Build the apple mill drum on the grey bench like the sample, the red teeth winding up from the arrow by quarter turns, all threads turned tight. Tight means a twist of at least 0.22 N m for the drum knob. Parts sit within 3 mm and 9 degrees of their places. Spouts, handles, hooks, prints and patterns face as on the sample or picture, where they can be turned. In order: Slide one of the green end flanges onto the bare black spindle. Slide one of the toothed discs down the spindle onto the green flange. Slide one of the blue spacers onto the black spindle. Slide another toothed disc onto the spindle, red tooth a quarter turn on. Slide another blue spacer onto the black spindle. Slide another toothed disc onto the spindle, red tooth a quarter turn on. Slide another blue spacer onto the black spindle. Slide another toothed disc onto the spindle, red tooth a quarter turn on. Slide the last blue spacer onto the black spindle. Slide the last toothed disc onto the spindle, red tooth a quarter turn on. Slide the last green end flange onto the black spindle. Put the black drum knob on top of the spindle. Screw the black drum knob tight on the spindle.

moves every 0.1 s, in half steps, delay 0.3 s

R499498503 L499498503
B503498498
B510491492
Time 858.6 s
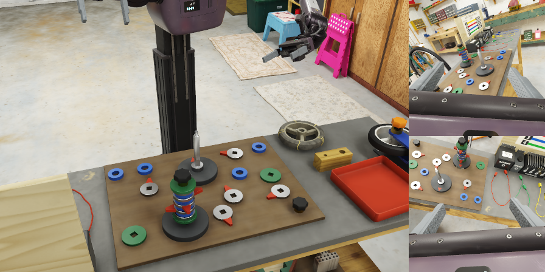C534 R431584520519574435415478451110e365562607 L559627553429507430438538568110e604603679

B520482484
B530474477
B537468471
B542463466
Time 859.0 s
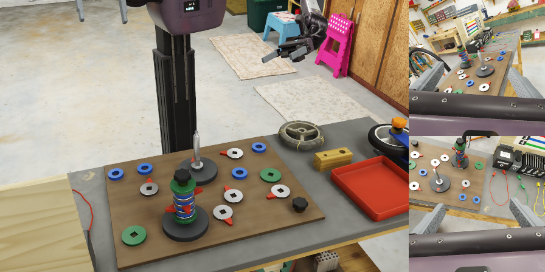C534 R429583518517573434415478453110e365562606 L558626549428507431439538569110e604603675

B545459464
B545459464
B543460465
B540464467
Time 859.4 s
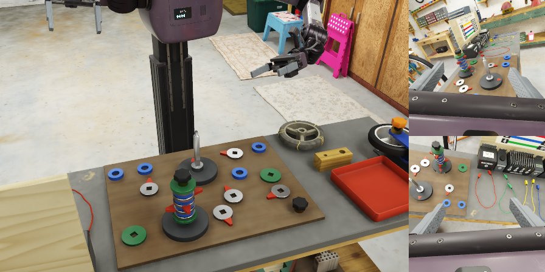C534 R412584499511574433410478461110e358562595 L543627518421507439445538575110e602604644

R499498507 B535469471
B527476478
B519484485
B509493493
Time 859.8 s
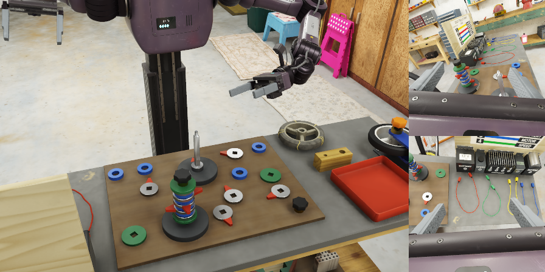C534 R391584482504574433407479471110e347562584 L523627487415508447454538580110e595603605

hold
hold
hold
hold
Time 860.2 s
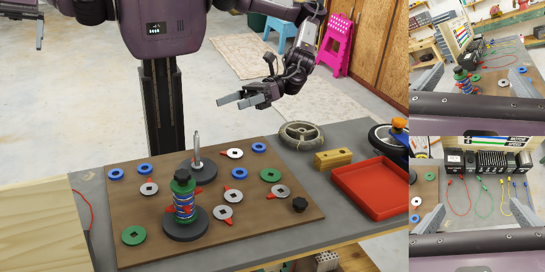C534 R383585476502574433406479474110e342562579 L515627476413508451457538582110e591603588

hold
hold
hold
hold
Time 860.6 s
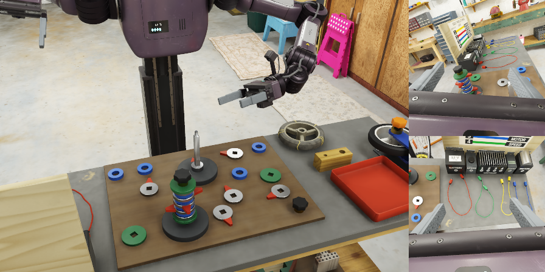C534 R384584477502574433406478474110e342562578 L516626477413507451457538582110e591603588

hold
R515518485501500497460e503480494 L507510501507488496474
R532542465503500496460e502468474 L514522497515476490500
R545562456503498496460 L520530496517472489500
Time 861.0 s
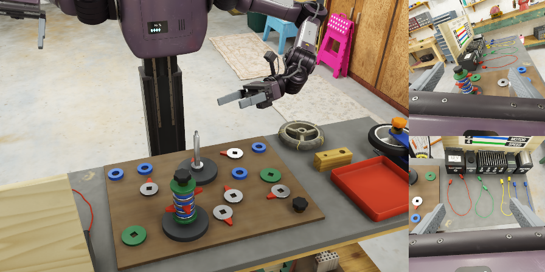C534 R383584477502574432406478474110e342562578 L516626477413507451457538582110e591603588

R554574452502498495464 L524538499518470491500
R555582455503500494500 L527544499519470490500
R556586464502500495500 L528546501519472490500
R556588473502498495500 L530546502519472492500
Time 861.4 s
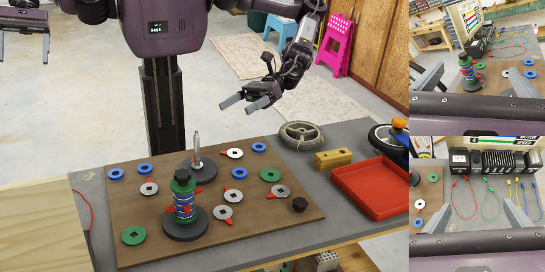C534 R391595469504575434406481473081e342558572 L519632476424518438445533577105e592601592

R554592483502498495500 L531546504520472494500
R551594494502500495500 L531548504520472494500
R551596503502500495500 L531548504520472494500
R549596511502498495500 L530548505520472496500
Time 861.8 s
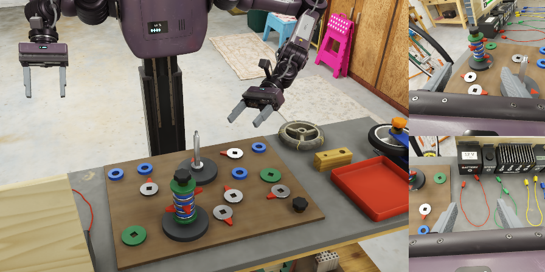C534 R403614461508576436405486472067e340561553 L526642476441533427431526568084e592599596

R544598520502498495500 L530548505520470499500
R541596531503498496500 L531548507520470499500
R540596538503498496500 L532548506520472499500
R537594541502498495500 L532548506521472500500
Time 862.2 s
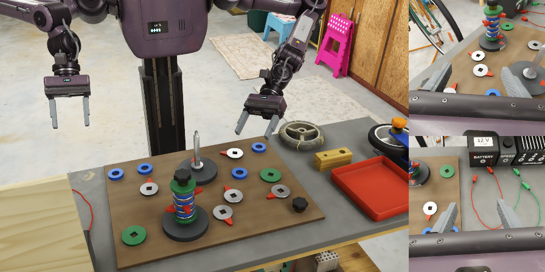C534 R414636461511577437405490471067e340571538 L533653476459547422418519554084e592599597

R535592545503500494500 L530548505521472500500
R533590550503500494500 L528546506521472500500
R531588554502498495500 L529544507520472503500
R523576549502498495500 L529540507521472505500
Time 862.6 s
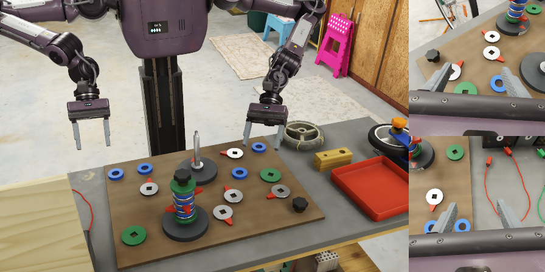C534 R423658469514578439405494470067e341582532 L540664477476559423408512537084e592601596

R516558539502498495500 L524536508521472505500
R509530522 L519530506519472506500
L514524506517474507500
L509512504511482503500
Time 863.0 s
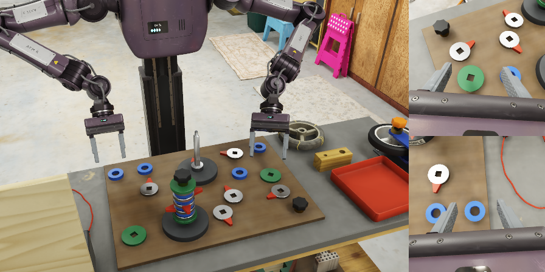C534 R429676480518579441405499470067e342591532 L546674478490570429402505518084e591605592

hold
hold
L499498503
hold
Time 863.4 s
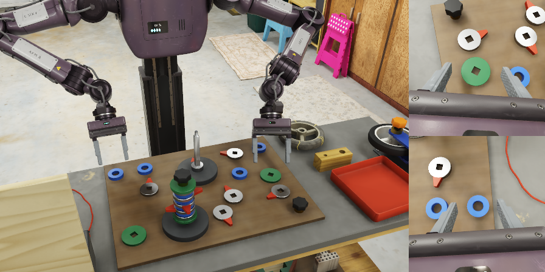C534 R430679482519579441405500469067e342593532 L549679479499577436400500502084e589609588

hold
R499500503
hold
hold
R500498504
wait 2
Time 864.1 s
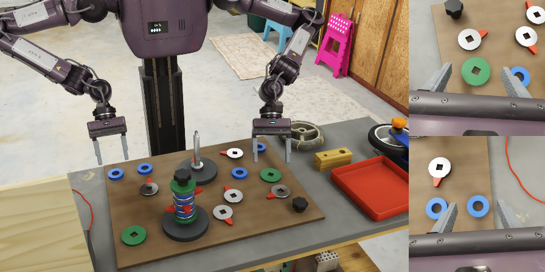C534 R430679482519579441405500469067e342593532 L549678479499577436400500502084e589609588

L499512494
L500524487
L500530487503500501500
L500530487
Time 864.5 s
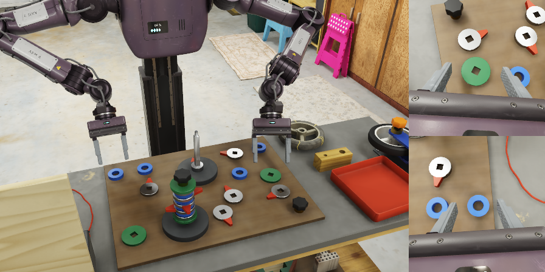C534 R430678482519579441405500469067e342593532 L549679479499577436400500502084e589609588

L500530491
L500526500
L500514504
hold
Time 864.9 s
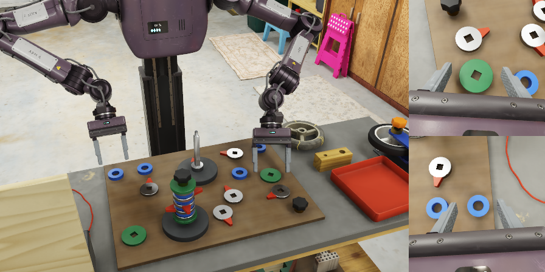C534 R430678482519579441405500469067e342593532 L549686475498577437400500502084e587613585

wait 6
L499498503500502500472
hold
L501498502
hold
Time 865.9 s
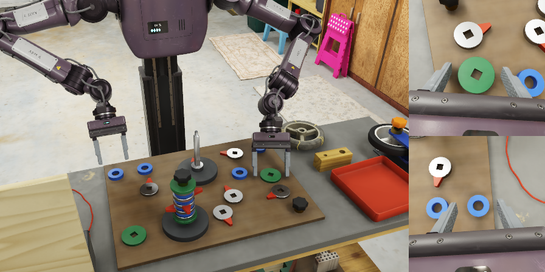C534 R430678482519579441405500469067e342593532 L549689475498577437400500502084e587614585

hold
hold
hold
hold
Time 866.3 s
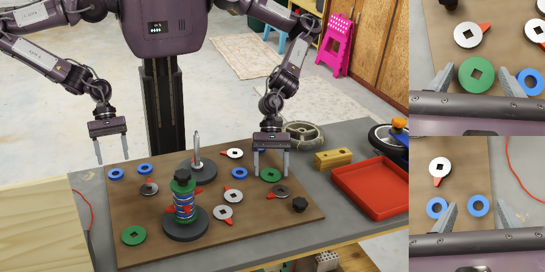C534 R430678482519579441405500469067e342593532 L549688476498577437400500503068e587614585

L499498503500500500493
L499498503500500500504
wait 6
L485474501497512499500
L468448503497526499500
L451430505500532500500
L433422506500532500500
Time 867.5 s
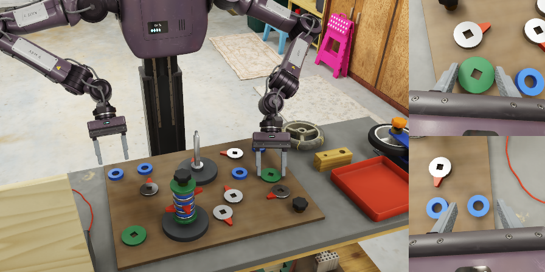C534 R430678482519579441405500469067e342593532 L549688476498578437400500503062e587614585

L427418507500530500500
L425420508500532500500
L422424507498532501500
L419428509499532503500e494490454
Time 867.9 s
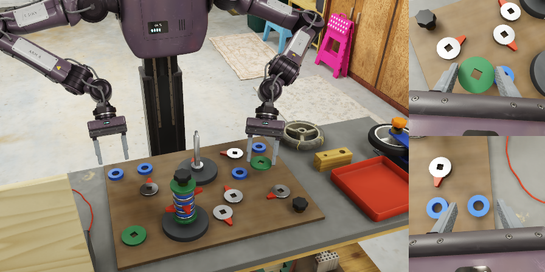C534 R430678482519579441405500469067e342593532 L538675476484577438403500525062e588610584

L417430510500532500500
L413434512500530500500
L405448513500530500500
L405464513500532500500
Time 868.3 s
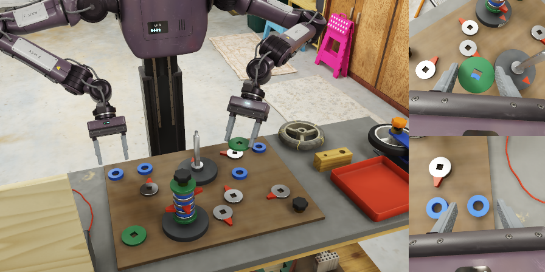C534 R430678482519579441405500469067e342593532 L521658478469577444412500547062e588608576

L415482515498532501500
L433498515498528501500
L463502511501518502500
L489500506
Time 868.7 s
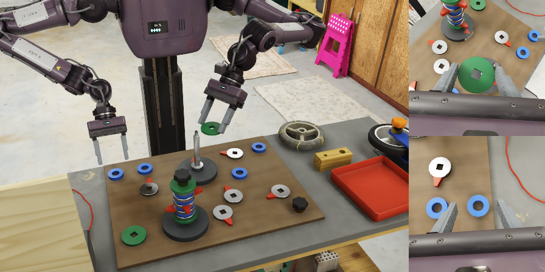C534 R430678482519579441405500469067e342593532 L501647480457577452426500567062e584608562

L501498502498500501500
hold
hold
L504508503500500500500
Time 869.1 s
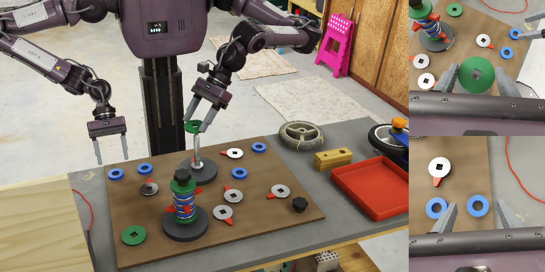C534 R430679482519579441405500469067e342593532 L491647482451577459436500577062e580609557

L505520502502500499500
L504528503
L502532504
L502532504
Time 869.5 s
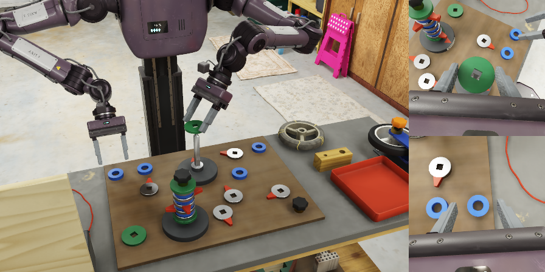C534 R430678482519579441405500469067e342593532 L491648482451577459436500577062e580610558

L502534504
L501558502
L501584502
L501594502
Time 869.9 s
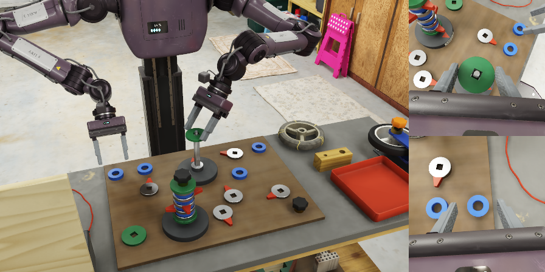C534 R430678482519579441405500469067e342593532 L492655482451577459436500577062e580612559

L502590504
L502560504
L501526502
L501506502
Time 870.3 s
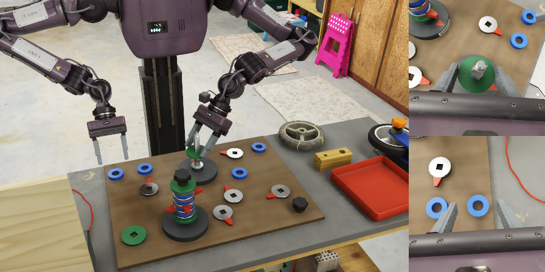C534 R430678482519579441405500469067e342593532 L492672482451577460436500577062e579618563

hold
hold
L501502502500500500515
hold
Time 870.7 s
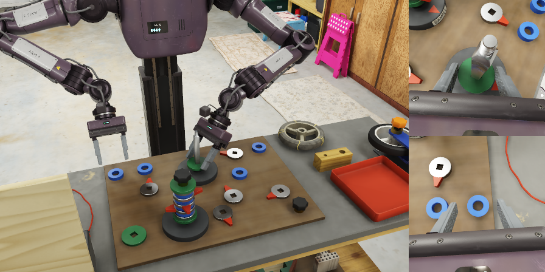C534 R430678482519579441405500469067e342593532 L492681482451577459436500577062e577621565

hold
hold
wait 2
L500496504
hold
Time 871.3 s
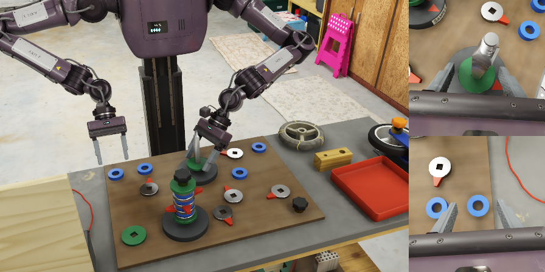C534 R430679482519579441405500469067e342593532 L492681482451577459436500577077e577621565

hold
hold
L523484510498486501497
L550470517498472501500
L575470513498466501500
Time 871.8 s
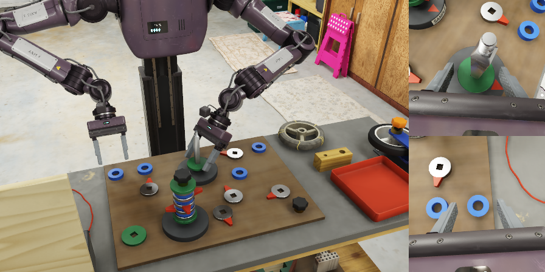C534 R430678482519579441405500469067e342593532 L492681482451577459436500577077e577621565

L587474497498466501500
L581484464498466501500
R500500500 L567496433498464501500
L544508411500466500500
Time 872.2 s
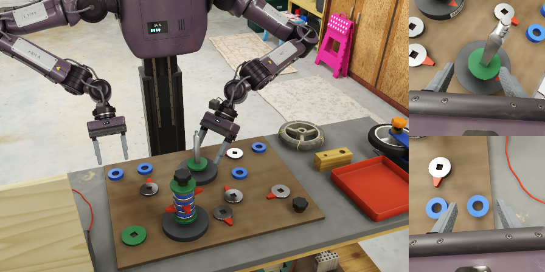C534 R430678482519579441405500469067e342593532 L502676484458576450424500564074e583618573

L527514405500466500500
L517516416498466501500
L515516438497468499500
L508508469497480499500
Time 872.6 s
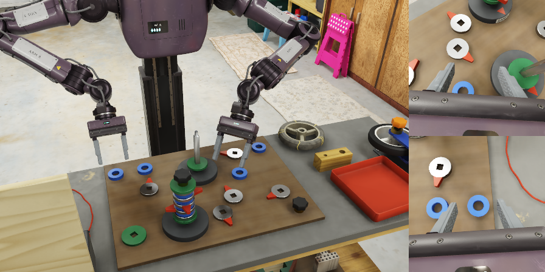C534 R430678482519579441405500469067e342593532 L516675471472576441409500542074e582618572

L503502494
hold
L501498502500500500500
hold
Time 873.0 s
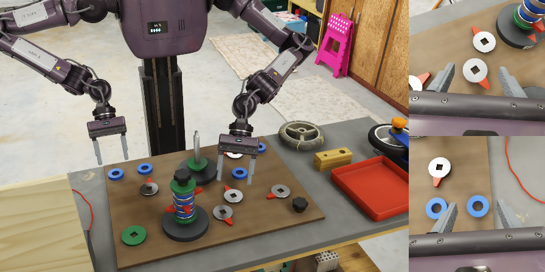C534 R430679482519579441405500469067e342593532 L520678456486575435402500522074e576622563

hold
L498510496
L496522488
L497528486
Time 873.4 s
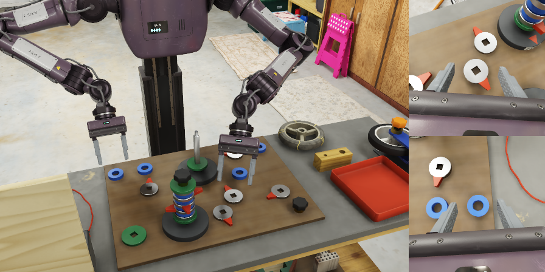C534 R430678482519579441405500469067e342593532 L520678456486575435402500521074e576622563

L497530486
L498530492
L500526500
L500514504
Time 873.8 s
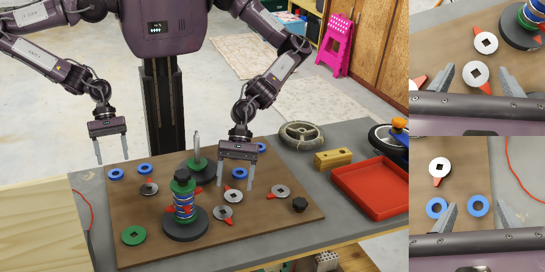C534 R430678482519579441405500469067e342593532 L519683454486575435402500521074e574624561

L502504504
hold
hold
L501498502500500500472
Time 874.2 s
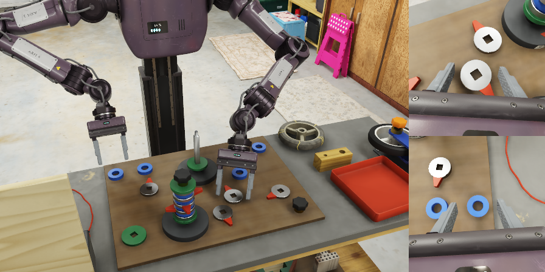C534 R430678482519579441405500469067e342593532 L519688452486575435402500521074e572625561

hold
hold
hold
hold
hold
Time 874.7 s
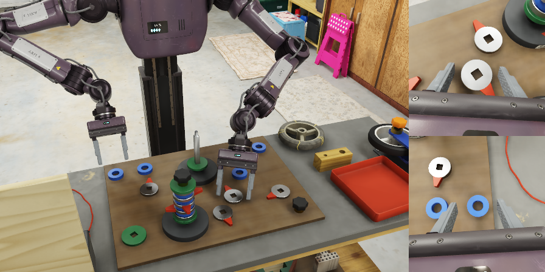C534 R430678482519579441405500469067e342593532 L519688452486575435402500521071e572625561

hold
L499498503500500500492
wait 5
L497472508500502500500
L492440515500506500500
L484416526498506501500
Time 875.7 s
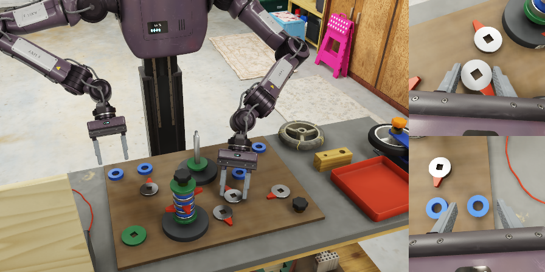C534 R430678482519579441405500469067e342593532 L519688452486575435402500521053e572625561

L478406539500506500500
L471402544500508500500
L468404546500508500500
L461410550500508500500
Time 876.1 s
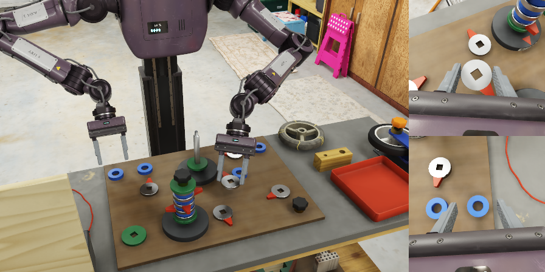C534 R430678482519579441405500469067e342593532 L516675457483575436403500525053e575622562

L456416555500506500500
L446430560500506500500
L438446562500508500500
L438474555500508500500
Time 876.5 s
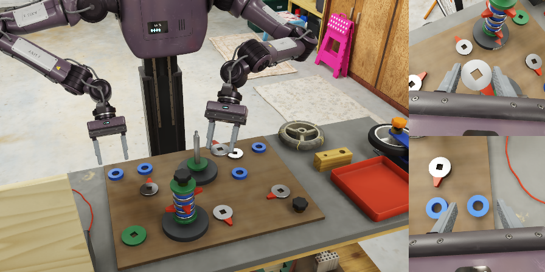C534 R430678482519579441405500469067e342593532 L508655467480575437405500531053e578617561

L447498546500506500500
L468504526
L489500510501502502500
hold
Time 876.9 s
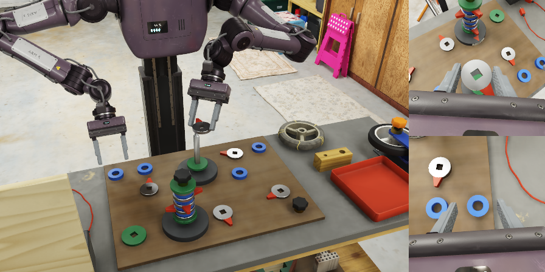C534 R430678482519579441405500469067e342593532 L495647479477575438407500536053e576616555

hold
hold
hold
R503512496 L501508502
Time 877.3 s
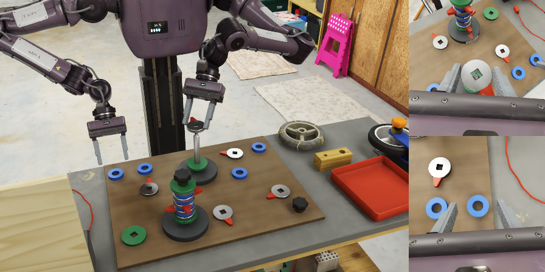C534 R430678482519579441405500469067e342593532 L493647481476575439407500537053e574617554

R503524489 L501518502499500498500
R504530486 L501526502
R505530488 L502532504
R504530495500502500500 L502532504
R501526502 L502532504
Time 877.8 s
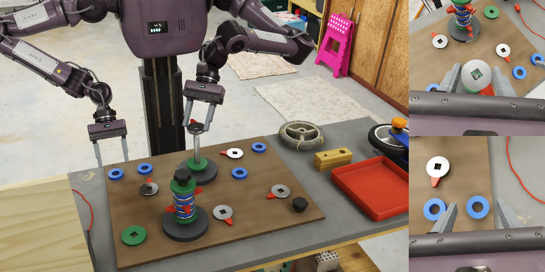C534 R430681480519579441405500469067e342596532 L493649481476575438407500537053e574618555

R499516503500500500500 L502554504
R501504502 L501576502
L502586504498500501500
L502580504
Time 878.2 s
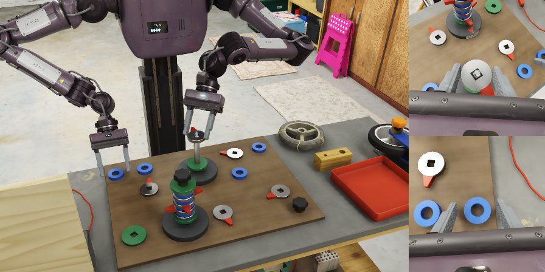C534 R431688478518579441405500470067e344602532 L493657481476575438407501537053e575621559

L502554504
L502526504
hold
hold
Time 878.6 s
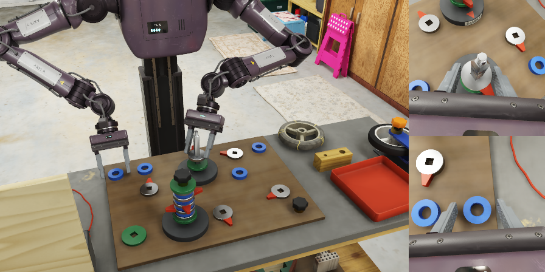C534 R431689478519579441405500470067e344602532 L493675481476575438407500537053e576625567

L501500502
hold
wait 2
R501498502500500500472 L501500502500500500515
hold
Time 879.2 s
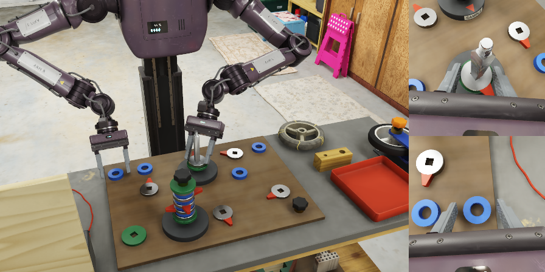C534 R431689478519579441405500470067e344602532 L493678481476575438407500537053e576625568

hold
hold
hold
hold
hold
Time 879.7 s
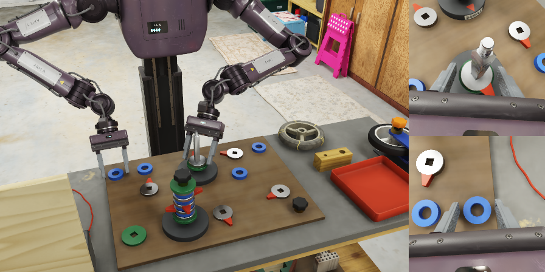C534 R431689478519579442405500470053e344602532 L493679481476575438407500537068e576625568

R501500502500500500492
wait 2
R514478504500496500500 L511484521500498500506
R531456507500492500500 L523468540500494500500
R551444507500492500500 L540456542500492500500
R568440509500492500500 L555452532500494500500
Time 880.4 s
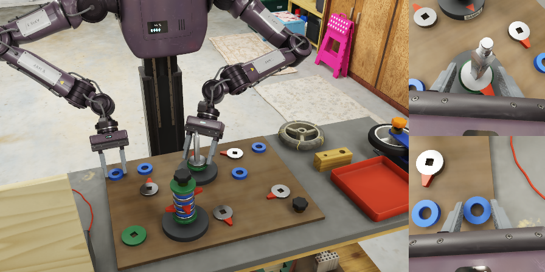C534 R431689478519579442405500470045e344602532 L493679481476575438407500537068e576625568

R570444508500492500500 L565464509500494500500
R565450507500494500500 L570476488500494500500
R553460506501494502500 L563486483500496500500
R537470506 L548494484500496500500
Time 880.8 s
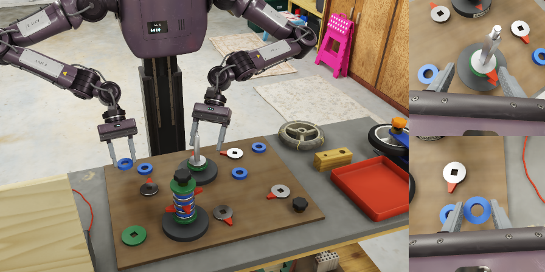C534 R441677479522579443407500464045e346606530 L501670489479575437405500532074e582619575

R528478506498496501500 L536498486
R526482507e551542478 L531498486500498500500
R528480506500498500500e561530457 L529500487
R529480503503496501500e553486425 L531500486500498500500
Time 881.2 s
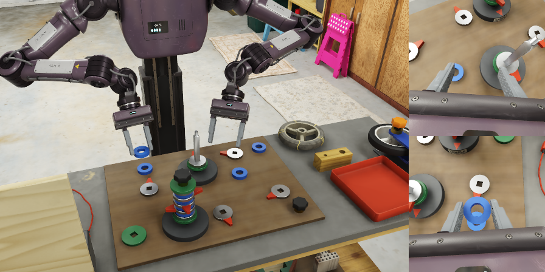C534 R453668480525579444408500460045e358622525 L514667485481575436404500529074e587613580

R527480504501496502500e537442404 L529500487500498500500
R520484503e528416406 L524502490500498500500
R515486503e525416423 L520502492
R514484504500498500500e527426443 L520502492499498498500
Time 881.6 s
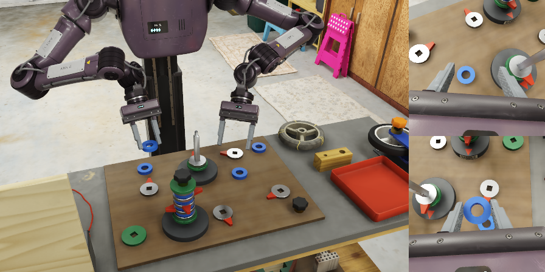C534 R460664481527579444409501458045e369626515 L521667482482575436404500527074e588611581

R516482505e530440455 L519502490
R517482502e530448462 L519502490500498500500
R519484501503498501500e529452469 L521502489
R522484502e533456472 L523504488500498500500
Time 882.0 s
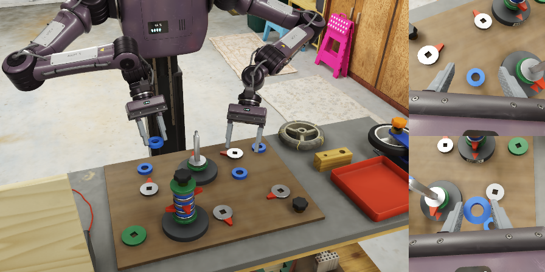C534 R464661481527578444410500456045e375608498 L527667479483575436403500526074e588610582

R541468505500496500500e558434460 L543510478500496500500
R565452504498492501500e586412457 L566518463500494500500
R583452504500492500500e594408469 L580526454500492500500
R590464503500492500500e592414481 L579532452500492500500
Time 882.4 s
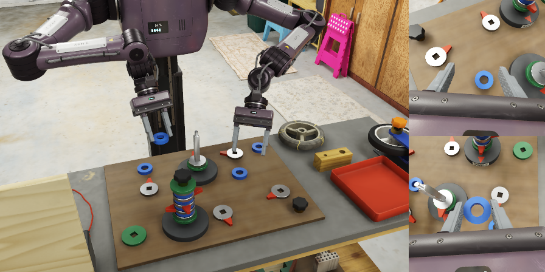C534 R468657481527579445411500455045e382597491 L531668476484575436403500525074e589609582

R578480502500490500500e578428493 L563532456500494500500
R562494501499490498500e553444502 L541530463500494500500
R535498502e529470503 L518520479
L503504494499498498500
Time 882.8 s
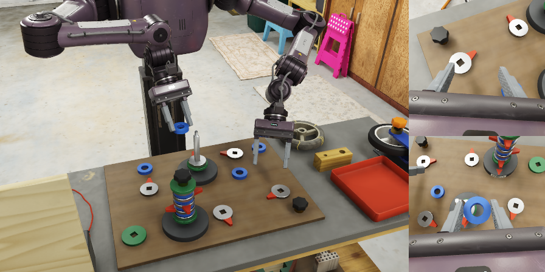C534 R486648482530579446413499450045e403578484 L548674467487575435402500520074e588610580

R496498502
R496500502500500500500
hold
L498498501
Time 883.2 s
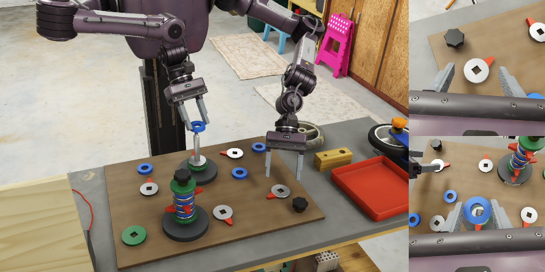C534 R495648481533579448416500446045e411570484 L554679461488575435401500517074e586612577

hold
L496496500
hold
hold
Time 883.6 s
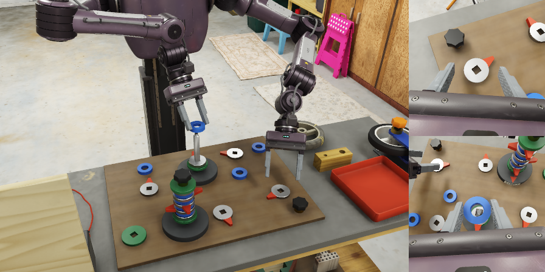C534 R495648481533579448416500446045e411570484 L554679461489575435401500517074e586612577

hold
R496506500 L497508495
R494516501 L495520487
R494526501 L493526486
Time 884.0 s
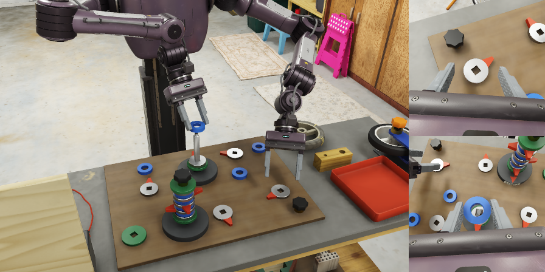C534 R495648481533579448416500446045e411570484 L554679461489575435401500517074e586612577

R496538502 L495528487
R496560502 L496528493
R497580504 L497526499
R497590504 L496516502
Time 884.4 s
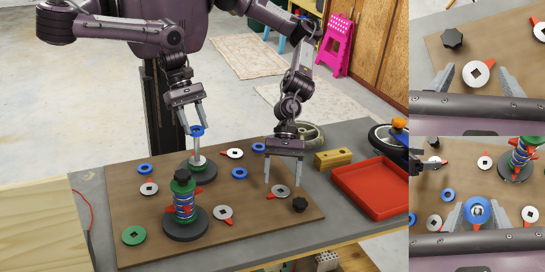C534 R494653481533579448415500447045e410572484 L553683458489575435401500517074e585615574

R496586502e502544499
R496558502e503524501
R497526504
R497508504
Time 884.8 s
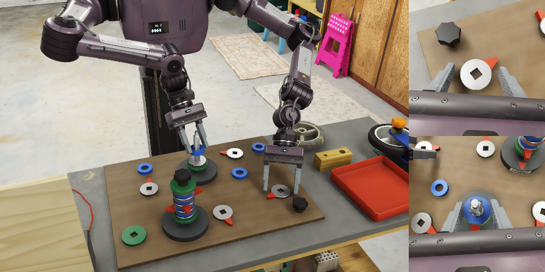C534 R494671481532579448415499447045e411582483 L553688457489575435401500517074e583617573

hold
hold
R498502501503500501515 L500498500500498500472
hold
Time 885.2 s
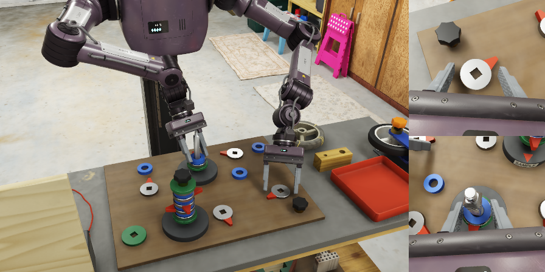C534 R494676481533578447415500447045e412586483 L553688458489575435401500517074e583617573

R497502504500500500500
hold
hold
R501498502
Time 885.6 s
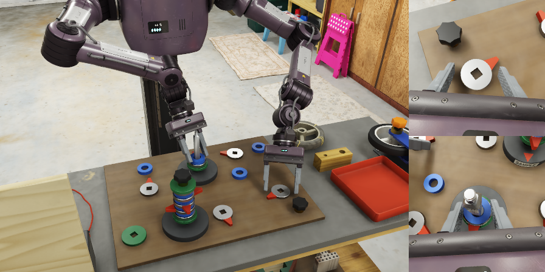C534 R494676481533579448415500447045e412586483 L553688457489575435401500516074e583617573

hold
hold
L496498502499500498492
hold
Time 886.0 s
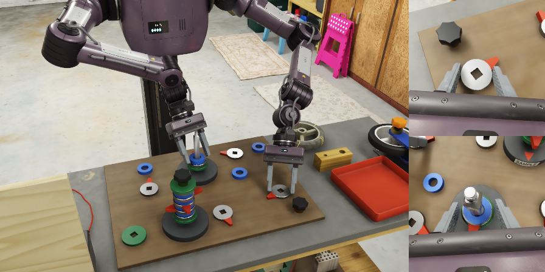C534 R494677481533579448415500447060e412586483 L553688457489575435401500516053e583617573

hold
L498498501
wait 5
R496498500
hold
hold
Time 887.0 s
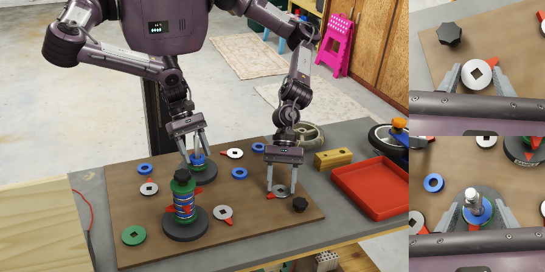C534 R494677481533579448415500447060e412586483 L553688457490575435401500516053e583617573

hold
R483486520500500500507 L485476506498504501500
R463476537 L472452510498508501500
R437478540 L450434517500508500500
R417490535500498500500 L432432525500508500500
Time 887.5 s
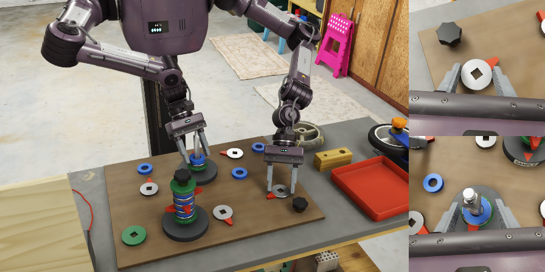C534 R494676481533579448415500447060e412586483 L553688457490575435401500516053e583617573

R402502520e405478512 L425434528500510500500
R399512506500498500500 L422434527500510500500
R400518498e364480547 L425436528500508500500
R404518494e354498565 L425436530500508500500
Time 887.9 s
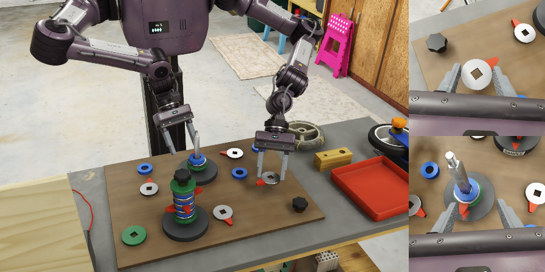C534 R481673489533579448416500446067e402584484 L543677461486575435402500522053e585613574

R420516494499498498500e372510574 L424434531500508500500
R441514495e405516568 L424436531500510500500
R469508496e447514541 L425440533501510502500
R490504498 L423446534499508503500
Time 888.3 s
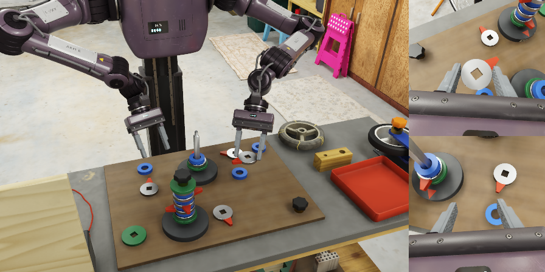C534 R459677489533579449416500446067e373580494 L527663467481575436404500528053e586612572

L419460536498508501500
R501500502498500501500 L417474539500508500500
L424488535500508500500
L439498530500508500500
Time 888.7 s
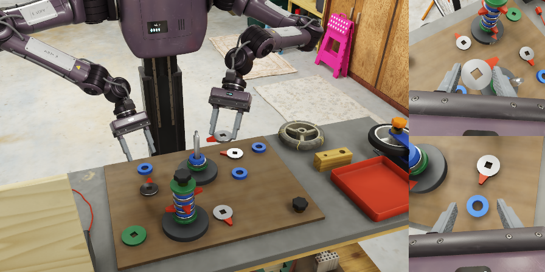C534 R451679488534579449417500445067e360583504 L510650474477575438406500535053e583611564

L466500518500506500500
hold
hold
hold
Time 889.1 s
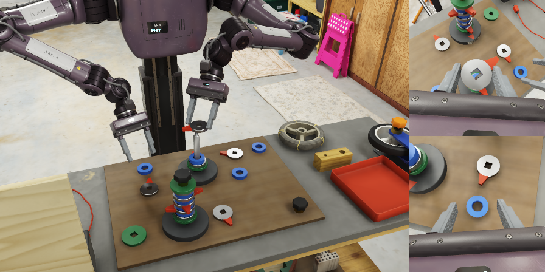C534 R451679488534579448417500445067e360583503 L493647481473575439408500540053e577613555

hold
hold
hold
R502500504 L502498504
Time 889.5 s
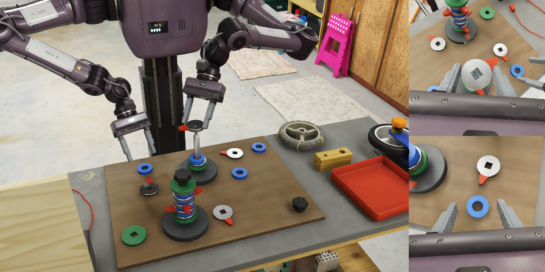C534 R451679488534579448417500445067e360583503 L492647482473575440409500541053e577613554

hold
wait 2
R501510497e504510498 L501508502
R505522493e503522496 L503520501
R508528489e503528496 L503528501
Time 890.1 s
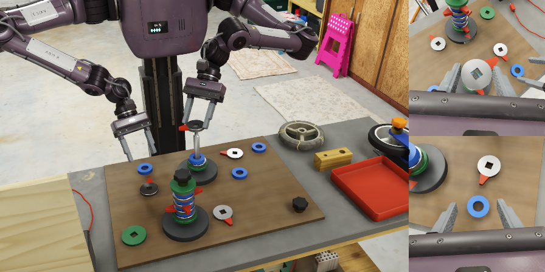C534 R451679488534579448417500445067e361583503 L492647482473575440409500541053e577613554

R508530489e505530497 L503530501
R504530495e506530499 L502532504
R501526502e502528504 L502532504
R499514503 L502544504
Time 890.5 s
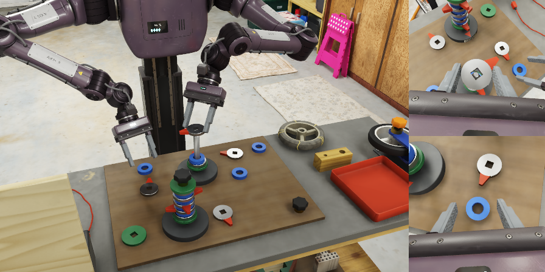C534 R452683486534579448417500445067e361587503 L493651481473575440409500541053e577615557

L500556504
L501562502
L501560502
L502540504
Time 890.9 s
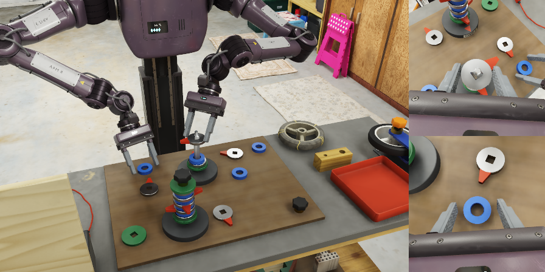C534 R453689485534579448417500445067e362593503 L493660481473575440409500541053e578618561

R499500503 L500520504
L502506504
L501500502
hold
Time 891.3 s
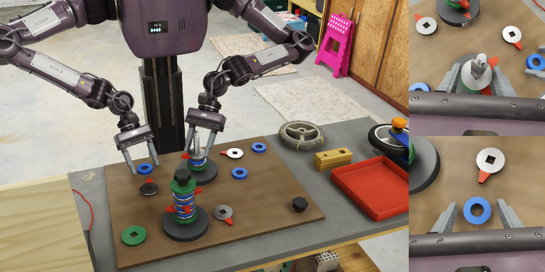C534 R453689485534579448417500445067e362593503 L493672481473575440409500541053e578622566

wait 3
R501498502
R503498501
hold
hold
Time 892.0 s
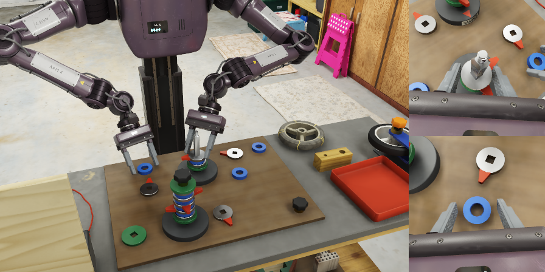C534 R453689485534579448417500445067e362593503 L493673481473575440409500541053e578622566

hold
R499498503500500500471 L501500502500500500515
hold
hold
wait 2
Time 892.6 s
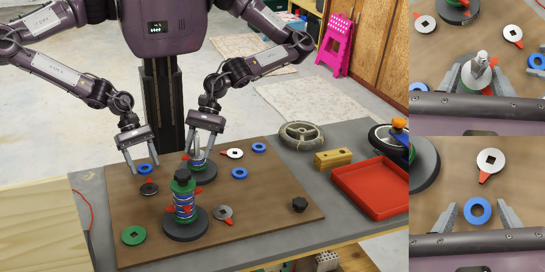C534 R453689485534579448417500445067e362593503 L493673481473575440409500541053e577622566

hold
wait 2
R510472506500496500500e486500512 L501482511500500500506
R522440511500490500500e483490516 L502462512
R538420516502488499500e501480497 L493444490
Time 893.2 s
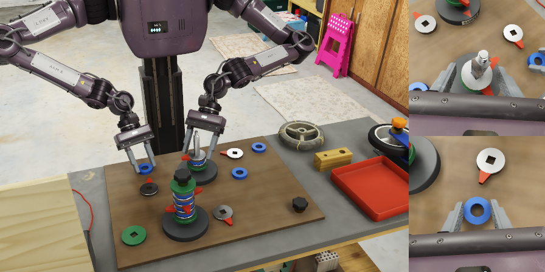C534 R453688485534579448417500445045e362593503 L493674481473575440409500541068e577622566

R554412517502490499500e531478468 L484438461
R562412515501490502500e562480447 L492442434502498499500
R569412511499490503500e587476434 L507450419
R573414507499490503500e601466434 L527468418
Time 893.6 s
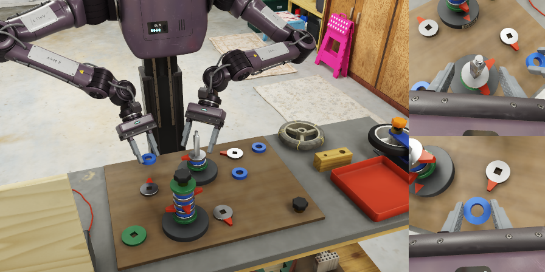C534 R458677487538579451420501440045e360590504 L492666482473575440409500541074e577621563

R578418502500490500500e596456445 L545486422
R582430489500490500500 L560504430500500500500
R585446476500490500500 L565518434
R575472472500490500500 L566530436500500500500
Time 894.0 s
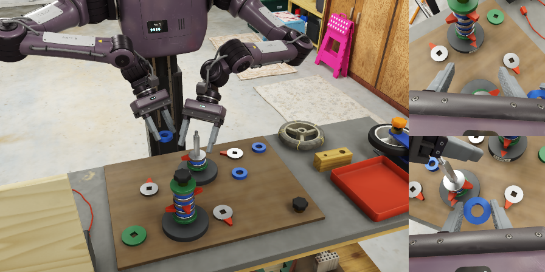C534 R473658489541579454425500434045e376584492 L493656465474576440409500540074e572617551

R560496473500490500500 L562542438
R535504484 L556548439
L549550443
L540544452499498498500
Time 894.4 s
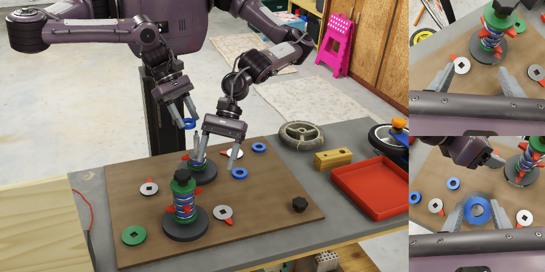C534 R490647484544579457431500428045e392578486 L508660449473576441409500541074e572615549

L528536463
L514520479
hold
L499498503500500500500
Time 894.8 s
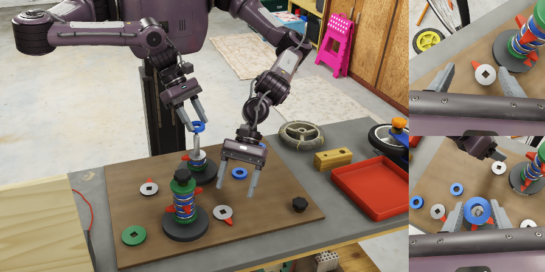C534 R495648482545579459432500426045e395579485 L519671436474576441409500540074e569615546

hold
hold
hold
L498498501
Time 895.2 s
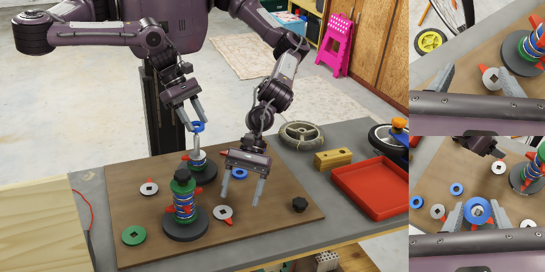C534 R495648482545579459432500426045e395579485 L521674433474576441408500540074e567616544

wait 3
R499508503
R496518502
R496526502
R499534503
R499548503497500499500
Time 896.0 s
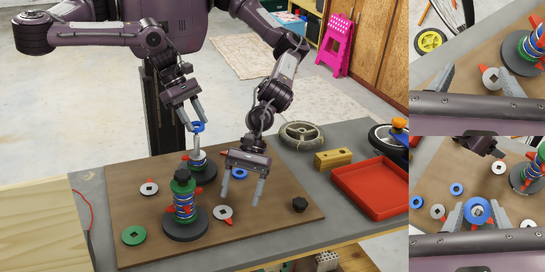C534 R495648482545579459432500426045e395579485 L521674433474576441408500540074e567616544

R499564503e498532501
R499568503e499532503
R499564503
R499544503
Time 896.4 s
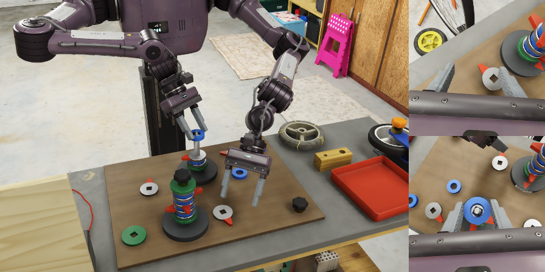C534 R495657482545579458432500426045e394584485 L521674433474576441408500540074e567616544

R499522503
R499508503
hold
hold
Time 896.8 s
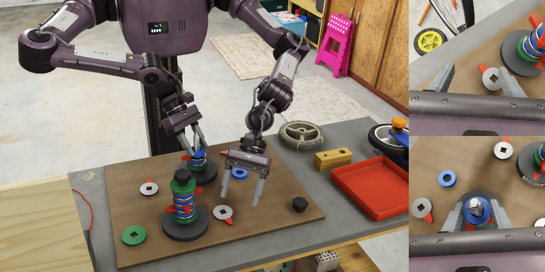C534 R495670482545579458432499426045e394591486 L521674433474576441408500540074e567616544

R497502504501500502516
L498498501
hold
hold
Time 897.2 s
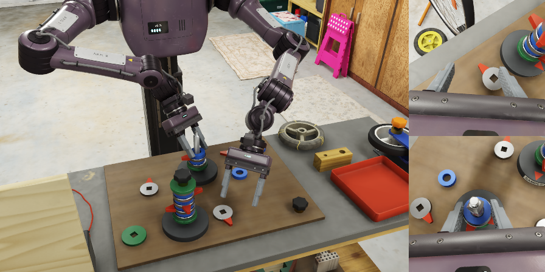C534 R495671481545578458432500426045e394591486 L521674433474576441408500540074e567616544

hold
hold
L499498503
hold
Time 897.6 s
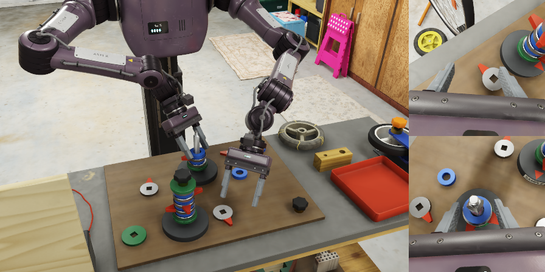C534 R494671482545579458432499426061e394591486 L521674433474576441408500540074e567616544

hold
R484488508500484500535 L481518510498500501500
R465480516502468499500 L460536519496500502500
R443482507501464497500 L450548522495500503500
R428490492499464498500 L454548520494500501500
R427502477499462498500 L474542511
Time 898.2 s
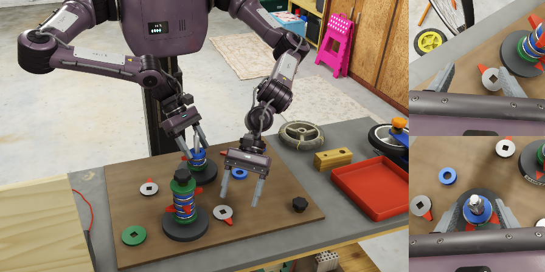C534 R493671482547579460436499423061e391590486 L520675433474576441408500540074e567617544

R430512466499462498500 L493530504498500501500
R435522457500462500500 L501518502
R439528457500462500500e474492523
R439530457500464500500e486492512
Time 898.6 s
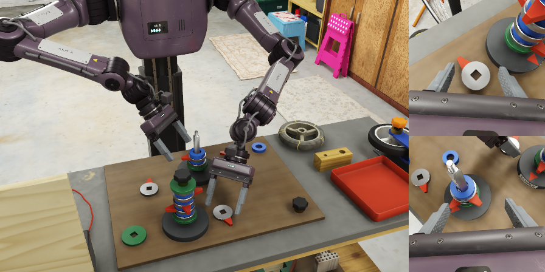C534 R479669481557578475460500409096e369586496 L510686437473574438408500540074e564622547

R441528461500464500500e498498501 L502498504
R450524470502464499500e510498488
R462516479502466499500e518492484
R479508491500478500500e514500488
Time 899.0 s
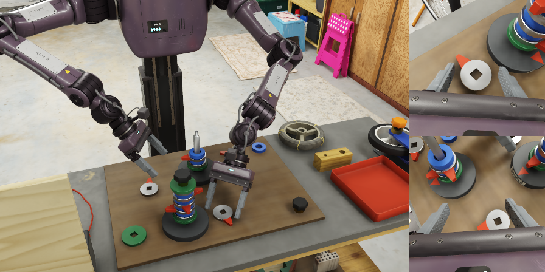C534 R465675471562578492487500401096e361584503 L510688437473573438408500540074e564623547

R495500498e507504492
hold
hold
hold
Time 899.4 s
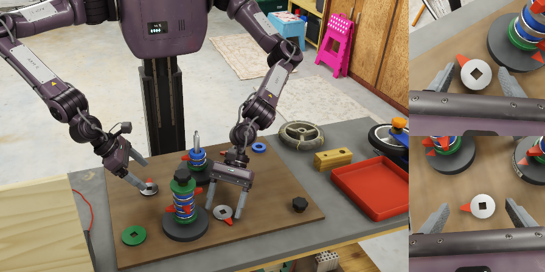C534 R456679465563578507510501401096e362583502 L511688437473574438408500540074e564623547

hold
hold
R502500504 L504498503
hold
R502498504
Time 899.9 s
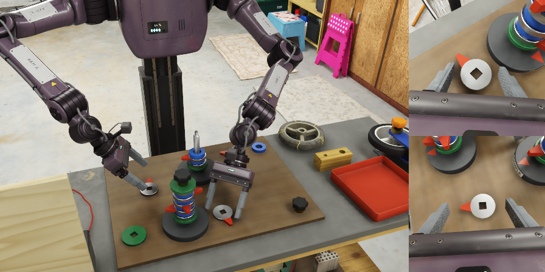C534 R456679465563578507510501401096e362583502 L511688437473574438408500540074e564623547

hold
hold
R501498502 L501498502500500500472
hold
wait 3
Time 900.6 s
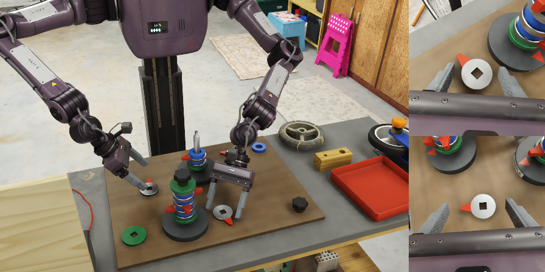C534 R456679465563578507510501401096e362583501 L511688437473574438408500540074e564623547

hold
hold
L501498502500500500492
hold
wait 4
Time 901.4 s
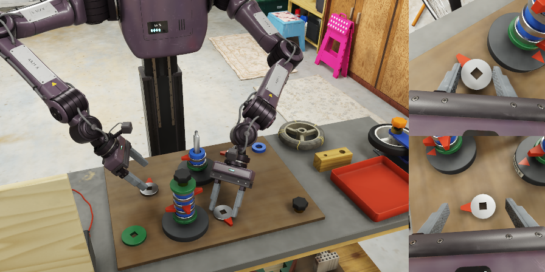C534 R456679465563578507510501401096e362583501 L511688437473574438408500540053e564623547

hold
L500474513500502500500
L498450526500504500500
L494430539498504501500
L490422555498506501500
L491418564498506501500
L487420566500506500500
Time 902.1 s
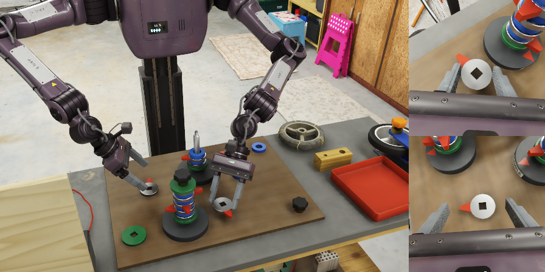C534 R456679465563578507510501401096e362583501 L510681440472574439409500542053e567621548

L481424567500506500500
L475426565500506500500
L472430567500506500500
L466434570500506500500
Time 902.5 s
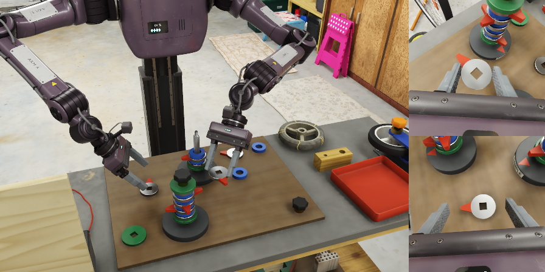C534 R457679465563578507510501401096e362583502 L508664454469573439411500546053e575617555

L457446572501506502500
L453460574501506502500
L459480569500504500500
L471498556500504500500
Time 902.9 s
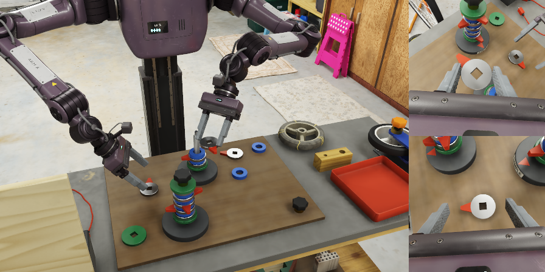C534 R456679465563578507510501401096e362583501 L501650469467573441413500549053e580612558

L484504533
hold
hold
hold
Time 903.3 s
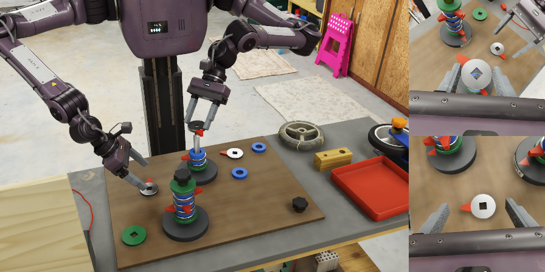C534 R456679465563578507510501401096e362583501 L493647482465573442415500552053e580612559

L501506502498502501500
L500518500
L501526502
L501530502
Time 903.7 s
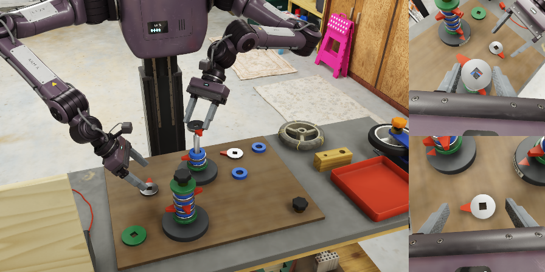C534 R457679465563578507510501401096e362583501 L492647482464573442415500553053e580612559

L501532502
L501534502
L502552504
L501568502
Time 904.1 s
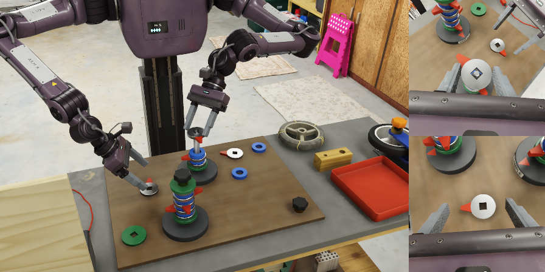C534 R456679465563578507510501401096e362583501 L493654481464573442415500553053e580615562

L502552504
L502524504
L499506503
hold
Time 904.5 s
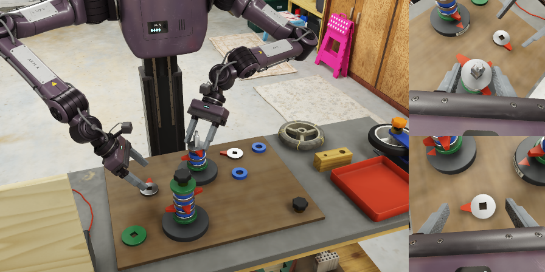C534 R456679465563578507510501401096e362583501 L492666481464573442415500553053e580619566

hold
hold
L502500504500500500515
hold
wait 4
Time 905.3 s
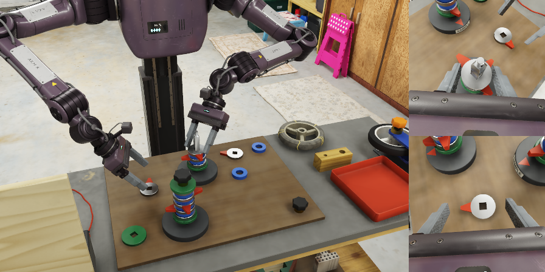C534 R456679465563578507510501401096e362583501 L492668482464573442415500553053e580620568

hold
hold
L515488515502492499500
L534478530502482499500
L554478535501480497500
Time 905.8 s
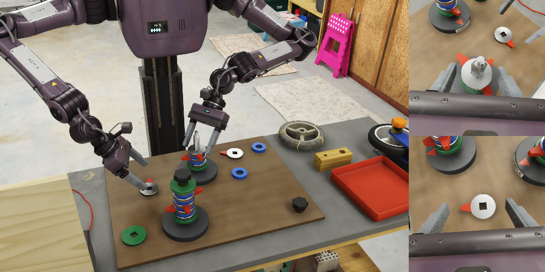C534 R456679465563578507510501401096e362584501 L493668482464573442415500553068e580620568

L572488530504480498500
L583506515504480498500
L583528499504478498500
L575544483504478498500
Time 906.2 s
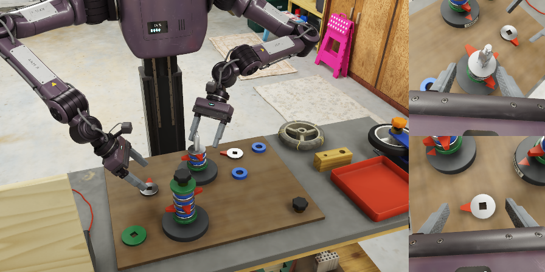C534 R456679465563578507510501401096e362584501 L499665486471574440410500544068e583617573

L565552473504480498500
L551548473504480498500
L535536477502480499500
L518518486500488500500
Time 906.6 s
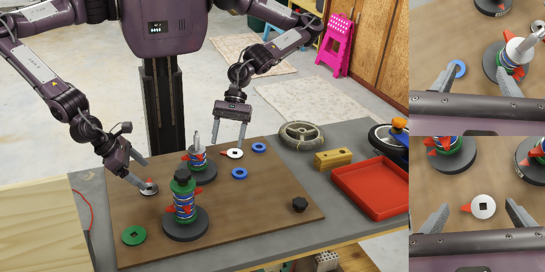C534 R457679465563578507510501401096e362584501 L517670486482576438404500529068e587612582

L505506497500496500500
hold
hold
L500508496
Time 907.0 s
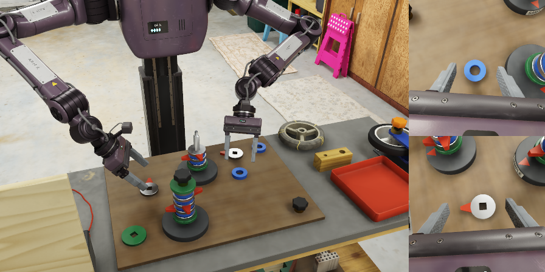C534 R457679465563578507510501401096e362584501 L525678481490577437401500516068e586615581

L499520489
L498528488
L498530488500498500500
L499530494
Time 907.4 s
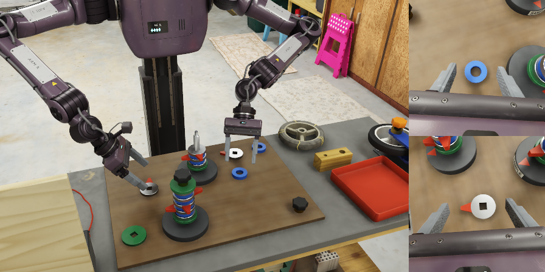C534 R457679465563578507510501401096e362583501 L525680480490577437401500516068e586615581

L500526500
L501514502
hold
hold
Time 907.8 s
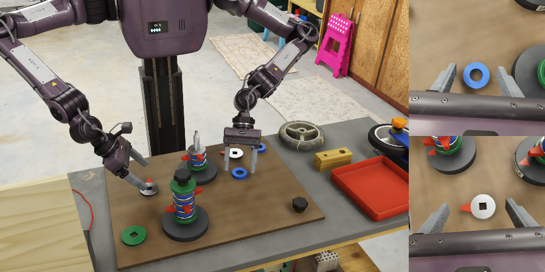C534 R457679465563578507510501401096e362583501 L525687478491578438401500515068e584618579

L499498503500500500470
hold
hold
L501500502
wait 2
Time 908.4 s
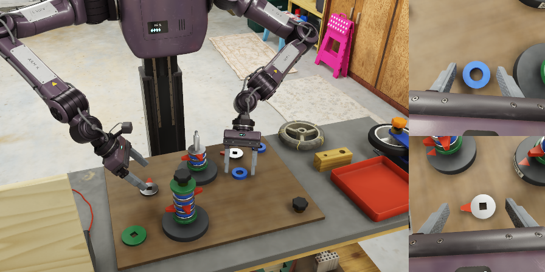C534 R457679465563578507510501401096e362583501 L525688478491578438401500515068e583619579

hold
hold
L497472504500502500492
L492444506500504500500
L484420508500504500500
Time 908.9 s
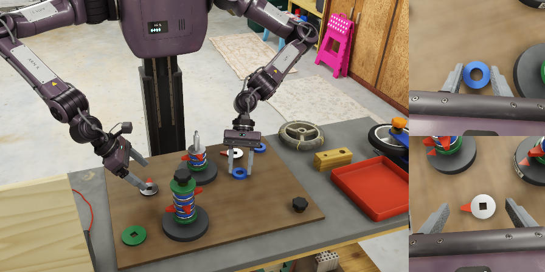C534 R457679465563578507510501401096e362583501 L525688478491577437401500515045e583619579

L476408510500504500500
L466404513500504500500
L458406515501504502500
L449410515501504502500
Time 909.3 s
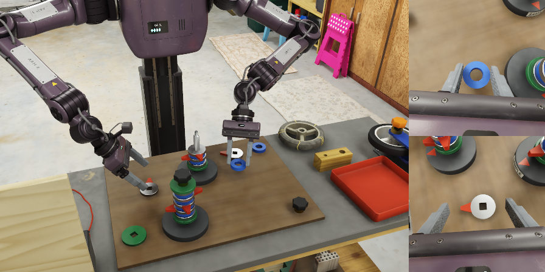C534 R457679465563578507510501401096e362584501 L523678479489577438402500517045e585616578

L441418513500504500500
L425432508500504500500e466482400
L413450503502504499500e460460385
L419474497502504499500e460452401
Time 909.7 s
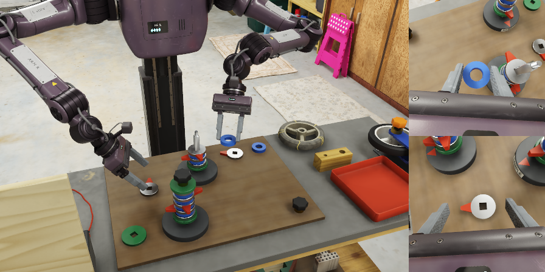C534 R457679465563578507510501401096e362584501 L514657482486577438402499521045e584614570

L436494495e468460431
L465500498500502500500e481478465
hold
L500498504
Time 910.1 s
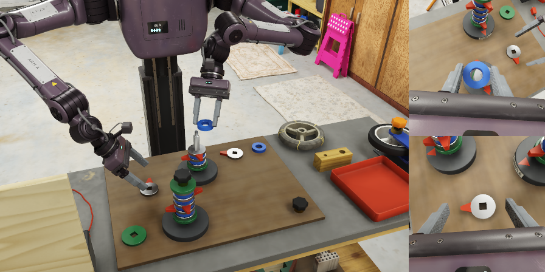C534 R456679465563578507510501401096e362584501 L498647482485578439403500523045e576607548

hold
R501500502 L499500503
R505510502 L499510503e505502504
R514520504498500501500 L501518502498500501500e510500511
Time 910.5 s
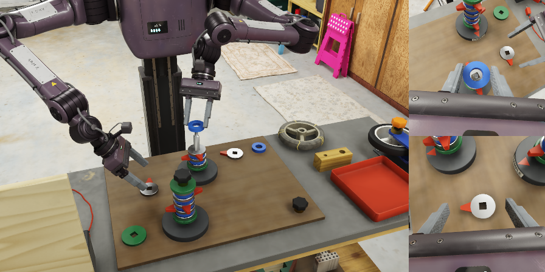C534 R456679465563578507510501401096e362584501 L493647481485578439403500524045e574604544

R516528505 L503526501
R515530503 L504536503
R511530503 L502560504
R504526503 L500576504
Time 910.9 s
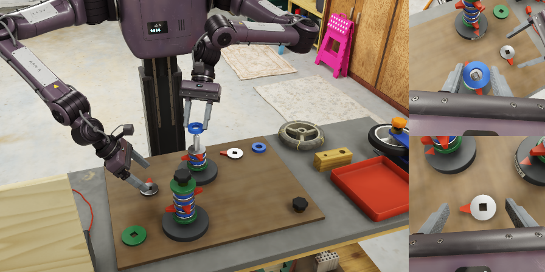C534 R458681466562578507510500401096e364585500 L493649481485577439403500524045e574604545

R499514503 L500558504
L502528504
R499498503 L502508504
hold
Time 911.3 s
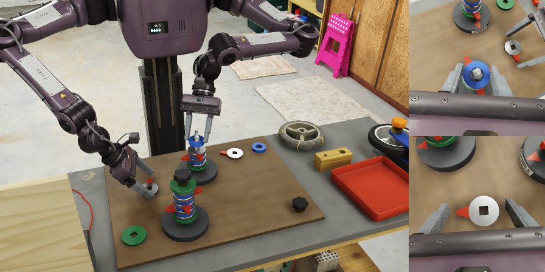C534 R460688466562578507511500401096e367588498 L493662481485577439403500524045e576610550

hold
hold
R501498502500500500472 L501502502500500500515
hold
hold
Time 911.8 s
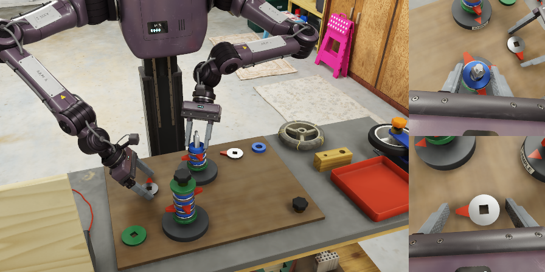C534 R460689466562578506510500401096e367588498 L493665481485577438403500524045e576611552

hold
hold
hold
hold
hold
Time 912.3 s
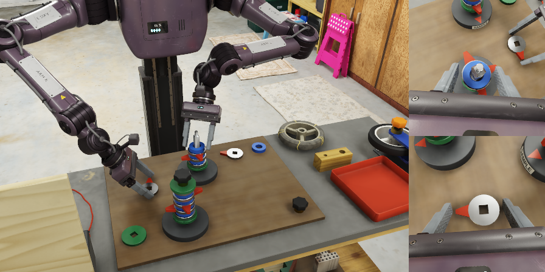C534 R460689466562578507510500401079e367588498 L493666481485577438403500524060e576611552

R501498502498500501492
hold
hold
hold
hold
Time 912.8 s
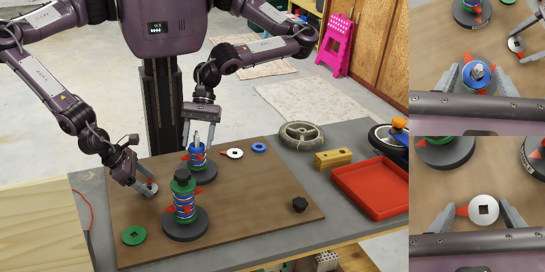C534 R460689466562578506510500401075e367588498 L493666481485577438403500524060e576611552

R501498502500500500500
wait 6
R503480501500516500500 L512488527500494500506
R505462502500530500500 L528480553502488499500
R511448508500534500500 L551490568502486499500
R515440512500536500500 L574506572500484500500
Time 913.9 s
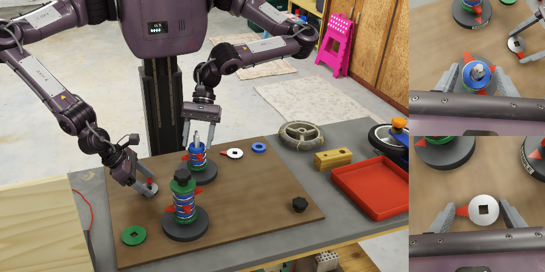C534 R460688466562578505509500400075e367588498 L493666482485577438403500523060e576611552

R521434514500536500500 L591518565500484500500
R526434516500534500500e489480508 L598524553503486501500
R527436517498534501500 L599528547503486501500
R527438517498536501500 L597530546500486500500
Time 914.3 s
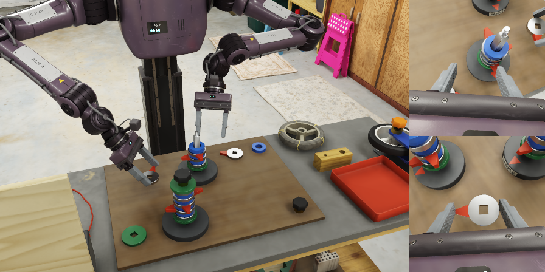C534 R462677467561578489481500402075e361586503 L506665496492578437401500512066e583609563

R528440519499536498500 L595532547499486498500
R532440522499534498500 L592536546500486500500
R535442520500536500500 L578534541500484500500
R538446521503536501500 L561528534500486500500
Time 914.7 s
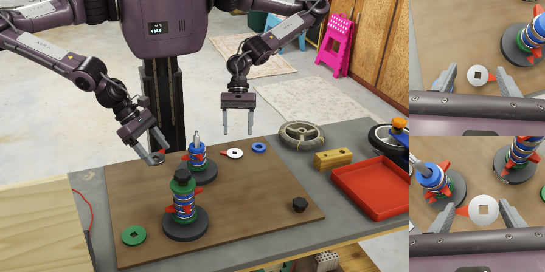C534 R468663470555578472456499410075e359582504 L528671506499579438400500501066e593599590

R542452521502536499500 L533516519500492500500
R545458521500536500500 L510504506
R551468523500536500500e638458445
R557478522500536500500e657458458
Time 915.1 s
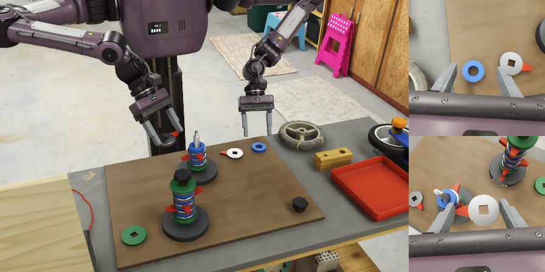C534 R476651475546578458433500425075e369578496 L543678515505579439400500491066e593590605

R557492522500536500500e661454479
R552504522500538500500e658450500
R541508517500538500500e640456517
R528510515500534500500e612470525
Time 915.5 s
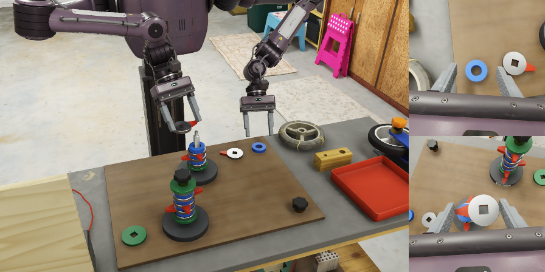C534 R488645479534578448416500446075e397569485 L544678515506579439400500491066e593589606

R512506510499520498500e561486518
hold
hold
hold
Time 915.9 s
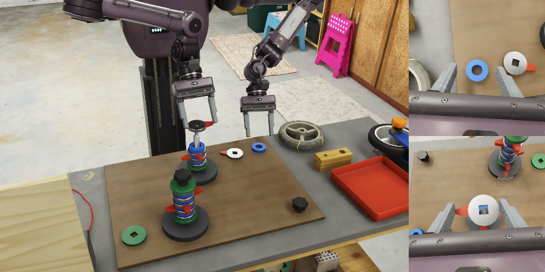C534 R497647482519578440405499469075e428560488 L544679515505579439400500491066e593589606

R499498503
hold
R498504501500502500500 L500506500
R493514499e508498503 L498516492
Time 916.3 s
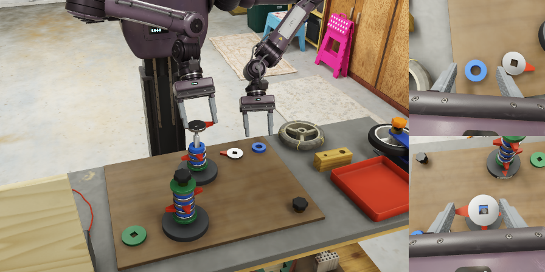C534 R497647482519578440405500470075e430560489 L544678514505579439400500491066e593589606

R493522499e512492505 L497526486
R496528500500500500500e518490509 L500530487
R496532502e524488512 L500530491
R497528504e521494509 L498530496
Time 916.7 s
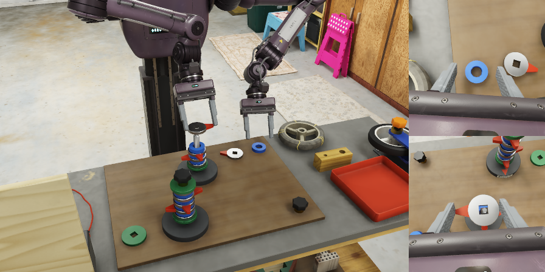C534 R497650482518578440404500471075e431560489 L544681513506579439400500491066e593590605

R497528504e515510503 L498522501
R498536501e512522498
R499532503 L496500502
R499520503
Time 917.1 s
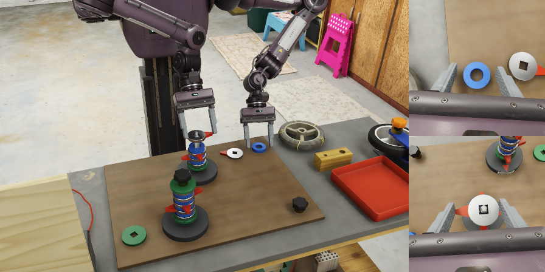C534 R496657482518578440404499471075e435557491 L544688511505579439400500491066e593595601

R499510503
hold
hold
hold
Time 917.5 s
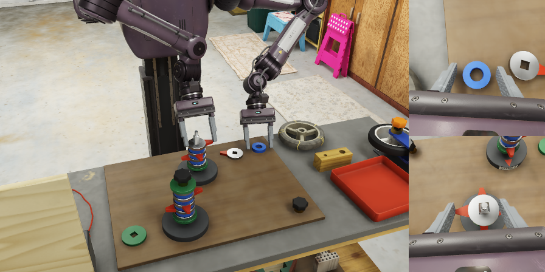C534 R496663482518578440404499471075e438561491 L544689511505579439400500491066e592596600

hold
hold
hold
L496498500
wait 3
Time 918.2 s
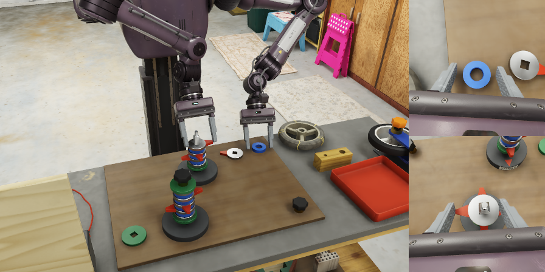C534 R496663482518578440404499471075e438562491 L544689511506579439400500491066e592596600

R499502503502500499515 L499498503500498500472
hold
hold
L498500501
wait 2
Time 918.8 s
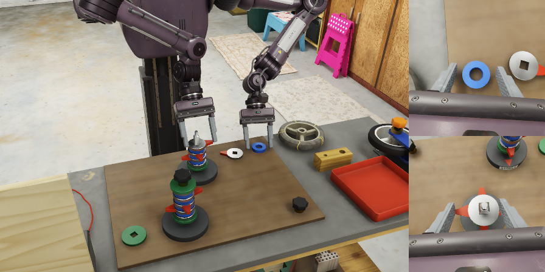C534 R496663482518578440404500471075e438562491 L544688511506579439401500490066e592596600

hold
hold
hold
hold
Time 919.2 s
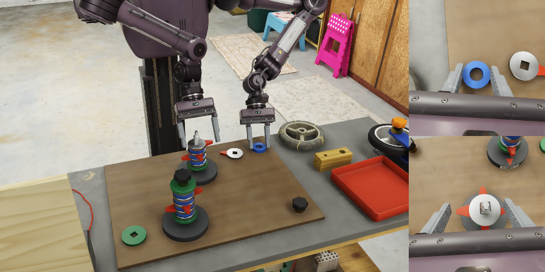C534 R497664482518578440404500471090e438562490 L544688511506579439401500490044e592596600

R496498502
R494498501
hold
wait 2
R493480499498504501494 L486474494500502500500
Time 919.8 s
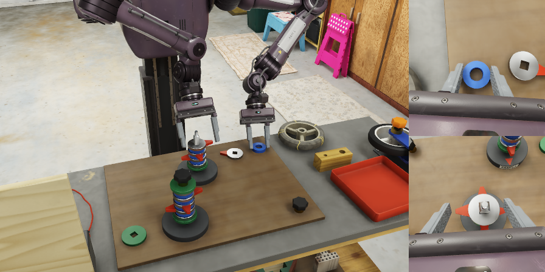C534 R496663482518578440404500471090e437562490 L544688511506579439401500490044e592596600

R484462490497506499500 L468448485
R470456459497506499500 L449432475502504499500
R457460430497506499500 L435426466e502514440
R442478420499508498500 L431424464500502500500e497520416
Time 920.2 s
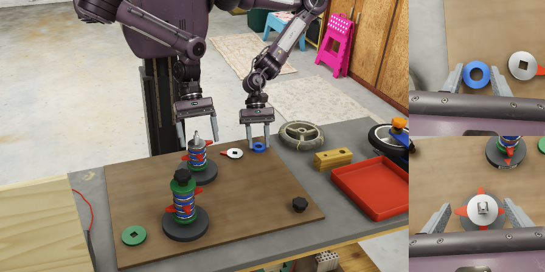C534 R496662482517578440404499472090e437561490 L543686511505579439400499490044e593596600

R431498421499506498500 L430428462500504500500e485528395
R426516428497506499500 L431430464e470534369
R424526433497506499500e423522491 L426430462500502500500e454518348
R428536436497506499500e415550488 L426434462499502498500e443482340
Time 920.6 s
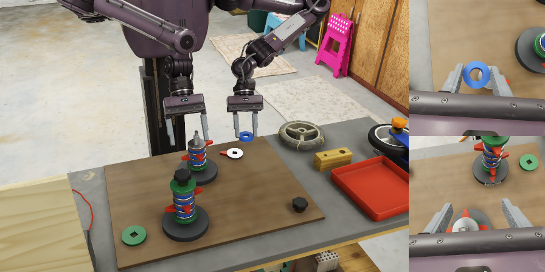C534 R487654469514577438403500477084e423556488 L530671504504579439400499493044e593598588

R433542438497506499500e411572490 L425440460501502497500e438440347
R438546433498506501500e419572497 L423450457501502497500e430414367
R443548426497506499500e434566503 L417458453502502499500e423410391
R451550420497506499500e459554503 L422474455e427424421
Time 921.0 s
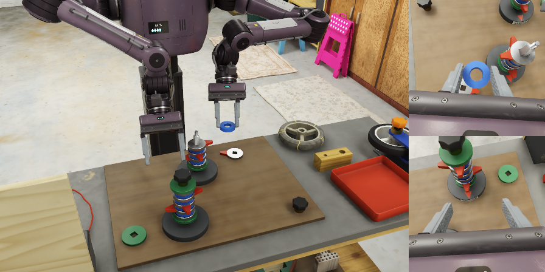C534 R471660453512576436402500482084e404561486 L515656495502578438400499496044e584600558

R461548417497506499500e482542500 L435492462500504500500e438442447
R473540424497506499500e494542501 L463500477e463464472
R482532435497506499500e504536495 L487498493
R492518459497504499500e512520496
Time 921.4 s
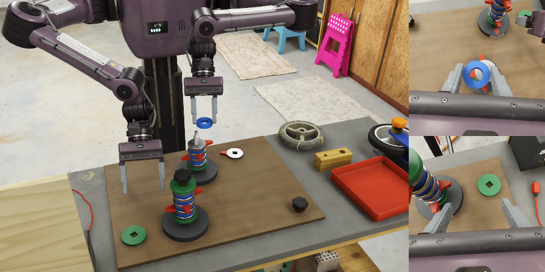C534 R458671436508575435401500487084e390575486 L497647484502579439400500497044e568582533

R500504487e507508496
hold
hold
hold
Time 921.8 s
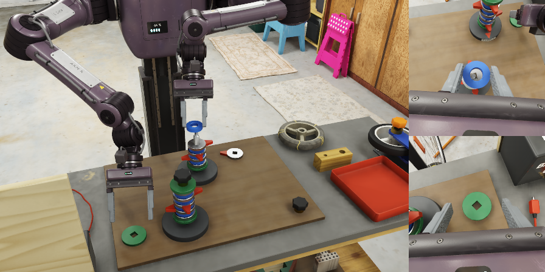C534 R453679421506574433400500491084e389582486 L492647481502579438400501498044e562577529

hold
R504498503
R506498503 L504500503
hold
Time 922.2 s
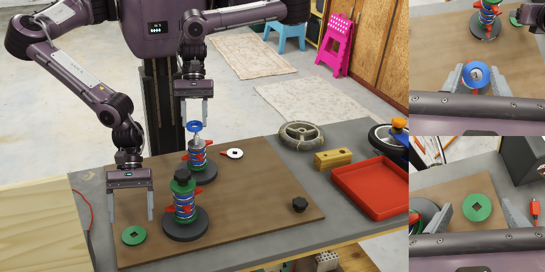C534 R453679421506574433400500491084e389582486 L492647481501579438400501498044e562577529

hold
hold
L504506503
L506516503e506500503
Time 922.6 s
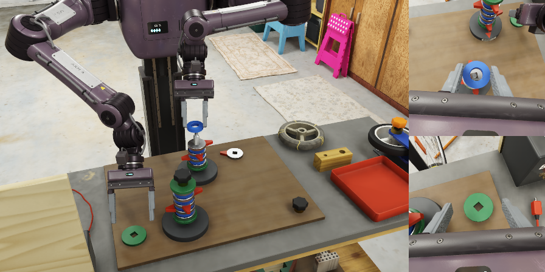C534 R454679421506574433400500491084e390582486 L493647481501579438400500499044e563577530

L506526503501498502500e503494501
L502532504
L499540503
L501542502
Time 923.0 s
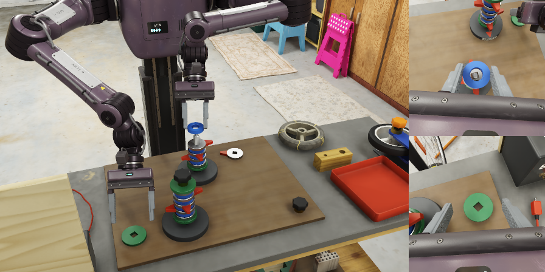C534 R454679421506574433400500491084e390582486 L493649481501579439400501498044e563577530

L501532502e499514503
L500520504
hold
hold
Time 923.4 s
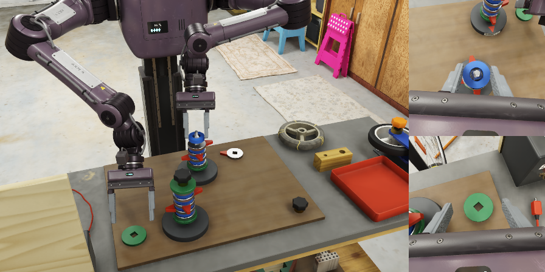C534 R454679421506574433400500491084e390582486 L494658481501579439400500498044e563580530

hold
L501500502500500500516
hold
hold
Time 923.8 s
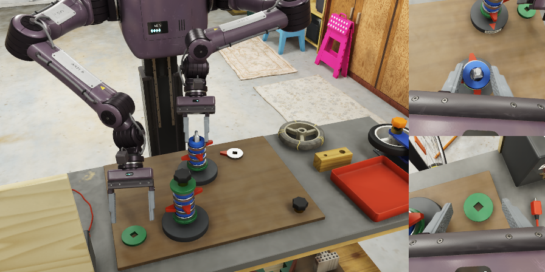C534 R454679421506574433400500491084e390582486 L494661481501579438400500498044e563581530

hold
hold
hold
hold
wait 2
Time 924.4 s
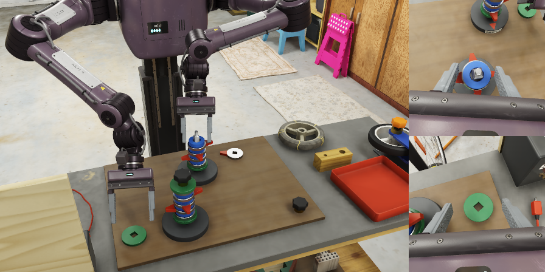C534 R454679421506574433400500491084e390582486 L494661481501579439400500498060e563581530

L500494530500488500513e478494484
L501492558500476500500e447472467
L510504576500472500500e428450461
L530520583499470498500e424444467
L557534574499468498500e437450479
L576544559500468500500e454458490
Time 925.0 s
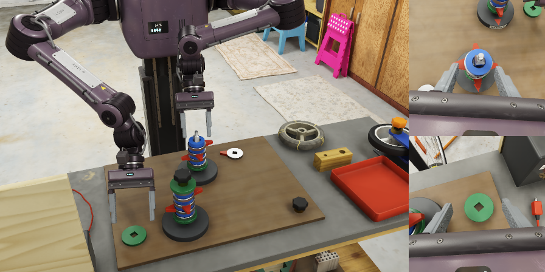C534 R454679421506574433400500491084e390582486 L494660489508579439401499486068e557578526

L587552545502470499500e466468495
L588554530502470499500e476478497
L576546519500470500500e489500497
L559536514500472500500e504518498
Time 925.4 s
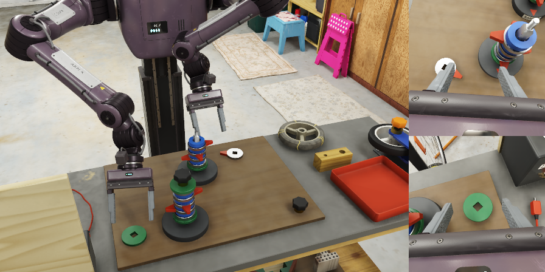C534 R454679421506574433400500491084e390582486 L507669503522579442407499464073e543567521

L532520510502482499500e509516500
L510506506
hold
hold
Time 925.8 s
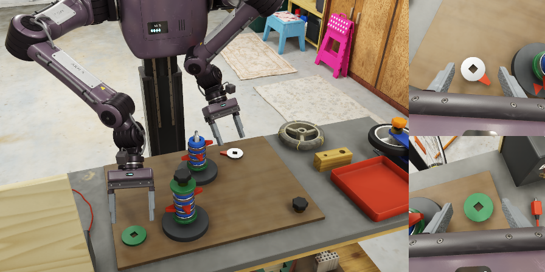C534 R454679421506574433400500491084e390582486 L522678507534579448416500445073e540567520

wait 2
L504510495
L509522491
L512528489
L511530490
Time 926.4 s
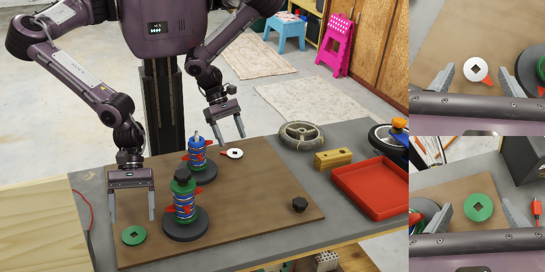C534 R454679421506574433400500491084e390582486 L522678507534579449417500444073e540568520

L506530495e513530500
L503526501e523540501
L499514503498500501500e520528503
hold
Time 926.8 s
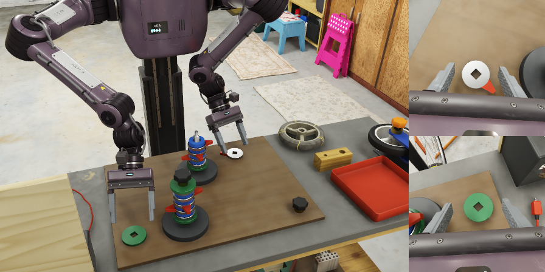C534 R454679421506574433400500491084e390582486 L524684504534579449417500444073e542571520

hold
hold
hold
L501500502500500500472
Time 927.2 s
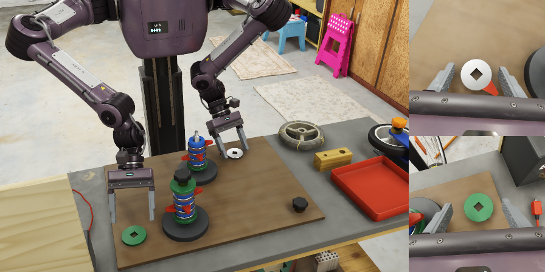C534 R454679421506574433400500491084e390582486 L525688503534579449417500444073e545577520

hold
hold
hold
L500498504
hold
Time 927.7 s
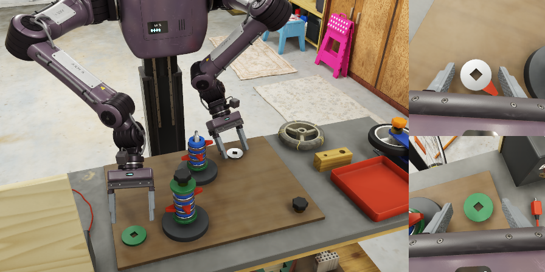C534 R454679421506574433400500491084e390582486 L525688503534579449417500444073e545577520

hold
hold
L501498502500500500492
hold
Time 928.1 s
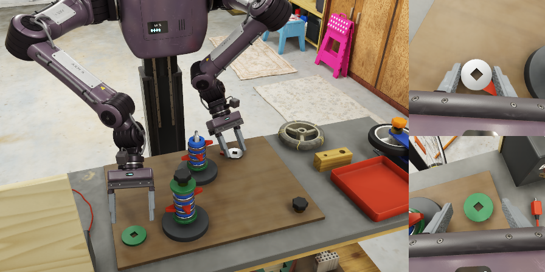C534 R454679421506574433400500491084e390582486 L525688504534579449417500444053e545577520

hold
L496480500500516500500e534488514
L491460496500532500500e569474532
L485444492498538501500e583462547
L480434488498538501500e585456559
L473428483500538500500e580456566
L467428481500538500500e572464568
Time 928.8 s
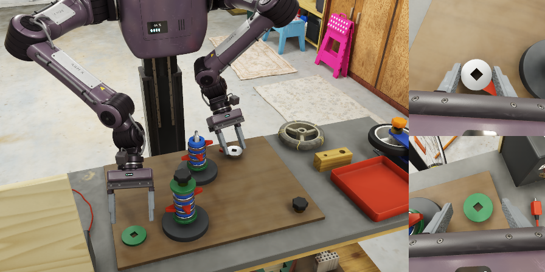C534 R454679421506574433400500491084e390582486 L524684503528579445411500454053e552574524

L464426478498538501500e569480572
L461428478500538500500e560494568
L460432476500538500500e549504558
L458436472500538500500e532498544
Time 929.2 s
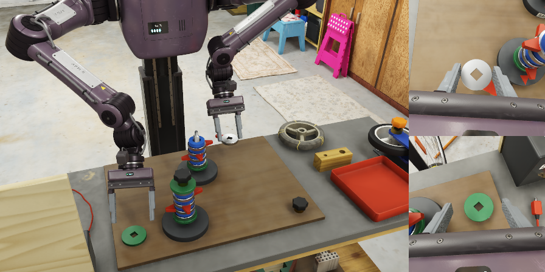C534 R454679421506574433400500491084e390582486 L518669499511579440402500482053e569565537

L454442468498538501500e514486527
L450448465498538501500
L447462464499538498500
L447478464499538498500
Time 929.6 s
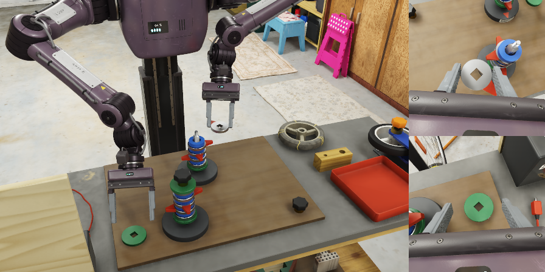C534 R454679421506574433400500491084e390582486 L509655493493579439401500511053e580564550

L453492471500538500500
L461502478499536503500
L479502491498522501500
L496500500
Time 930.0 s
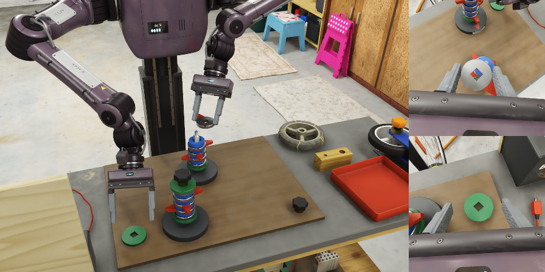C534 R454679421506574433400500491084e390582486 L498647485477579443408500539053e579561549

L500498504500500500500
hold
R500500500 L499500503
R500508496 L499508503
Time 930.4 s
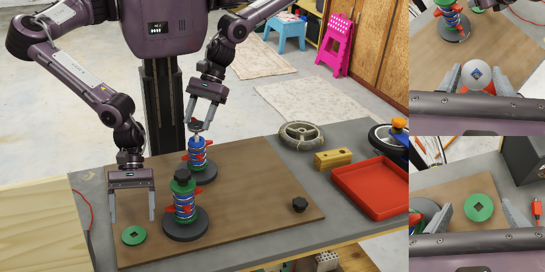C534 R454679421506574433400500491084e390582486 L493647481467579448416500554053e578563548

R499518489 L497518504500498500500
R500526487 L497526504
R500528487 L498530501e493512486
R499528494 L499530503
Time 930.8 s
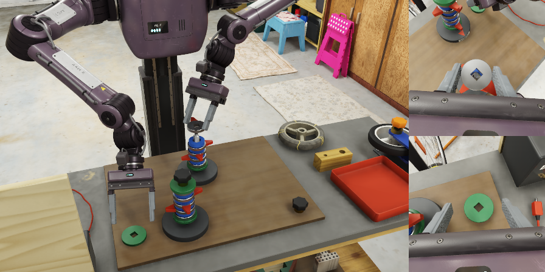C534 R454680420506574433400500491084e390582486 L493648481467579448416500554053e578563548

R500526500 L500524504
R502514504500500500500 L500518504
L499514503
hold
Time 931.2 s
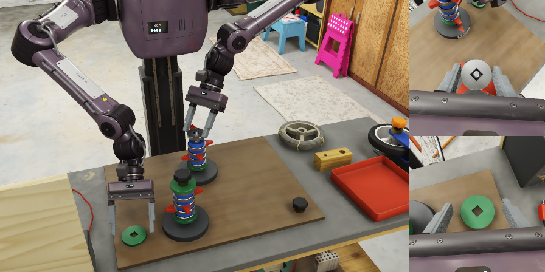C534 R454686417506574433400500491084e393586485 L492655481467579448415500553053e577566545

L500500504
R498498501
hold
hold
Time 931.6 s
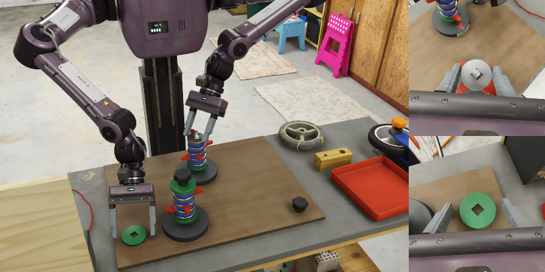C534 R454688418506574433400500491084e394587485 L492658481467579448415500553053e577568544

hold
R499496503
hold
hold
R499498503
hold
hold
R499498503500500500472 L500502504502500499515
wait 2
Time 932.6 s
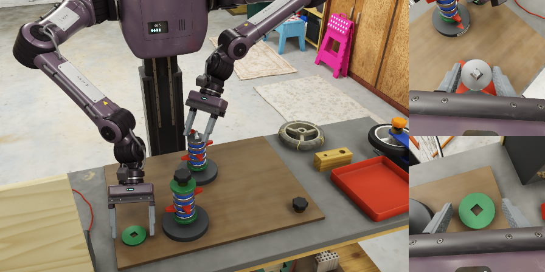C534 R454688417506574433400500491084e393587485 L492658481467579448415500553053e577568544

hold
L500498500
hold
hold
hold
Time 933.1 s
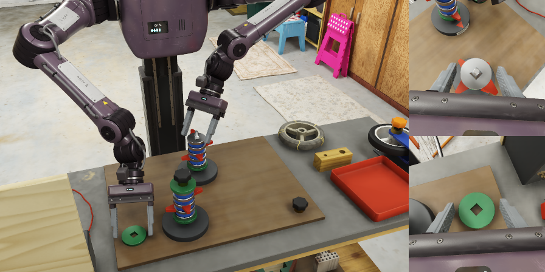C534 R454688418506574433400500491069e393587485 L492658482467579448415500553068e577568544

R501498502500500500492
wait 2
R508474516500486500500e476494506 L515476515498492501495
R518448534500470500500e450476513 L528454524496484502500
R529434555497464499500 L543446513496482502500
R539434574500464500500e455474517 L559452496498482501500
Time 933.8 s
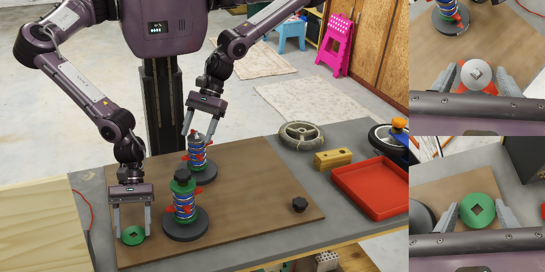C534 R454688417506574433400500491062e394587485 L492658481467579448415500553068e577568544

R545438582500464500500e455486517 L577474475498480501500
R547440581500464500500 L590496457498480501500
R549442580500464500500 L596514450498482501500
R552440581500464500500 L593528453498482501500
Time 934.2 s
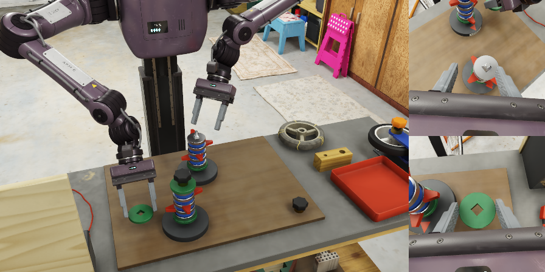C534 R460676429522574436406500467062e382581489 L501648483473578443409500542063e582564554

R552438581500464500500 L589534455496482500500e508518511
R553438580500464500500 L587538454496482500500e507528505
R553440580500464500500 L586540453496482500500e506542499
R557442579500464500500 L584546454497482499500
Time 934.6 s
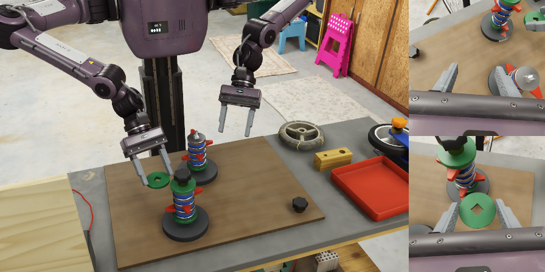C534 R470663447538574445418499442062e375576493 L522650473481577439404499528063e587568562

R559454582502466499500 L581548453497482499500
R559470587502466499500e532480488 L578548450497480499500
R549488580500464500500 L572550448496480500500
R537500566500466500500 L565550448496482500500
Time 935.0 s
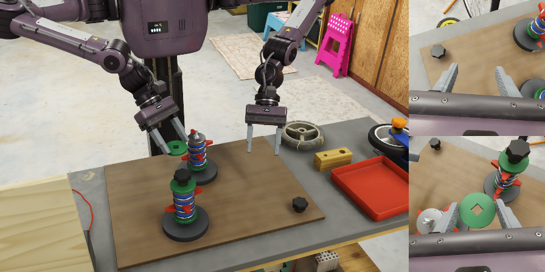C534 R483650464552574457437499422062e375570493 L541660462490575435401500515063e589574563

R520502537499480498500 L553544450497482499500
R504500512 L536532456497482499500
L517516476
L502502495498496501500
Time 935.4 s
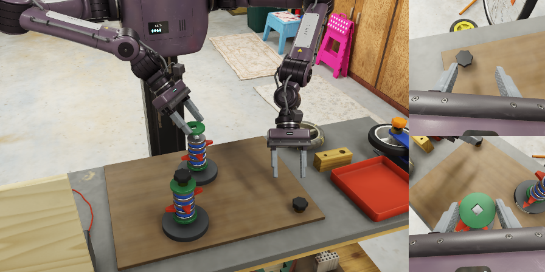C534 R494647481561574473460499408062e381568491 L558672451500574432400500500063e586581557

R497496504500500500500
hold
hold
hold
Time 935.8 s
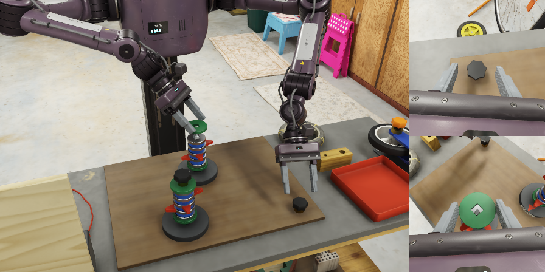C534 R495647482562574474462499407062e381568491 L563677444505573432400500492063e583584552

R497500499 L497498499
R497500499
R498500501
hold
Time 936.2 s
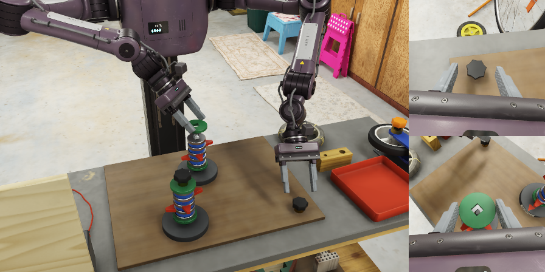C534 R495647482562574474462499407062e381568491 L563676444505573432400499492063e583584552

hold
hold
R499506503 L500508496
R498516505502498499500 L499520489
R497526504 L500526487501500497500
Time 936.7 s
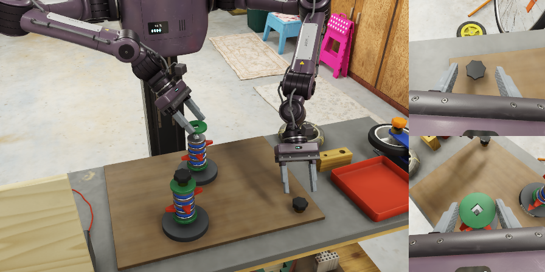C534 R494647482562574474462499407062e381568491 L563676444505573432400499492063e583584551

R498532501 L500528487
R498526501 L499528494
R497518504 L498526501e486512482
R497508504 L500514504
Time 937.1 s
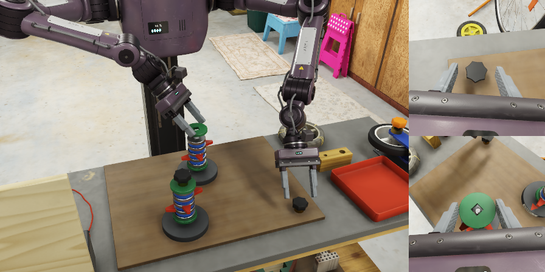C534 R495651482563574476463500407062e381570490 L563680442506573432400500492063e581587549

R499502503
hold
hold
hold
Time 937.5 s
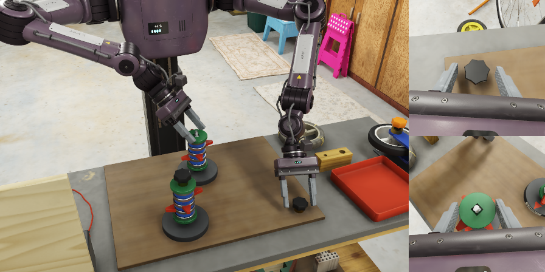C534 R494655482563574475463500407062e382573490 L563686441506573432400501492063e579589546

hold
hold
L499498503
hold
hold
R499500503500500500515 L501498502500500500472
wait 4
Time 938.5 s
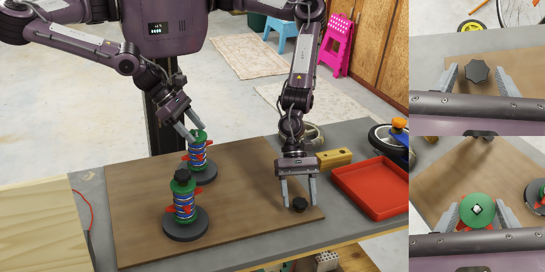C534 R494655482563574475463500407062e382573490 L564686441506573432400500492063e579589546

hold
hold
L499498503500500500493
hold
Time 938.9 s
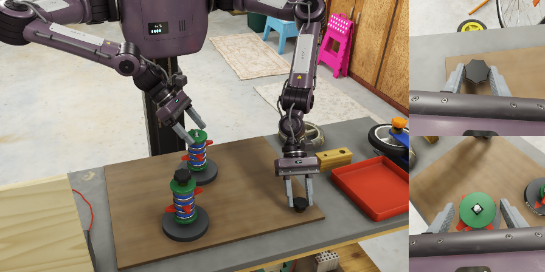C534 R495656482563574475463500407077e382573490 L564686441506573432400500492041e579589546

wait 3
R499498503
hold
hold
R472488508500508500500 L485476510500502500500
R444480509501518502500e461484520 L469454518
R417484501501522502500 L448440530
R399496492501522502500 L431440541500502500500
R393506482501522502500 L422444545
R396512473501520502500e411534576 L422448545500502500500
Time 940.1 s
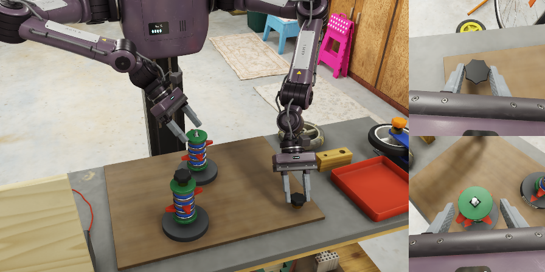C534 R489654483560574471457500410077e377572492 L561682443505573432400500493041e581586548

R397518468501520502500 L424450544
R400518469501522502500 L422450545500502500500
R415516472501522502500 L423450547
R435516480502520504500 L422452550500502500500
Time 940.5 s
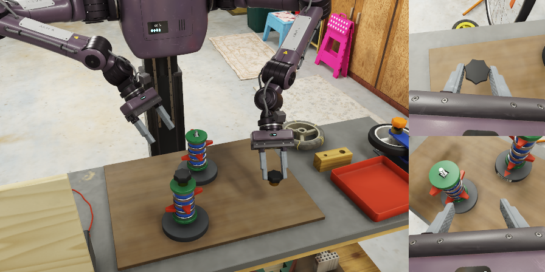C534 R466654479554575463443500418077e357576507 L545669452504573432400500494041e583580552

R463510490501512502500 L423450547e481474476
L423452547501502502500
L420454546
L420458549500502500500
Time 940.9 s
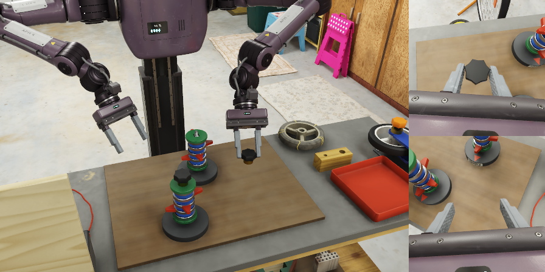C534 R448658473547577456431500428077e345582523 L527658462503573432400501496041e583576551

L418462550
L419468547500502500500e434476440
L427484541e433480445
L442496532e438480456
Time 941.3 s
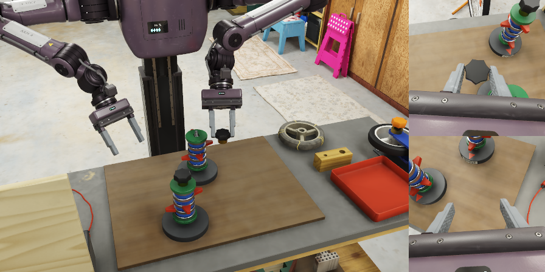C534 R446659473546577455429501429077e344582525 L510648472502573432400500497041e576571542

L469500518e463484477
L491500509
hold
hold
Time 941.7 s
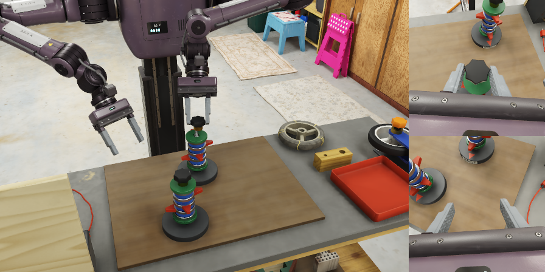C534 R446659473546576455429501429077e344582525 L494644481501573431400500498041e562566531

hold
hold
L501508502500502500500
L505516502
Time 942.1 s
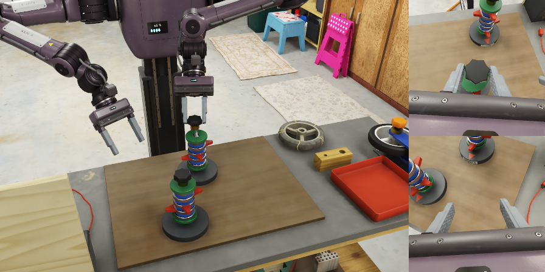C534 R446659473546577455429500429077e344582524 L493645482501573432400500498041e560565530

L506516503
L502514504
L499512503
L499510503
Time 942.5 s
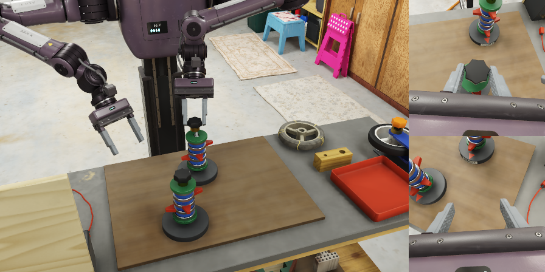C534 R446659473546576455429501429077e344582525 L493647481501573432400500499041e561567530

L499504503
hold
hold
L496504505501516502500
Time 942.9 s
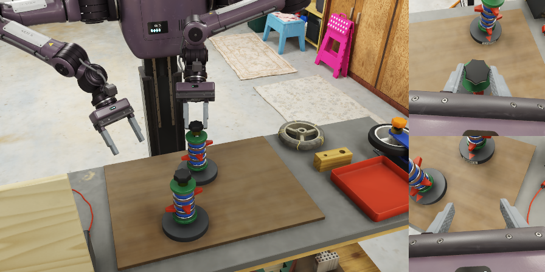C534 R446659473546577455429500429077e344582525 L493649482501573432400501499041e560568529

L493504504501532502500
L494504505501538502500
L494504505501540502500e563506560
L494504505501540502500e555506557
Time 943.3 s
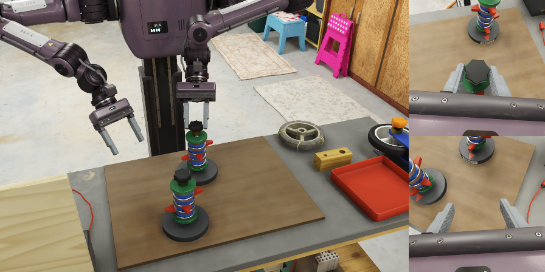C534 R446659473546576455429500429077e344582524 L493649482496573432400501506041e563569531

L494502505501538502500e541506548
L495502503499524503500
hold
hold
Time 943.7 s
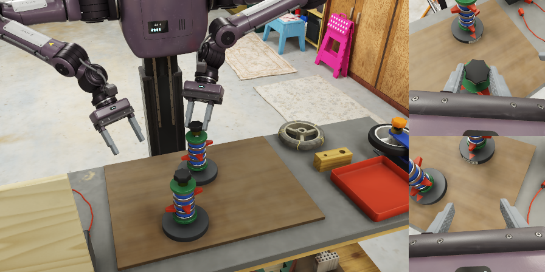C534 R446659473546577455429500429077e344582524 L493649482477573436406501535041e576570543

hold
L495502503501502502512
hold
hold
hold
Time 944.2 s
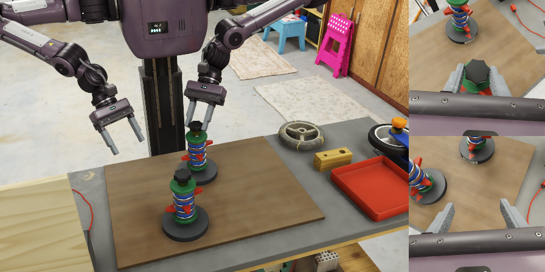C534 R446659473546577455429500429077e344582525 L493649482472573438409501541041e579570547

L499500503
hold
hold
hold
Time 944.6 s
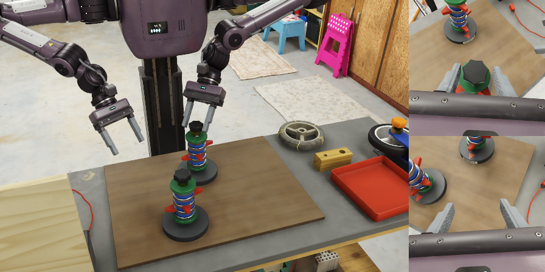C534 R446659473546577455429500429077e344582525 L492650482472573438409500542053e579570547

hold
L504500503
hold
L502500504
hold
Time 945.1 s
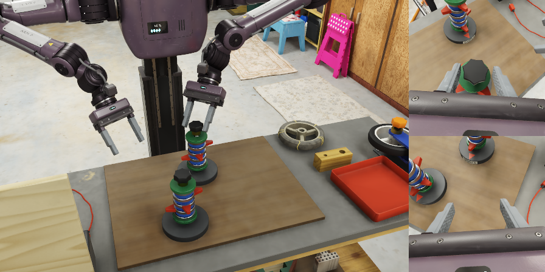C534 R446659473546577455429500429077e344582525 L492650482471573438409500542053e579570547

hold
L501498502513494495497
L503496501526486489500
L501496502529484487500
L501498502530484489500
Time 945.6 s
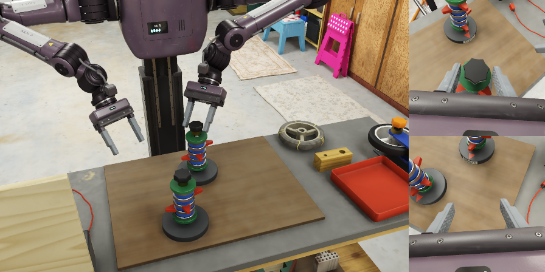C534 R446659473546577455429500429077e344582525 L492650482471573438409500542053e580570548

L502498504530484489500
L503498505531486490500
L503498505531486490500
L503500505532486492500
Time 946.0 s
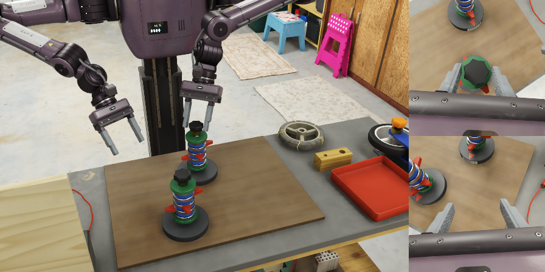C534 R446659472546577455429500429077e344582525 L493650482484587453405499531050e570564538

L502500504530486493500e454490472
L503500505531484495500e451482476
L501500506531484495500e448478478
L501498506529486496500e450480481
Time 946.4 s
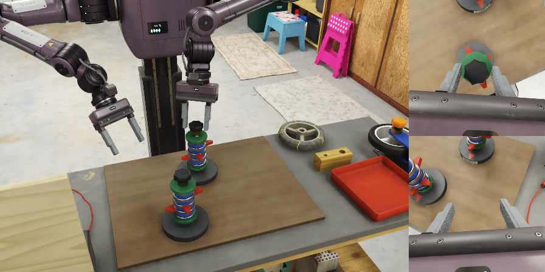C534 R446659473546577455429500429077e344582525 L493650482494596474402500520050e560561531

L502498504517492498500
L502498504506498499500
L502498504
hold
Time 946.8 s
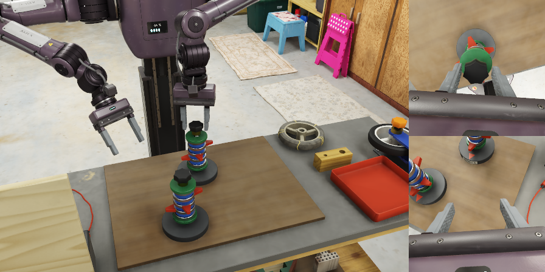C534 R446659473546577455429500429077e344582524 L493650483500600497400500508050e550557527

L501500502498494501500
L501500502498456501500e497498499
L502500504500416500500e495498498
L502498504500400500500e495498498
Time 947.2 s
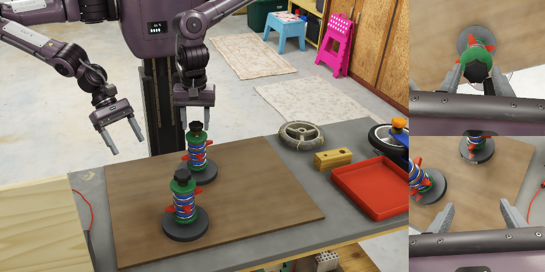C534 R446659473546577455429500429077e344582524 L493650483500600500400500507050e548556526

L501498502500398500500e496502497
L501498502500396500500e495500498
L502500504500396500500e495500498
L502498504500396500500e498506496
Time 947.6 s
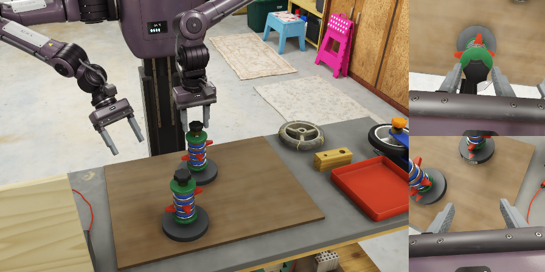C534 R446659473546577455429500429077e344582524 L493650483500600500410500456050e548556526

L504498503500396500500e496504497
L504500503500396500500e496502497
L502498504500398500500e495500498
L501498502500398500500e496502497
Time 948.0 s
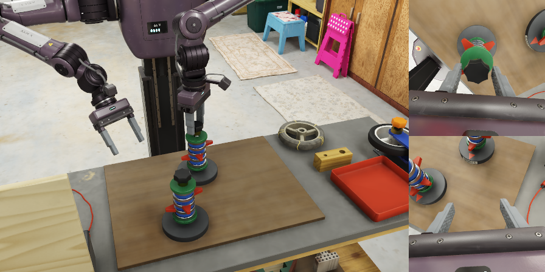C534 R446659473546576455429500429077e344582525 L493650483500600500468500405050e548556526

L501500502500396500500e495500498
L502500504500396500500e496502497
L502498504500404500500e497498499
L502498504500440500500
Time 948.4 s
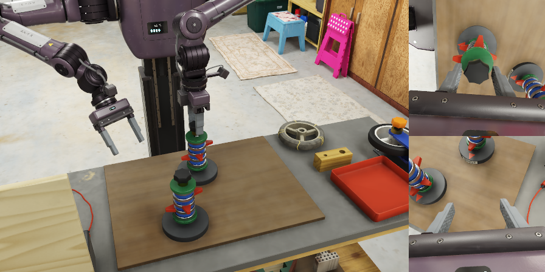C534 R446659473546577455429500429077e344582525 L493650483500600500545500411050e548556526

hold
hold
L501498502501500502500
hold
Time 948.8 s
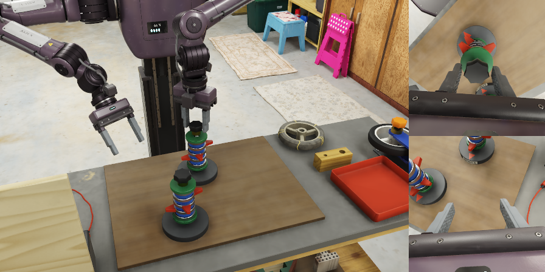C534 R446659473546576455429500429077e344582524 L493650483501600500590499456050e548556526

L502500504500500500500
L502500504500500500486
hold
hold
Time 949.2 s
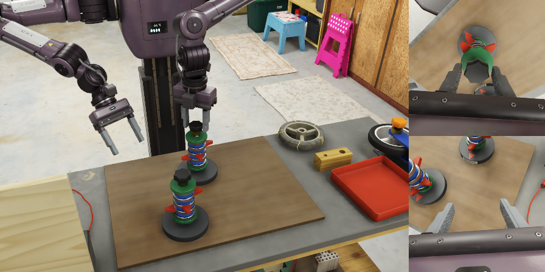C534 R446659473546577455429500429077e344582524 L493650483500600501590500457050e548556526

hold
hold
hold
hold
hold
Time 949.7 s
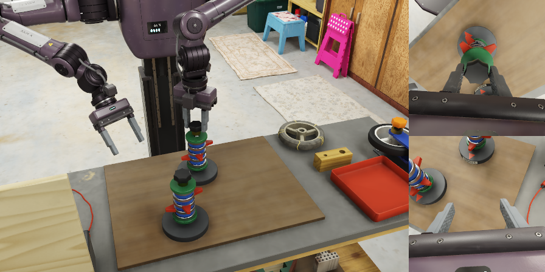C534 R446659473546577455429500429077e344582525 L493650483500600501590500457042e548556526

L502498504498544501500e489486501
L502498504498588501500
L502498504498600501500
L501498502498600501500e482474505
L501498502498602501500
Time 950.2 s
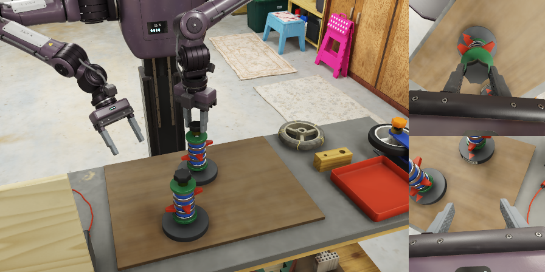C534 R446659473546577455429500429077e344582525 L493650483500600501578500438041e548555527

L501498502498602501500
L501498502498602501500e481476508
L501498502499602503500
L501498502499602503500
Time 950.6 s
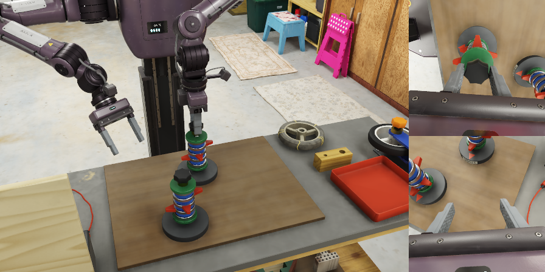C534 R446659473546576455429500429077e344582524 L493650483501600501512500401041e544549528

L501498502499602503500e480474508
L501500502499602503500
L501500502499602503500
L501500502501602502500e488490504
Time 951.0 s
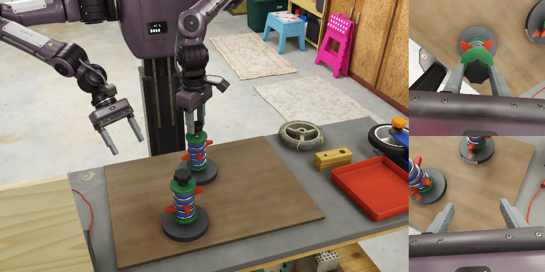C534 R446659473546576455429500429077e344582525 L493650483501600500439501421041e540543530

L501500502501602502500e494496501
L501500502501602502500e499500498
L501500502501600502500e501504497
L502500504501602502500e501504497
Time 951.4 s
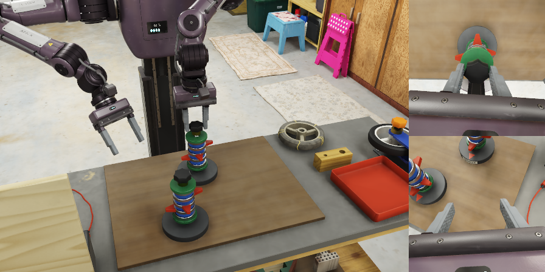C534 R446659473546576455429500429077e344582524 L493650483501600499401501487041e536538532

L502500504501602502500e501504497
L502500504501602502500e501506497
L502500504503602501500e495502498
L502500504503602501500e495504496
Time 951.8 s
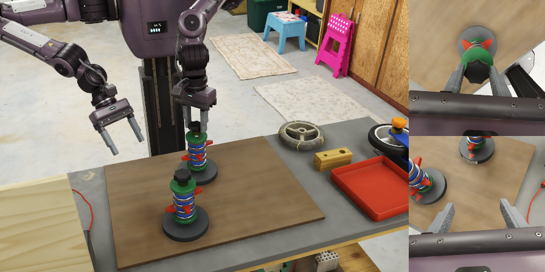C534 R446659473546577455429500429077e344582524 L493650483500600499420501561041e536538532

L500500504503602501500e502506495
L500500504503602501500e495504496
L502500504502602499500e494504497
L502500504502602499500
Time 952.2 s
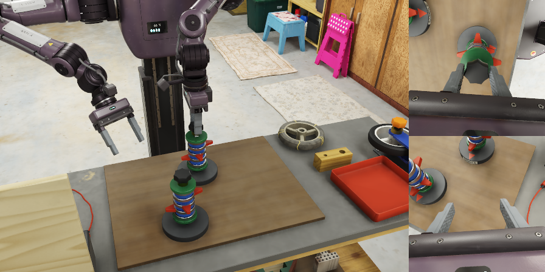C534 R446659473546576455429500429077e344582524 L493650483500600499486501599041e536538532

L502500504502602499500
L502500504502602499500
L502500504502594499500
L502500504502560499500
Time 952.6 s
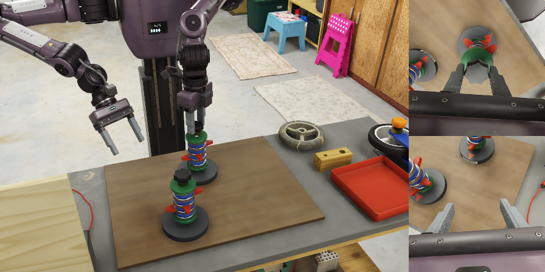C534 R446659473546577455429500429077e344582525 L493650483499600500560501580041e535537532

hold
hold
hold
L502500504502500499510
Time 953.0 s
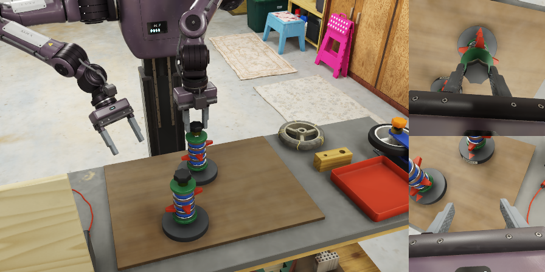C534 R446659473546576455429500429077e344582524 L493650483499600500593501537041e530533534

L502500504502500499509
hold
hold
hold
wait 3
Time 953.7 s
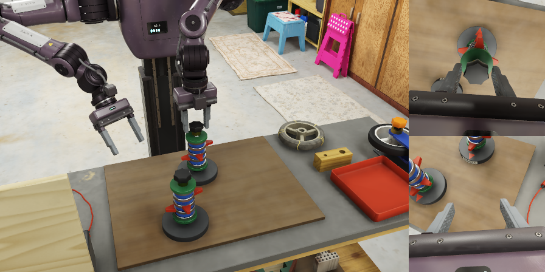C534 R446659473546577455429500429077e344582524 L493650483500600501593500537050e530533534

hold
L501498502498456501500
L499498503499412498500
L502498504500400500500
L501498502500398500500
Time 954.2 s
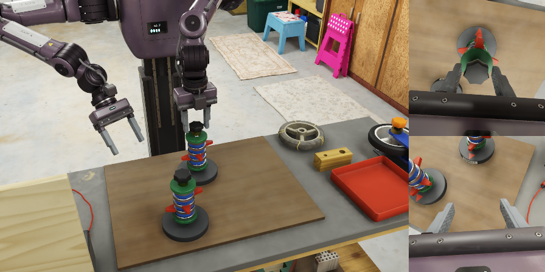C534 R446659473546576455429500429077e344582524 L493650483500600501591500541050e529533534

L502498504500398500500
L501498502500398500500
L501498502500398500500
L502500504499398498500
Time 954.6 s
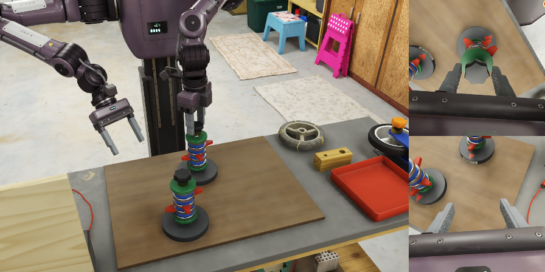C534 R446659473546577455429500429077e344582524 L493650483500600500537500593050e536538532

L502500504500400500500
L499498503500400500500
L501498502500398500500e511524490
L502498504500398500500
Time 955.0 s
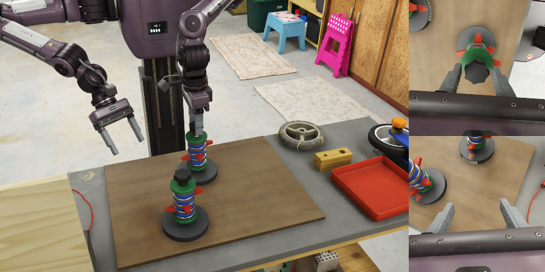C534 R446659473546577455429500429077e344582525 L493650483500600500461500592050e542544530

L502498504500398500500
L502500504500398500500
L501500502500398500500
L501498502500398500500e503522492
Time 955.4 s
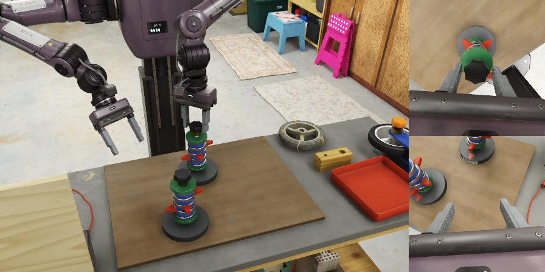C534 R446659473546576455429500429077e344582524 L493650483500600500408500538050e546550528

L502498504502398499500
L500498504502398499500e495506496
L500500504500398500500e493496499
L500498504499400498500e493494499
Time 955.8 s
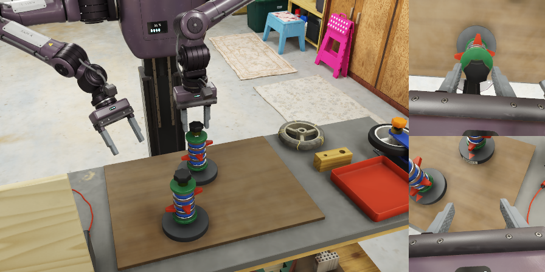C534 R446659473546577455429500429077e344582524 L493650483500600500408500462050e548555527

L502498504500398500500
L501498502500398500500e496502497
L504500503500398500500e495498498
L502498504500398500500e493494499
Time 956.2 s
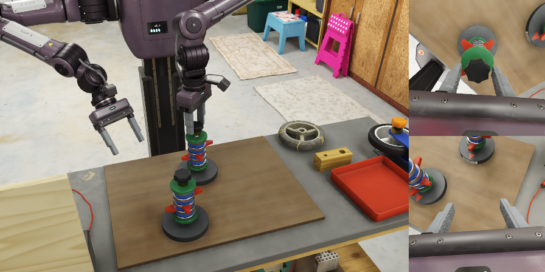C534 R446659473546576455429500429077e344582525 L493650483501600500461500408050e548556526

L502498504500398500500
L501498502500398500500e495498498
L501500502500398500500
L499498503500406500500e496504497
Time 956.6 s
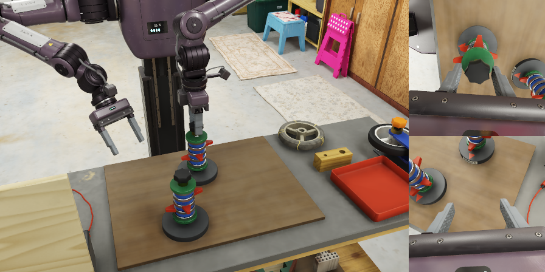C534 R446659473546577455429500429077e344582524 L493650483500600500537500407050e548556526

L502500504500442500500
L502498504500480500500
hold
hold
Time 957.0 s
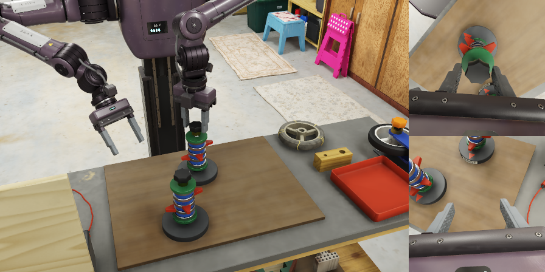C534 R446659473546577455429500429077e344582525 L493650483500600500589500454050e548557526

L502498504500500500486
hold
hold
hold
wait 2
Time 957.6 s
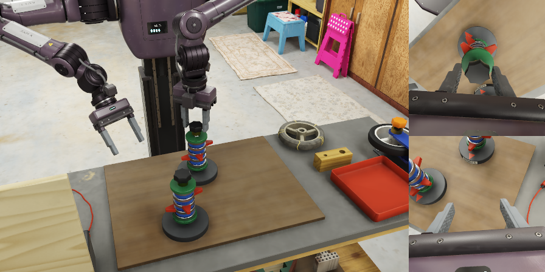C534 R446659473546577455429500429077e344582525 L493650483500600500591500458050e549557526

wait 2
L499500503500544500500
L499500503500588500500e486476503
L499500503501602502500
L497500504501604502500
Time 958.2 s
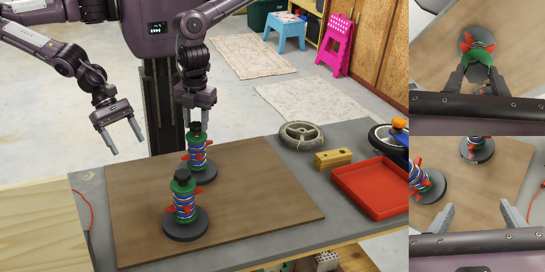C534 R446659473546577455429500429077e344582525 L494650483501600500591500458041e548556526

L497500504501604502500e483474507
L497500504501604502500
L498500505501604502500
L498500505501602502500e480474506
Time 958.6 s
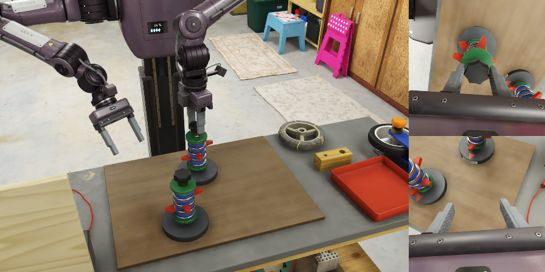C534 R446659473546577455429500429077e344582525 L494650483501600500541500409041e546551527

L498500505501602502500
L497500506501604502500
L497500506501604502500
L498500505501604502500e473476509
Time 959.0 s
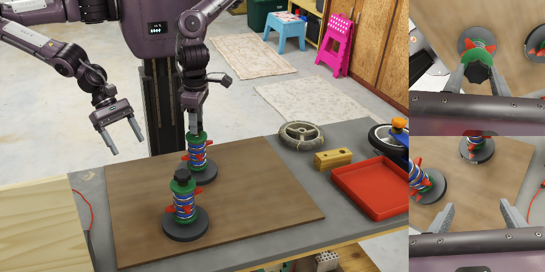C534 R446659472546577455429500429077e344582525 L494650483501600500465500406041e542545529

L499500507501604502500
L499500507501604502500e488492502
L499500507501604502500e498502496
L499500507501602502500e496502497
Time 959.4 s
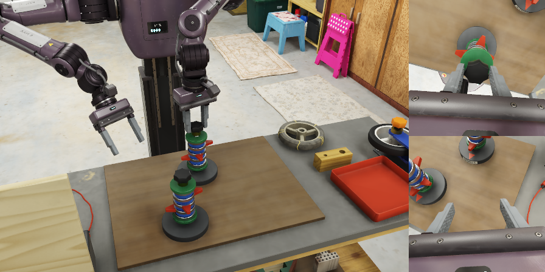C534 R446659473546577455429500429077e344582525 L494650483500600499409500458041e537539531

L499500507500602500500e498504496
L499500507500604500500e502508495
L501500506500602500500e498504496
L501500506500602500500e496504497
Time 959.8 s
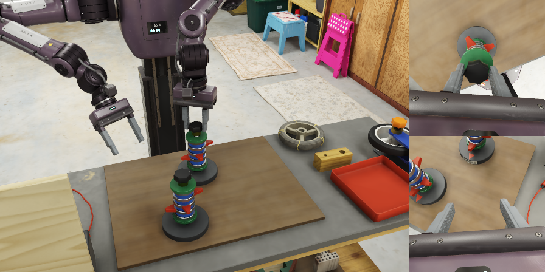C534 R446659472546577455429500429077e344582525 L493650483500600499406500535041e536537532

L501500506500604500500e494502497
L501500506500604500500e495502496
L501500506500602500500e500506496
L501500506500602500500e496504497
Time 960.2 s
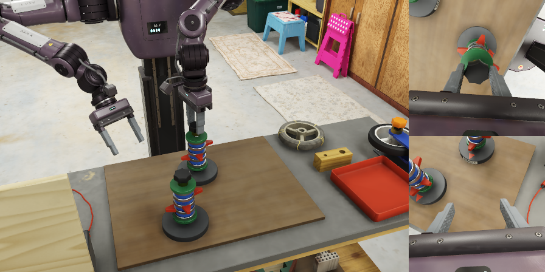C534 R446659473546577455429500429077e344582525 L493650483500600499458501591041e536538532

L503500505500604500500e494502497
L502500504500602500500
L502500504500602500500
L502500504500596500500
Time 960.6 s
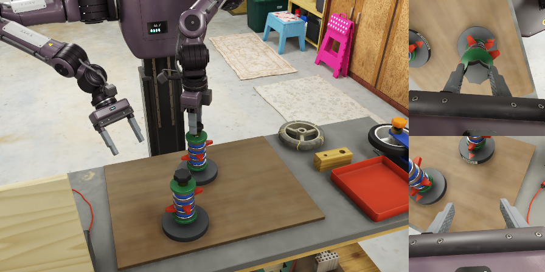C534 R446659473546577455429500429077e344582525 L493650483500600500534500594041e536538532

L502500504500558500500
L500500504500520500500
hold
hold
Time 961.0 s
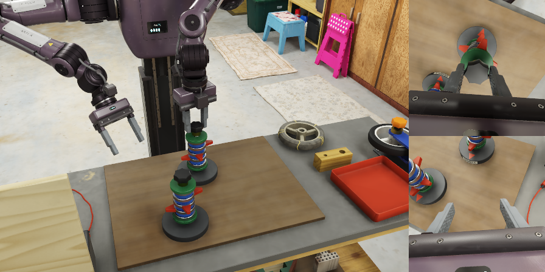C534 R446659473546576455429500429077e344582524 L493650483500600500590500544041e531534534

L500500504500498500510
L500500504500498500509
hold
L500500504500500500500
hold
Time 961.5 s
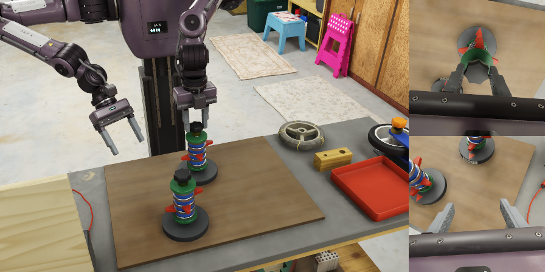C534 R446659473546577455429500429077e344582524 L493650483500600500593500536041e531534534

hold
L503498501
hold
hold
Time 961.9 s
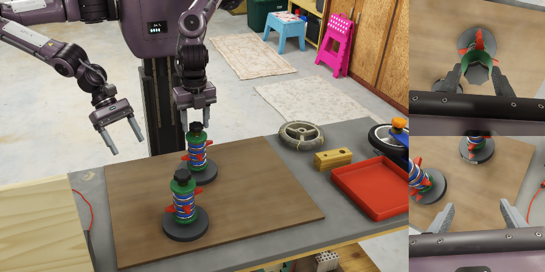C534 R446659473546576455429500429077e344582524 L493650483500600500593500536050e530534534

hold
L501498502500456500500
L501498502500414500500
L501500502500400500500
L502500504500398500500
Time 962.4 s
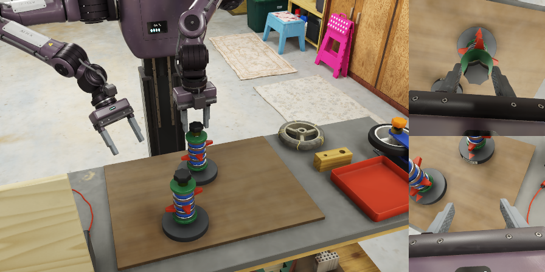C534 R446659473546577455429500429077e344582524 L493650483500600500591500540050e531534534

L501498502500398500500
L501498502500398500500
L501500502500398500500
L502500504500398500500
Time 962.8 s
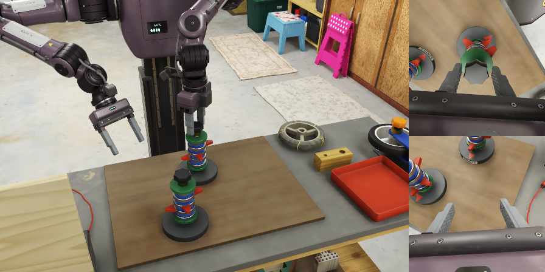C534 R446659473546577455429500429077e344582524 L493650483500600500538500593050e537539531

L502500504500398500500
L501498502500398500500
L501498502499400498500e507522492
L501500502499400498500
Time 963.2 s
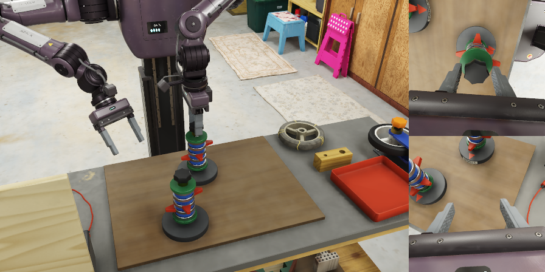C534 R446659473546577455429500429077e344582524 L493650483499600500461500592050e542545529

L502500504500398500500
L502498504500398500500
L502498504500398500500
L501500502500398500500e505522493
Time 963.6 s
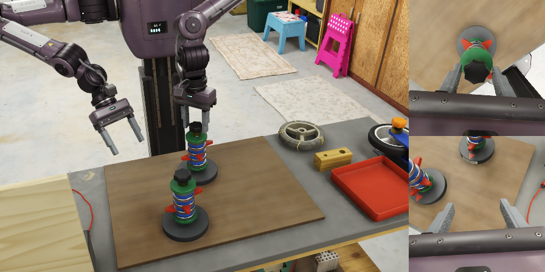C534 R446659473546577455429500429077e344582525 L493650483500600500408500539050e546551528

L501500502500398500500e498508496
L501498502500398500500e496502497
L502498504500398500500e495498498
L502500504500398500500e495500498
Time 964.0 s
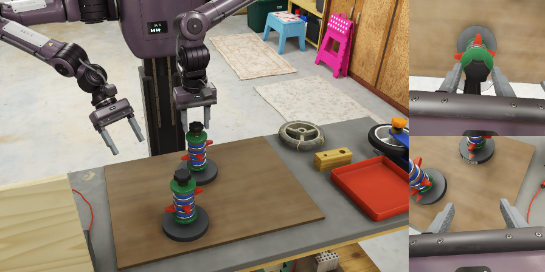C534 R446659473546577455429500429077e344582524 L493650483500600500407500462050e549556526

L502500504500400500500e495500498
L501498502500398500500e496502497
L501498502500398500500e498506496
L502500504500398500500e496502497
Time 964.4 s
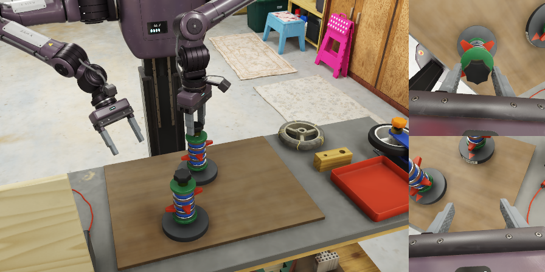C534 R446659473546577455429500429077e344582525 L493651483500600500461500408050e548556526

L502500504500398500500e496502497
L501498502500398500500e495500498
L501498502500398500500
L502498504500406500500e496500497
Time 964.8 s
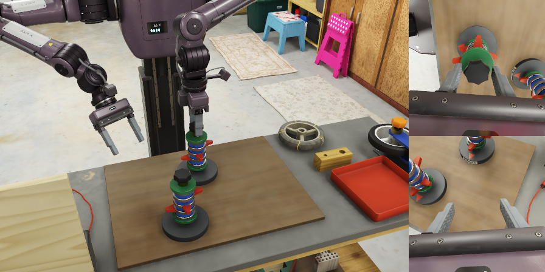C534 R446659473546577455429500429077e344582525 L493651483500600500537500407050e548556526

L502500504500442500500
L502498504500480500500
L502500504e496498500
hold
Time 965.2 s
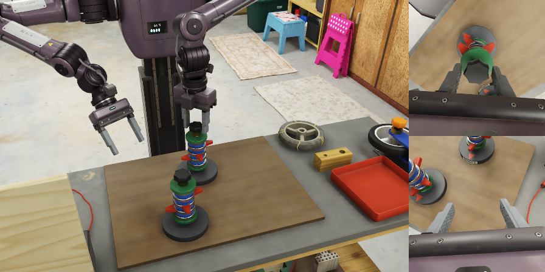C534 R446659473546576455429500429077e344582525 L494650483500600500589500454050e548557526

hold
hold
hold
L501498502500500500486
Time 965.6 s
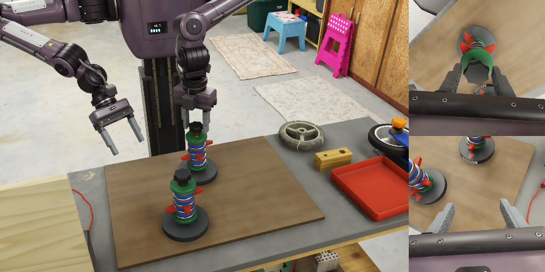C534 R446659473546577455429500429077e344582525 L493651483500600500590500457050e548556526

hold
hold
hold
hold
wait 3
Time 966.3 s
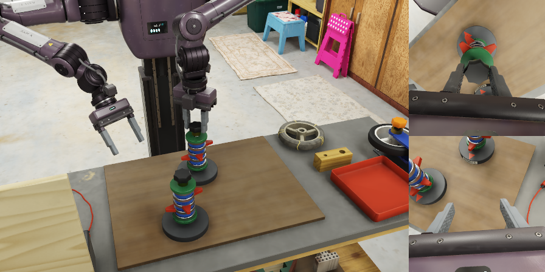C534 R446659473546577455429500429077e344582525 L493651483501600500590500457041e548556526

L502500504500542500500
L502500504500586500500
L502500504500602500500e485472506
L502500504501602502500
L502500504501602502500
L502500504501602502500e482476505
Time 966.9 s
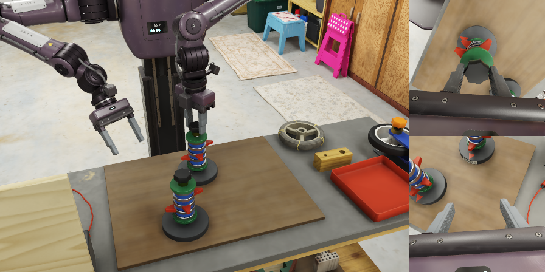C534 R446659473546576455429500429077e344582525 L493651483501600500565500424041e547554527

L502500504501602502500
L502500504501602502500
L502500504501602502500e477476508
L502500504501600502500
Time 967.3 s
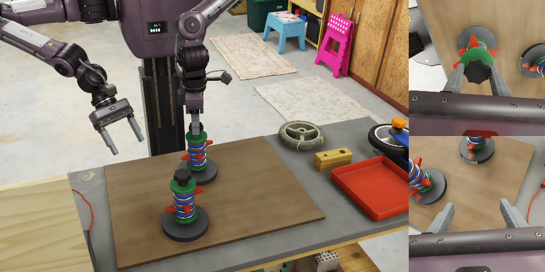C534 R446659473546576455429500429077e344582524 L493651483501600500492500400041e543548528

L501500502501600502500
L501500502501602502500
L501500502501602502500e483488502
L501500502500602500500e489494501
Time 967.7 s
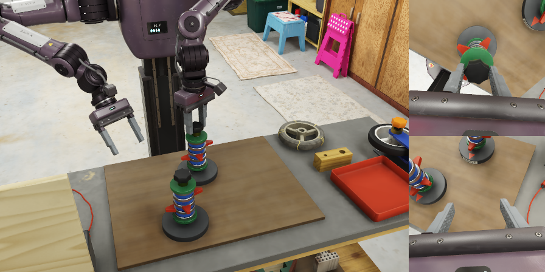C534 R446659473546577455429500429077e344582524 L493651483501600499425500434041e539542530

L501500502500602500500e495500498
L501500502501602502500e502506495
L501500502500602500500e498504496
L501500502500602500500e496504497
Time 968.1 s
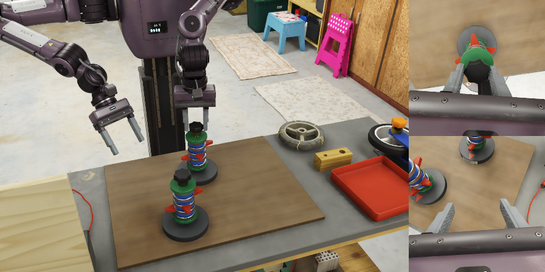C534 R446659473546577455429500429077e344582524 L493651483500600499400500506041e536538532

L501500502500602500500e496504497
L501500502500602500500e495504496
L501500502500602500500e497504495
L499500503500602500500e498504496
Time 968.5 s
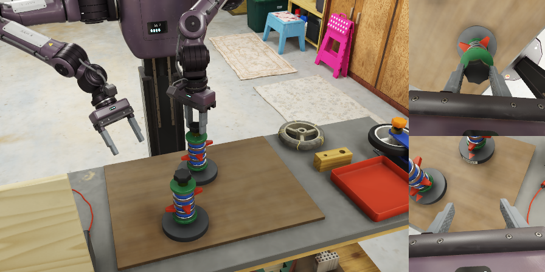C534 R446659473546577455429500429077e344582524 L493651483500600499433500575041e536538532

L499500503500602500500e493500499
L499500503500602500500e495502498
L500500504500602500500
L500500504500602500500
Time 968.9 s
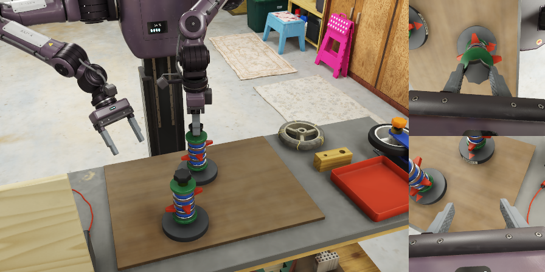C534 R446659473546577455429500429077e344582524 L494651483500600500505500600041e536539532

L500500504500602500500
L500500504500594500500
L500500504500558500500
L500500504500520500500
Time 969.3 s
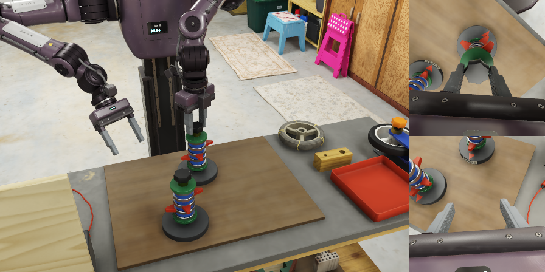C534 R446659473546577455429500429077e344582525 L493651483500600500574500567041e533536533

hold
hold
L500500504500500500510
L500500504500500500509
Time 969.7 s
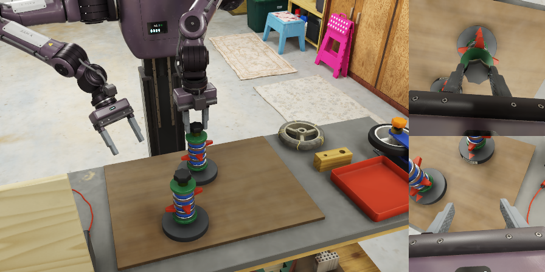C534 R446659473546577455429500429077e344582525 L493651483500600500593500537041e529534534

hold
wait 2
L503498501
hold
hold
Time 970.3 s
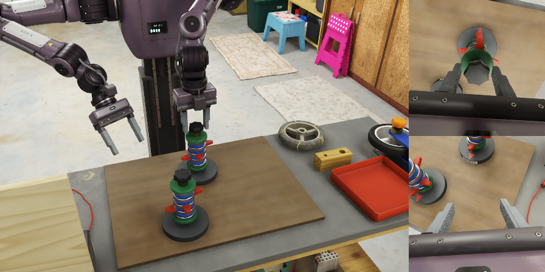C534 R446659473546576455429500429077e344582525 L493651483500600500593500537050e529534534

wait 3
L502498504500456500500
L501498502500414500500
L501500502500400500500
L502500504500398500500
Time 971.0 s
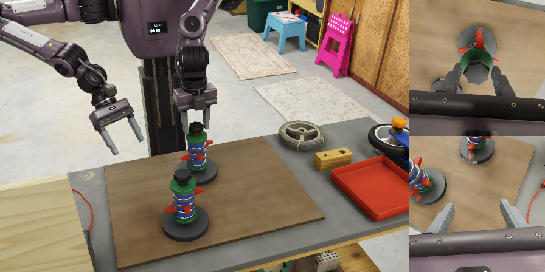C534 R446659473546577455429500429077e344582524 L493651483500600500593500537050e529534534

L502500504500398500500
L501498502500398500500
L501498502500398500500
L502498504500398500500
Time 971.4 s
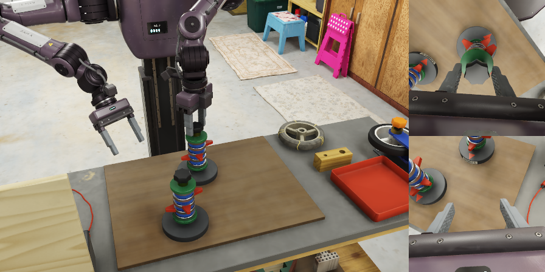C534 R446659473546577455429500429077e344582524 L493651483500600500546500589050e536538532

L502500504500398500500
L501500502500400500500
L501498502499400498500e509522491
L499498503499398498500
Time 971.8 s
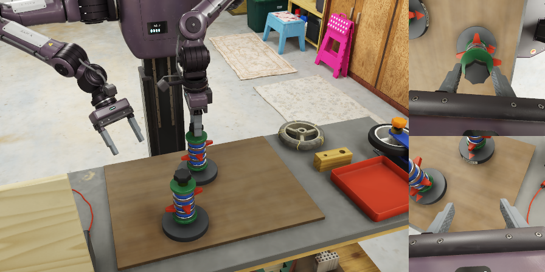C534 R446659473546577455429500429077e344582525 L493651483500600500470500595050e542545529

L499498503500398500500
L502500504500398500500
L504500503500398500500
L502500504500398500500e505522493
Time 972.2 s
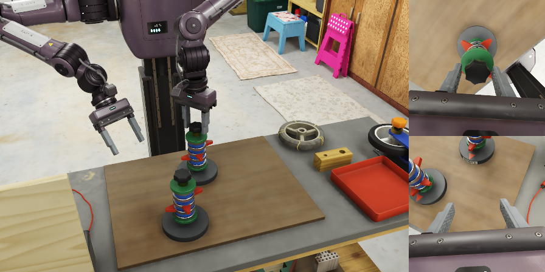C534 R446659473546576455429500429077e344582525 L493651483500600499412500547050e545550528

L502498504500398500500
L501498502500398500500e498506496
L501500502500398500500
L500498504500400500500e492498497
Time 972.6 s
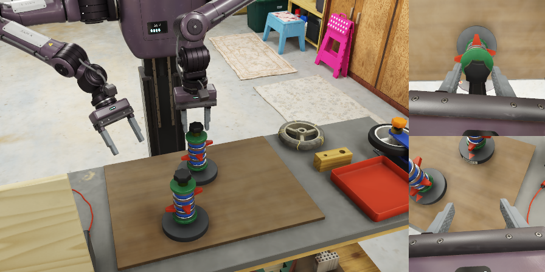C534 R446659473546577455429500429077e344582524 L493651483500600500404500471050e548556526

L502500504500400500500e495498498
L502498504500398500500e493496499
L502498504500398500500e496504497
L502498504500398500500e496502497
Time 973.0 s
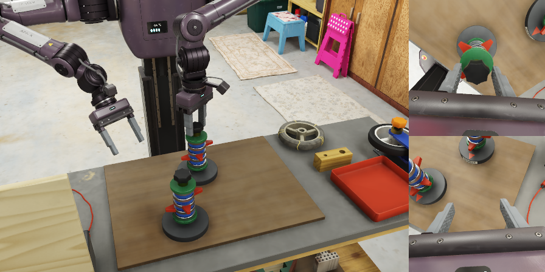C534 R446659473546577455429500429077e344582525 L493651483500600500452500412050e549557526

L501500502500398500500e496502497
L501500502500398500500e495500498
L502498504500398500500e499504498
L502498504500406500500e499502498
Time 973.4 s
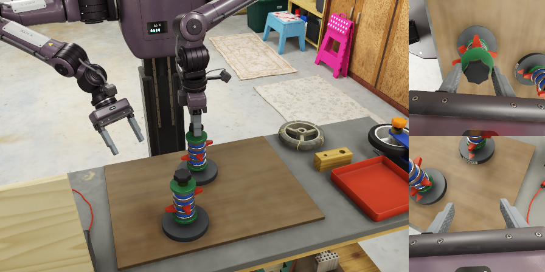C534 R446659473546576455429500429077e344582525 L493651483500600500528500404050e549557526

L502498504501442502500
L502498504501480502500
hold
L499500503
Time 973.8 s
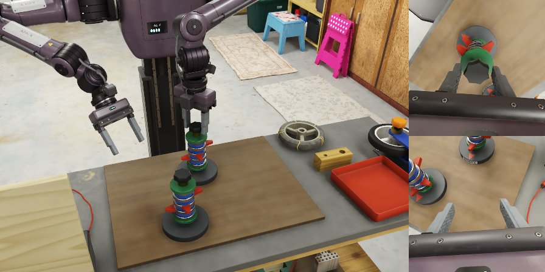C534 R446659473546576455429500429077e344582525 L493651483501600500586500449050e548557526

L499500503500500500486
hold
hold
hold
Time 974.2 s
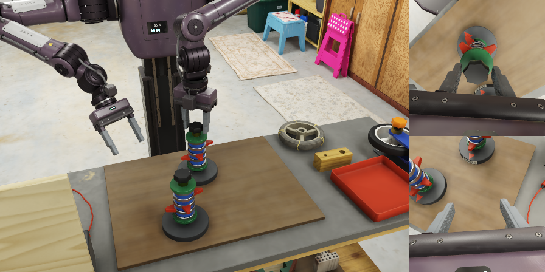C534 R446659473546577455429500429077e344582524 L493651483500600501590500457050e549557526

hold
hold
hold
hold
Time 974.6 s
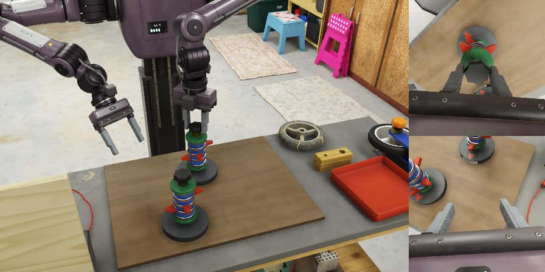C534 R446659473546577455429500429077e344582525 L493651483500600501590500457042e549558526

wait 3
L499496503
hold
hold
L500498504500544500500e489484501
L500498504498588501500
L500498504498602501500
L499498503498602501500e482474505
L499498503498602501500
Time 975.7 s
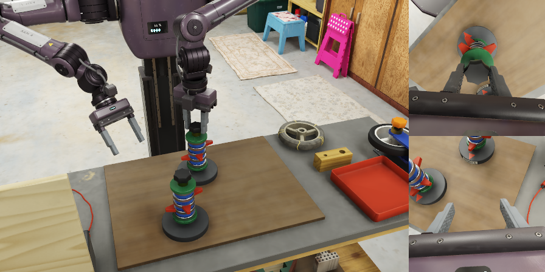C534 R446659473546577455429500429077e344582525 L493651483500600501584500446041e548556526

L499498503498602501500
L499498503498602501500e483474507
L499498503499602503500
L499498503499602503500
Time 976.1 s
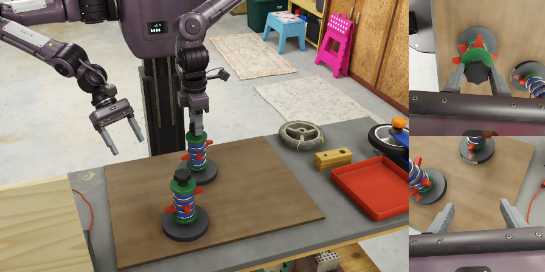C534 R446659473546577455429500429077e344582525 L493651483501600501521500402041e545550527

L499498503499602503500e480474508
L499498503499602503500
L499498503499602503500
L499498503501602502500
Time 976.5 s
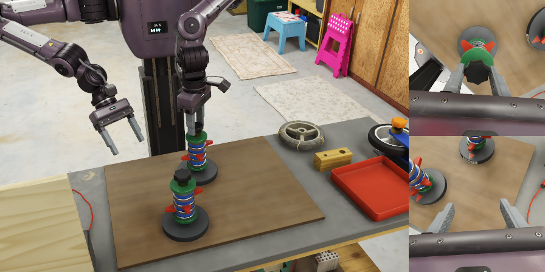C534 R446659473546577455429500429077e344582525 L493651483501600500446501416041e541545529

L499498503501602502500e488492504
L499498503501602502500e502504499
L499498503501602502500e501504497
L499498503501602502500e499502498
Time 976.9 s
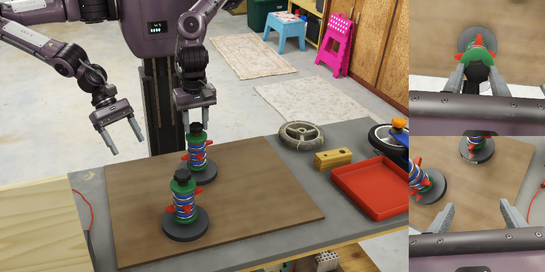C534 R446659473546577455429500429077e344582524 L493651483501600500403501478041e536539531

L499498503501600502500e501504497
L499498503501600502500e501504497
L499498503503602501500e500504496
L499498503503602501500e500506496
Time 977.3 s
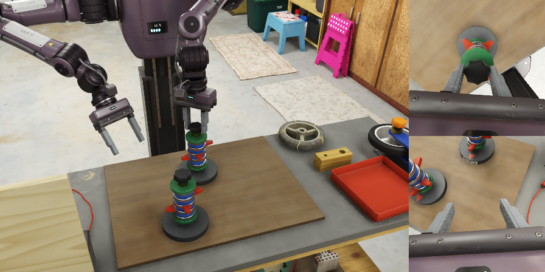C534 R446659473546577455429500429077e344582525 L493651483501600499415501553041e536538532

L499498503503602501500e498504496
L499498503503602501500e498504496
L499498503503602501500e498504496
L499498503502602499500e492500497
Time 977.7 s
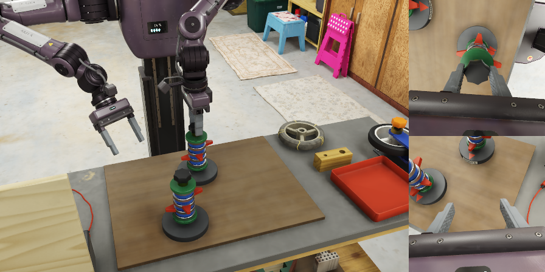C534 R446659473546577455429500429077e344582525 L493651483500600499477501597041e536539531

L500498504502602499500
L500498504502602499500
L500498504502594499500
L500498504502558499500
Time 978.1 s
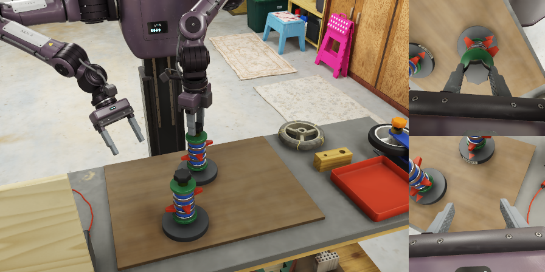C534 R446659473546577455429500429077e344582525 L493651483500600499552501585041e536538532

L500498504502520499500
hold
hold
L500498504502500499510
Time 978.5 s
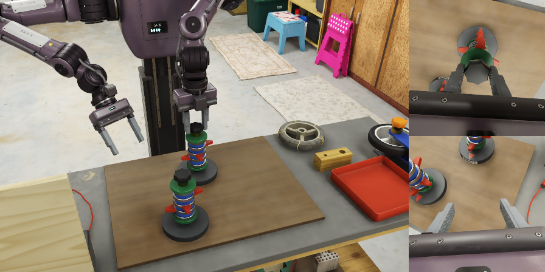C534 R446659473546577455429500429077e344582525 L493651483500600500593501538041e531535533

hold
hold
hold
hold
hold
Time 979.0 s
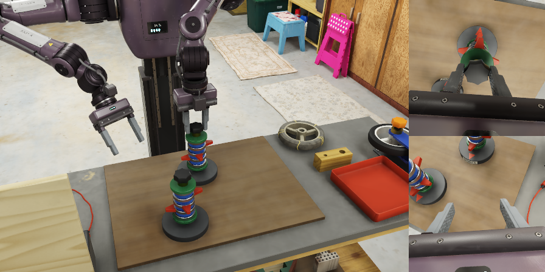C534 R446659473546577455429500429077e344582525 L493651483500600500594500535042e531534533

hold
hold
hold
L501498502500456500500
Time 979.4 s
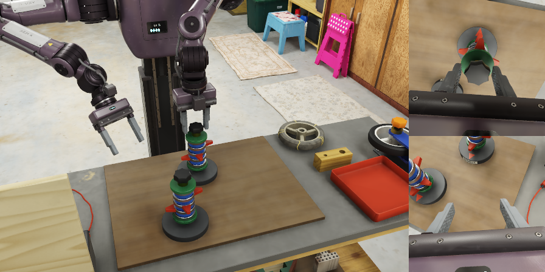C534 R446659473546576455429500429077e344582524 L493651483500600501593500536051e530535533

L501498502500412500500
L501498502500398500500
L502500504499398498500
L501500502499398498500
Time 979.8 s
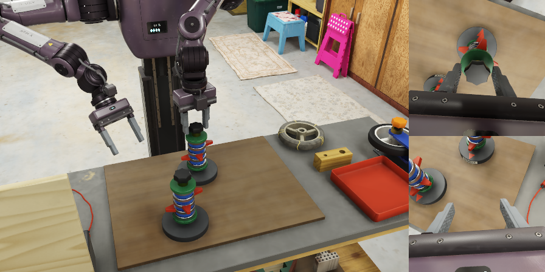C534 R446659473546576455429500429077e344582524 L493651483500600501583500556051e532535533

L501498502500400500500
L501498502500400500500
L502498504500398500500e516524492
L502498504500398500500
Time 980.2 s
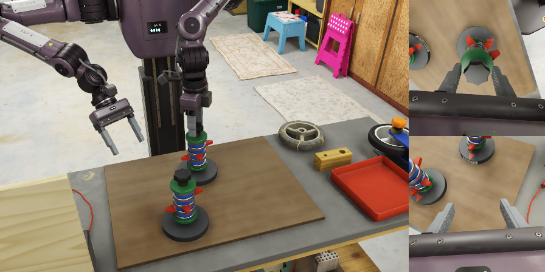C534 R446659473546577455429500429077e344582524 L493651483500600500519500598051e538541530

L502498504500398500500
L501500502499398498500
L501500502499400498500
L502498504500400500500
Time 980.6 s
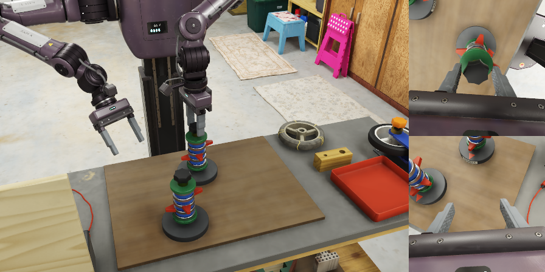C534 R446659473546577455429500429077e344582524 L493651483500600500445499583051e543547529

L502498504500398500500e510524493
L501500502500398500500
L499500503500398500500
L502498504500398500500e500512496
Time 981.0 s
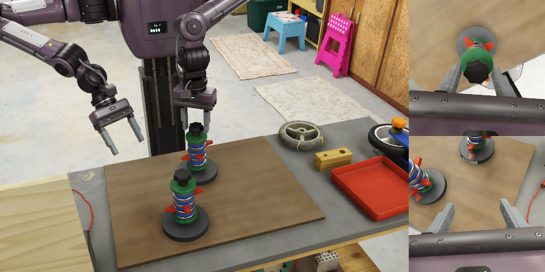C534 R446659473546576455429500429077e344582525 L493651483500600500402500520051e547553527

L502498504500398500500e495500498
L500498504500400500500e493496499
L500500504500400500500e495500498
L501498502500398500500e498506496
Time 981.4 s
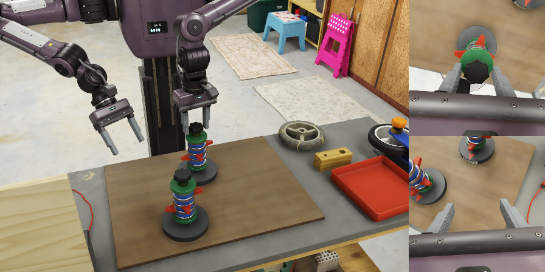C534 R446659473546577455429500429077e344582524 L493651483500600500416500445051e549557526

L501498502500398500500e496502497
L501500502500398500500e496502497
L502500504502398499500e495500498
L502498504500398500500e496502497
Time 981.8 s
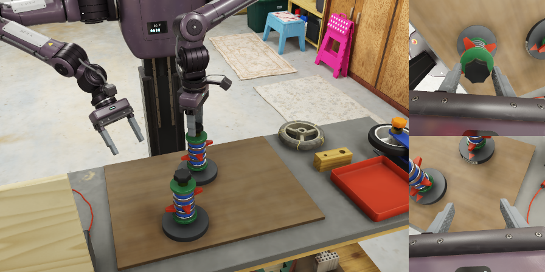C534 R446659473546576455429500429077e344582525 L493651483500600500479500402051e549557526

L502498504500398500500e497498499
L502498504500398500500
L501498502500406500500e495500498
L501500502500442500500
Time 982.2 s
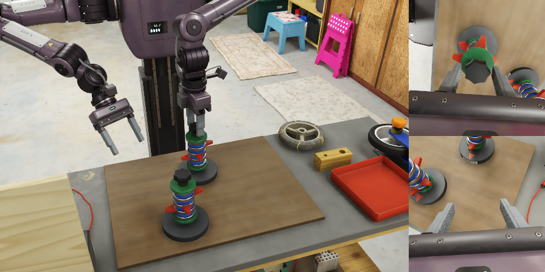C534 R446659473546576455429500429077e344582525 L493651483500600500554500416051e548557526

L502498504500480500500
L502498504
hold
L501500502500502500497
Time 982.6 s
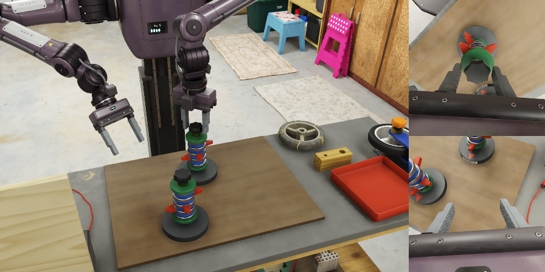C534 R446659473546577455429500429077e344582525 L493651483500600500590500456051e548557526

L501500502500500500496
hold
L502498504
hold
L502498504500500500497
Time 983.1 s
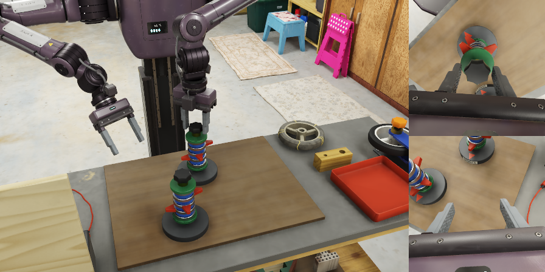C534 R446659473546577455429500429077e344582525 L493651483500600501590500457051e548557526

hold
L501498502500500500497
hold
hold
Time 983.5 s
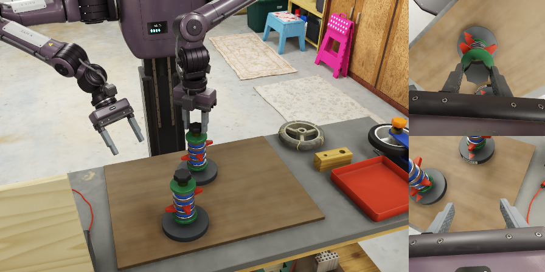C534 R446659473546577455429500429077e344582525 L493651483500600501590500457044e548557526

hold
hold
L499500503498546501500e492484502
L499500503498592501500
L499500503500606500500
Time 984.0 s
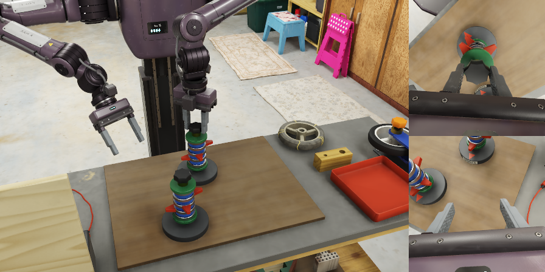C534 R446659473546577455429500429077e344582525 L493651483500600501590500457042e548557526

L499500503500606500500e482474505
L499500503500606500500
L499500503500606500500
L499500503500606500500e479474507
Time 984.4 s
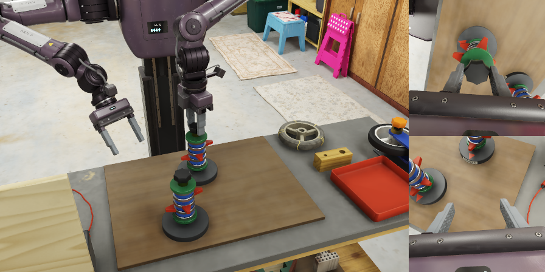C534 R446659473546577455429500429077e344582525 L493651483501600500546500411042e546553527

L499500503501606502500
L499502503501606502500e477474508
L499502503498606501500
L499502503498606501500
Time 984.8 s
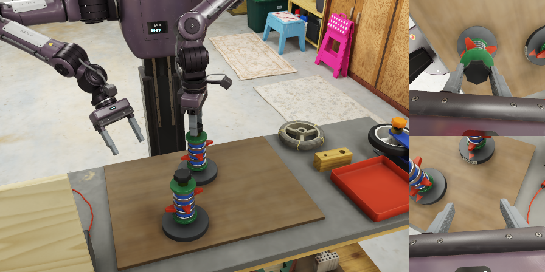C534 R446659473546577455429500429077e344582525 L493651483501600500467500405042e542546528

L499502503500606500500
L499502503500606500500e488490502
L499502503499606503500e499502498
L499502503499606503500e505506497
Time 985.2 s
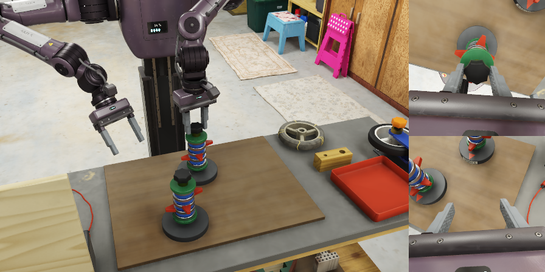C534 R446659473546576455429500429077e344582525 L493651483501600500409500458042e537541530

L499502503498606501500e499504498
L499502503500606500500e498504496
L499502503501606502500e502508495
L499502503501606502500e498504496
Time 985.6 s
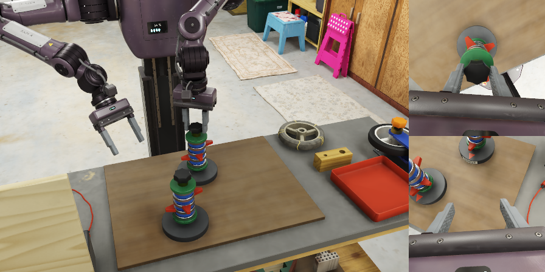C534 R446659473546577455429500429077e344582524 L493651483500600500407500537042e536539531

L499502503499598503500e501506497
L499502503499560503500
L499502503500522500500
hold
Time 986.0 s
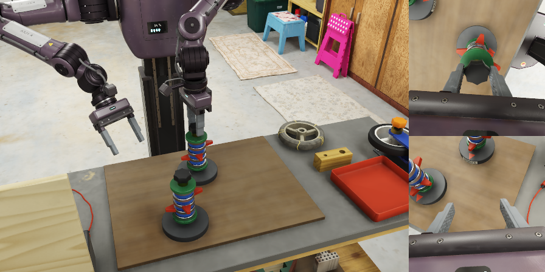C534 R446659473546577455429500429077e344582525 L493651483500600500463500593042e535539531

hold
L499502503501544502500e504508495
L500502504501582502500e501504497
L500502504501560502500
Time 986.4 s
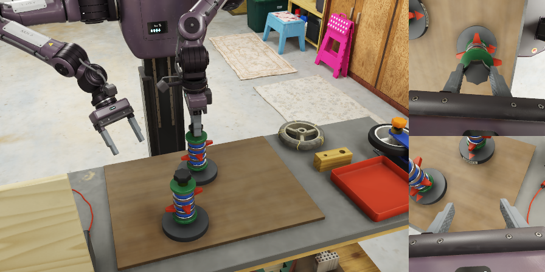C534 R446659473546577455429500429077e344582525 L493651483500600500481500598042e535539531

L500502504500522500500
hold
hold
L499502503501544502500e506510495
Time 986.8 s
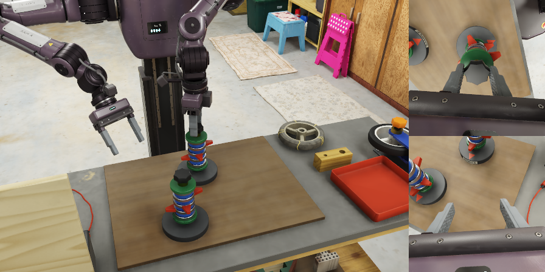C534 R446659473546577455429500429077e344582525 L493651483500600500521500598042e535539531

L499502503501584502500
L500502504498562501500
hold
hold
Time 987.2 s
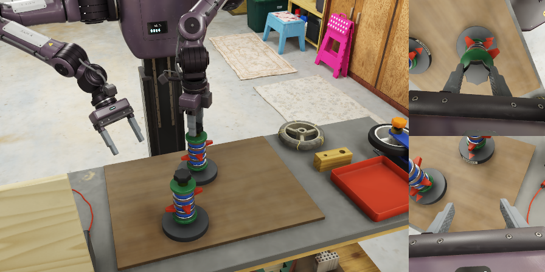C534 R446659473546577455429500429077e344582525 L493651483500600501543500590042e535539531

hold
L501502502501546502500
L501502502501584502500
L501502502500560500500
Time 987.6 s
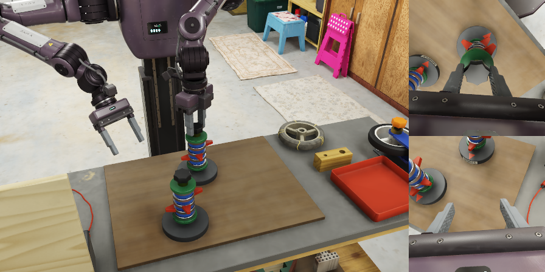C534 R446659473546577455429500429077e344582525 L493652483500600500559500581042e534537532

L501500502500522500500
hold
hold
L501502502498506501497
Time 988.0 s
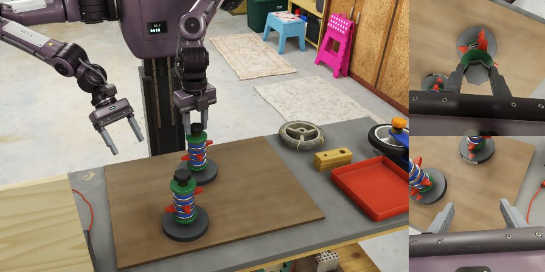C534 R446659473546576455429500429077e344582525 L493652483500600501586500551042e531535533

L501502502498512501500
L501504502500514500500
L501504502500514500500
hold
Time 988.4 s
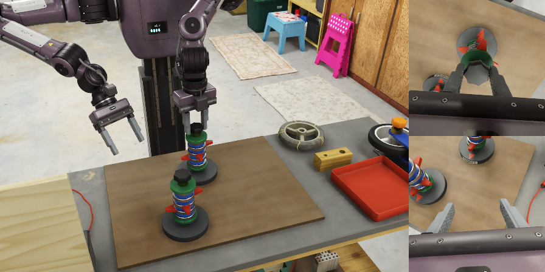C534 R446659473546577455429500429077e344582524 L493652483500600500588500548042e531535533

L501504502500508500500
hold
hold
hold
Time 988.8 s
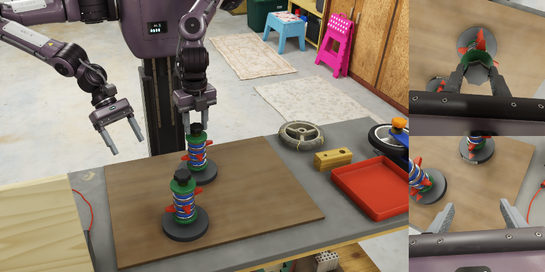C534 R446659473546576455429500429077e344582524 L493652483500600501590500543041e530535533

hold
L501504502500506500513
hold
hold
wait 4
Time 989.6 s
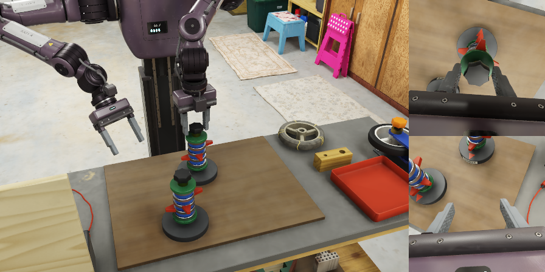C534 R446659473546577455429500429077e344582524 L493652483500600501591500542054e530535533

hold
hold
hold
L501474502500500500525
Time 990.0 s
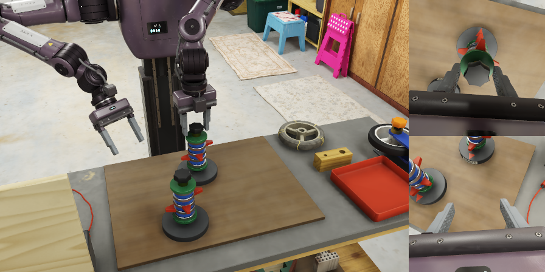C534 R446659473546576455429500429077e344582525 L493652483500600501591500541054e530535533

L505448504
L520432521
L538430539
L556444552
L567468560500500500500
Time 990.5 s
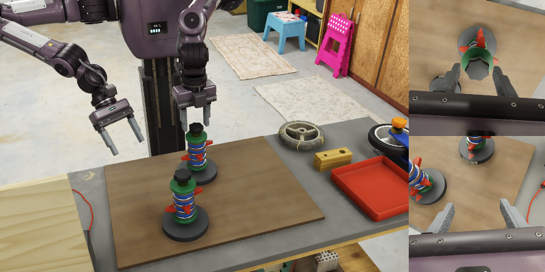C534 R446659472546577455429501429077e344582524 L493647483500600501591500541054e530532536

L561486552
L544496536
L521500518
L506500508
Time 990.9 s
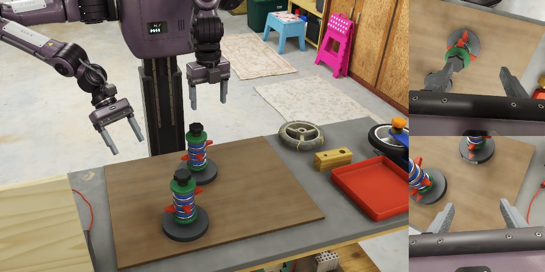C534 R446659473546576455429500429077e344582524 L504635493500600500591500541079e541523549

hold
hold
hold
hold
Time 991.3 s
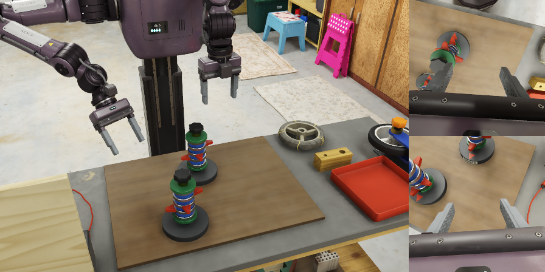C534 R446659473546577455429500429077e344582525 L510635498500600500591500541079e545522553

hold
hold
hold
hold
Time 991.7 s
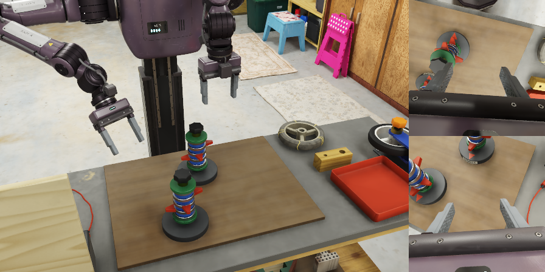C534 R446659473546577455429500429077e344582525 L510635498500600501591500541079e545522553

hold
hold
hold
hold
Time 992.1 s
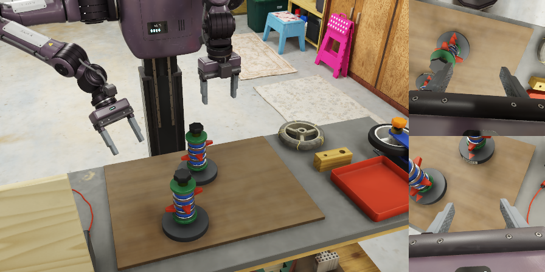C534 R446659473546577455429500429077e344582525 L510635498500600501591500541079e545522553

hold
hold
hold
hold
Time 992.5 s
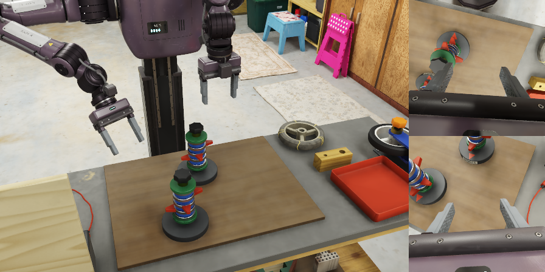C534 R446659473546577455429500429077e344582525 L510635498500600501591500541079e545522553

done
